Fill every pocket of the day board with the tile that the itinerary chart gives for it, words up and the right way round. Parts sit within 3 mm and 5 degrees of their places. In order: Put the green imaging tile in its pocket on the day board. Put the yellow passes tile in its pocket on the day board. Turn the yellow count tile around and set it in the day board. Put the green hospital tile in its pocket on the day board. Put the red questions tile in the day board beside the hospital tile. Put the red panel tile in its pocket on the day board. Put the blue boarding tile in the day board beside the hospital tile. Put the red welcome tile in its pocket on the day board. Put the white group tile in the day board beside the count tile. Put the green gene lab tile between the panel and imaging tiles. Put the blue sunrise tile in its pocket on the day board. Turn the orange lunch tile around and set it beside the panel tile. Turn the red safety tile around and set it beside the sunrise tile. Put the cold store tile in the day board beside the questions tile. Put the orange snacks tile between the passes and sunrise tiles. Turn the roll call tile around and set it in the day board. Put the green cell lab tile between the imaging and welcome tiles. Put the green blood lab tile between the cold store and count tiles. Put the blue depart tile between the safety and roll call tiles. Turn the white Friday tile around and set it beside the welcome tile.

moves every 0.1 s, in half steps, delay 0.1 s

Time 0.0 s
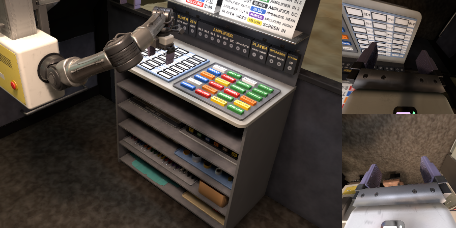C534 R499667600500600500573500432094e468626524 L457652719500600500427500568094e380624698

hold
R500494500 L500494500
R500482500e500482500 L500482500e500482500
R500468500e500466500 L500468500e498466501
R500464500e502462499 L500464500e499460503
R500476500e502476499 L501478502e499474503
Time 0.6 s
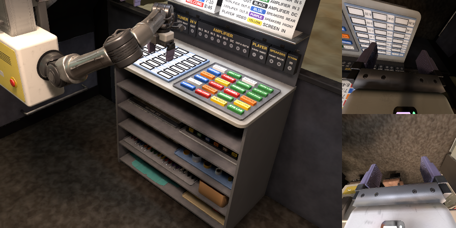C534 R499662600500600500573500432094e468621524 L457646719500600500427500568094e380619698

L500492500
R500500500
hold
hold
hold
B500499498
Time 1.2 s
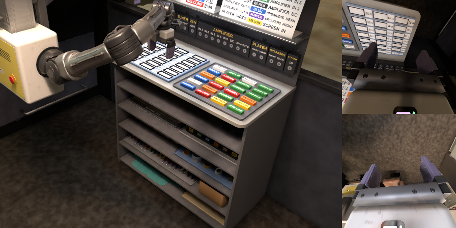C534 R499661600500600500573500432094e468620524 L457645719500600500427500568094e380618698

B500494492
B500487482
B500479471
B501471461
B502463452
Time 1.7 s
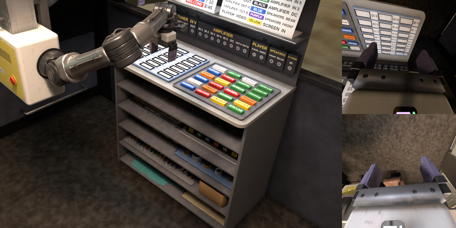C534 R502661587500600500569500428094e468619510 L468645708500600500431500572094e393618690

B504457443
B506451435
B508445429
B512441424
B517438419
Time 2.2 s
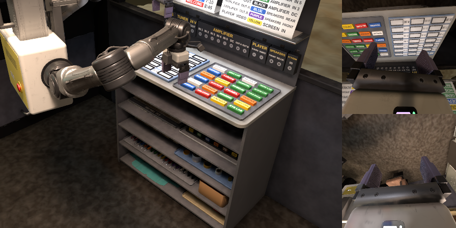C534 R514661539500600500551500414094e463620469 L507645665500600500449500586094e433618662

B521436416
B525436415
B529438416
B532441417
B534445419
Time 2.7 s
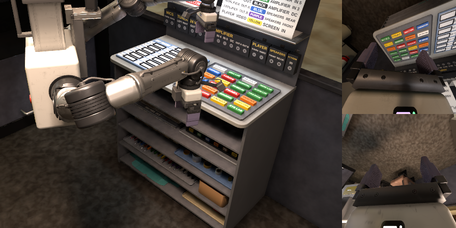C534 R521661476500600500524500403094e452620425 L552645598500600500476500597094e481618618

B535451423
B535457428
B533463435
B530468442
B527475451
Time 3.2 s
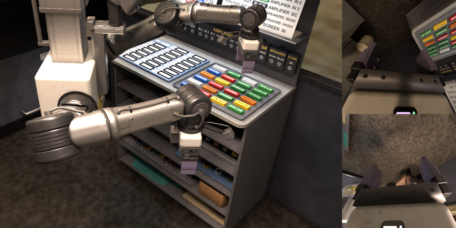C534 R517660428500600500498500400094e439620399 L578645538500600500502500600094e514618578

B523481460
B517486470
B512491480
B506496490
hold
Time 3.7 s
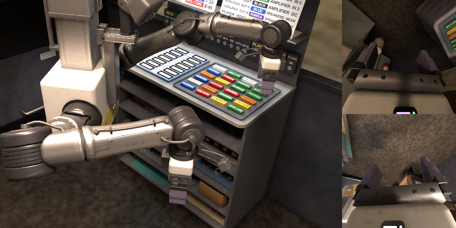C534 R512660409500600500486500401094e433620391 L586645512500600500514500599094e525618562

hold
hold
hold
hold
hold
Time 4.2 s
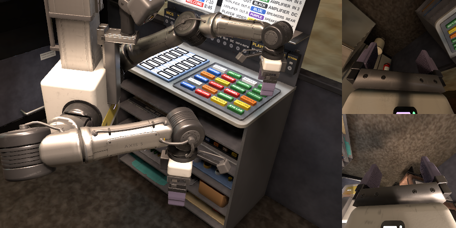C534 R512661409500600500486500401094e433619391 L586645512500600500514500599094e525618563

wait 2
L503502501502500499500
L506504504503500496500
L510506506504498494500
L513508509505498491500
L519510511506498490500
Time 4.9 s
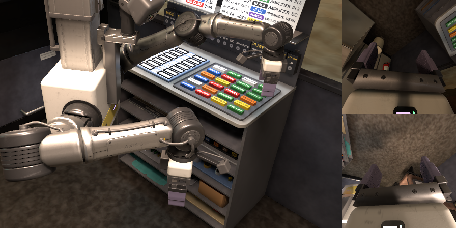C534 R512661409500600500486500401094e433619391 L588646513503600502513498599094e525617563

L521510512507498488500e507508506
L525512515509498487500e510510506
L528512518510498484500e509508509
L533512518511498481500e508506507
L535514519512498479500e508508507
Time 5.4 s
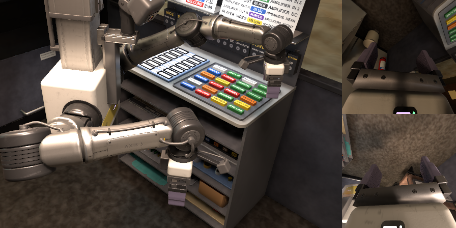C534 R512660409500600500486500401094e433619391 L594649516515598510511489599094e527619565

L538512520513498476500e507508510
L541510521514500473500e508508512
L545508521515500471500e508508512
L546506518514502469500e510510511
L548502517514504469500e510512511
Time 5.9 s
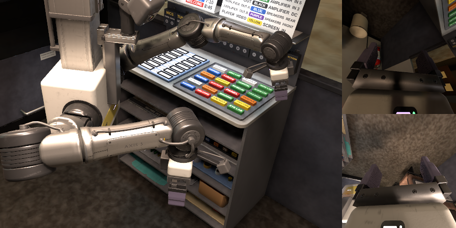C534 R512660409500600500486500401094e433619391 L605652521536591522505475597094e529622567

L548498517515506466500e510512515
L549494514516508464500e510510517
L549490510517510461500e510512517
L546486505514512460500e510512517
L547480500514514460500e508514516
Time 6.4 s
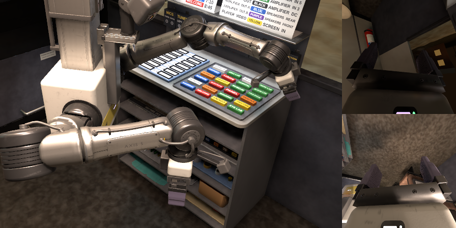C534 R512660409500600500486500401094e433619391 L617650525564571530501461592094e532625571

L544474495515518457500e510516517
L539472488517520457500e511516519
L533468482514522456500e512516521
L528462476514524456500e511516519
L521462470514528456500e513518518
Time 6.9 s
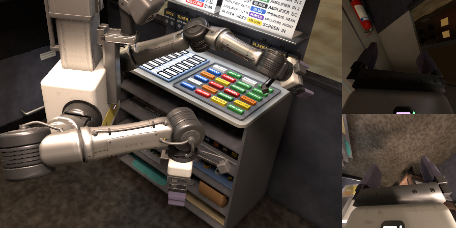C534 R512660409500600500486500401094e433619391 L627643522589538524499449586094e535629575

L514460465516530455500e510520522
L507458459516534455500e511520523
L502460457514538456500e512522530
L500464462513544458500e514524540
L497476470513550463500e513530556
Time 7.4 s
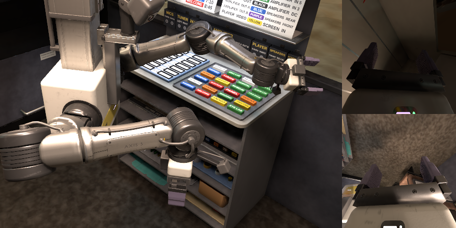C534 R512660409500600500486500401094e433620391 L630632511600495493502437577094e538634582

L493488481516556468500e513532569
L486506493520560473500
L478522504525560477500
L470540512530558484500
L462552518534554488500e495538582
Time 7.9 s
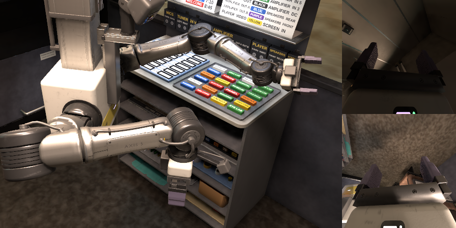C534 R512661409500600500486500401094e433619391 L626633509583480448519423561094e540644602

L456568528540550492500e490536582
L452584538546546494500e486538582
L451594552549540497500
L455606563554534501500
L455608574555528505500e477540573
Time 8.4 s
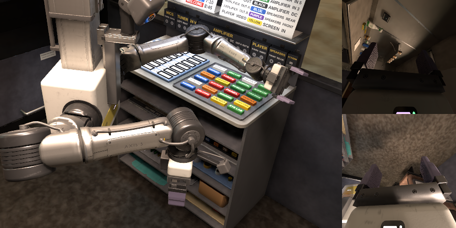C534 R512661409500600500486500401094e433620391 L613656520553508415532406511094e536652622

L459614586556522507500e473538570
L463616599559516508500e472538566
L466612611562512508500e466530565
L471608620562506508500e465528561
L474602627560500509500e463522557
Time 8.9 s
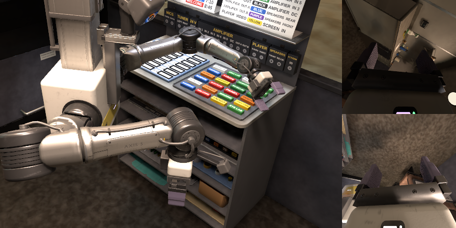C534 R512661409500600500486500401094e433620391 L605681543541549423535414464094e528661639

L474592632558496510500e463520553
L477580637558490510500e460522552
L477570639555486509500e462522547
L477558637553484508500e464516541
L475550634551482509500e463516539
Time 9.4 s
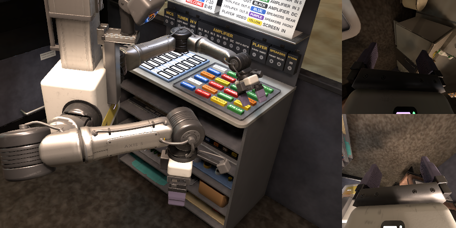C534 R512661409500600500486500401094e433620391 L599702577540582459544444430094e518666651

L475536629548480508500e467512533
L475528620545480505500e468508531
L474520614542480504500e468508531
L473512606537480504500e471506527
L473506597533478504500e472506524
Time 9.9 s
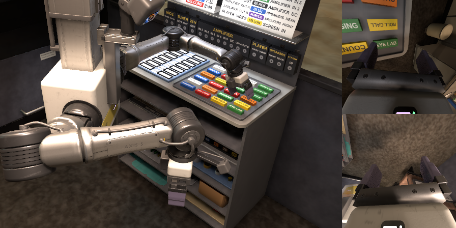C534 R512660409500600500486500401094e433619391 L591710611538592505561479423094e510669660

Re500502500 L474502585529480502500e475508521
L475498574527482501500e475504518
L478498561523484502500e480502514
L483498552519488502500e485504510
L485496543516490501500
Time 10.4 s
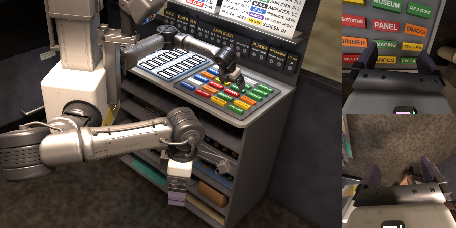C534 R512661409500600500486500401094e433620391 L586710628535589529571495430094e504670664

L489496532511492499500
L492498520507494501500
L495498509504496500500
hold
L500500500
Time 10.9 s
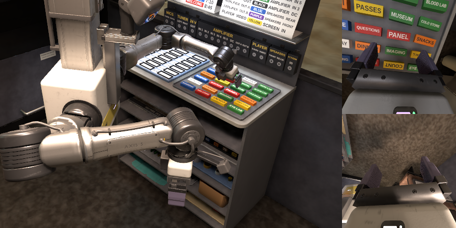C534 R512661409500600500486500401094e433620391 L584709634533587538575500434094e503670665

hold
hold
L500518500500500500494
L500536500
L498544501
L500538500
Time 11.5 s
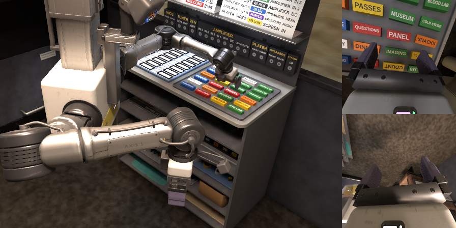C534 R512661409500600500486500401094e433619391 L584714634533587538575500434094e503672665

L500528500
L500518500
L500508500
hold
hold
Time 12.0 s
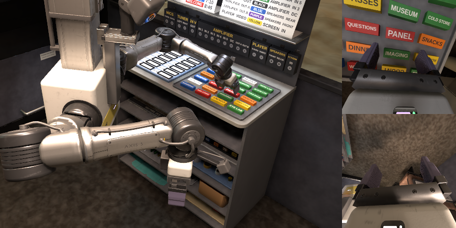C534 R512661409500600500486500401094e433619391 L584719634533587538575500434088e503673665

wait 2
L500518500
L500534500
L498538501498500501500
L500526500
L500518500500500500500
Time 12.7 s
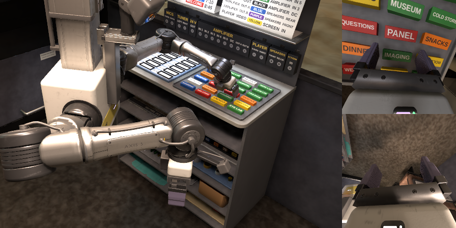C534 R512661409500600500486500401094e433619391 L584725634533587537575500434088e503675665

L500516500
L500512500
L500506500500500500484
L500502500
hold
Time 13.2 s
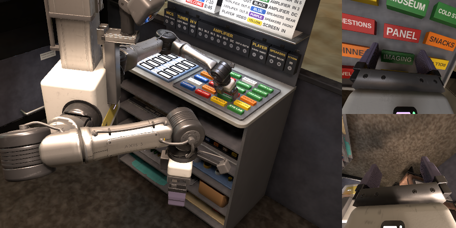C534 R512661409500600500486500401094e433619391 L584728634533587537575500434088e503676664

hold
hold
hold
L500498500
L500484500500500500490
L498466501
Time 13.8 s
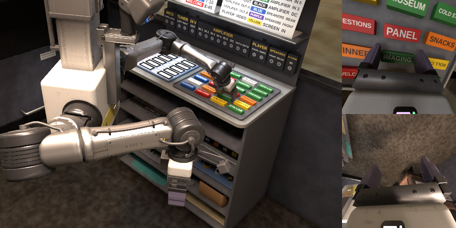C534 R512661409500600500486500401094e433620391 L583728634533587537575500434079e503676664

L491456513
L479458530
L460468552
L445478570
L430486591
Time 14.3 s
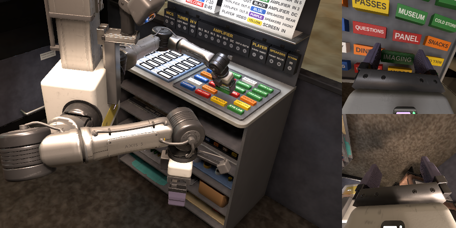C534 R512660409500600500486500401094e433620391 L578718641533587537575500434079e492672671

L419494605500502500500
L413498610
L411500611
L413500610
L414500612e383488515
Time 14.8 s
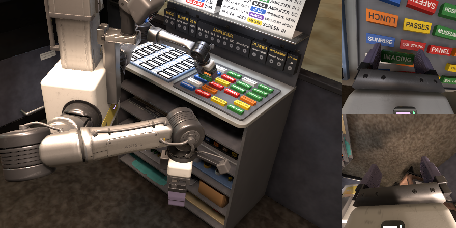C534 R512661409500600500486500401094e433620391 L557717668534587537574500433079e462668680

L414500612e390492506
L414500612e395492499
L414500612e406488494
L414500612501502502500e413490490
L414500612e421490487
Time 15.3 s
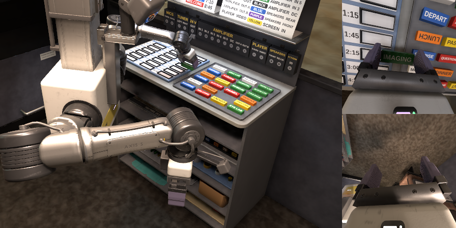C534 R512661409500600500486500401094e433620391 L534717697533587537574500433079e436665680

L414500609e431496486
L420502602
L428504592
L440510575
L451512561
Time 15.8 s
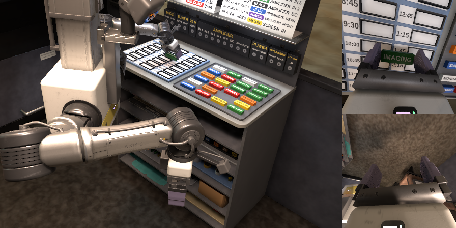C534 R512661409500600500486500401094e433620391 L514718723533587537574500432079e423664677

L467514542500500500500
L480514527
L493512512
L497510504
hold
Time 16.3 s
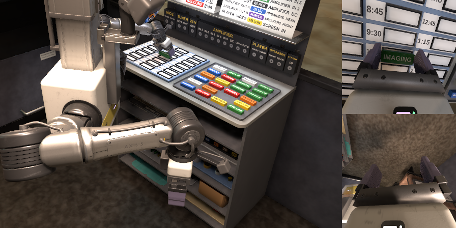C534 R512661409500600500486500401094e433619391 L508722731533587536574500432079e422665676

L502502499
hold
hold
hold
L500504500
L500510500501500497500
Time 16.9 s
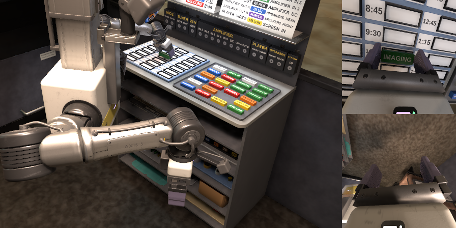C534 R512661409500600500486500401094e433619391 L508722731533587537574500432079e422665677

L502512499
L499512498
L500510500
L500508500
hold
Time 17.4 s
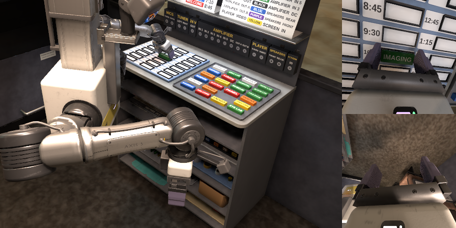C534 R512661409500600500486500401094e433619391 L508725731534586537574500432079e422665677

L500502500500500500510e497508499
L500500500500500500508
hold
hold
hold
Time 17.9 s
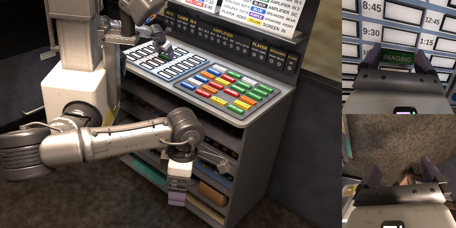C534 R512660409500600500486500401094e433620391 L508725731534586537574500432086e422666677

hold
hold
L500490500
L501478497
L511472490499500503500
L525474479495500504500
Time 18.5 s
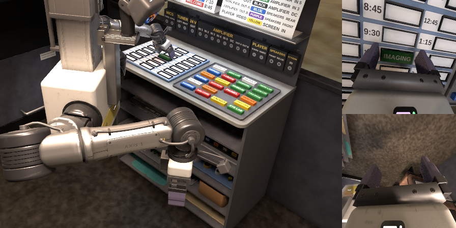C534 R512661409500600500486500401094e433620391 L508722731534586537574500432087e422665676

L547480464492500506500
L564488452491500509500
L581496437487500510500e568506517
L593500425486498513500
L599500420486498513500
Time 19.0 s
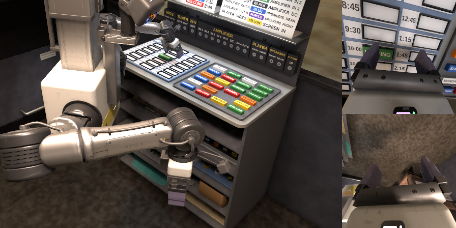C534 R512660409500600500486500401094e433619391 L523718719528591530574499433087e436665680

L597504421486498513500
L596502422485498511500
L597504419484498514500
L595504415484498514500
L593504416486500513500
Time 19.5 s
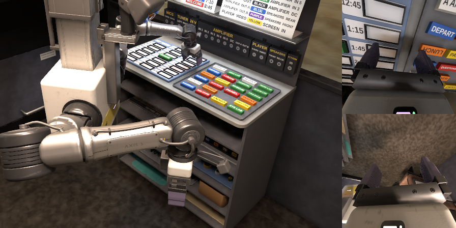C534 R512661409500600500486500401094e433619391 L548719698516597518575500434087e463668680

L592502414485500511500
L590504415485498511500
L587506421485498511500
L579510434487500510500
L567512446491500509500
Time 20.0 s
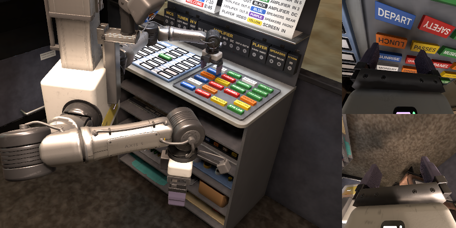C534 R512661409500600500486500401094e433619391 L571721677505600505576500435087e490672672

L553516457492498506500
L537520471495498504500e543502475
L523520483496500502500
L512514492
L504512498
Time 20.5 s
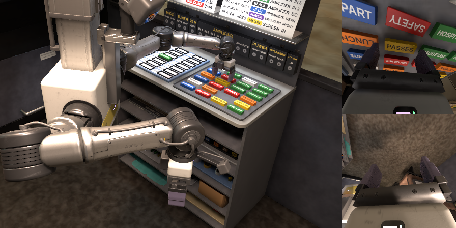C534 R512661409500600500486500401094e433620391 L582725669501600500576499435087e500673666

L500508500
hold
hold
hold
L500508500501498502500
L500516500
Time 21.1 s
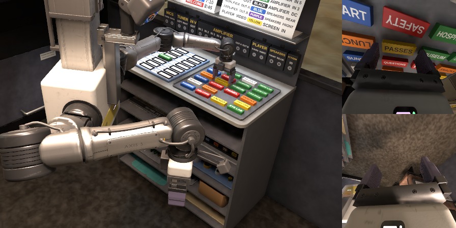C534 R512661409500600500486500401094e433620391 L582726669501600500576499435087e501674666

L500520500
L498518501
L498512501
L500506500500500500485
hold
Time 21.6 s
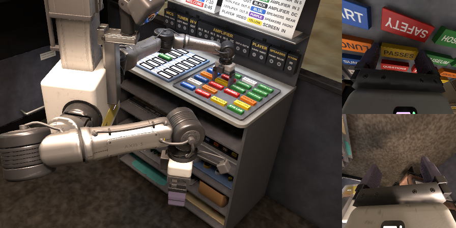C534 R512661409500600500486500401094e433620391 L582730669500600500577500436087e501675666

L500502500
hold
hold
L500500500
L500498500
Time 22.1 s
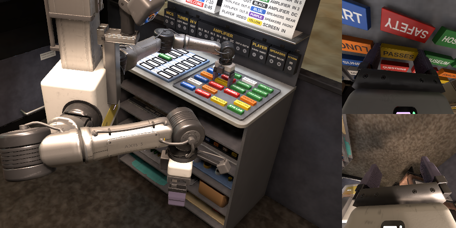C534 R512661409500600500486500401094e433620391 L582730669500600500577500436079e501675666

L500482500
L498466501500500500490
L486456507
L467458515
L440468528
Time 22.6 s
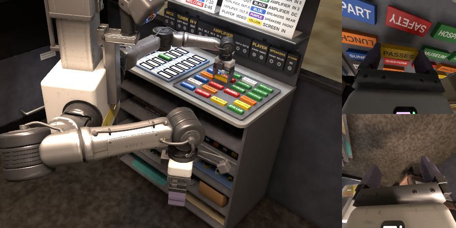C534 R512660409500600500486500401094e433620391 L579723670500600500577500436079e497673668

L418478537
L394488548501502502500
L379494553
L370498557
L368500558498502501500
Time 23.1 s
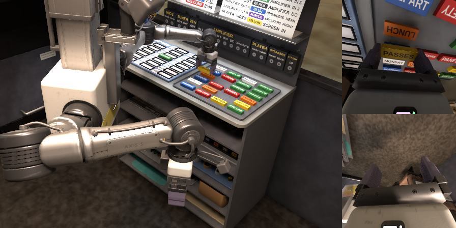C534 R512661409500600500486500401094e433620391 L549719683500600501576501435079e471669679

L368500558
L370500557e378486509
L372500556e380490499
L372500556e383490491
L371500559500502500500e391486485
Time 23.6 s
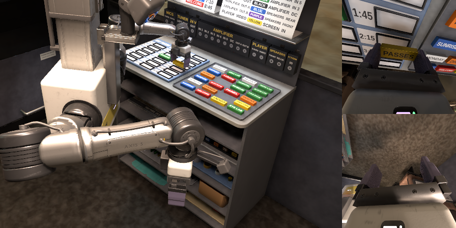C534 R512661409500600500486500401094e433620391 L519719697500600500575500434079e439665680

L369500560e395486479
L370500557e401488474
L370500557e406492469
L370500557501502502500e417494469
L374498557e428496470
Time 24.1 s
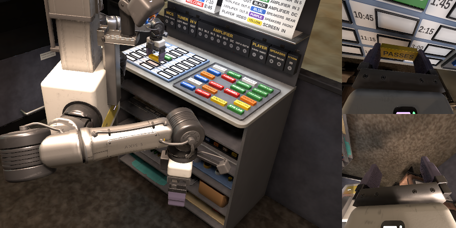C534 R512660409500600500486500401094e433620391 L485719712500600500575500433079e414663673

L383502553e437500470
L394506548e447502472
L412510537e461504479
L429512532500502500500e473504484
L450514521e481508489
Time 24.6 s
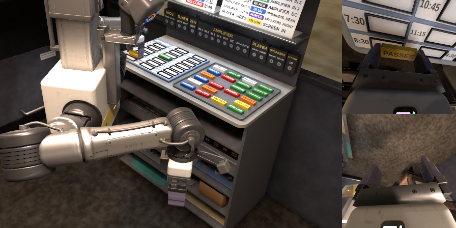C534 R512661409500600500486500401094e433620391 L460721723500600500574500433079e402663667

L469514515
L487514506
L496510502
hold
hold
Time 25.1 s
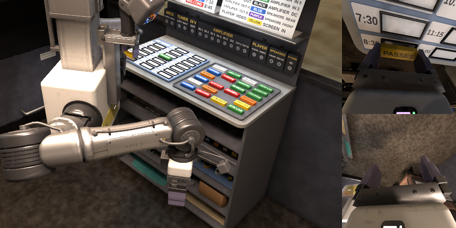C534 R512661409500600500486500401094e433620391 L456724725500600500574500432079e400665666

hold
L502504499
L502510499
L500514500
L500514500
L500510500
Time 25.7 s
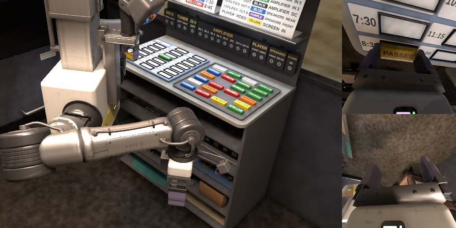C534 R512661409500600500486500401094e433620391 L456726725500600500574500432079e400665666

L500508500
hold
L500502500500500500510
L500500500500500500509
hold
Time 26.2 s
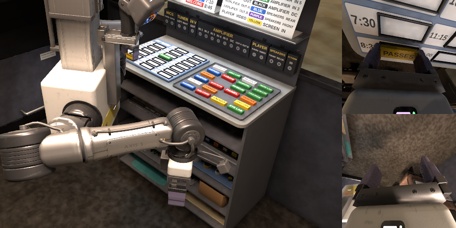C534 R512661409500600500486500401094e433620391 L456727725500600500574500432079e401666667

hold
hold
hold
L500498500
L500488500
L502478499
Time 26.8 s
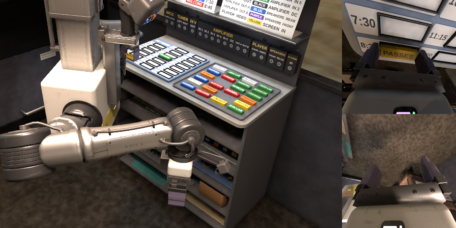C534 R512661409500600500486500401094e433620391 L456727725500600500574500432088e401665667

L509472491499506498500
L520474482501516497500
L536478468503528496500e494498496
L550486456505538496500e497504499
L565492445504548494500e500502500
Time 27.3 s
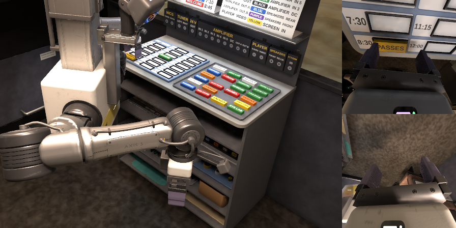C534 R512660409500600500486500401094e433619391 L463721719502600502560500420088e399664666

L572496437505556491500e504506503
L578496432504560489500e510508506
L579498429502560490500e516510510
L582498430500560491500e526516517
L585496431499560489500
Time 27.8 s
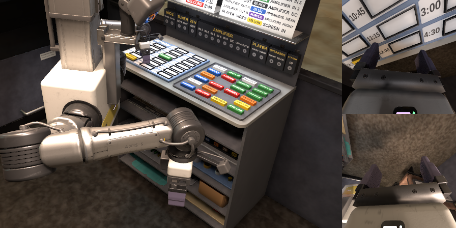C534 R512661409500600500486500401094e433619391 L482720702511599501513500401088e403666668

L586498428499560489500
L583502428499560489500e543512521
L583498428498560490500e550518525
L582498426496560491500
L582496426496558491500
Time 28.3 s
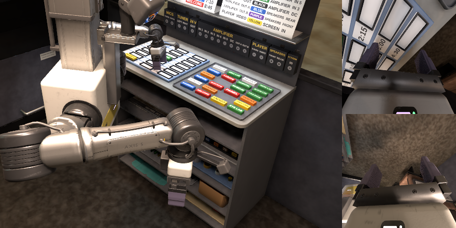C534 R512660409500600500486500401094e433620391 L504719683518598492460500409088e415669674

L579498425493560490500
L578500426491560491500e575512522
L575500425492560493500e578514520
L575498425492560493500
L573498426491560495500
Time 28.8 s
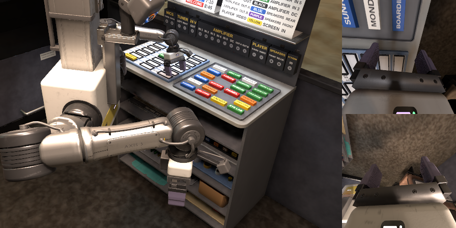C534 R512661409500600500486500401094e433620391 L524719663517596476418500442088e435671680

L574498427491560495500
L572498428491558495500
L572498428489558496500
L570500429488560499500
L571498431489560501500
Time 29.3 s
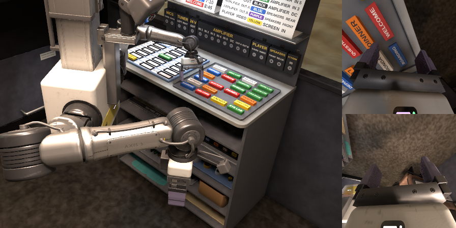C534 R512661409500600500486500401094e433619391 L542719645502592462400499492088e462670680

L571498431491560500500
L573498430491560500500
L569500432490558502500
L566502438491554504500e613496453
L558506446493550503500e602496449
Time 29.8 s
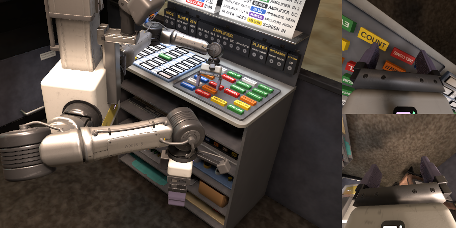C534 R512660409500600500486500401094e433619391 L560719627480589459410499543088e492669671

L549510455495542503500e583500452
L538516464495532503500e566506458
L526518476496522502500e545502470
L517518485498514501500e529504477
L508516494
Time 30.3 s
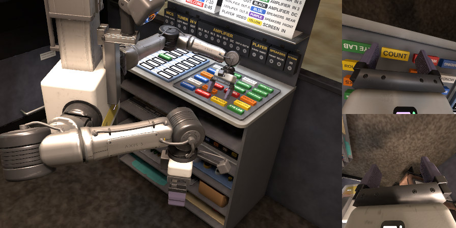C534 R512661409500600500486500401094e433620391 L570722619467587462425500566088e508670661

L503512496500502500500
L500508500
hold
hold
hold
L498508501
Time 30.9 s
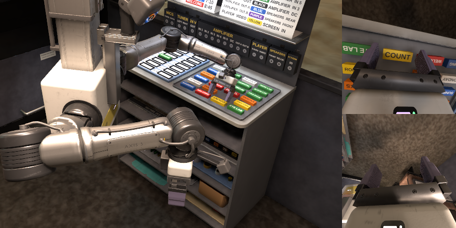C534 R512661409500600500486500401094e433620391 L570724619467587463425500566088e509671661

L496516502
L496518500
L497516499
L500512500
L500508500499500498484
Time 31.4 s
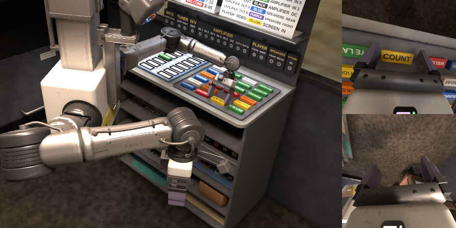C534 R512661409500600500486500401094e433620391 L569728619466587463425500566088e509672661

hold
hold
hold
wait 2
L501498502
L501484502500500500490
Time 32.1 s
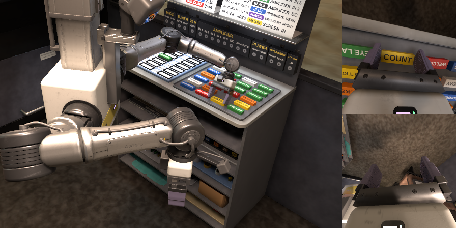C534 R512661409500600500486500401094e433620391 L569728619467587462425501566079e508672661

L501466502500498500500
L499456507500492500500
L499458516501484502500
L496466529500474500500
L493476541500464500500
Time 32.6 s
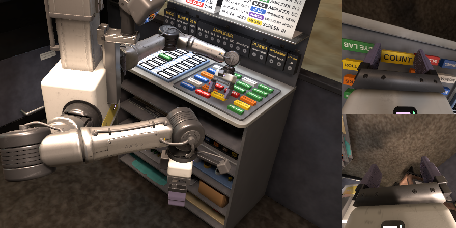C534 R512660409500600500486500401094e433620391 L569719622471587459418500558079e504669664

L490488553500452500500
L489494561500444500500
L491498564500440500500
L490500567500440500500
L490500569500440500500
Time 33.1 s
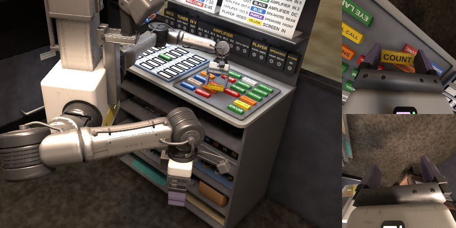C534 R512661409500600500486500401094e433620391 L567717635491587451402500518079e489669672

L490500569500440500500
L490500569500440500500
L491500570500440500500
L491500570500440500500
L490500571502440499500
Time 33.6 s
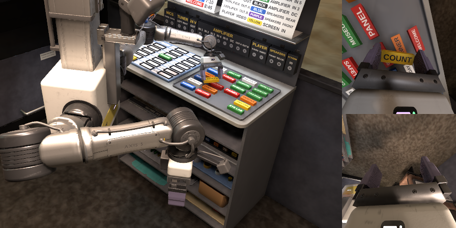C534 R512661409500600500486500401094e433620391 L564717653517587453406500465079e474670678

L490500573502440499500
L489500574500440500500
L489500574500440500500
L489500574500440500500e459504506
Re500504500 L489500574502440499500e462506505
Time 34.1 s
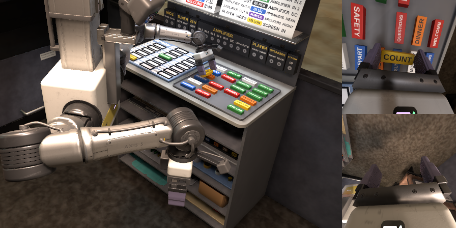C534 R512661409500600500486500401094e433620391 L562717672539587469437500422079e462669680

L487500575502440499500e465504501
L487498575500440500500e470498501
L487500575500440500500e476498500
L485500576500440500500e480500500
L484500574500440500500
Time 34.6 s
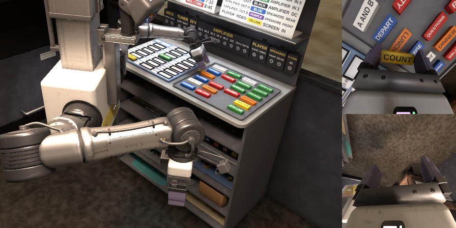C534 R512661409500600500486500401094e433620391 L558717694550587496492500400079e455670681

L482500575500440500500
L483500577502440499500
L483500577502440499500
L483500572500440500500
L483502568500444500500
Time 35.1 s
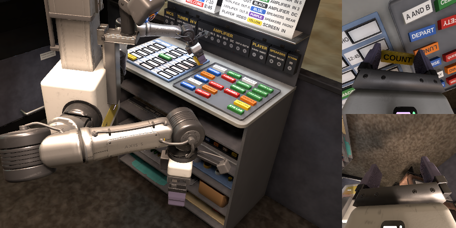C534 R512661409500600500486500401094e433620391 L554717711546587519539500408079e454669681

L483504561500450500500
L485508552501458502500
L489512538500466500500
L492516526502478499500
L493516519500486500500
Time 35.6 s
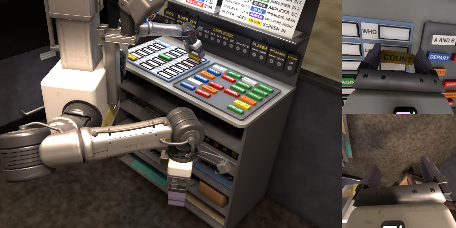C534 R512661409500600500486500401094e433620391 L550719724535587535571499429079e458669681

L497512508
L501508502500498500500
L500506500
hold
hold
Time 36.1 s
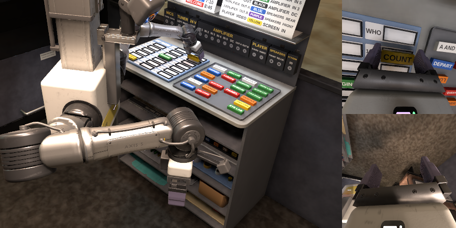C534 R512661409500600500486500401094e433620391 L550722726534587537574500432079e459669680

hold
L502504499
L502510499501500502500
L502514499
L500514500
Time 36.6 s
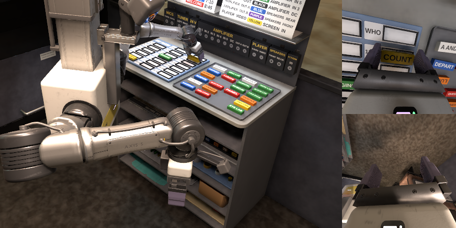C534 R512661409500600500486500401094e433620391 L550723726533587537574501432079e459669680

L500510500
L500506500
hold
L500502500500500500510
L500500500500500500509
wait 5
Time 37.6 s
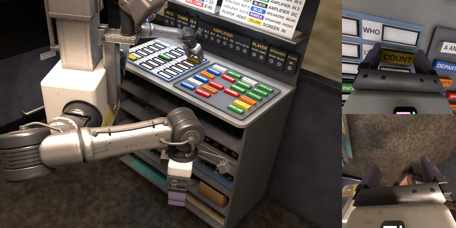C534 R512661409500600500486500401094e433620391 L550725726533587537574501432079e460669680

hold
hold
hold
L500498500
L500490500
L501478497
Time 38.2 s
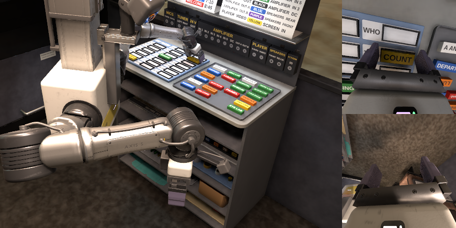C534 R512661409500600500486500401094e433620391 L550725726533587537574501432088e460669680

L513472490
L525474477
L544480457
L559486441
L578492426
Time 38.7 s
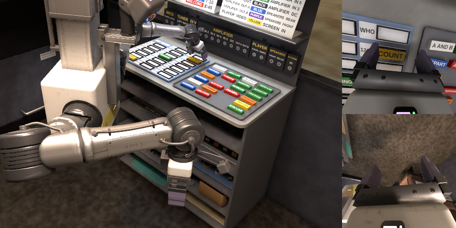C534 R512661409500600500486500401094e433620391 L556719720533587537574501432088e464669680

L589496416
L594498409
Re502500499 L593500407500498500500e584500476
L593500407
L594498409
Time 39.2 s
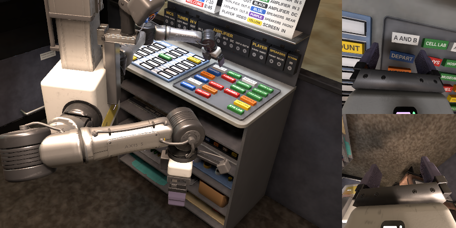C534 R512660409500600500486500401094e433620391 L579718698533587537574501433088e485670674

L592502410
L592502410
L586502415
L579506423
L563512437
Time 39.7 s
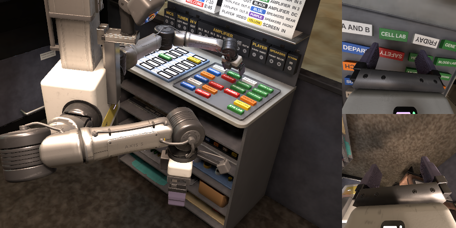C534 R512661409500600500486500401094e433620391 L604719673533587537574501433088e507671661

L549516450e553502457
L533518467
L523516478
L511516490
L503512496
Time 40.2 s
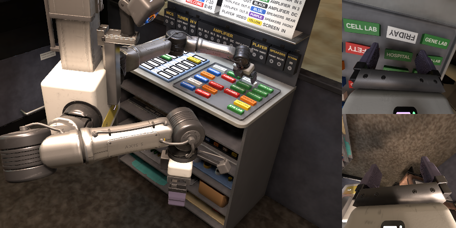C534 R512660409500600500486500401094e433620391 L612722665533587537574501433088e516673654

L498508501
hold
hold
hold
L500508500
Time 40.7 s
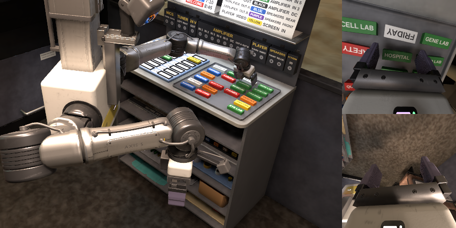C534 R512661409500600500486500401094e433620391 L612724665533587537574501433088e516673654

L498514501499500498500
L497518499
L500516500
L500512500
L500508500500500500484
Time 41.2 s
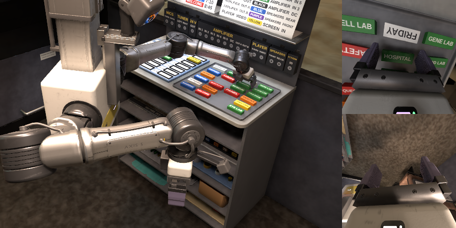C534 R512661409500600500486500401094e433620391 L612728665534587537574500433088e516675654

hold
hold
hold
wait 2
L500496500
L500482500500500500490
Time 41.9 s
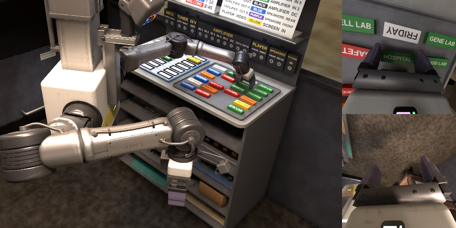C534 R512661409500600500486500401094e433620391 L612728665534587537574500433079e516675654

L498466501
L486458504
L469458510
L443466516
L422476522
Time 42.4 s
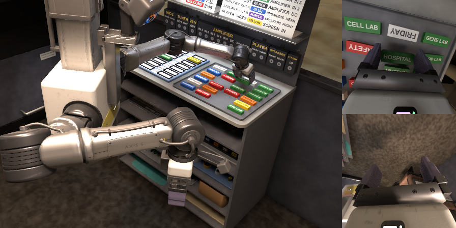C534 R512660409500600500486500401094e433620391 L608719666534587537574500433079e509671660

L398488528
L384496531
L376500532
L374500533
L374502533
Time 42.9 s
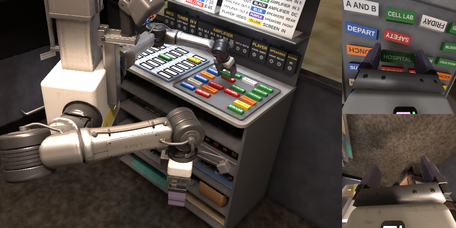C534 R512661409500600500486500401094e433620391 L580717673534586537574500433079e482670675

L376502532
L376502532
L377500534
Re499500498 L375502535e370500506
L377502534500502500500e370502497
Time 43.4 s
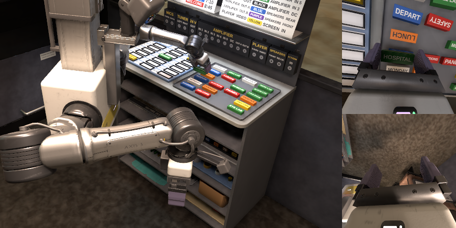C534 R512661409500600500486500401094e433620391 L548717682534586537574500433079e450669681

L386504530e377504488
L397506526
L415510522
L433514516
L454514511
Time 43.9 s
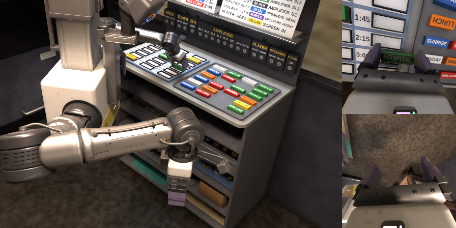C534 R512661409500600500486500401094e433620390 L522718689534586537574500432079e424669677

L471514509
L486512504
L496510502
L500506500
hold
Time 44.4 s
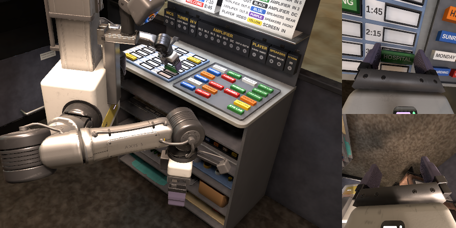C534 R512661409500600500486500401094e433620390 L517722690534586537574500432079e420668676

hold
L500506500
L500510500501500502500
L500514500
L500512500
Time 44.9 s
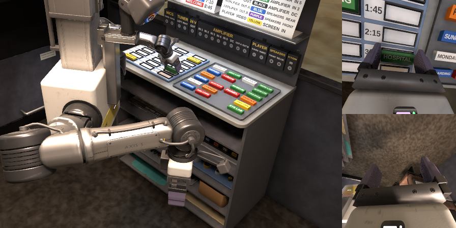C534 R512661409500600500486500401094e433620390 L517723690534587537574501432079e421668676

L500510500
L500506500
L500504500
L500502500500500500510
L500500500500500500509e498506501
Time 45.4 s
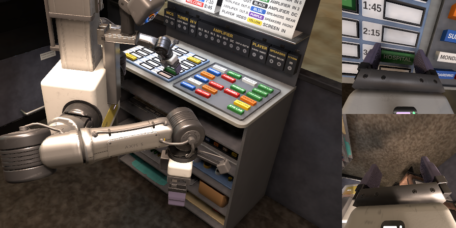C534 R512661409500600500486500401094e433620390 L517725690534587537574501432079e421668676

Le499510498
hold
hold
hold
L500498500
L500490500
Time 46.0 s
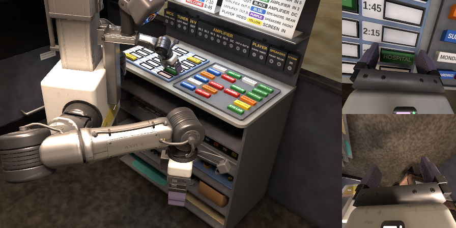C534 R512661409500600500486500401094e433620391 L517725690534587537574501432088e421670676

L502480499
L514472493
L532472483
L559478470
L580486460500498500500
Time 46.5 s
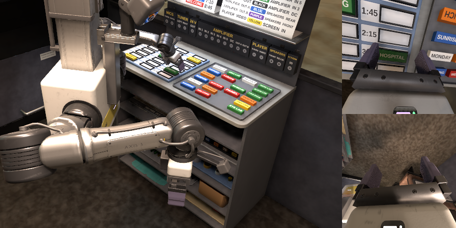C534 R512661409500600500486500401094e433620391 L523719687533587537574501432088e427669678

L605492450
L619496443
L627498437
L625500436
L618504440
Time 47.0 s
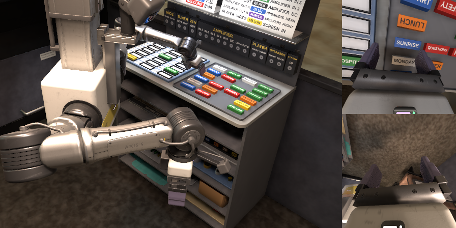C534 R512661409500600500486500401094e433620391 L555718671533587537574501433088e460669680

L604506449500498500500
L588510456
L568514466
L546518476e550500485
L529520486e535496490
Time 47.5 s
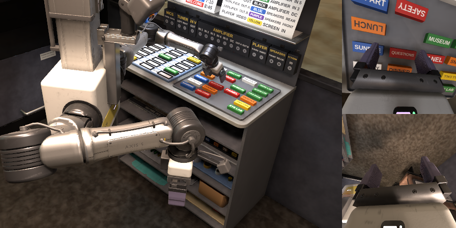C534 R512660409500600500486500401094e433620391 L573721662532587538575501434088e483671675

L514516493
L505512497
L500506500
hold
hold
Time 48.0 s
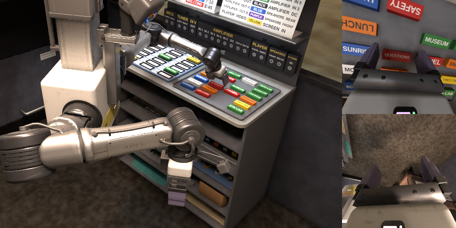C534 R512661409500600500486500401094e433620391 L575724661533587538575501434088e486670674

hold
hold
L498500501
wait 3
L500508500499500498500
L498516501
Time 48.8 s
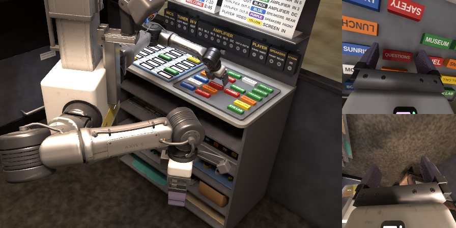C534 R512661409500600500486500401094e433620391 L575724661533587537575500434088e485670674

L498520501
L500518500
L500512500
L500508500500500500484
hold
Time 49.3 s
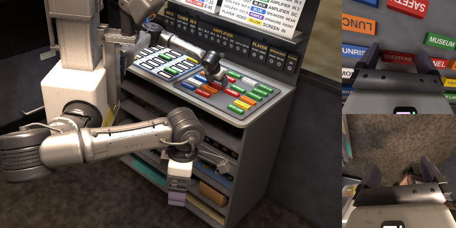C534 R512661409500600500486500401094e433620390 L575728661533587537575500434088e485671674

hold
hold
hold
hold
L500496500
L500482500500500500490
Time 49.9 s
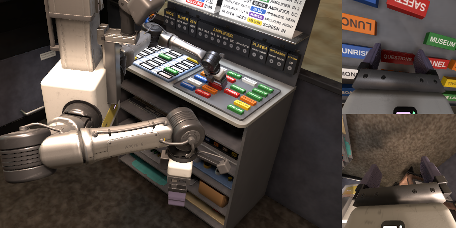C534 R512661409500600500486500401094e433620390 L575728661533587537575500434079e485671674

L498466501
L487458510
L473458522
L449468537
L432478552
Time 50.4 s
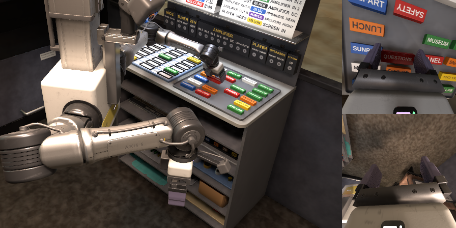C534 R512660409500600500486500401094e433620390 L569719665533587537575500434079e478670677

L412488566500502500500
L399494577
L391498583
Re500500500 L393500582e377504503
L403502575
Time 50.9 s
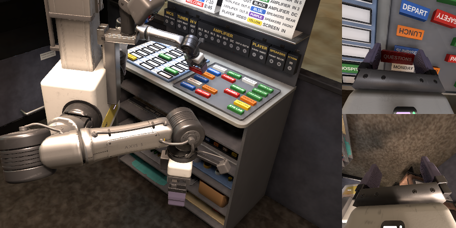C534 R512661409500600500486500401094e433620390 L544717684534586537574500433079e448669681

L412506566
L425510556
L440512546500502500500
L459516530e462502494
Re500494504 L475516518e478506495
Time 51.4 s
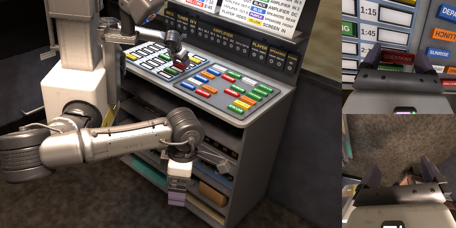C534 R512661409500600500486500401094e433620390 L526720698534587536573499432079e430669679

L489512510
L495508504
hold
L500502500
hold
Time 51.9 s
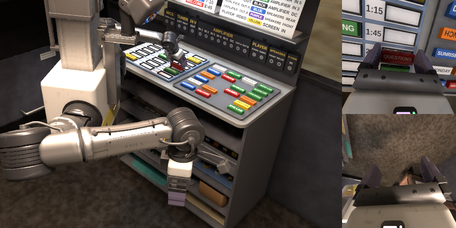C534 R512661409500600500486500401094e433620391 L525722699534587537574499432079e428670678

hold
L502504499
L502510499501500502500
L502514499
L500514500
L500510500
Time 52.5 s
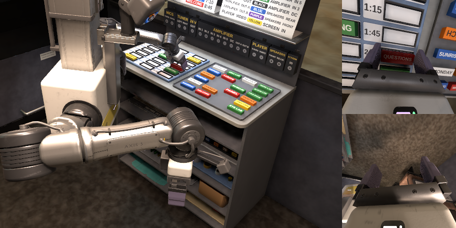C534 R512661409500600500486500401094e433620391 L525724699534587537574500432079e429669678

L500508500
hold
L500500500500500500510
L500500500
hold
hold
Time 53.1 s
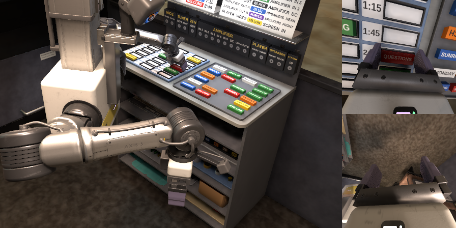C534 R512661409500600500486500401094e433620391 L525725699534587537574500432082e429669679

hold
hold
L500498500
L500488500
L502478499
L513474490
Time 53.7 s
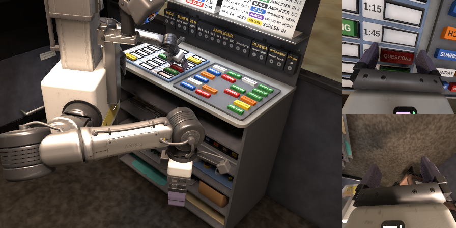C534 R512661409500600500486500401094e433620391 L525723699534587537574500432089e429669678

L527474478
L548478462
L565486449500498500500
L584492434
L596496423
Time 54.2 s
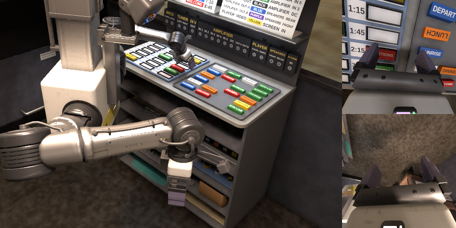C534 R512661409500600500486500401094e433620391 L538718688533587537574500433089e442669681

L603498418
L603500418500498500500
L601500419
L603500418
L603500418e621502469
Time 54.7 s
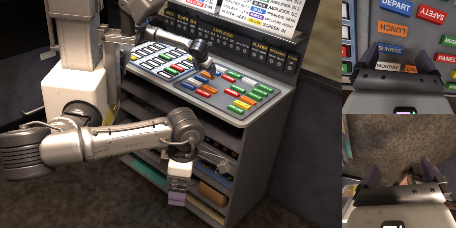C534 R512661409500600500486500401094e433619391 L565718667533587537575500434089e473670678

L601500419e617498462
L593502425499498498500e608496458
L583506432
L568510443
L556516454
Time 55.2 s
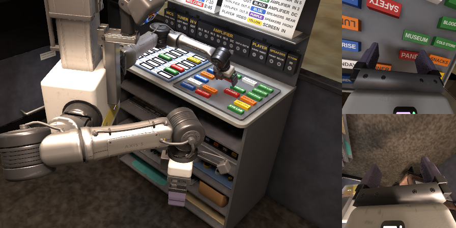C534 R512661409500600500486500401094e433619391 L587719649532587537576500435089e499670667

L538520469
L523518483
L510516493
L504512498
hold
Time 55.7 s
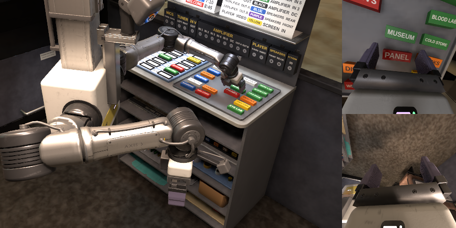C534 R512661409500600500486500401094e433619391 L593724644533587537576500434089e506672663

hold
L500500500
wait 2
L499508498
L499516498502500499500
L499520498
L498518501
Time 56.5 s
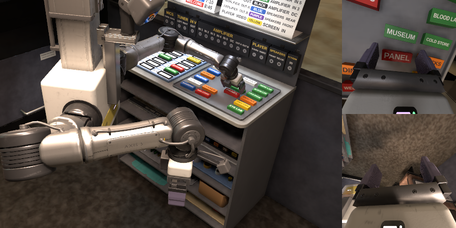C534 R512661409500600500486500401094e433619391 L593726644533586538575500434089e506673663

L500512500
L500506500500500500483
hold
hold
hold
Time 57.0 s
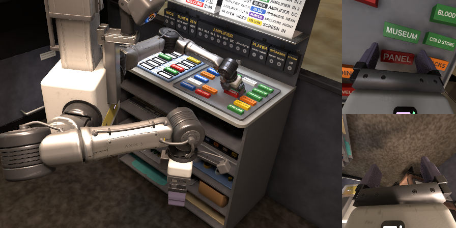C534 R512661409500600500486500401094e433619391 L593728644533586538575500434084e506673662

hold
hold
L500498500
L500484500
L498466501500500500490
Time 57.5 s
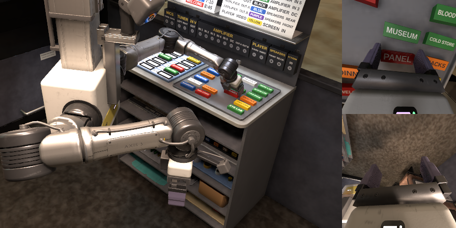C534 R512661409500600500486500401094e433619391 L593727644533586538575500434079e506673663

L487456510
L470458521
L445468537
L426478550
L405488565
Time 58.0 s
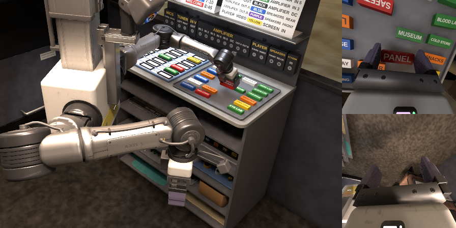C534 R512661409500600500486500401094e433619391 L583718651533586538575500434079e495670670

L391494574
L385498579
L385500579
L385502579e363498525
Re500502500 L383502580499502503500e363504514
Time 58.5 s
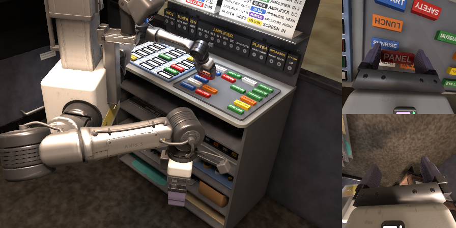C534 R512661409500600500486500401094e433620391 L554717671533586538575500434079e462669680

L382500578e362506503
L386500576
L385502579500500500500
L383500580e373498476
L383498580e376500468
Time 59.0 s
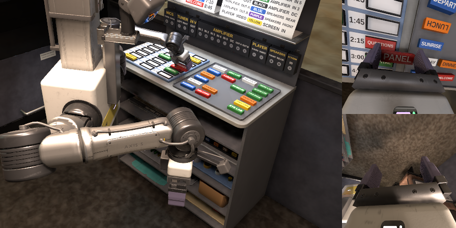C534 R512661409500600500486500401094e433620391 L524717691533587537575500433079e427669678

L386500576e387502463
L395502572e407500462
L405506565e421496464
L422510555e442498470
L436514543e455504475
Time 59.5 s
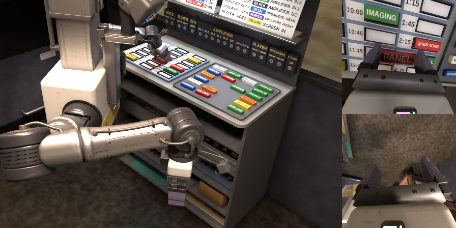C534 R512661409500600500486500401094e433620391 L497719710533587537574500433079e405669669

L456514529500502500500e473502484
L472514520e484502490
L486514509
L496508502
L500506500
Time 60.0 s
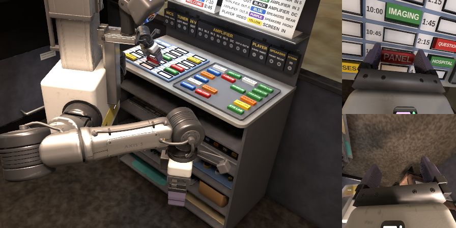C534 R512660409500600500486500401094e433620391 L491722713534587537574500433079e400670667

hold
hold
hold
L502504499
L502508499
L500512500
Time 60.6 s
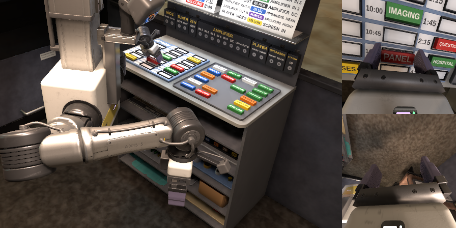C534 R512661409500600500486500401094e433620391 L492722713534587537574500433079e401670667

L498512501
L500510500
L500508500
hold
L500502500500500500510
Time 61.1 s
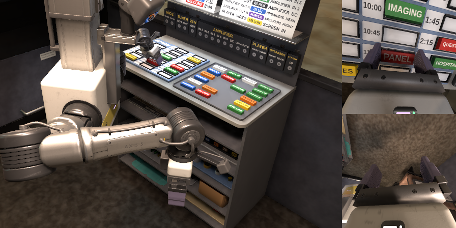C534 R512661409500600500486500401094e433620391 L491725713534587537574500433079e401671667

hold
hold
hold
L500498500
L500488500
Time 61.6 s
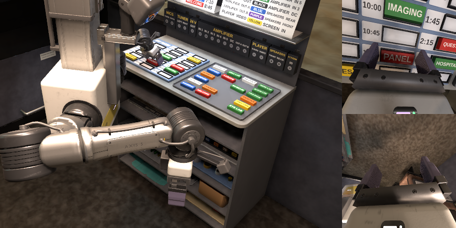C534 R512661409500600500486500401094e433620391 L491725713534587537574500432089e401671667

L501478497
L510472489
L521474475
L539480455
L554486437500498500500e531500519
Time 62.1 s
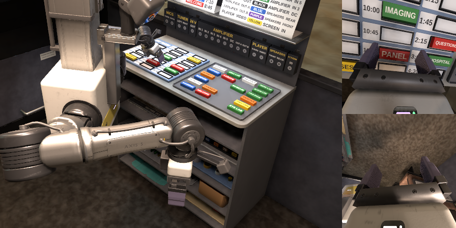C534 R512661409500600500486500401094e433620391 L494719710534587537574500433089e402669668

L568492419e546506527
Re499502498 L578496408500498500500e561508531
L584498401500498500500e576506535
L584500401e585504535
L584500401500498500500e602502533
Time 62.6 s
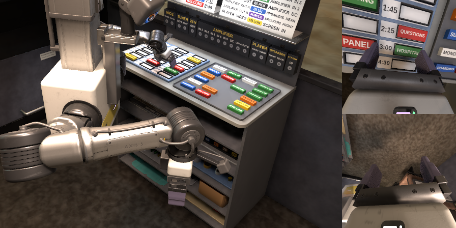C534 R512660409500600500486500401094e433620391 L513718687533587538575500434089e419670675

L583500403e611502529
L576504409500498500500
L567508417
L556512431
L545516445500498500500
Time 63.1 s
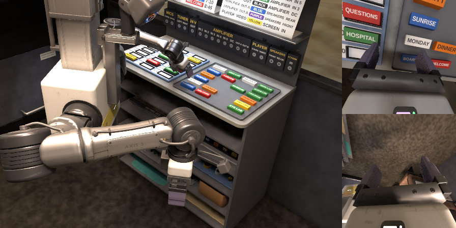C534 R512661409500600500486500401094e433620391 L532719664532586539576501435089e446670681

L531518463
L519518475
L508516489
L503512496
hold
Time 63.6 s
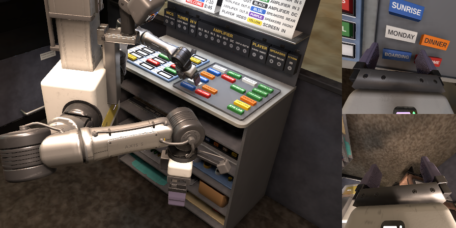C534 R512661409500600500486500401094e433620391 L538723657532586539577501436089e455670681

L500502500
L500502500
hold
hold
hold
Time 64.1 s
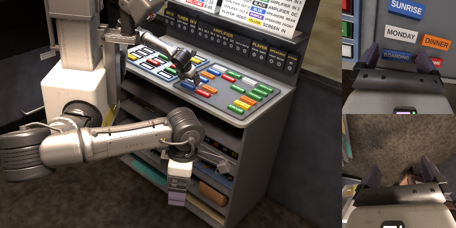C534 R512661409500600500486500401094e433620391 L538724657532586539577501436089e455670681

L498506501
L496514502497500499500
L496518502
L499516503
L501512502
L502508499
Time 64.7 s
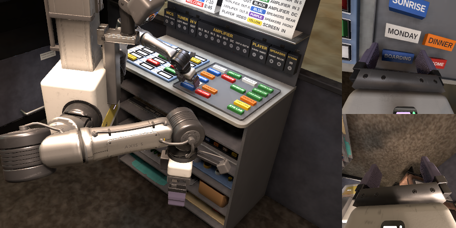C534 R512661409500600500486500401094e433620391 L538727657532587538577500436089e454670681

hold
hold
L500500500500500500483
hold
hold
hold
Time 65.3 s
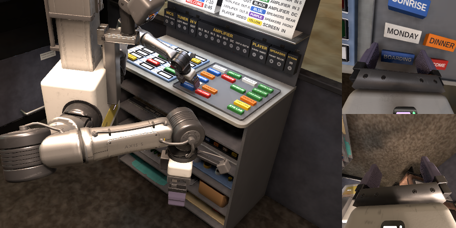C534 R512661409500600500486500401094e433620391 L538728657532587538577500436081e455670681

hold
hold
L500498500
L500482500500500500490
L498466501
L489458510500502500500
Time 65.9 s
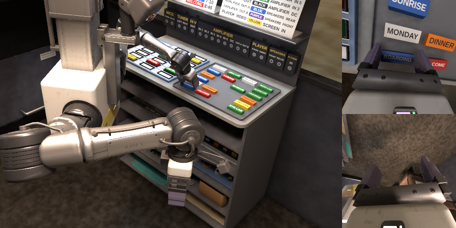C534 R512661409500600500486500401094e433620391 L538726657532587538577499436079e454670681

L478458519
L464466531e439504498
L449478542500502500500e422508495
L433488554e402504489
L423496561500504500500e391504481
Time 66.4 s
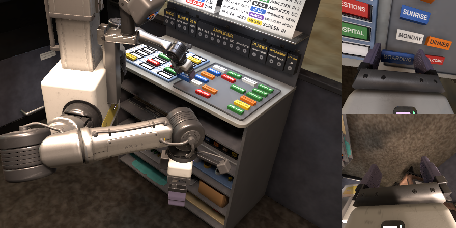C534 R512661409500600500486500401094e433620391 L527717666533587537576499434079e437670680

L423500561
L431506555
L444508546502502499500
L456512538
L468514526
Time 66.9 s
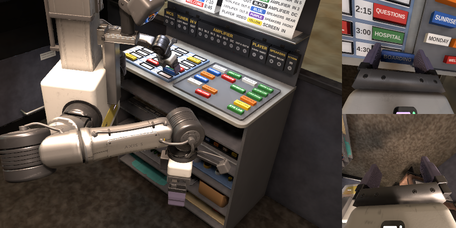C534 R512661409500600500486500401094e433620391 L512718678534586537574499433079e415670674

L481516516
L492512506
L499508503
L500506500
Le500504500
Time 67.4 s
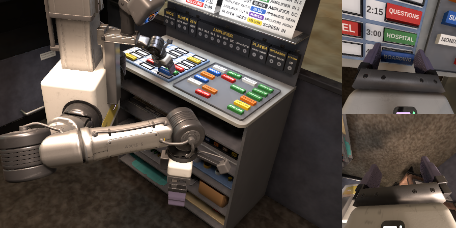C534 R512661409500600500486500401094e433620391 L508721681534586537574500433079e412670673

hold
hold
L500504500499502503500
L500510500
L500514500
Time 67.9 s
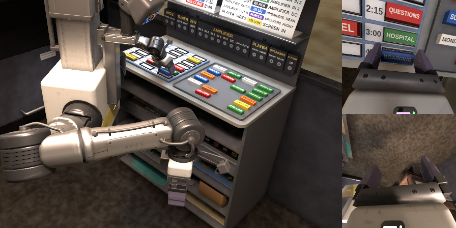C534 R512661409500600500486500401094e433620391 L508722681534587536573500432079e413670673

L499514498
L499510498
L500506500
hold
L500502500500500500510
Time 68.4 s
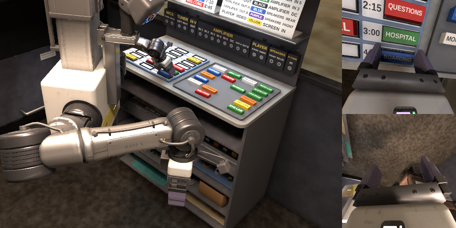C534 R512661409500600500486500401094e433620391 L508725681534587536573500432079e413670673

hold
hold
hold
L500498500
L500488500
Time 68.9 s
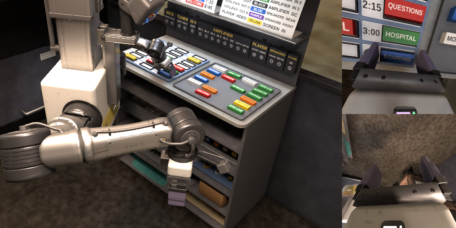C534 R512661409500600500486500401094e433620391 L508725681534587536573500432089e413670673

L502478499
L513474490e511506504
L527474478
L549478459
L565486445500498500500
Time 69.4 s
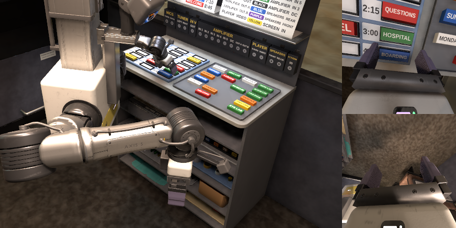C534 R512661409500600500486500401094e433620391 L512720678534587536573500432089e418670675

L584492429500496500500
L598496418500496500500
L605498413500496500500
L603500414
L595504420500496500500
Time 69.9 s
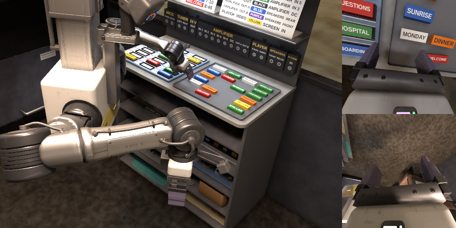C534 R512661409500600500486500401094e433620391 L535718658532587537576500435089e453669681

L585508427
L571510440500498500500
L555514452
L537518467
L524520480500500500500
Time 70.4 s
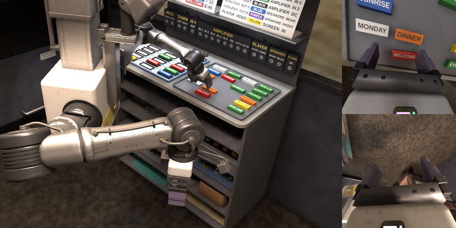C534 R512661409500600500486500401094e433620391 L554721642531587538577500436089e478670677

L511516490
L503510496
L500506500
L501504502
hold
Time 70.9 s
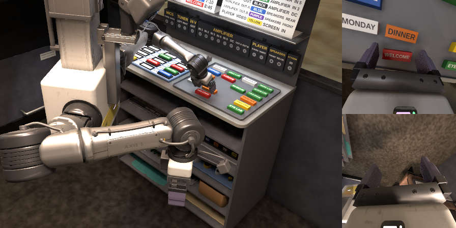C534 R512661409500600500486500401094e433620391 L556724640531587538577500436089e481670676

hold
hold
L500508500500498500500
L500516500499496498500
L500518500
L500516500
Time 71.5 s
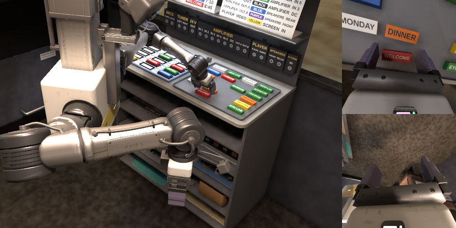C534 R512661409500600500486500401094e433620391 L556726641531587538578500437089e481671676

L500512500
L500508500502500499483
hold
hold
hold
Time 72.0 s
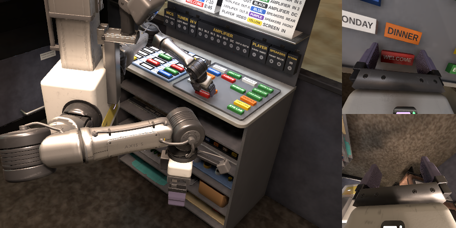C534 R512661409500600500486500401094e433620391 L556728641532586539578500437089e482671675

hold
hold
L500496500
L500482500
L499466503500500500490
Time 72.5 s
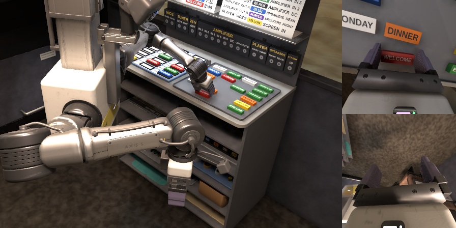C534 R512661409500600500486500401094e433620391 L556727641532586539578500437079e481671676

L496458515
L491460533
L483468557
L476478580500502500500
L469486603
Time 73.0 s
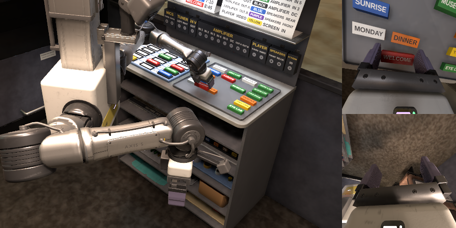C534 R512660409500600500486500401094e433620391 L554718649532586539578500437079e471669679

Re500502500 L466494616500502500500e408506515
L463498624500502500500
L463498624500502500500
L462500624
L463500624500502500500
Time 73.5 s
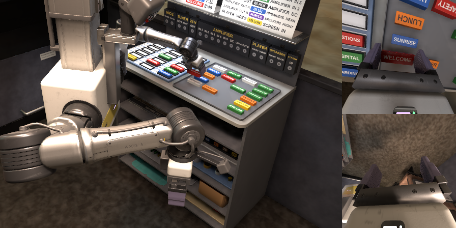C534 R512661409500600500486500401094e433620391 L545717679532587538577500436079e449670681

L463500624e447508496
L463498624502502499500
L463498624502502499500
L463498624
L464500625500502500500e493504499
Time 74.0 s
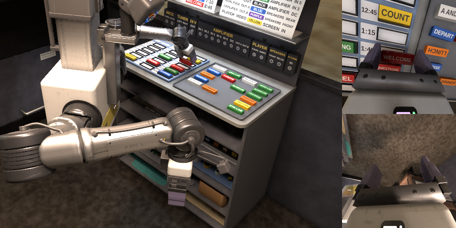C534 R512661409500600500486500401094e433620391 L535717711533587537575500434079e439671680

L465500623e502510499
L467502613
L473504601502502499500
L476510584
L481512567
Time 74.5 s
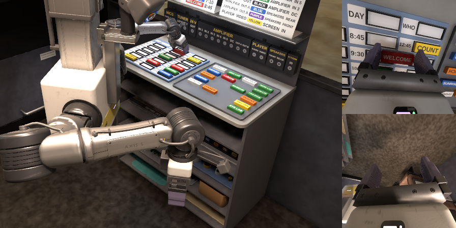C534 R512661409500600500486500401094e433620390 L527718740534587537574499433079e442672680

L488514545
L494514529
L498514514
L500510504
hold
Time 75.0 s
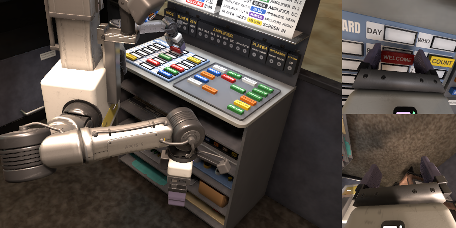C534 R512661409500600500486500401094e433620390 L524721750534586537574499433079e446672681

L499502498
hold
hold
hold
L503506501
L504512500499502503500
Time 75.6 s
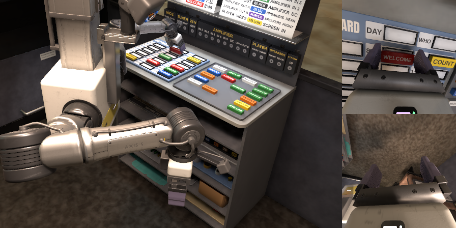C534 R512661409500600500486500401094e433620390 L524722749534586537574500433079e446672681

L504514498
L502512499
L500510500
L500508500
hold
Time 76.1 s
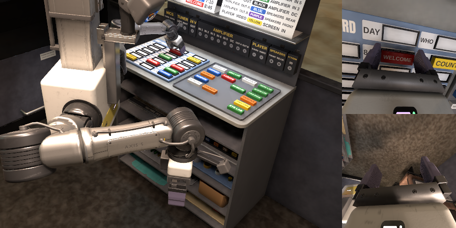C534 R512661409500600500486500401094e433620390 L525725749533587536574500432079e447672681

L500502500500500500510
hold
hold
hold
L500500500
hold
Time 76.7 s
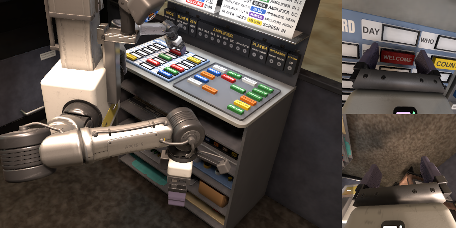C534 R512661409500600500486500401094e433620390 L525725749533587536574500432089e447672681

L500498500
L500488500
L502478499e498506501
L512472492
L527474483
L551480467
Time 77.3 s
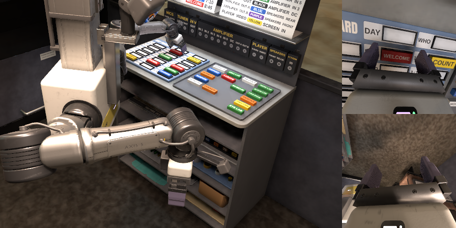C534 R512661409500600500486500401094e433620391 L526721748533587536574500432089e448672681

L571486453500498500500
L589492440
L601496432
L607498427500498500500
L609500426
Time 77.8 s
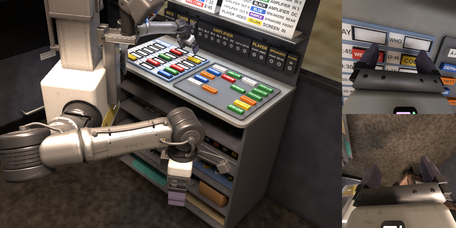C534 R512661409500600500486500401094e433620391 L547718734533587537574500433089e461670680

L609500426
L606500430500498500500
L599504433
L589508440
L572512451e567496477
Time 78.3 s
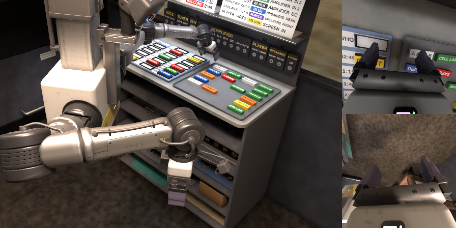C534 R512661409500600500486500401094e433620391 L574719716532587537575500434089e483670675

L557514462500498500500e559496479
L540516472
L525518484
L512516492
L504512498
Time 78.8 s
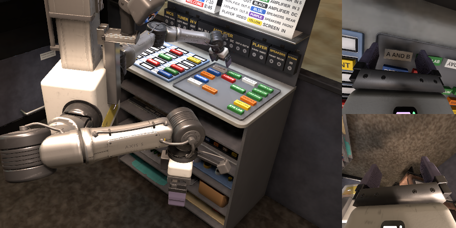C534 R512661409500600500486500401094e433620391 L585723709532587538576500435089e493670671

L500508500
hold
hold
hold
L500506500502500499500
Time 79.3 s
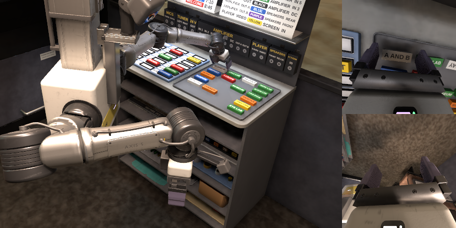C534 R512661409500600500486500401094e433620391 L586724708532587538576500435089e493670671

L500512500
L498518501
L500516500
L500512500
L500508500
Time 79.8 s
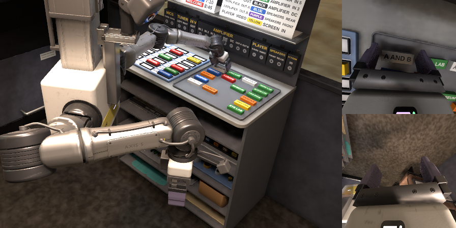C534 R512661409500600500486500401094e433620391 L585727708532587538576500435089e493671670

hold
hold
L500500500500500500483
hold
hold
hold
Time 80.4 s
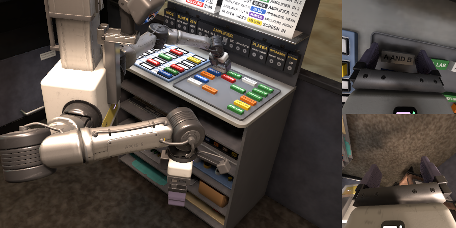C534 R512661409500600500486500401094e433620391 L585728709532587538576500435080e493671670

hold
hold
L500496500
L500482500500500500490
L498466501
L491458509
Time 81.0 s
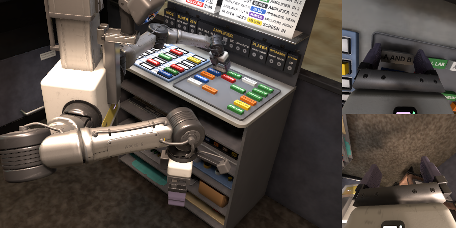C534 R512661409500600500486500401094e433620391 L585725709532587538576500435079e492671671

L481458520
L466466536
L454476548500502500500
L439488562
L429494569500504500500
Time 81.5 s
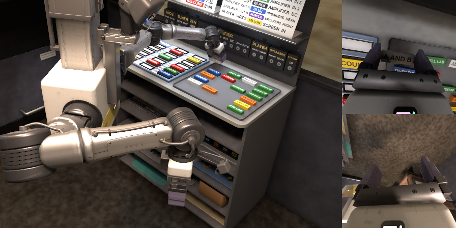C534 R512661409500600500486500401094e433620391 L576717718533587538575500434079e484669675

L431502568
L439506562
L450510553500502500500
L460512541
L470514530
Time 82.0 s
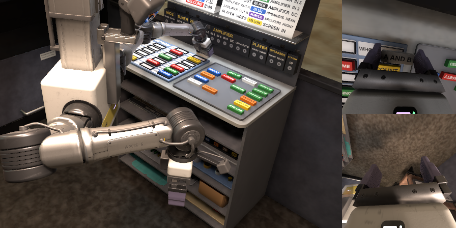C534 R512661409500600500486500401094e433620391 L561719733534587537574500432079e474670678

L482514518
L493512508
L498510501
L500506500
hold
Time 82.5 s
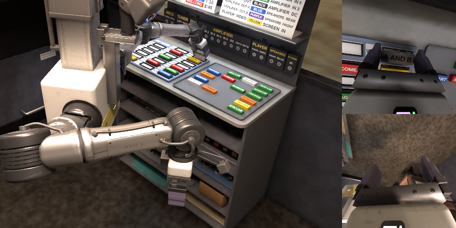C534 R512661409500600500486500401094e433620391 L559722736534587537574500432079e473670678

hold
hold
L502506499
L502512499
L502514499
L500512500
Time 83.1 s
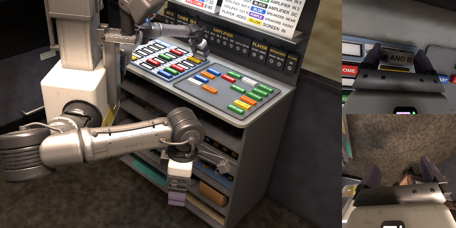C534 R512661409500600500486500401094e433620391 L559723736534587537574500433079e473670678

L500510500
L500508500
hold
L500502500499502498510
L500500500
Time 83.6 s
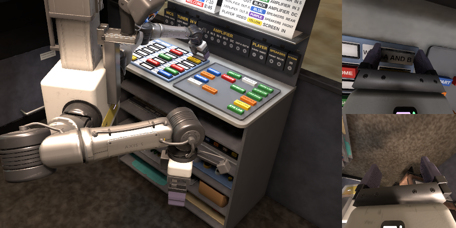C534 R512661409500600500486500401094e433620391 L559725736534586537573500432079e474671678

L500500500500500500500
hold
hold
L500490500
L501478497
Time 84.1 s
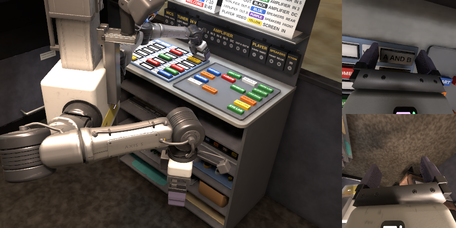C534 R512661409500600500486500401094e433620391 L559725736534586537573500432089e473670678

L511470490
L523472478501500497500
L543478460503500496500
L559484443506502495500
L578490427508502494500
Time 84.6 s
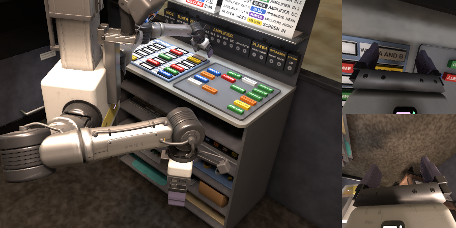C534 R512661409500600500486500401094e433620391 L567718728536585539573500432089e476670677

L586496420508500494500
Re498500501 L593498412507502492500e559494479
L593498412509502491500
L593496412509502491500
L591500412507502492500
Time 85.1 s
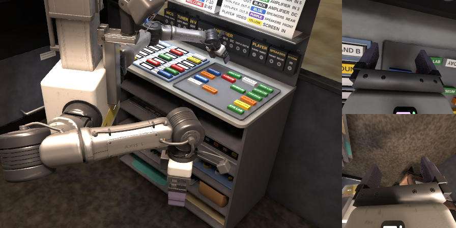C534 R512661409500600500486500401094e433620391 L587717708542580544573500431089e491669672

L592500410507502492500
L593500412507500492500
L593498412509500491500
L593498412509502491500
L592500410507502492500e579504429
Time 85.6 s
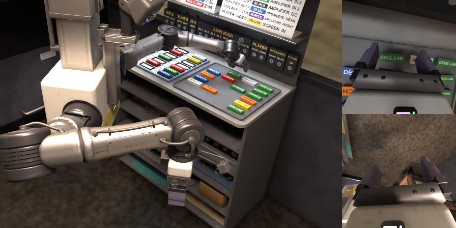C534 R512661409500600500486500401094e433620391 L611717686548573549572500431089e511671659

L590500411507502492500e580500420
L585500418507502492500
L576504426508502494500
L562512440506500495500
L549516450505500496500
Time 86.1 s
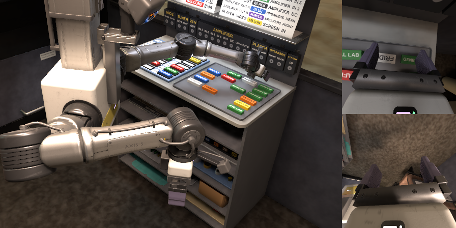C534 R512661409500600500486500401094e433620391 L633718665553567553571500429089e529673637

L533518467503500496500
L521518479503500496500
L509516491
L503512496
hold
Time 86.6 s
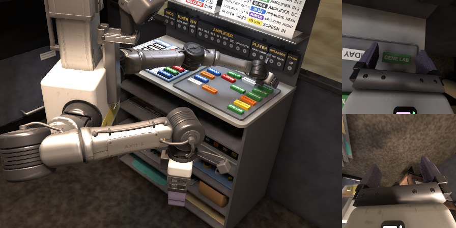C534 R512661409500600500486500401094e433620391 L639722658554564554571500430089e534677628

L501502502
hold
hold
hold
L500510500
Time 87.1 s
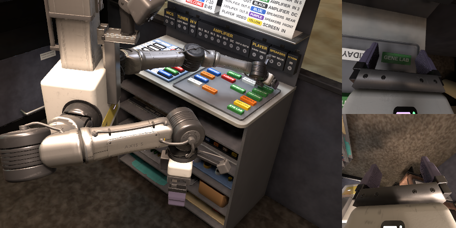C534 R512661409500600500486500401094e433620391 L640722658554564554571500430089e534677628

L500518500501500502500
L500520500
L500516500
L500512500
L500508500500500500483
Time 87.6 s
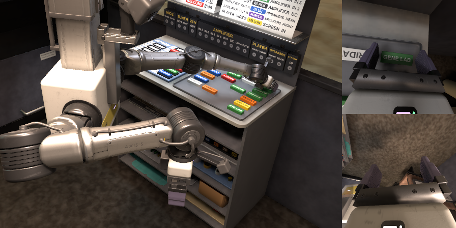C534 R512661409500600500486500401094e433620391 L640727658554564555571500430089e535680626

hold
hold
hold
hold
hold
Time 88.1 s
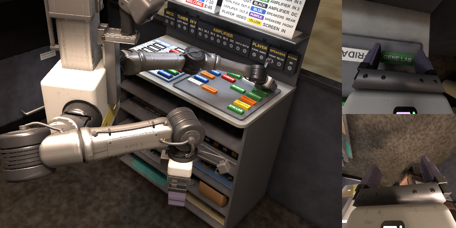C534 R512661409500600500486500401094e433620391 L640727658554564554571500429079e535680625

L500498500
L500484500
L496466502500500500490
L485456510
L468458517
L440468528
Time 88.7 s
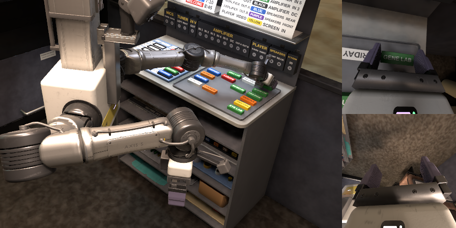C534 R512660409500600500486500401094e433620391 L638720659554564555571500430079e531674634

L416478538
L393488551
L379494557
L369498560498498501500
L367500561
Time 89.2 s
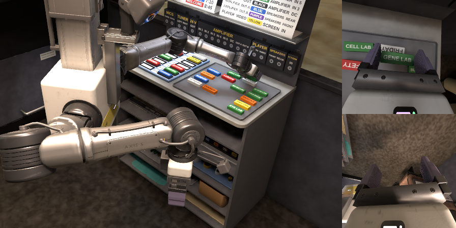C534 R512661409500600500486500401094e433620391 L613716670554564555571500429079e506669662

L369502560
L371502559
L369500560500498500500
L367500561
L369502560e363508529
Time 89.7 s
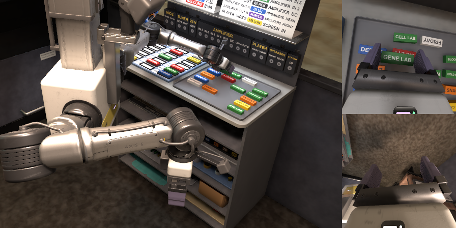C534 R512661409500600500486500401094e433620391 L579716685553564555572500430079e473670678

L370502562e363512519
L370502562e360518509
L369500560500498500500
L369502560
L369500560
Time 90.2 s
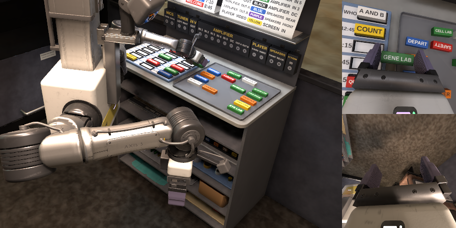C534 R512661409500600500486500401094e433620391 L546716701553564555572500431079e438673680

L371500559e374500471
L373500558500498500500e384502464
L382502554
L394506548
L411510542
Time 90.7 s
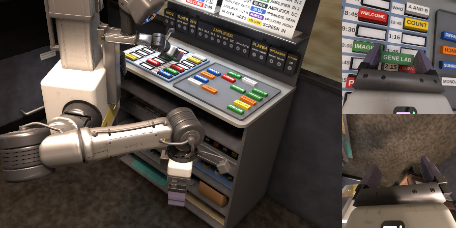C534 R512661409500600500486500401094e433620391 L511716716552564556573500432079e409672671

L430512533
L451514523
L469516515501498502500
L486514507
L496508502
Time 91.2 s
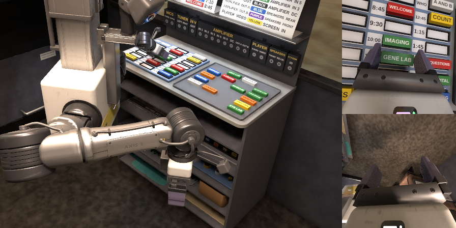C534 R512661409500600500486500401094e433620391 L500720722552564556573501432079e402671667

L500504500
L500502500
hold
hold
L500506500499500498500
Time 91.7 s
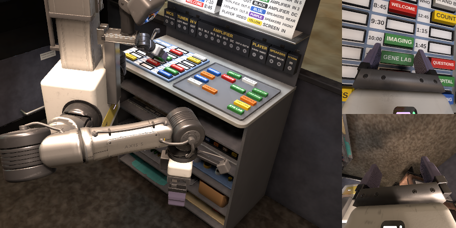C534 R512661409500600500486500401094e433620391 L499721722552564557573501432079e402671667

L503510501
L501512502
L500512500
L500510500
L500508500
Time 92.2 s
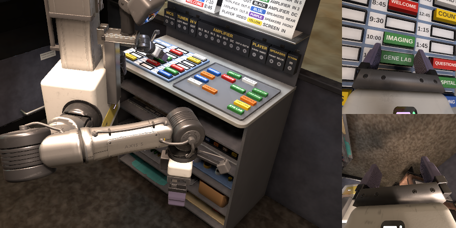C534 R512661409500600500486500401094e433620391 L500723722552564556574500432079e402673667

hold
L500500500500500500510
hold
L500500500
hold
hold
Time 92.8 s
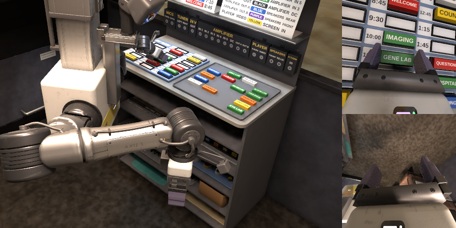C534 R512661409500600500486500401094e433620391 L500724722552564556574500432088e402673667

hold
L500498500
L500490500
L501478497
L511472490498500501500
L526474481495500504500
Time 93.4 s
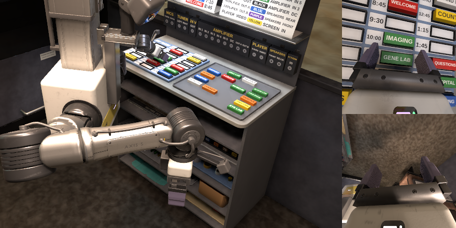C534 R512661409500600500486500401094e433620391 L500721722552564556574500432089e402671667

L550480465494500505500
L567486450492500506500
L585494436489500510500
L596498426488500512500
L603500423488500512500e602502538
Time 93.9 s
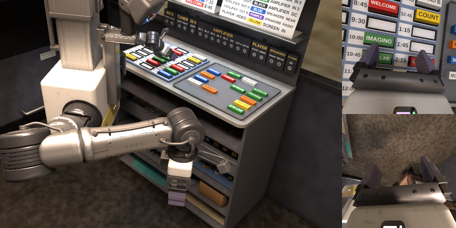C534 R512661409500600500486500401094e433620391 L518717708547573551574500432089e417669675

L605502422488500512500e608506533
L602504421485500511500e615504527
L602502421485500511500e620498520
L594506427487500510500e613504510
L584508434489500510500
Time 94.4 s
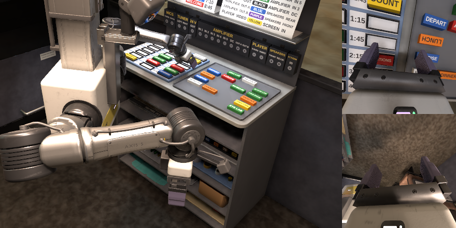C534 R512661409500600500486500401094e433620391 L542718690540581542574499432089e446670681

L567514446491500509500
L555516456493500508500
L537520471495500504500
L525518482
L510516493498500501500
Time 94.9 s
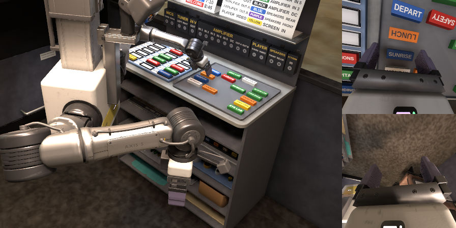C534 R512660409500600500486500401094e433620391 L556722678534586537574500433089e463670680

L503512496
hold
L500504500
hold
hold
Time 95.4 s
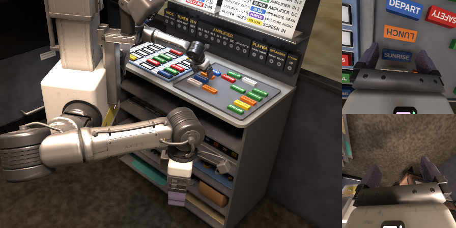C534 R512661409500600500486500401094e433620391 L557724677534587536574499433089e463670680

hold
L498506501
L498512501503500501500
L498516501
L500516500
L501512502
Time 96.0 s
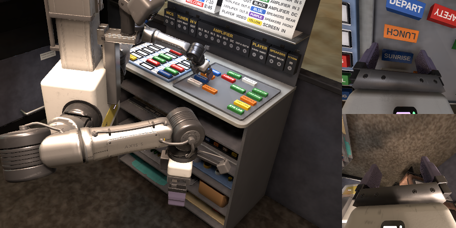C534 R512661409500600500486500401094e433620391 L557726677534586537574500433089e464670680

L500508500500500500483
hold
hold
hold
hold
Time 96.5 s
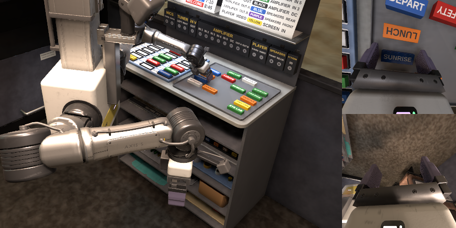C534 R512661409500600500486500401094e433620391 L557728678534586538574500433080e464670680

hold
L500498500
L500484500
L499466503500500500490
L488456512
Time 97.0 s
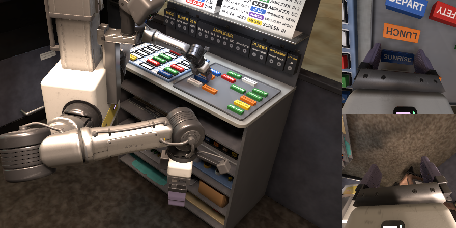C534 R512661409500600500486500401094e433620391 L557726677534586538574500433079e464670680

L474458524
L450468539
L433478554
L413488572e400502499
L400494583e392506491
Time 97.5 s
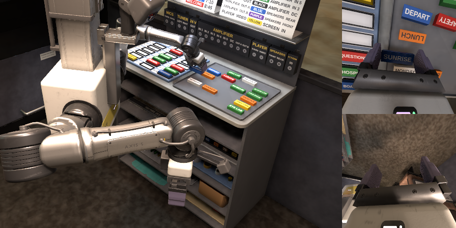C534 R512661409500600500486500401094e433620391 L543717689534586537574500433079e447669681

L393498588e388506487
L393498586e397500483
L392500589e403500477
L392500589e413502475
L392500589e421502473
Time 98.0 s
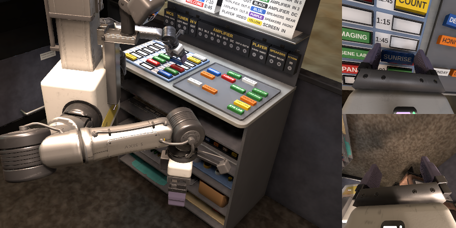C534 R512661409500600500486500401094e433620391 L518717709534586537574500433079e421670676

L393500586e433498474
L393500588e441502475
L395500587500500500500e451508477
L401502580e462512480
L410506571
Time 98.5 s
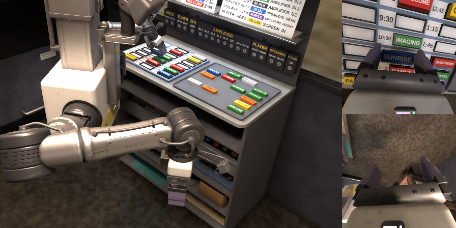C534 R512660409500600500486500401094e433620391 L491717732534587537574500432079e406671670

L426510559
L443512549
L461514534
L475514521
L486512509
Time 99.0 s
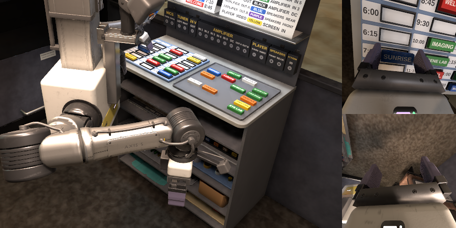C534 R512661409500600500486500401094e433620391 L475720745534586537574500432079e404673668

L496510502
hold
hold
L501500502
hold
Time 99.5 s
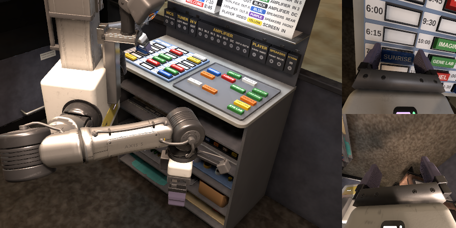C534 R512661409500600500486500401094e433620391 L474722745534586537574500432079e404674668

hold
hold
L499504498
L499510498
L500514500e499514498
L500514500
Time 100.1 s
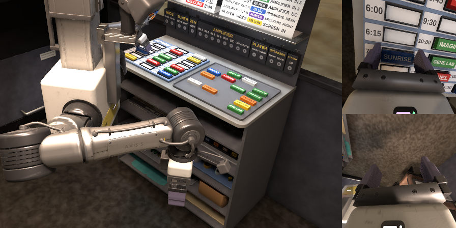C534 R512661409500600500486500401094e433620391 L474723745534586537574500432079e404675668

L500510500
L500506500
hold
L500502500498500501510
hold
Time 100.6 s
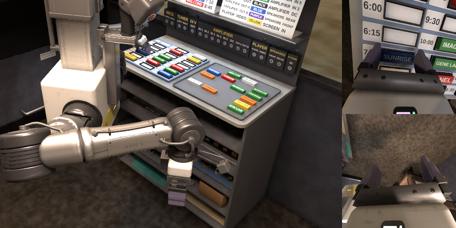C534 R512660409500600500486500401094e433620391 L474725745534586537574500432079e404676668

hold
hold
hold
hold
L500498500
L500488500
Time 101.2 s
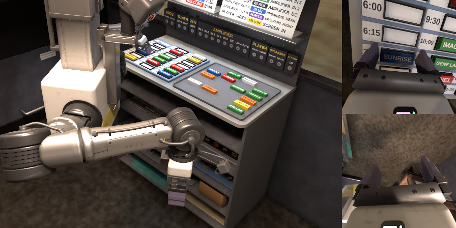C534 R512661409500600500486500401094e433620391 L474725745533587537574500432089e404676669

L502478499
L514472491
L531474481498500501500
L554480465497502504500
L577486452495502504500e530484517
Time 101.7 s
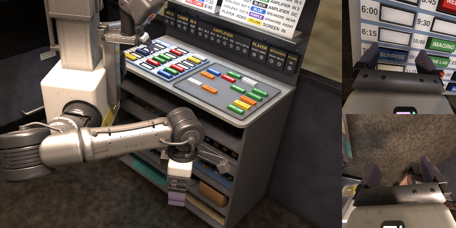C534 R512661409500600500486500401094e433620391 L480719742533588536574500432089e406672670

L600494439494500505500e543488521
L613498431494500505500e560486529
L620500426492500506500e572486530
L619502424492500506500e578492529
L619502424492500506500e588496527
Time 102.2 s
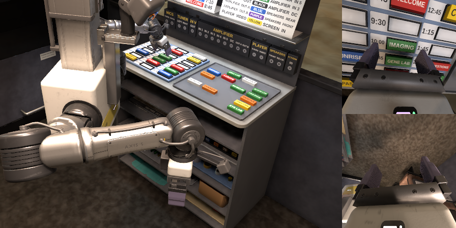C534 R512660409500600500486500401094e433620391 L508718724528591530574500432089e421669676

L619502424493500508500e595498523
L620500426493500508500e602500520
L620502426494500505500e609502515
L619502424492500506500e613502509
L614502424492502506500
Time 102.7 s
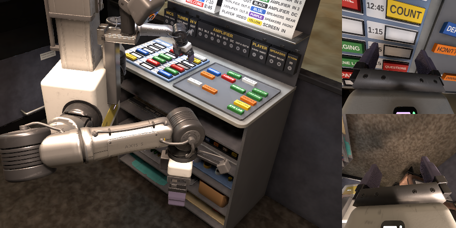C534 R512661409500600500486500401094e433620391 L539719705522594524574500432089e448669681

L609504431494502505500
L599508438495500504500
L581512446495500504500
L564516457495500504500
L543520473
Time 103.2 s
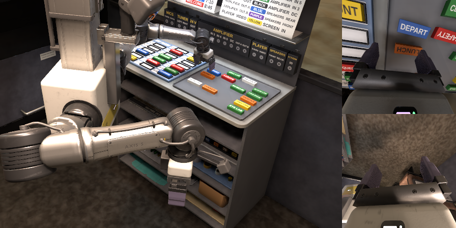C534 R512661409500600500486500401094e433620391 L564722689518597519573500432089e472669678

L527518483498500501500
L512516492
L504512498
L500508500
hold
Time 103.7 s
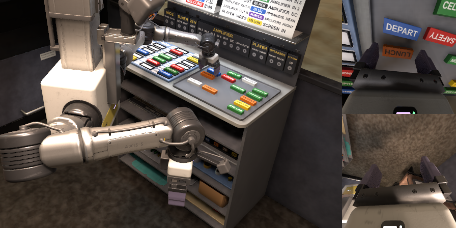C534 R512661409500600500486500401094e433620391 L566725687518597519573500432089e477670677

hold
hold
L500508500
L501514502
L500518500
L500516500
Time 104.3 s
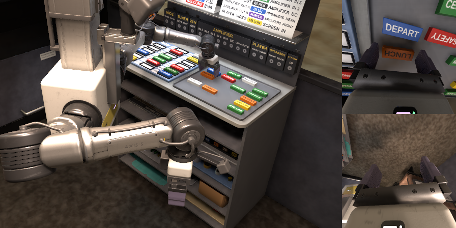C534 R512661409500600500486500401094e433620391 L566728687518597519573500432089e477671677

L500512500
L500508500500500500483
hold
hold
hold
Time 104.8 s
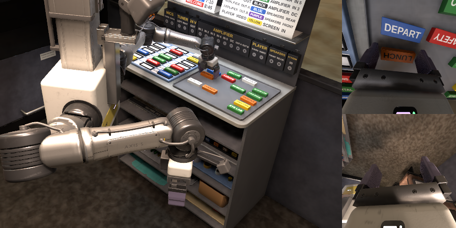C534 R512661409500600500486500401094e433620391 L566729687518597519573500432087e477671677

hold
hold
L501496502
L501482502
L500466500500500500490
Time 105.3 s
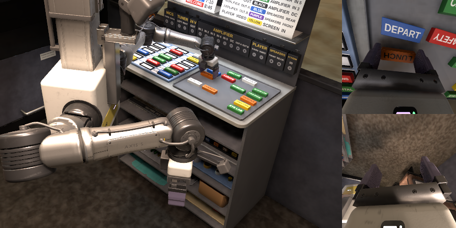C534 R512661409500600500486500401094e433620391 L566728687518597519573500432079e477671677

L494458501501506502500
L487460502501516502500
L477466502500528500500
L465478506500538500500
L456488505500548500500
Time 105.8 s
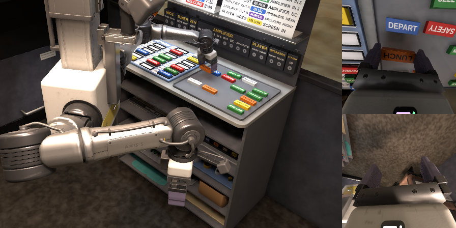C534 R512661409500600500486500401094e433620391 L562719688521597516560500420079e471669679

L450494506500556500500
L447498505500560500500
Re500500500 L445500506498560501500e439504507
L445500506498560501500
L445500506500560500500
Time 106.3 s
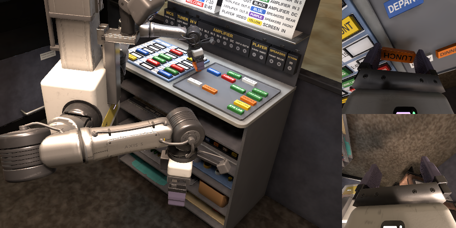C534 R512661409500600500486500401094e433620391 L547718689526597502507500400079e455669681

L443500507500560500500
L443500507500560500500
L443500507500562500500
L443500505500562500500e457504498
L443500505498560501500e462508494
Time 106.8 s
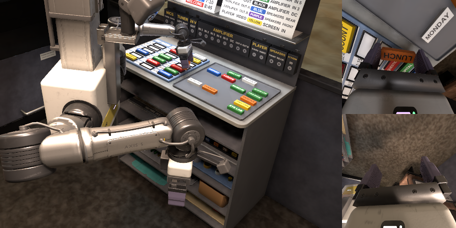C534 R512661409500600500486500401094e433620391 L533718691524597490459501409079e442669681

L441500506498560501500e463508496
L442500508500560500500e464504495
L440500509500562500500e467500496
L440500509501562502500e471504494
L440500509501560502500
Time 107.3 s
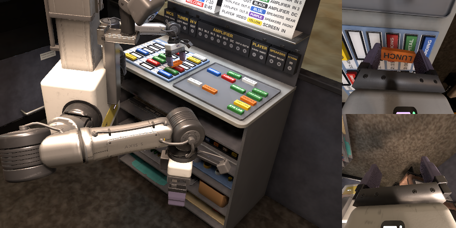C534 R512661409500600500486500401094e433620391 L518718693515597479418500443079e433670679

L442500508500560500500
L440500509500560500500
L439500511500560500500
L439500511500560500500e472500493
L439500511500560500500e474504492
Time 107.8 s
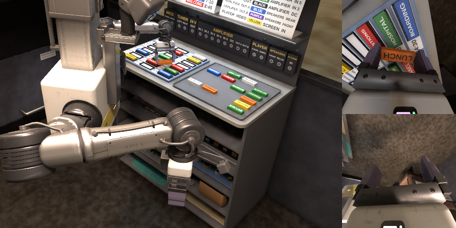C534 R512661409500600500486500401094e433620391 L503718695503597474400501493079e425670677

L439500511501562502500e474502492
L439500511501562502500e474494492
L439502511501560502500e471496490
L443502511500556500500
L450504511498550501500
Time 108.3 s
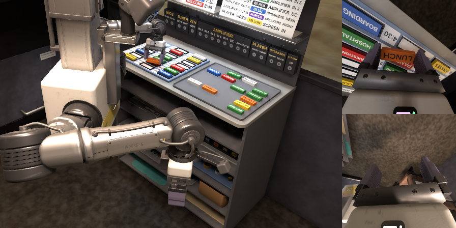C534 R512660409500600500486500401094e433620391 L487718698489597477411500545079e418669675

L460508510498542501500
L469512508500532500500
L478516506500522500500
L485516505500514500500
L493512503
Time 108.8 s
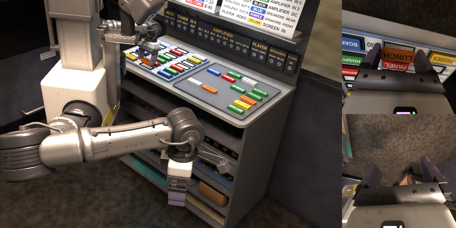C534 R512661409500600500486500401094e433620391 L479722700483597480426501567079e414668674

L498508501
hold
L502502499
L500502500
hold
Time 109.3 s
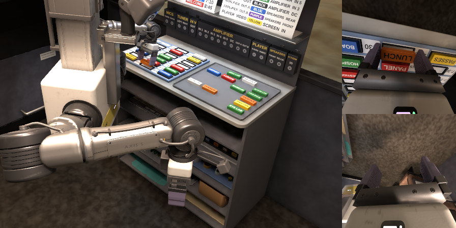C534 R512661409500600500486500401094e433620391 L479723700483597480426501567079e414668674

hold
hold
L500504500501502502500e501506502
L500510500
L499512498
L500512500
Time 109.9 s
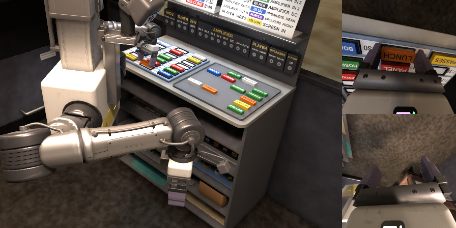C534 R512660409500600500486500401094e433620391 L479725700482596481427500568079e414669674

L500510500
L500506500
L500504500
L500502500502500499510
L500500500502500499509
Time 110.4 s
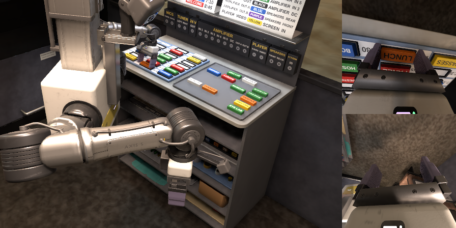C534 R512661409500600500486500401094e433620391 L479726700482597481427500568079e414670674

L500500500500500500500
hold
hold
hold
L500498500
L500488500
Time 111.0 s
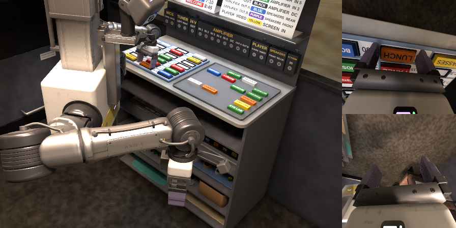C534 R512661409500600500486500401094e433620391 L479726700482597481427500568088e414669674

L502478499
L514474498
L532474494502500499500
L559480490503502496500e538504515
L584486485505502496500e557506522
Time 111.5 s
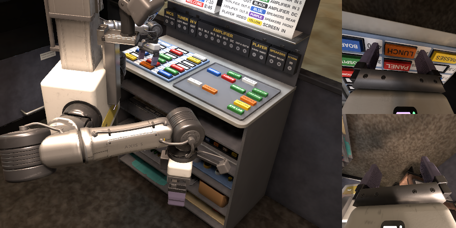C534 R512661409500600500486500401094e433620391 L485720699483597482427500568088e418668675

L606492481505502496500e577506523
L622496478506502495500e593504523
L631500478506502493500e602504520
L631502478506502493500e609502515
L631502478506502493500e613500509
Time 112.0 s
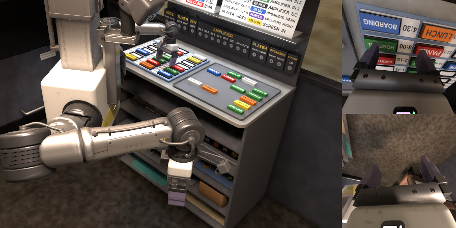C534 R512661409500600500486500401094e433620391 L516719693487598487428500569088e442669681

L631502478508502494500
L632502480508502494500
L631502478507504492500
L630502476506504493500
L628502475506502493500
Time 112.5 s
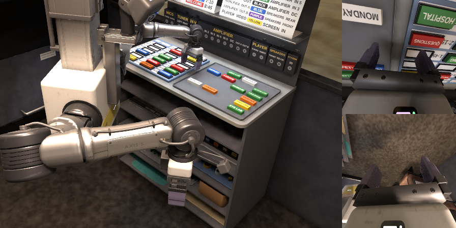C534 R512661409500600500486500401094e433620391 L546720688492599493430500571088e472669678

L628502475507502492500
L626502476507502492500e614498455
L618504477506502493500e612496447
L605506479506502495500e601498441
L587514483506502495500
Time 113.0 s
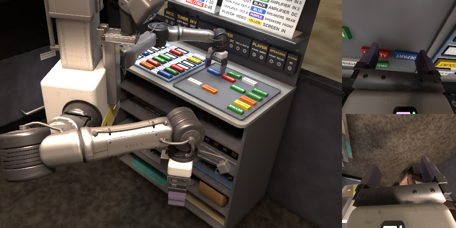C534 R512661409500600500486500401094e433620391 L578720682497600497431500572088e502669666

L569518487505502496500
L548520493
L530520497
L513516500502500499500
L503512501
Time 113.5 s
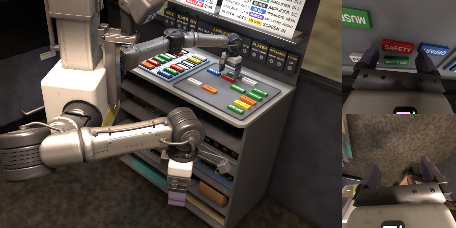C534 R512661409500600500486500401094e433620391 L592725679499600500432500573088e514672656

hold
L498504501
hold
hold
hold
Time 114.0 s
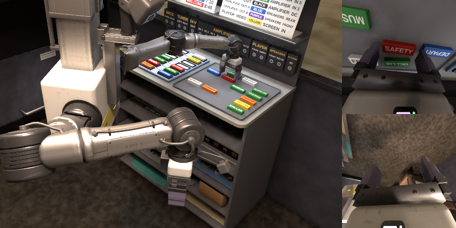C534 R512661409500600500486500401094e433620391 L592726679499600500432499573088e514672656

L500508500501498497500
L500514500
L498518501
L500516500
L500512500
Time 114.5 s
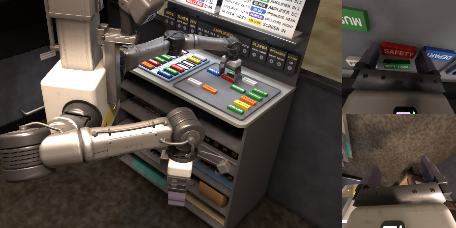C534 R512661409500600500486500401094e433620391 L592729679501600501431500572088e513674656

L500508500500500500484
hold
hold
hold
L500500500
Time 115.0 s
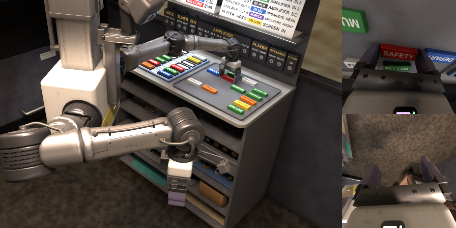C534 R512661409500600500486500401094e433620391 L592730679501600501431500572080e513674656

hold
L500498500
L500484500
L498466501500498500490
L492456506500492500500
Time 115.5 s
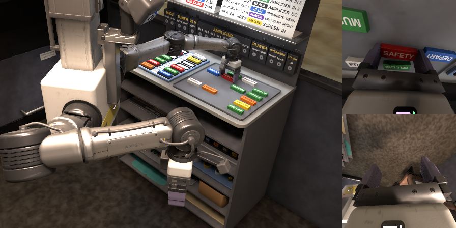C534 R512661409500600500486500401094e433620391 L592727679501600501431500572079e513673657

L480458514500484500500
L466468523498472501500
L453478531498462501500
L439486540500450500500
L429492547500442500500
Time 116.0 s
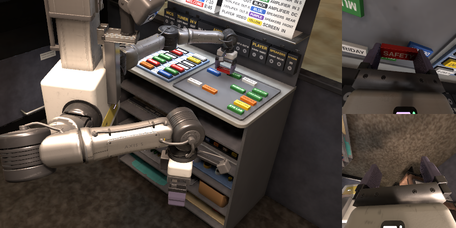C534 R512660409500600500486500401094e433620391 L582720685500600501414500550079e503669665

L424498549500438500500
L426500549500440500500
L426500549500440500500
L426500549500438500500
L424500549500438500500
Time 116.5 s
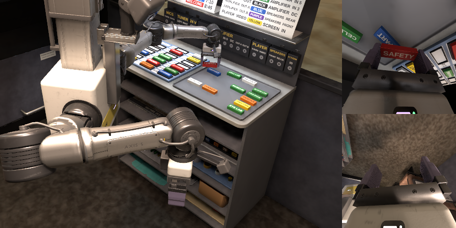C534 R512661409500600500486500401094e433620391 L561719699500600501400500492079e484669674

L426500549500438500500
L426500549498438501500
L426500549498438501500
L426500550500440500500
L425500551500440500500
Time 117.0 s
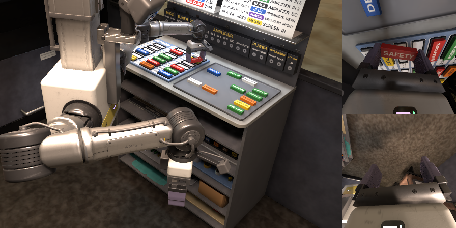C534 R512661409500600500486500401094e433620391 L544719710500600500416500445079e468669679

L424500549500438500500e443502510
L426500549500438500500e445506506
Re500504500 L426500549500438500500e449506504
L426498549501438502500e454502502
Re500492500 L426500549501440502500e454502502
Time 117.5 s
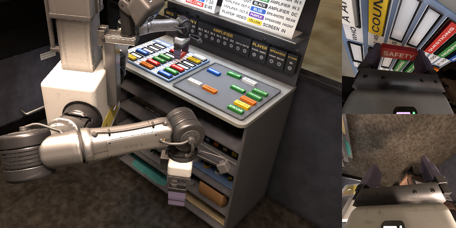C534 R512660409500600500486500401094e433620391 L524719723500600500458500409079e455669681

L426502549500440500500
L426500549500438500500
L426500549500438500500
L426498549500440500500
L424500549500440500500
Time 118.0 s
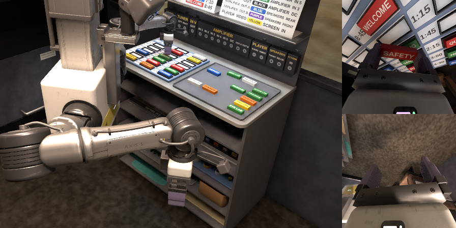C534 R512661409500600500486500401094e433620391 L503719737500600499517500401079e445669681

L424500549501438502500e479506497
L427500548503440501500
L433502545502444499500
L437506541500448500500
L449510533500458500500
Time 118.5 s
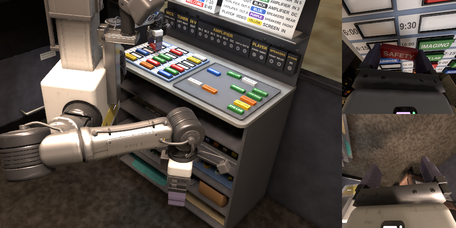C534 R512661409500600500486500401094e433620391 L487720748500600500559500419079e441670680

L462512527501466502500
L474514519501478502500
L484514512500486500500
L492512506
L496510502
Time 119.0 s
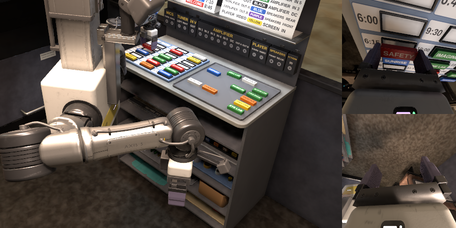C534 R512661409500600500486500401094e433620391 L480723752499600499573500432079e442671680

L500506500500500500500
hold
hold
hold
L502504499
L501510497502498499500
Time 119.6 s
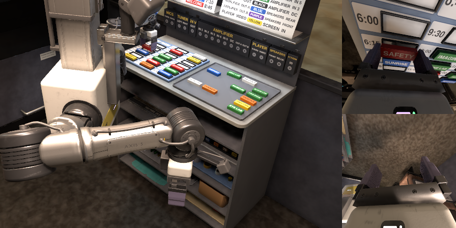C534 R512661409500600500486500401094e433620391 L480724752499600499574500432079e442671680

L501514497
L499514498
L501510502
L500508500
hold
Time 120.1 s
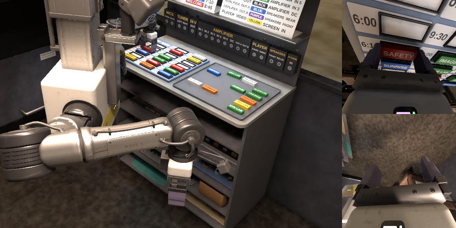C534 R512661409500600500486500401094e433620391 L480727752500600500574500433079e442672680

L500500500500500500510
L500502500500500500509
hold
hold
L500498500
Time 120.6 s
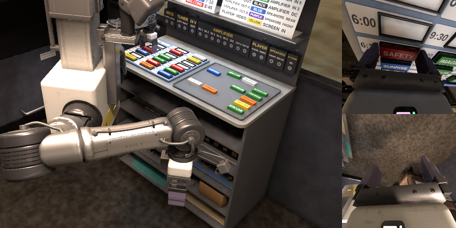C534 R512661409500600500486500401094e433620391 L480728752500600500574500433088e442672680

L500488500
L501478497
L513472490
L527472478502502499500e483500497
L549478459505502496500
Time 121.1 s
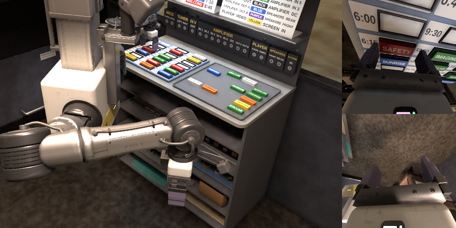C534 R512661409500600500486500401094e433620391 L484722749501600501574500432088e440670680

L567486441506500493500
L587492426506500493500
L600494417507502492500
L608496411507502492500e509504500
L612498409507502492500
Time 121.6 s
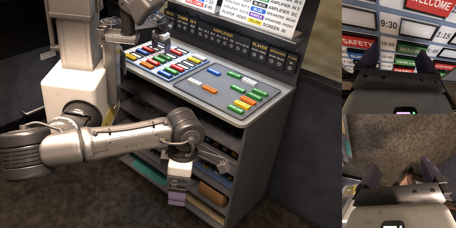C534 R512661409500600500486500401094e433620391 L505720731506600507573501432088e436670680

L615500410507500492500
L615498415509500491500
L615498417507502492500
L613498416507502492500e566502500
L612498414507502492500e570504498
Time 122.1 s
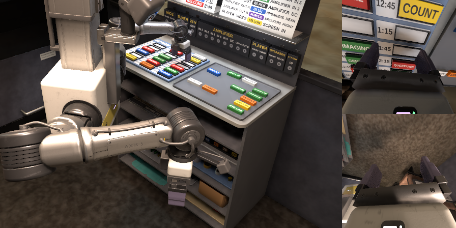C534 R512661409500600500486500401094e433620391 L534719709513598515573501431088e450669681

L611498412508502489500
L609498413509502491500
L609500413507500492500
L608498411507500492500
L610498410509502491500
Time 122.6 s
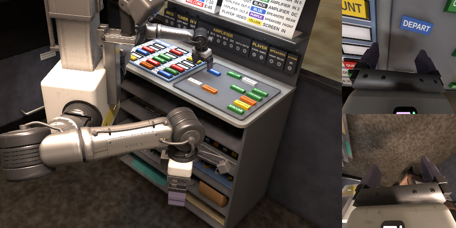C534 R512661409500600500486500401094e433620391 L563719686520596522572500431088e472669678

L608498411509502491500e602498472
L608498411506502490500e603496465
L608496411506502490500e603496456
L608498411509502491500e605498446
L607498409509502491500
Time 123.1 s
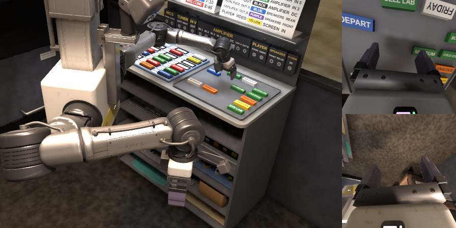C534 R512661409500600500486500401094e433620391 L591718663528592528571500430088e498669668

L606498410509500491500
L598502418507500492500
L589506427507502492500
L573512439506502493500
L558514450505500496500
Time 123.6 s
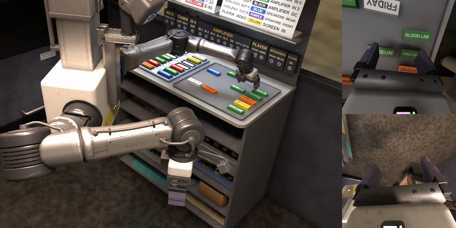C534 R512661409500600500486500401094e433619391 L615719643534588534570500429088e521671649

L540518468503500496500
L525518479
L512516492
L504512498502500499500
hold
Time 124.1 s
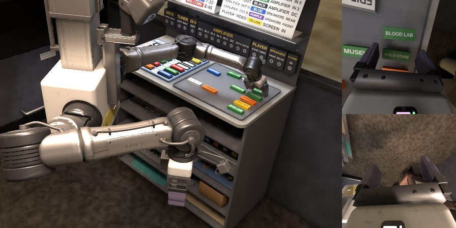C534 R512661409500600500486500401094e433620391 L621723638535587535571500429088e526673642

L500504500
hold
hold
hold
L498508501
L498516501
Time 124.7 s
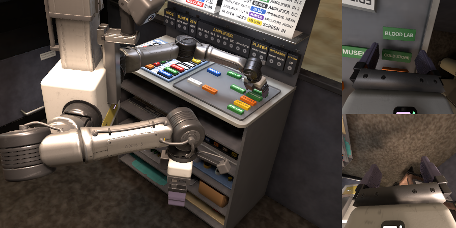C534 R512661409500600500486500401094e433620391 L621724638535587535571500429088e526673642

L498520501
L500516500
L500510500
L500506500500502500484
L500504500
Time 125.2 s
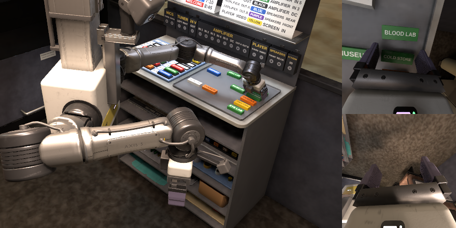C534 R512661409500600500486500401094e433620391 L621728638536587535570500429088e526675642

L500502500500500500500
L500500500
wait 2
L500498500
L500482500500500500490
L498466501
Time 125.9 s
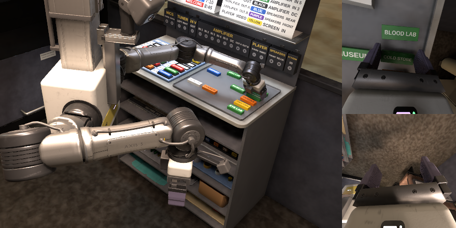C534 R512661409500600500486500401094e433620391 L621728638535587535570500429079e526675642

L487456510
L475458521
L454468539e460476552
L438476551
L417488568498498501500
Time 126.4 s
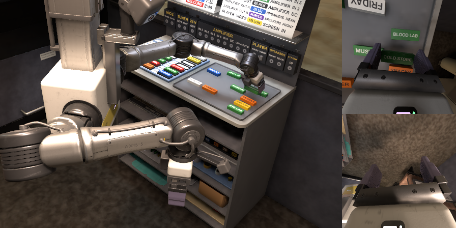C534 R512661409500600500486500401094e433620391 L614718643536586535570500429079e518669652

L405494576
L399498581500498500500
L399500581500498500500
L399500581
L399502581501498502500
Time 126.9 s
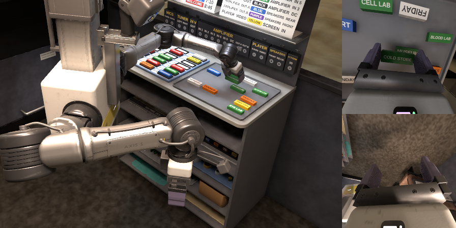C534 R512661409500600500486500401094e433620391 L590717663536586535571499430079e492670671

L399500581501498502500
L399500581
L399500581498498501500
L399502581
L399500581500498500500
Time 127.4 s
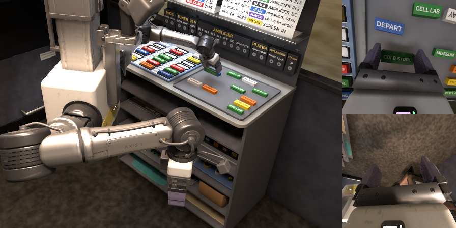C534 R512661409500600500486500401094e433620391 L561717686534587536572500431079e464670680

L403500579
Re499500498 L409504574500498500500e408504502
L418506565e420506498
L433510554500498500500e438504496
L445512544e449500495
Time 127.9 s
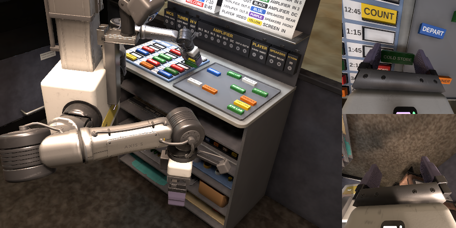C534 R512660409500600500486500401094e433620391 L540718702534587536573499432079e442670680

L462514531e467504496
L476516520
L489512510
L496510502
hold
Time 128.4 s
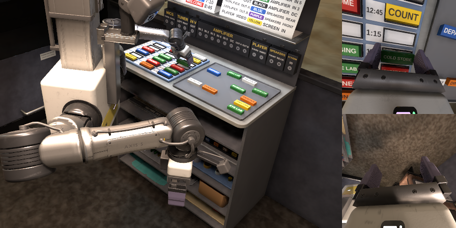C534 R512661409500600500486500401094e433620391 L533721708534587537573500432079e437671680

L500502500
hold
hold
L502506499
L502512499500498500500
L502514499
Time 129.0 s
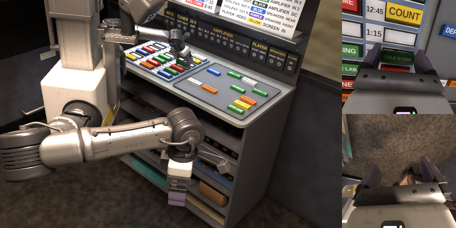C534 R512661409500600500486500401094e433620391 L533723708534587537574500432079e438671680

L500512500
L500510500
L500508500
hold
L500500500500500500510
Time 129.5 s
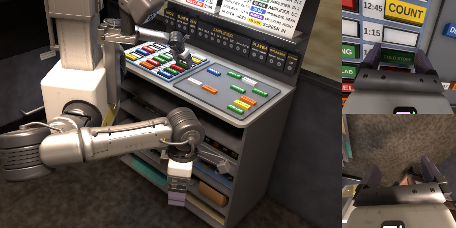C534 R512661409500600500486500401094e433620391 L533725708534587537574500433079e438671680

hold
hold
hold
hold
hold
hold
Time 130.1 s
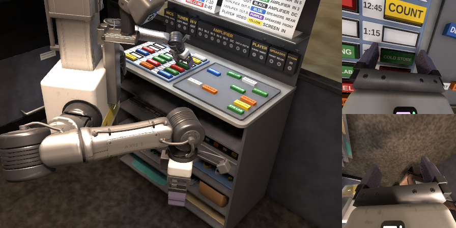C534 R512661409500600500486500401094e433620391 L533725708534587537574500433089e438671680

L500490500
L504478498
L511472490
L525474477499502503500
L542480458497502504500
L559486441495502504500
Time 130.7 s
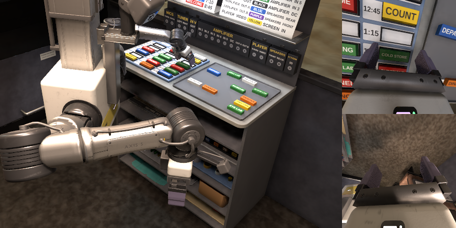C534 R512661409500600500486500401094e433620391 L536720705533587536573500432089e442670680

L572494424495502504500
L582498412494502505500
L589500407494502505500
L590500409494502505500
L590500409494502505500
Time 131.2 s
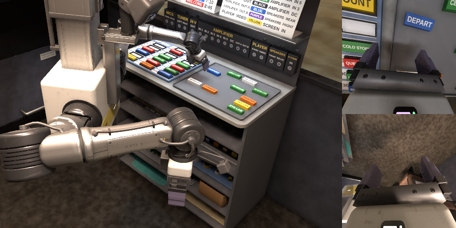C534 R512661409500600500486500401094e433620391 L556718684530590531572500431089e464669680

L589500407494502505500
L589502407494502507500
L589502407494502507500e610496461
Re500498500 L589502407494502505500e608492453
L589500407494502505500
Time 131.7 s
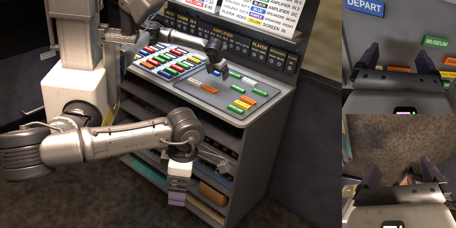C534 R512660409500600500486500401094e433619391 L579719660525593526571500430089e492669671

L589502407494504505500
L587500408494504505500
L581506413494502505500
L572508424495502504500
L559512437497502504500
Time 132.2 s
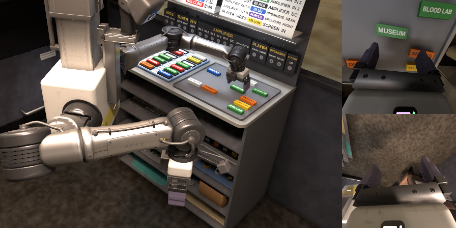C534 R512661409500600500486500401094e433619391 L603720636520596520570500428089e517669653

L547514449497502504500
L532518465
L521520479
L509516491
L503512496
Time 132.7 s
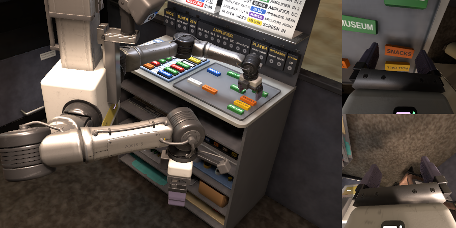C534 R512661409500600500486500401094e433619391 L611724627518597518569500428089e525672644

L500506500
L500504500
hold
hold
hold
L500508500498500501500
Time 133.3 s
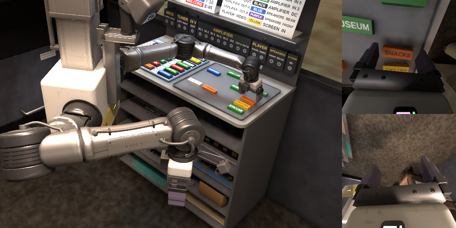C534 R512661409500600500486500401094e433619391 L611725627519596518569500428089e525672644

L500514500
L500518500
L500516500
L500512500
L500508500500500500483
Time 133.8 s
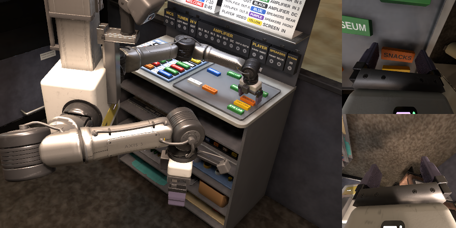C534 R512661409500600500486500401094e433619391 L611729627518597518569500428089e525674644

hold
hold
hold
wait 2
L500496500
L500482500500500500490e499484503
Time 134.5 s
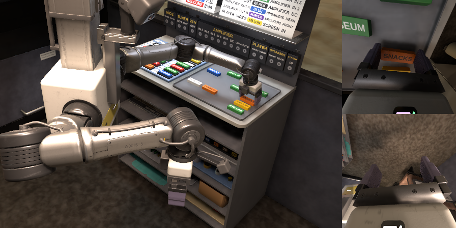C534 R512661409500600500486500401094e433619391 L611729627518597518569500428079e525674643

L498466501
L487456510
L471456523
L448468540500498500500
L428478554
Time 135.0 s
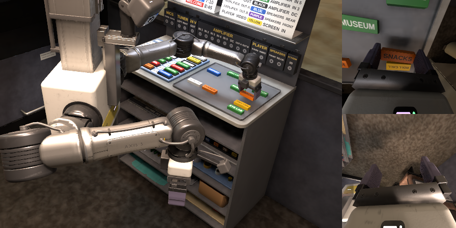C534 R512660409500600500486500401094e433620391 L607721630519597518569500428079e520669650

L409488570
L394494579
L385498585498498501500
L385500585e380496570
L387502584500498500500
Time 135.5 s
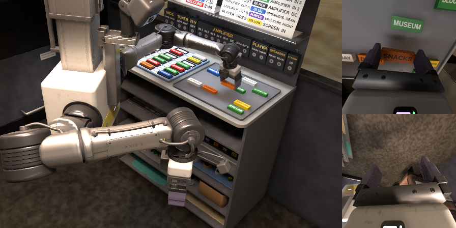C534 R512661409500600500486500401094e433620391 L579718651519597518570499429079e493669670

L387500584
L385502585501498502500
L385500585
L385500585
L387500584498498501500
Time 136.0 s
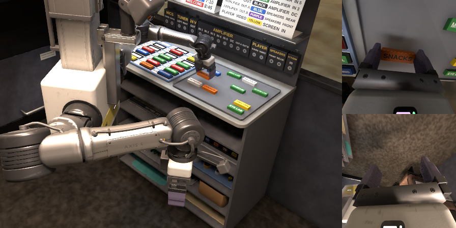C534 R512661409500600500486500401094e433620391 L550718673519597518571500429079e461669680

L387500584e379508502
L388500586500498500500e385512495
L387500584
L387500584500498500500
L387502584e398504477
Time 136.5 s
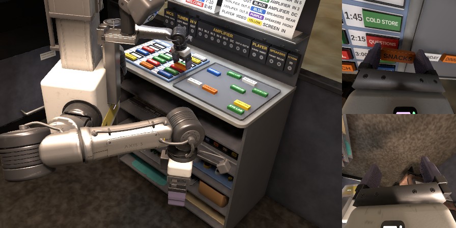C534 R512660409500600500486500401094e433620391 L523718692518597518572499430079e431671679

L387500584500498500500e413508475
L387500584501498502500e418504472
L387500584e424502470
L389500584500498500500e435508471
L389500584e442506472
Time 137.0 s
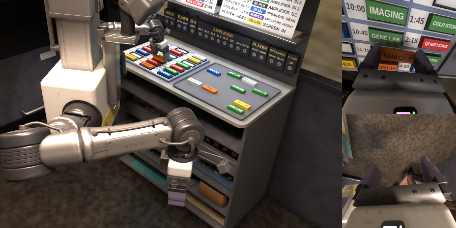C534 R512661409500600500486500401094e433619391 L494718714518597518572500431079e410672672

L395502578500498500500e459502479
L405504571e470506483
L424508558503498501500e479504488
L439514544e488508493
L459516530
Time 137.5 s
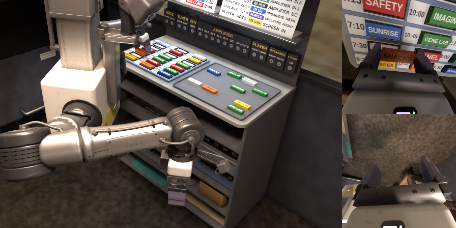C534 R512661409500600500486500401094e433620391 L470720732518597519573500432079e402674668

L475514521500498500500
L487514510
L495508504
hold
L502502499
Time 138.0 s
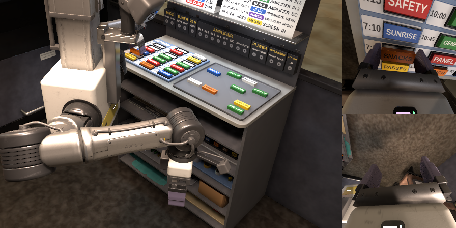C534 R512661409500600500486500401094e433619391 L465723736517597519574500433079e402675667

hold
hold
hold
L500506500500502500500
L502512499
L502514499
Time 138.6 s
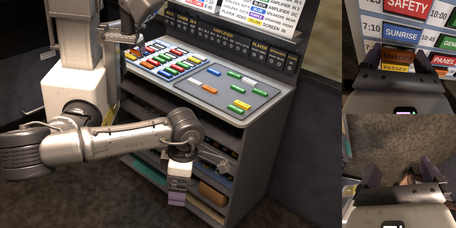C534 R512661409500600500486500401094e433619391 L466724736517597519574500432079e402675667

L500512500
L500510500
L500508500
hold
L500500500500500500510
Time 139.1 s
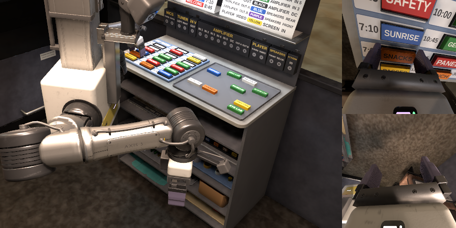C534 R512661409500600500486500401094e433619391 L466726736518597519574500432079e402676667

L500500500500500500509
hold
hold
L500498500
L500488500
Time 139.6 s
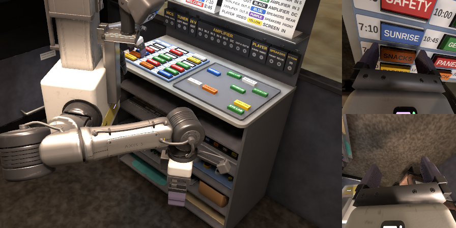C534 R512661409500600500486500401094e433619391 L466726736518597519574500432088e402676667

L502478499500502500500
L511474490500508500500
L525474479502516499500
L544478462503526496500e501500502
L559484448503536496500e504506503
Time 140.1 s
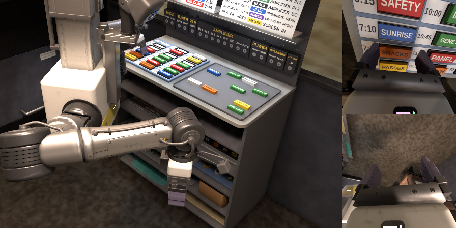C534 R512661409500600500486500401094e433619391 L471720732520596518566500425088e402674667

L577492433502548495500e509512505
L589496422502558495500e518512509
L595498415502560495500e527510514
L594498413502560495500e527508514
L592498414501560493500e535510517
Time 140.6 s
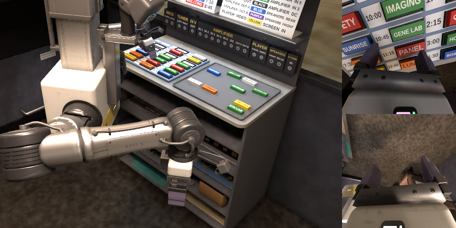C534 R512660409500600500486500401094e433620391 L490719714530595509528500404088e406676670

L592500414498560492500e543510520
L594500413498562492500e553508523
L592498414498562492500e560506525
L590498415499560494500e565502525
L588498414497560493500e571498524
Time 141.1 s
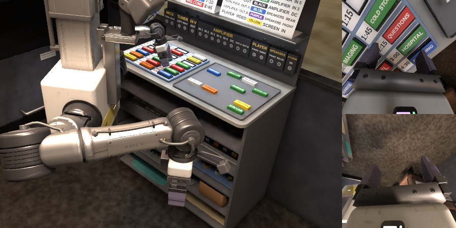C534 R512661409500600500486500401094e433619391 L514719692536593490474500403088e420678675

L588500414495560494500e582496523
L589498416495560494500e587492521
L588498414496560495500e597486518
L586498415496560495500e604484513
L584500416496560495500e612482507
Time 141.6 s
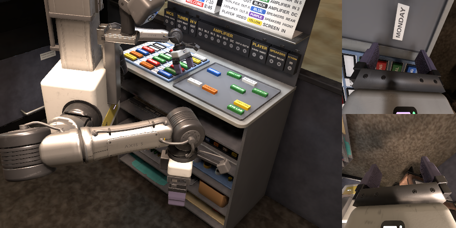C534 R512661409500600500486500401094e433620391 L537718670529591469428500430088e444675680

L585498418493560494500
L585498418494560496500
L583498419495560498500
L585500418493560499500
L583500419493560499500
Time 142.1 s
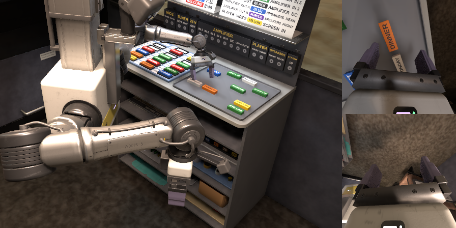C534 R512661409500600500486500401094e433620391 L558718648510588453403500478088e476668677

L584500420493560499500
L584498420493560499500
L585498422494560501500e638490417
L583500423494558501500e629490403
L577504428494556501500
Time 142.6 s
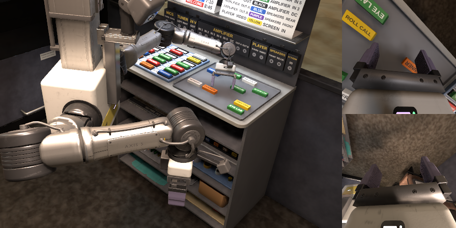C534 R512660409500600500486500401094e433620391 L580718628483584449405500531088e511665658

L569506436496550502500
L557510447496542502500
L547516458498532501500
L532520474498522501500
L519520484501514502500
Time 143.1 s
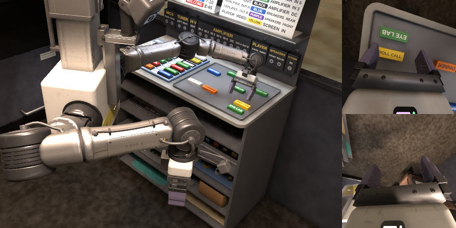C534 R512660409500600500486500401094e433620391 L595720614464582456423500564088e532670633

L508516494
L504512498500502500500
L501508502
hold
hold
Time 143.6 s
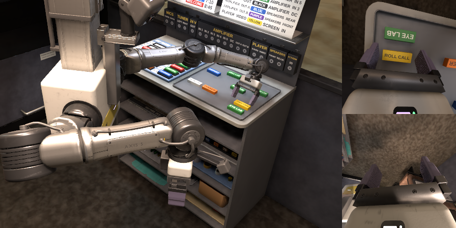C534 R512661409500600500486500401094e433620391 L597724612461582458427500568088e535672628

hold
L500506500
L497514499502498499500
L497518499
L498518501
L502512499
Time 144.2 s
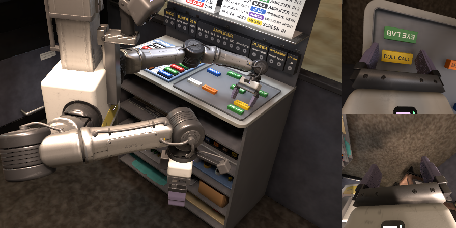C534 R512661409500600500486500401094e433620391 L597726612462582458426500567088e534674629

L502508499498500501484
hold
L500502500500500500500
hold
hold
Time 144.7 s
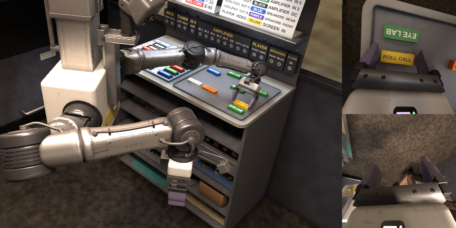C534 R512661409500600500486500401094e433620391 L597728612462582458426500567080e535675628

hold
L498496501
L498482501
L499466503500498500490
L494456512500492500500
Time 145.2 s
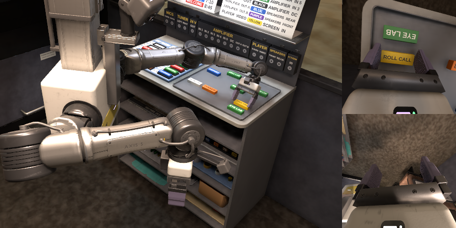C534 R512661409500600500486500401094e433620391 L597726612462582458426500567079e534673630

L485458525500486500500
L471466547500474500500
L460476565500462500500
L449486584498450501500
L441494594498444501500e398488608
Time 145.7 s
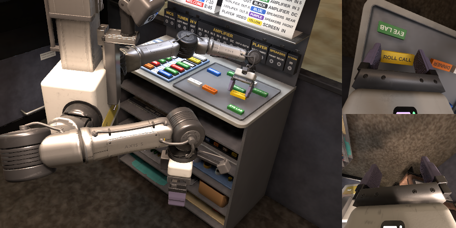C534 R512661409500600500486500401094e433620391 L590717623472582451413500549079e520667650

L437498601500440500500e384490601
L438500602500440500500e385498588
L439502604500440500500e385506574
L439498604500440500500
L439498604500440500500
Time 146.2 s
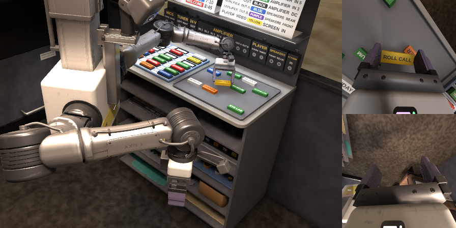C534 R512660409500600500486500401094e433620391 L575717649501582443400500498079e490667672

L437500605500440500500
L438502607500440500500
L438500607500440500500
L438500607500440500500
L438500607500440500500e409524510
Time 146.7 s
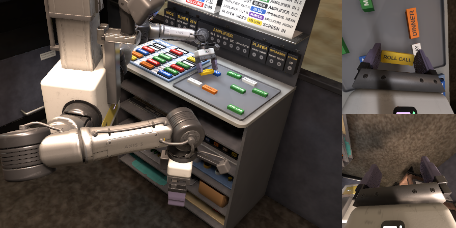C534 R512661409500600500486500401094e433620391 L559716676530582452415500447079e463671680

L436500608500440500500e412520506
L436500608500440500500e421514502
L435500610500440500500e431508499
L437500610502440499500e436510495
L435500610502440499500e445510495
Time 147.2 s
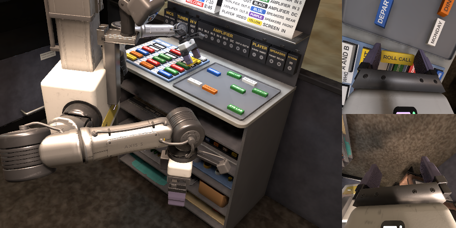C534 R512660409500600500486500401094e433620391 L542716704551582473455499411079e444675680

L435502610500440500500
L433500611501440502500
L433498611501438502500
L431500612500438500500
L431500610502440499500e488498499
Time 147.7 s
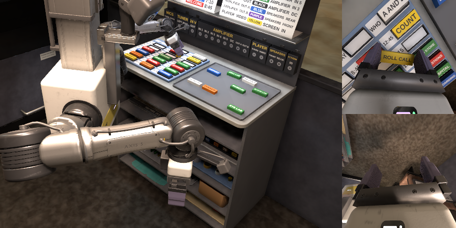C534 R512661409500600500486500401094e433620391 L525717733557582504508499400079e435674680

L431500610503440501500
L430500609501440502500
L435504602500444500500
L442506592502450499500
L454510575503458501500
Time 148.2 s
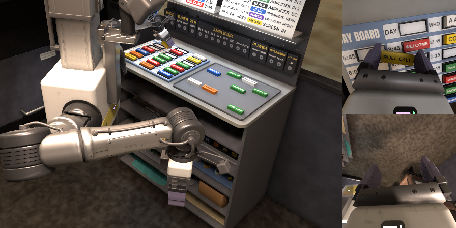C534 R512661409500600500486500401094e433620391 L507717760548582531556499417079e438672680

L462512560501466502500
L475514541501476502500
L484516527500486500500
L493514512500494500500
L499510503
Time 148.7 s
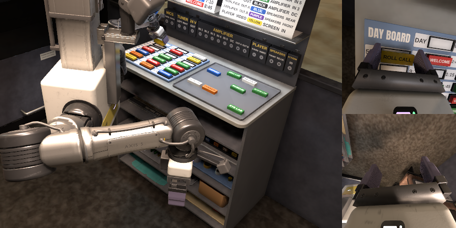C534 R512661409500600500486500401094e433619391 L499721773539582542574499432079e445673681

hold
hold
L500500500
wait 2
L503506501
L503512501501500502500
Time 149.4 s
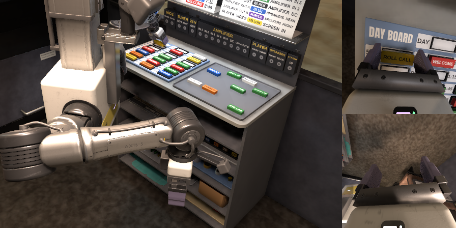C534 R512661409500600500486500401094e433619391 L499722773539582542574500432079e445673681

L503514501
L500514500
L498510501
L498508501
L500504500
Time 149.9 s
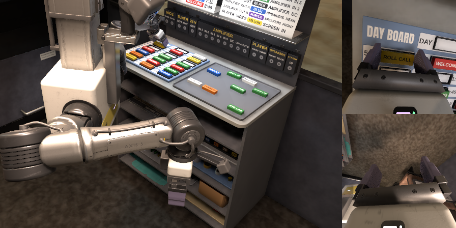C534 R512661409500600500486500401094e433619391 L499725773538582542574500432079e446674681

L500502500500500500510
hold
hold
hold
hold
hold
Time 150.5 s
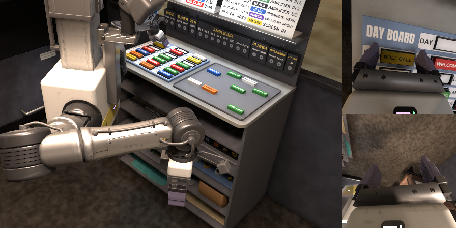C534 R512661409500600500486500401094e433619391 L499725773538582542574500432089e446674681

L502498499
L500488500e492502497
L502478499
L511472490
L529472477
L548480462500498500500
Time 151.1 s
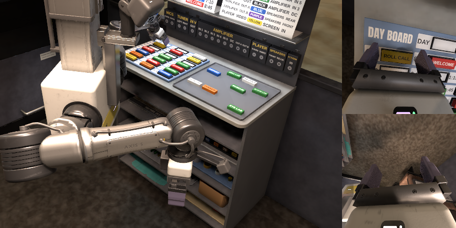C534 R512660409500600500486500401094e433620391 L501720771538582542574500432089e444672681

L568488448
L588494434498498501500e505486502
L601496423e517490503
L607498418496500502500e529494502
L608500416e540496501
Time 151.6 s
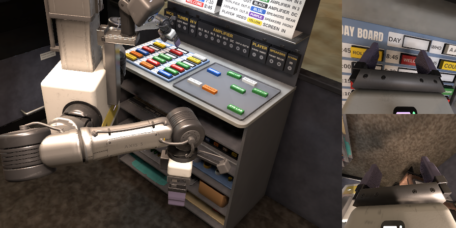C534 R512660409500600500486500401094e433619391 L521718756537583542575500434089e446668681

L608502416498498501500e549500501
L606500416498498501500
L605500419496498502500
L607500418
L609502417499500503500
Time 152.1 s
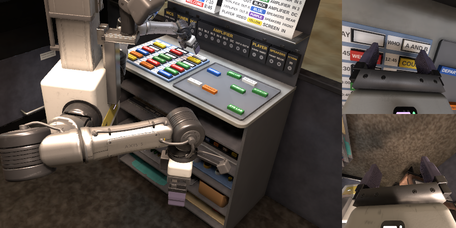C534 R512661409500600500486500401094e433620391 L549718734535584541576500435089e461669680

L606502416499498503500
L606500416
L605500419496498502500
L605500419
L605500419
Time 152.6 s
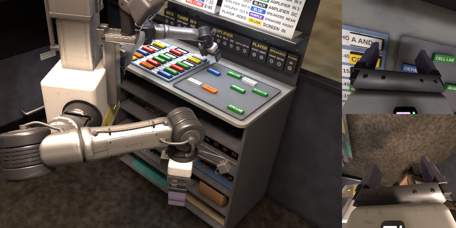C534 R512661409500600500486500401094e433619391 L576718713533586540577500436089e484671674

L598504422498500501500e595502457
L589506431498498501500
L574510445
L556516456
L538520469
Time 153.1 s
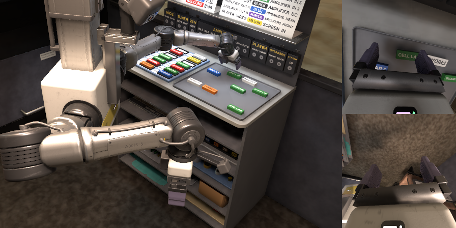C534 R512660409500600500486500401094e433620391 L599720696532586539577500436089e505673663

L524518480498500501500
L512516492
L505510497500500500500
L500506500
hold
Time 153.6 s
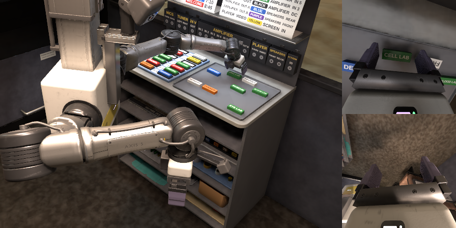C534 R512661409500600500486500401094e433620391 L604724692532587539577500436089e509674660

hold
hold
L498508501
L498516501
L498520501
L500518500
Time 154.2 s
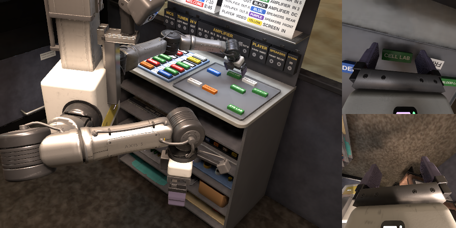C534 R512661409500600500486500401094e433620391 L603726692532587539577500436089e509675660

L500512500
L500506500500502500483
hold
L500502500
hold
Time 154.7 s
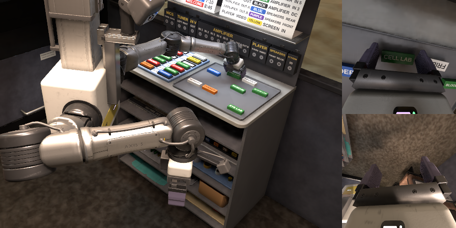C534 R512661409500600500486500401094e433620391 L603728692532587538577500436089e509676660

hold
hold
hold
hold
L500496500
L500482500500500500490
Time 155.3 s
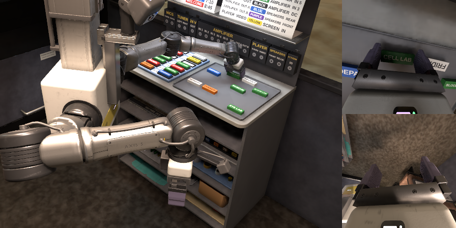C534 R512661409500600500486500401094e433620391 L603728692532587538577500436079e509676660

L498466501
L486458509
L471458518
L447466529
L428476541
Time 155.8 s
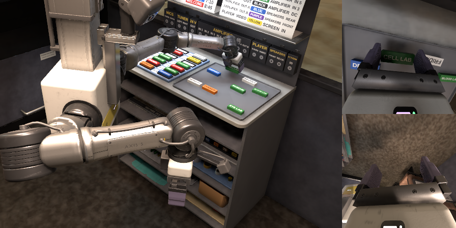C534 R512660409500600500486500401094e433620391 L598719695532587539577500436079e502672665

L408488553
L395496559498502501500
L388500562
L386500563500502500500
L386500563500502500500
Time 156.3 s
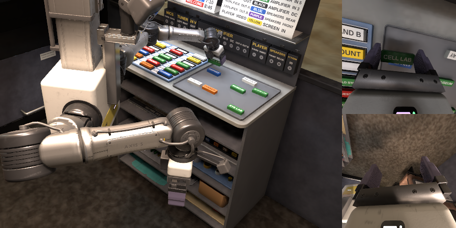C534 R512661409500600500486500401094e433620391 L571717710533587538576500435079e476670677

L386500563
L388500562500502500500e399492517
L388500562500502500500e403496510
L388502562e407498504
L390500561498502501500e414498501
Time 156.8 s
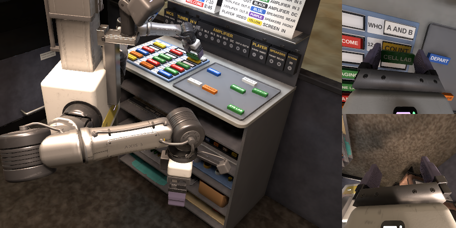C534 R512661409500600500486500401094e433620391 L542717726533587538575500434079e450668681

L395502559
L406506553500502500500
L423510543
L439512535
L458514524
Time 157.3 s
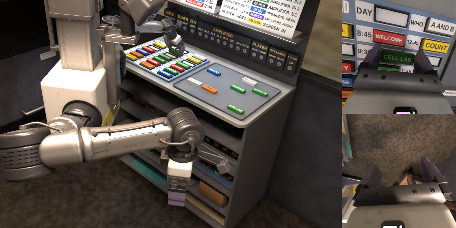C534 R512661409500600500486500401094e433620391 L520719738534587537574500433079e435667680

L474514515
L487512506
L496510502e498508501
hold
hold
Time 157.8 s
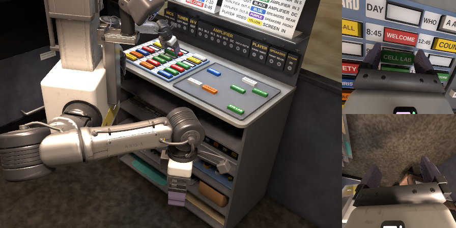C534 R512660409500600500486500401094e433620391 L516722740534587537574500433079e433668679

hold
L500506500500502500500
L502512499
L502514499
L502512499
L498510501
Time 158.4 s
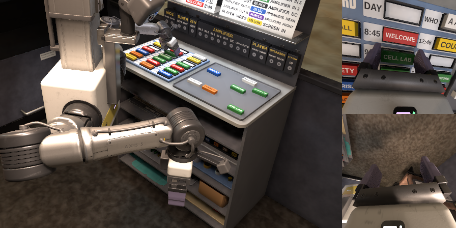C534 R512661409500600500486500401094e433620391 L517724740534587537573500432079e434669679

L498508501
hold
L502502499500500500510
hold
hold
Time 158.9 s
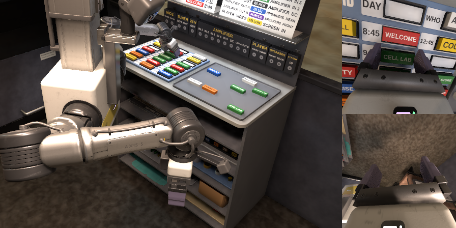C534 R512661409500600500486500401094e433620391 L516725740534587537573500432079e434669679

hold
hold
hold
L500498500
L500488500
L502478499
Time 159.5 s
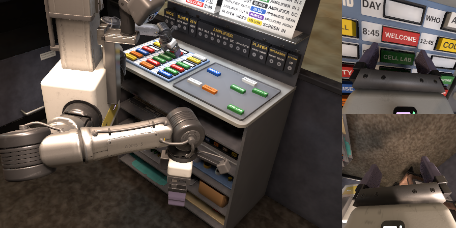C534 R512661409500600500486500401094e433620391 L517725740534587537573500432089e434668679

L511472490
L527474478502500499500
L548480462
L568486448503500496500e529504506
L587492432503498496500
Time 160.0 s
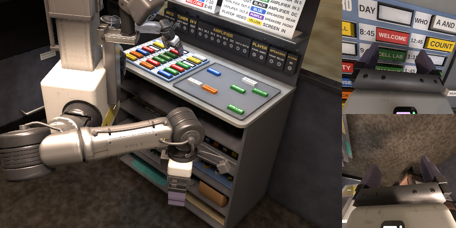C534 R512661409500600500486500401094e433620391 L525719733534586538573500432089e437667680

L601494419503498496500
L606498415503500496500
L606498415503500496500
L604500415504498498500
L606500415504498498500
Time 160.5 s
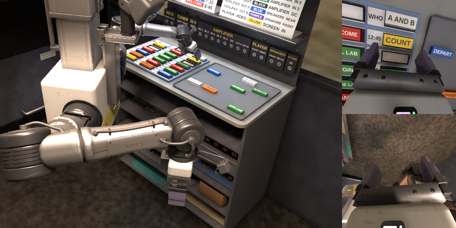C534 R512661409500600500486500401094e433620391 L552718712536584541574500433089e455668681

L606500415503500496500
L606498415503500496500
L606500415505500496500
L606500415
L606500415503498496500e605506464
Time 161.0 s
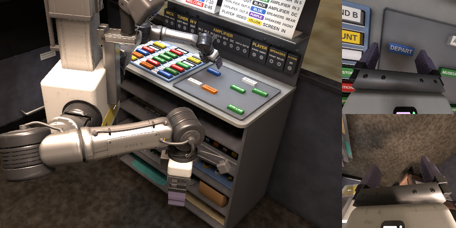C534 R512661409500600500486500401094e433620391 L576718692538582543575500434089e480671676

L604498415503498496500e607504456
L606498415505498496500e608502447
L604500415
L606498415505500497500
L604500415505500496500
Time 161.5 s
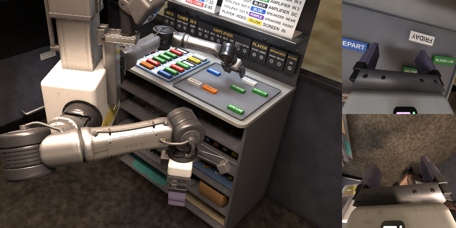C534 R512661409500600500486500401094e433620391 L603718670539580546576500435089e508672661

L597504421
L586506430503498496500
L570510442
L556516454504500498500
L539520470
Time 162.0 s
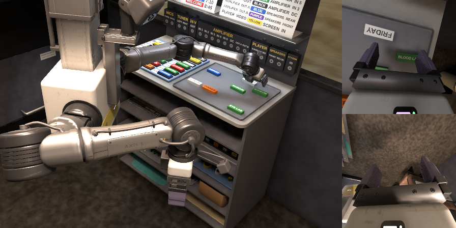C534 R512660409500600500486500401094e433620391 L625719652541577548576500436089e527675640

L525520482
L512514492
L505510496
L500506500
hold
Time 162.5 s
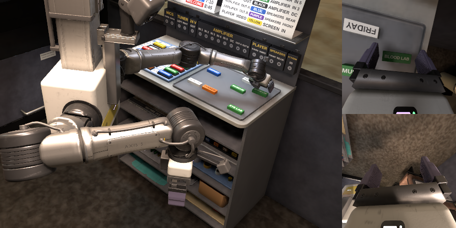C534 R512661409500600500486500401094e433620391 L630723648541577549576500435089e531677635

hold
hold
L500508500499500498500
L498516501499498498500
L498520501
L500518500
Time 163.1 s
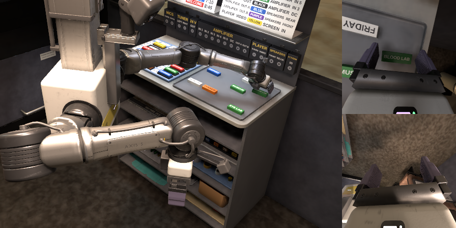C534 R512661409500600500486500401094e433620391 L630725648541577549577500436089e530678635

L502512499
L500506500500500500483
L500502500
hold
hold
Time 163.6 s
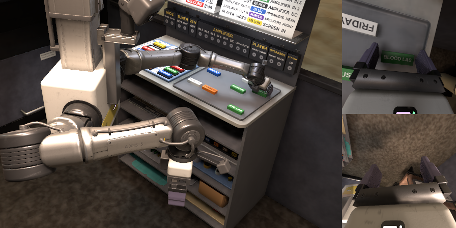C534 R512661409500600500486500401094e433620391 L630727649541577549577500436084e531679635

hold
hold
L500498500
L500484500500500500490
L498466501
L489456510
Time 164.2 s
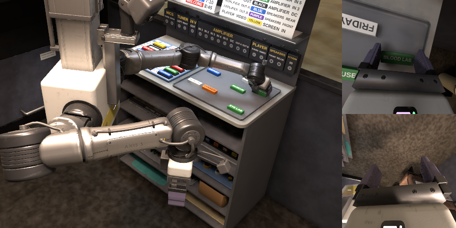C534 R512661409500600500486500401094e433620391 L630726648541577549577500436079e530678635

L475458521
L454468537500502500500
L435476551e438478580
L416488566e421482590
L405494576e406488591
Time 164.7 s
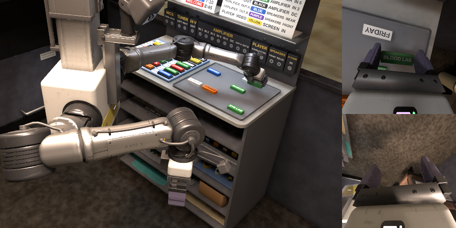C534 R512661409500600500486500401094e433620391 L619717657542576549576499435079e518673652

L398500579e397494586
L396502580500502500500e395496578
L398502579e393496568
L397502582e393494559
L398500579
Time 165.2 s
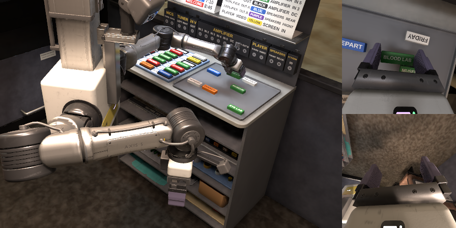C534 R512661409500600500486500401094e433620391 L594716677543576549575499434079e491671671

L396502580501502502500
L398502579
L398502579
L400500578
L400500578498502501500e399492515
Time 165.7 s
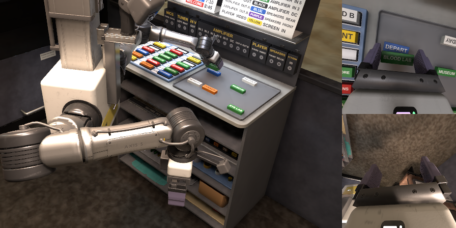C534 R512661409500600500486500401094e433620391 L567716697543576548575500433079e464669680

L408502572e408496511
L418504565e418498504
L433508554e436496500
L445514544
L461516530
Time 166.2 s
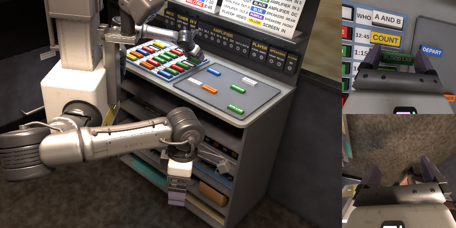C534 R512661409500600500486500401094e433620391 L546718714543577547574500433079e445668681

L475516518
L489512510
L497508504
L500504500
hold
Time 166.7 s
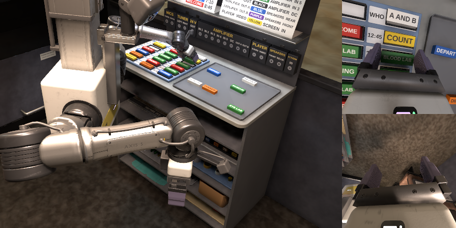C534 R512661409500600500486500401094e433620391 L542721717543577547574500433079e443668681

hold
L500500500
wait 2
L500506500502502499500
L500510500
L500514500500502500500
L500514500
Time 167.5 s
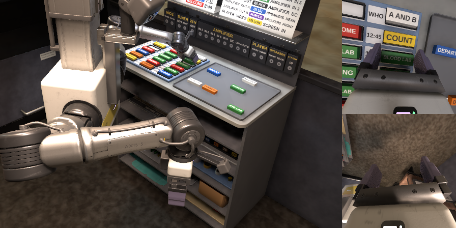C534 R512661409500600500486500401094e433620391 L542723717544576547573500432079e443668681

L500510500
L500508500
hold
L502502499500500500510
hold
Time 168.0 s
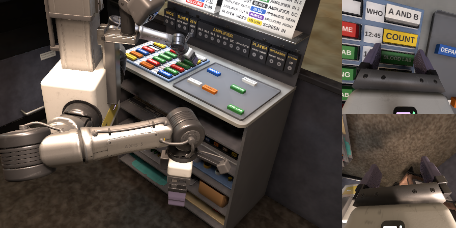C534 R512661409500600500486500401094e433620391 L542724717544576547573500432079e444668681

hold
hold
L501498502
L499488503
L502478499
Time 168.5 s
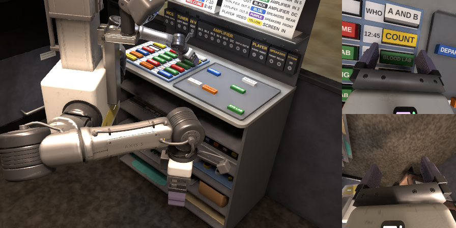C534 R512661409500600500486500401094e433620391 L542724717544576547573500432089e444668681

L510472493
L524474486499502503500
L546480476495502504500
L563486466492504506500
L579492456491504509500
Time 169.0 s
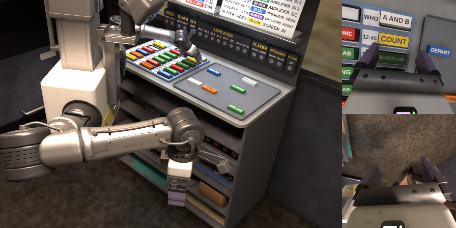C534 R512661409500600500486500401094e433620391 L548718714543578545572500431089e451668681

L588498452491504509500
L589504449491504509500
L581508455493504508500
L566514462494504507500
L553516471495502504500
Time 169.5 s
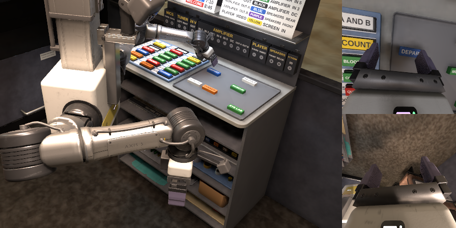C534 R512661409500600500486500401094e433620391 L569719702538585537570500428089e472670678

L536518478497502504500
L523518487
L509516496498502501500
L502512499
hold
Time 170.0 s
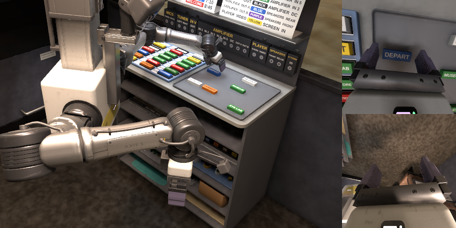C534 R512661409500600500486500401094e433620391 L576723698537586534569500427089e479671676

L500504500
hold
hold
hold
L500506500500498500500
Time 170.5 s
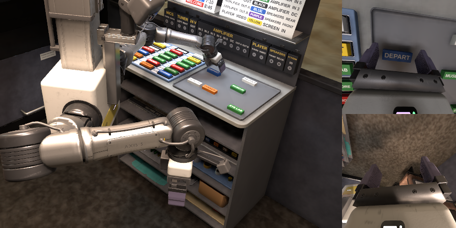C534 R512661409500600500486500401094e433620391 L576724698537586534569500427089e479671676

L500512500
L502518499501498502500
L500518500
L500514500
L500506500500500500483
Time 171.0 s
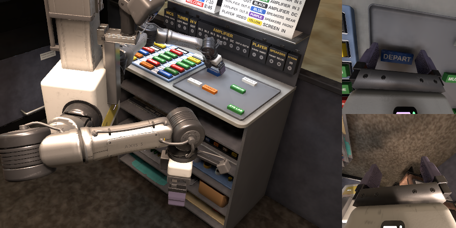C534 R512661409500600500486500401094e433620391 L576728698536586535570500428089e480672676

L500502500
hold
hold
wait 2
L500498500
L500484500500500500490
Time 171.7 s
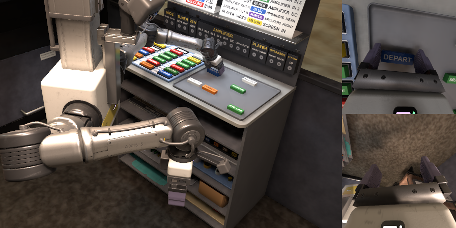C534 R512661409500600500486500401094e433620391 L576728698536586535569500428079e480672676

L498466501
L487456510
L473458522
L450468539500498500500
L430478553
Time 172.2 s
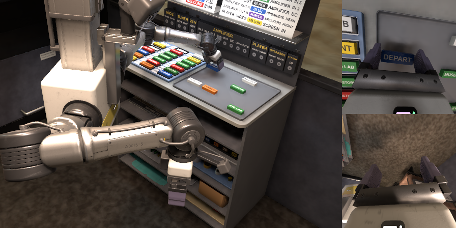C534 R512661409500600500486500401094e433620391 L573719701536586535570500428079e473670678

L409486570500498500500
Re500500500 L396494580498498501500e409496514
L390498585
L390500585500496500500
L388500586
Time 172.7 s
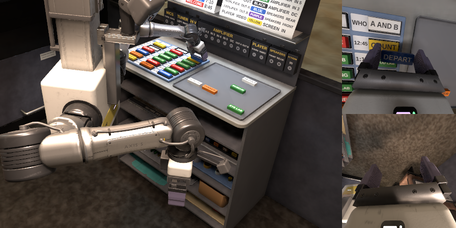C534 R512661409500600500486500401094e433620391 L548717720535587535571500429079e452668681

L390500585
L389500584500498500500e431502495
L389500584500496500500e437508494
L390500585e447510492
L392500584500498500500e459506493
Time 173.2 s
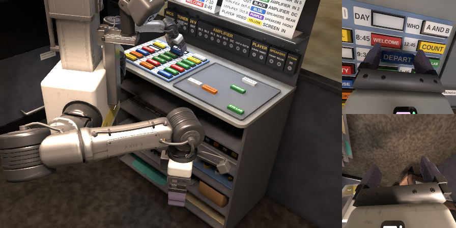C534 R512660409500600500486500401094e433620391 L519717742534587536573500431079e435669680

L398502579500498500500e471506496
L407504570e480510496
L425508557500498500500e489512496
L440512546e497514499
L459516530501498502500
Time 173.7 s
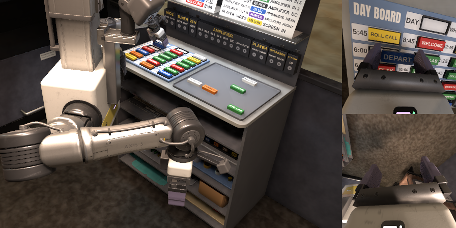C534 R512660409500600500486500401094e433620391 L496718760534587536574499432079e430671679

L474516519
L489512510
L497508504
L502504499
L500502500
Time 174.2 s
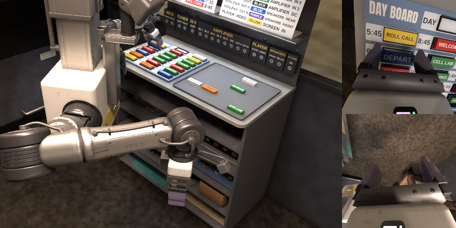C534 R512661409500600500486500401094e433620391 L491721763533587537574500433079e431673679

hold
hold
hold
L502506499499500498500
L502512499
L500514500
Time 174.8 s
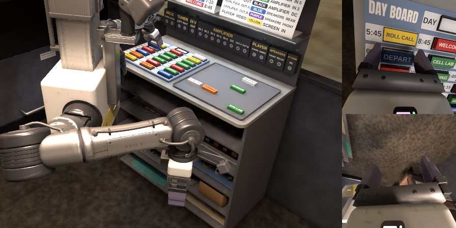C534 R512661409500600500486500401094e433620391 L491722763534587537574500433079e431673679

L500512500
L501510502
L500508500
L500504500
L500502500500500500510
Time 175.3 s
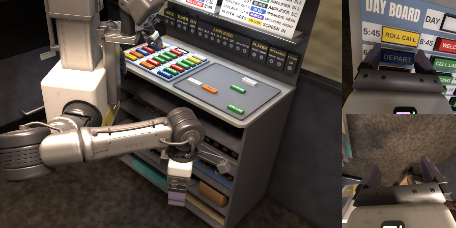C534 R512661409500600500486500401094e433620391 L491725764534587537574500433079e431674679

hold
hold
hold
hold
hold
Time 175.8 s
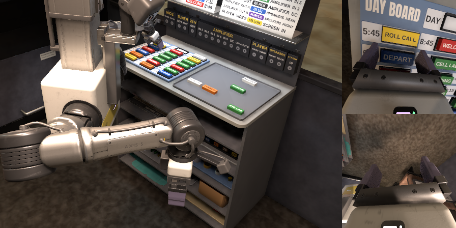C534 R512661409500600500486500401094e433620391 L491725764534587537574500433089e431674679

L500498500
L500488500
L501478497
L511472490502500499500
L529474482
L553480466
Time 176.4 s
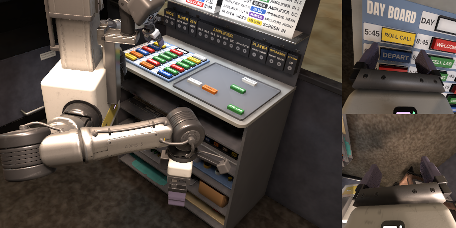C534 R512661409500600500486500401094e433620391 L494720762534586538574500433089e430671679

L573486452501502497500e508490503
L591490439503502496500e512494501
L602496430503502496500e522494505
L611498425503502496500e537492507
L613500425503500496500e545494507
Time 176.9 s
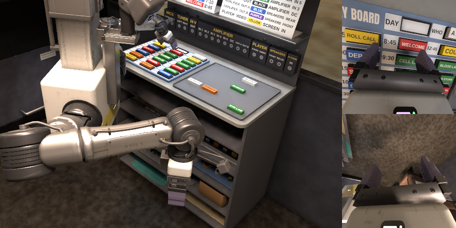C534 R512661409500600500486500401094e433620391 L520718744537584539573500432089e435669680

L611498425503500496500e554496507
L611500425e561500507
L611500425503502496500
L611500425
L611500425504502498500
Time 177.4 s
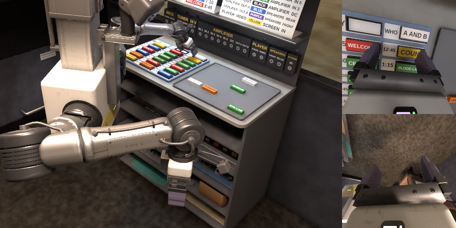C534 R512661409500600500486500401094e433620391 L548718725539583541573500431089e451669681

L611500425503502496500
L611500425503502496500
L609500426503500496500
L611498425503500496500
L611498425503502496500
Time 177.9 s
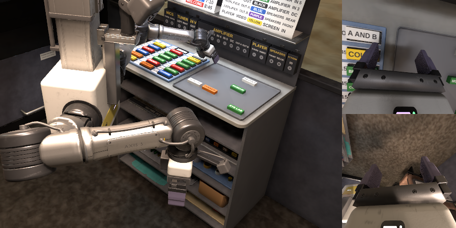C534 R512661409500600500486500401094e433620391 L574718708541581543572499431089e474670678

L611498425504502498500e602504467
L608500424504500498500e604500457
L611498425505500496500
L609502426505502496500
L600504431
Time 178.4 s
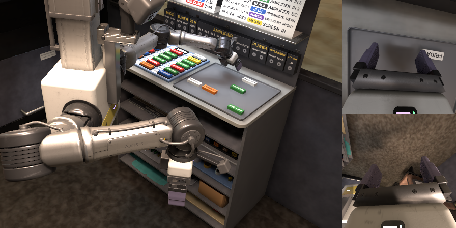C534 R512661409500600500486500401094e433619391 L602718689544578545572500430089e501672666

L590506437503502496500
L575510449
L560514458
L540518472502500499500
L525518484
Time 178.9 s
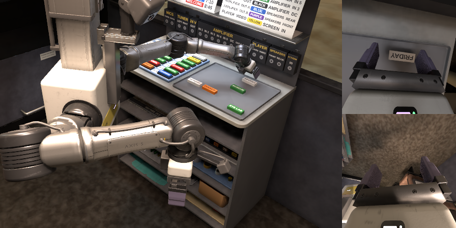C534 R512660409500600500486500401094e433619391 L620721676545577545571500430089e518675652

L513516494
L505512497
hold
hold
hold
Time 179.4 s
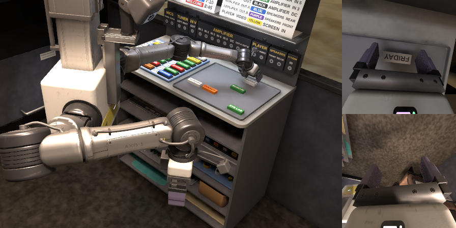C534 R512661409500600500486500401094e433620391 L622723675545576546571500430089e520676649

L500510500
L499518498
L499520498
L500516500
L500512500
hold
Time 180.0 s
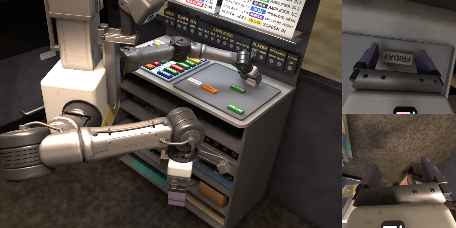C534 R512661409500600500486500401094e433620391 L622727675546576546571500429089e520678649

L500502500
hold
L500500500500500500483
hold
hold
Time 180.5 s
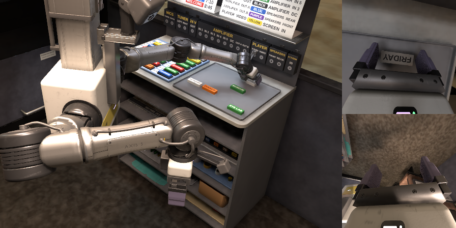C534 R512661409500600500486500401094e433620391 L622727675546576546571500430089e520678649

hold
hold
hold
L500492500
L500476500
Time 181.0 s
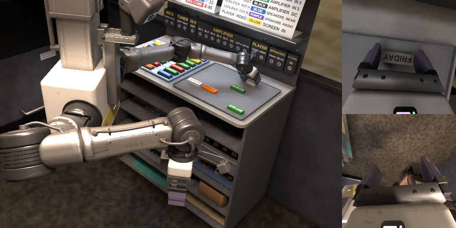C534 R512661409500600500486500401094e433620391 L622727675545576546571500430079e520678649

L494460496500500500490
L487454486
L473460471e469474532
L458474453500498500500e463474538
L441484437
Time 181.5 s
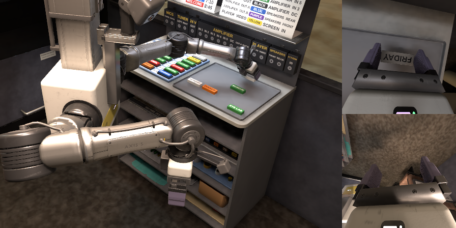C534 R512661409500600500486500401094e433620391 L616718669546576546571500430079e515672655

L429492425498498501500
L425500421498498501500
L429506425
L440512433501498502500
L450516446
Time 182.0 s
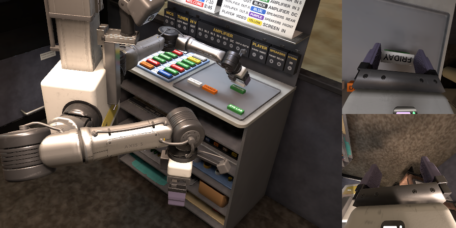C534 R512661409500600500486500401094e433620391 L599717651545576547572500431079e505671663

L463520460498498501500
L476522474498498501500
L486522484
L494518492
L499510498
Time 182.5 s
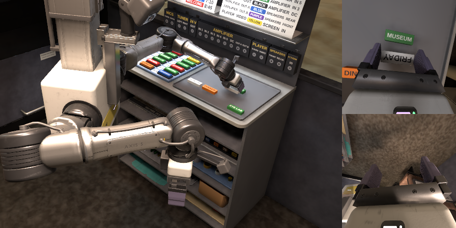C534 R512661409500600500486500401094e433620391 L593723644544577547573500432079e504673664

L503504501
hold
hold
hold
L499510498
L497520499
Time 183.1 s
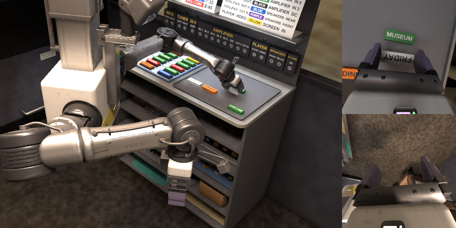C534 R512661409500600500486500401094e433620391 L593723644544577547573500432079e504673664

L498522501
L500516500
L500510500
L500506500
hold
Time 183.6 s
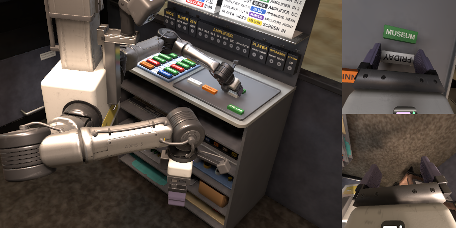C534 R512661409500600500486500401094e433620391 L593727644544577547573500432079e504675664

L500502500500500500510
hold
hold
hold
hold
hold
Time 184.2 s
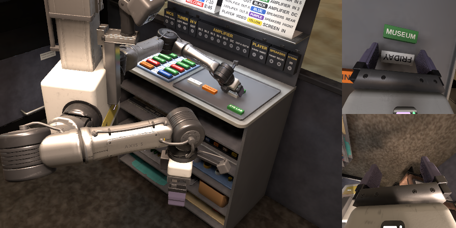C534 R512661409500600500486500401094e433620391 L593728644544577547573500432089e504675664

L500498500
L500488500
L500480500
L502474499500506500500
L502476499500516500500e487484510
L502480499500528500500
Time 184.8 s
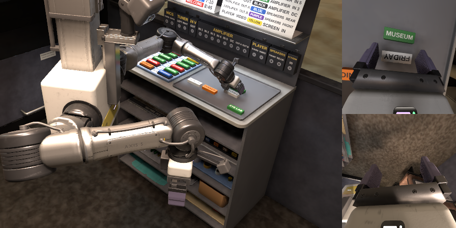C534 R512661409500600500486500401094e433620391 L593723644547577543568500426089e503673665

L504486498499538503500
L503492496499548503500
L504498494499556503500
L502500495499560503500
L501500493497560504500
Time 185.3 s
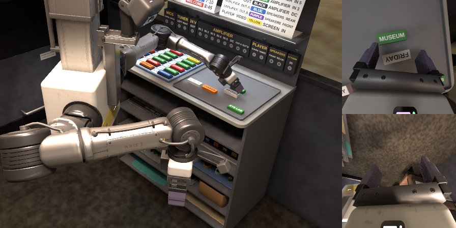C534 R512661409500600500486500401094e433620391 L594721643559578521533501406089e495672670

L501500493497560504500
L501500493499562503500e478494510
L501500493501562502500
L499500494501560502500
L498502492502560504500
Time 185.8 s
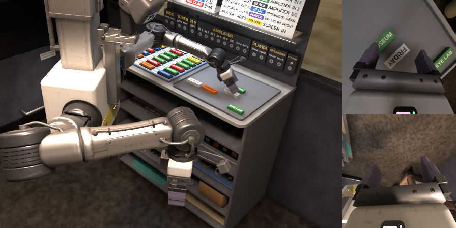C534 R512661409500600500486500401094e433620391 L594721641558580485475500403089e490671672

L497500493502562504500
L497500493502562504500
L497500495502562504500
L497500493501562502500
L495502494501562502500
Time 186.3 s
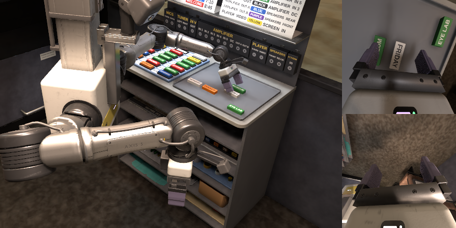C534 R512661409500600500486500401094e433620391 L593721639542582461432500427089e494672670

L493500494504562503500
L494500496504560503500e536498478
L494500496503560501500
L495500498503562501500
L493502499504562500500
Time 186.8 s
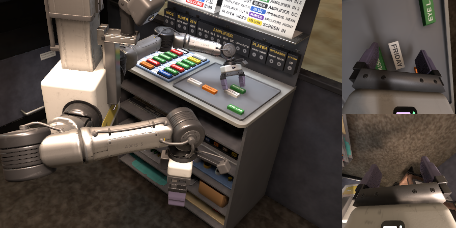C534 R512661409500600500486500401094e433620391 L591721639515583447404500473089e503673664

L495502498504560500500
L493500499504560500500
L493500499504560500500
L494500501504560500500
L495502503504560500500
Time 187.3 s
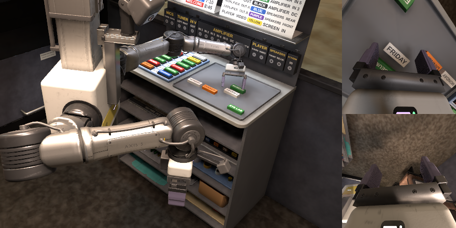C534 R512661409500600500486500401094e433620391 L590721638487585449403500526089e515674655

L495502503502556499500
L495504503502550499500
L495506503502542499500
L496506502504534498500
L498506501502524499500
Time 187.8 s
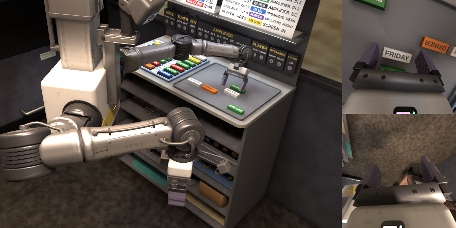C534 R512661409500600500486500401094e433620391 L588722639468586460422501563089e522675647

L498508501502514499500
L499508503501506502500
hold
L500502500500500500500
hold
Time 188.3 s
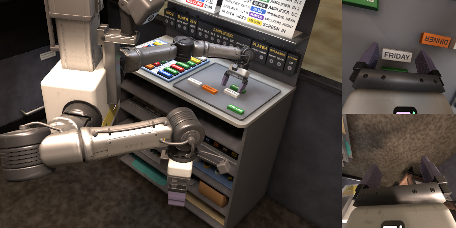C534 R512661409500600500486500401094e433620391 L588724639466586463427500568089e524675645

hold
hold
L500508500
L499516498502500499500
L499518498
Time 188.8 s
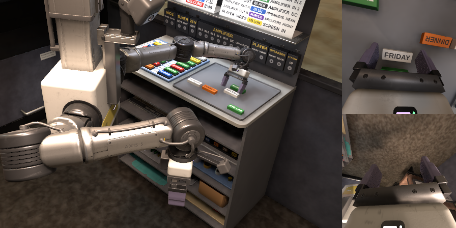C534 R512661409500600500486500401094e433620391 L588725639466587463427500568089e524676645

L499516498
L500512500
L500508500500500500483
hold
hold
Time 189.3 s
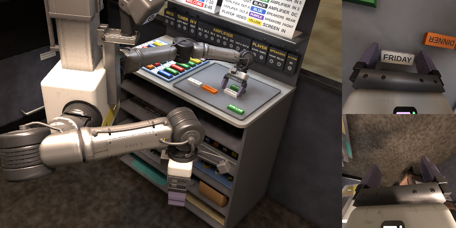C534 R512661409500600500486500401094e433620391 L588728639466587464427500568089e524677645

hold
hold
hold
L500498500
L500482500
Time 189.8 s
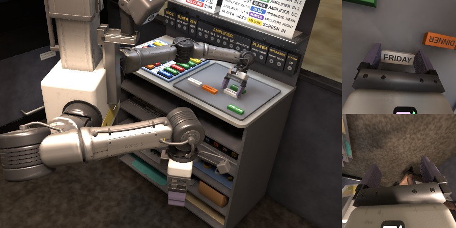C534 R512661409500600500486500401094e433620391 L588728639466587464427500568079e524677645

L501466502500498500490
L498456510500492500500
L492458520500486500500
L482468533498474501500
L478476546498462501500
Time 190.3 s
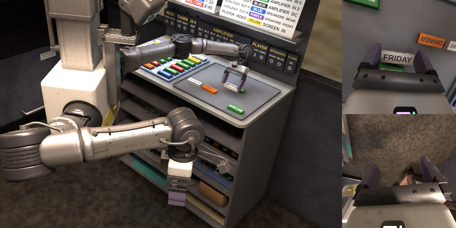C534 R512660409500600500486500401094e433620391 L587719643470587460420500560079e520673650

L473486559500450500500e445488557
L468494568500444500500
L467498575500440500500
L465500576500438500500
L467500575500438500500
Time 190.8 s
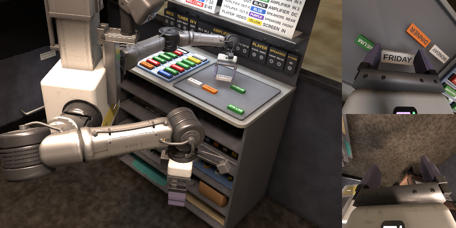C534 R512661409500600500486500401094e433620391 L579717660492587451401500515079e503671665

L468500577500440500500
L468500577500440500500
L466500578500440500500
L466500578499440498500
L467500580501440497500
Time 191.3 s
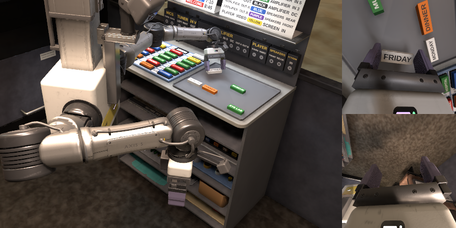C534 R512661409500600500486500401094e433619391 L570717680519586453408500462079e485671674

L466500582502440499500
L466500582500440500500
L466498582500440500500
L465500581500440500500
L463500582500440500500
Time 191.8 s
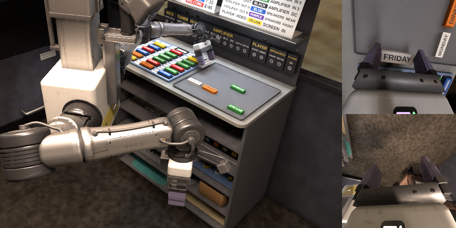C534 R512661409500600500486500401094e433619391 L562717701540587470441500420079e470669679

L462500584500440500500
L462498584500438500500e461500507
L462500584500438500500e468502506
L462500582502440499500e474500506
L462500582503440501500e480496505
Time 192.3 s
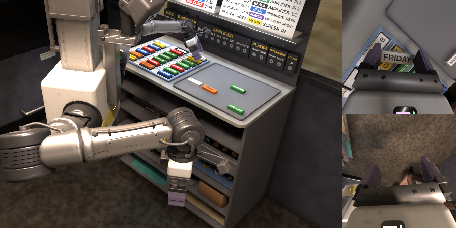C534 R512661409500600500486500401094e433620391 L552717723550586495491499400079e461669680

L461500585501440502500e486498504
L459500586500440500500e494498501
L458500584500440500500e498500501
L459502581500440500500
L463502575502444499500
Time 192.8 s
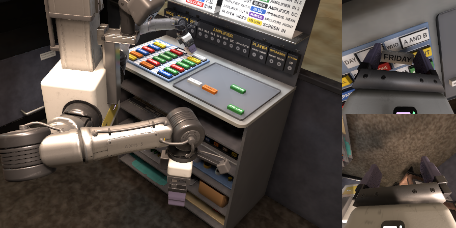C534 R512661409500600500486500401094e433620391 L541717744545587521543499410079e460668680

L464504568503448501500
L469510557501458502500
L477512544500466500500
L485514529500478500500
L489516519501486502500
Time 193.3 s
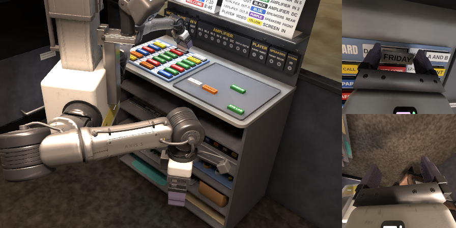C534 R512661409500600500486500401094e433620391 L534720758535587536572499431079e465669680

L495514509
L499510503500498500500
hold
L500502500
hold
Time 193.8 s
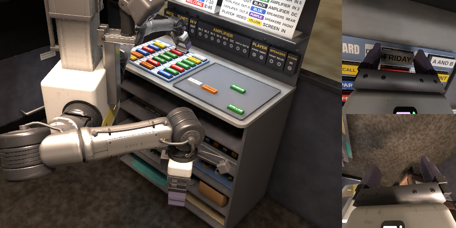C534 R512661409500600500486500401094e433620391 L534722759534587537574500432079e466670679

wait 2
L498506501
L498512501
L498514501
L500512500
L500510500
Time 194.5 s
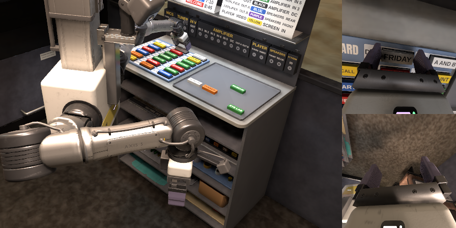C534 R512661409500600500486500401094e433620391 L533724759534587536574500432079e467670679

L500506500
L500506500
L500506500502500499510
L500506500502500499508
hold
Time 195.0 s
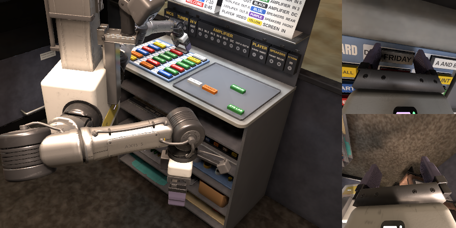C534 R512661409500600500486500401094e433620391 L533724759534587537574500433079e467670679

hold
hold
hold
L500498500
L500486500
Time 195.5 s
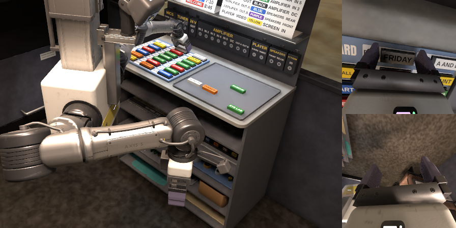C534 R512661409500600500486500401094e433620391 L533725759534586537574500432087e467671679

L499474498
L491466491
L479466479
L462468463
L450468446e393478504
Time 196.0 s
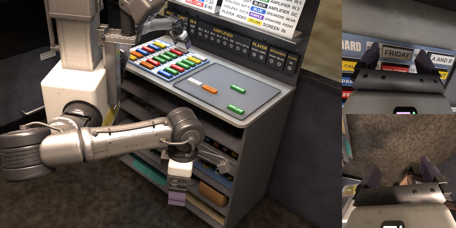C534 R512661409500600500486500401094e433620391 L531718756534586537574500432087e456667681

L436468431e382476498
L427468420498500501500e374472487
L420462416e380468480
L420456416e384468471
L427454422e401472469
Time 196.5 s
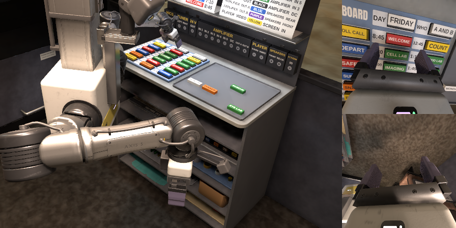C534 R512660409500600500486500401094e433620391 L513709737534586538574501433087e425659677

L435454429e413474466
L448456441e430480469
L455462453
L469468468
L482476480
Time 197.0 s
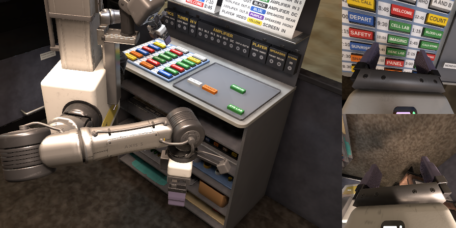C534 R512661409500600500486500401094e433620391 L499698722534586537574500433087e408654670

L493486490
hold
L500500500
hold
hold
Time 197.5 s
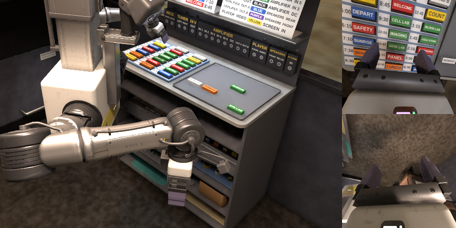C534 R512661409500600500486500401094e433620391 L497695720534587537574500432087e407653669

hold
hold
hold
hold
hold
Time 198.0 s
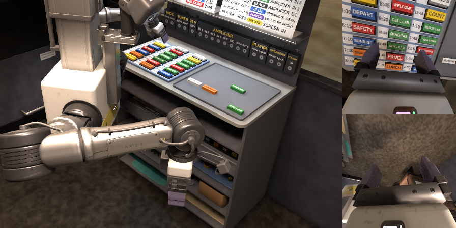C534 R512661409500600500486500401094e433620391 L497695720534587537574500432087e407653669

done
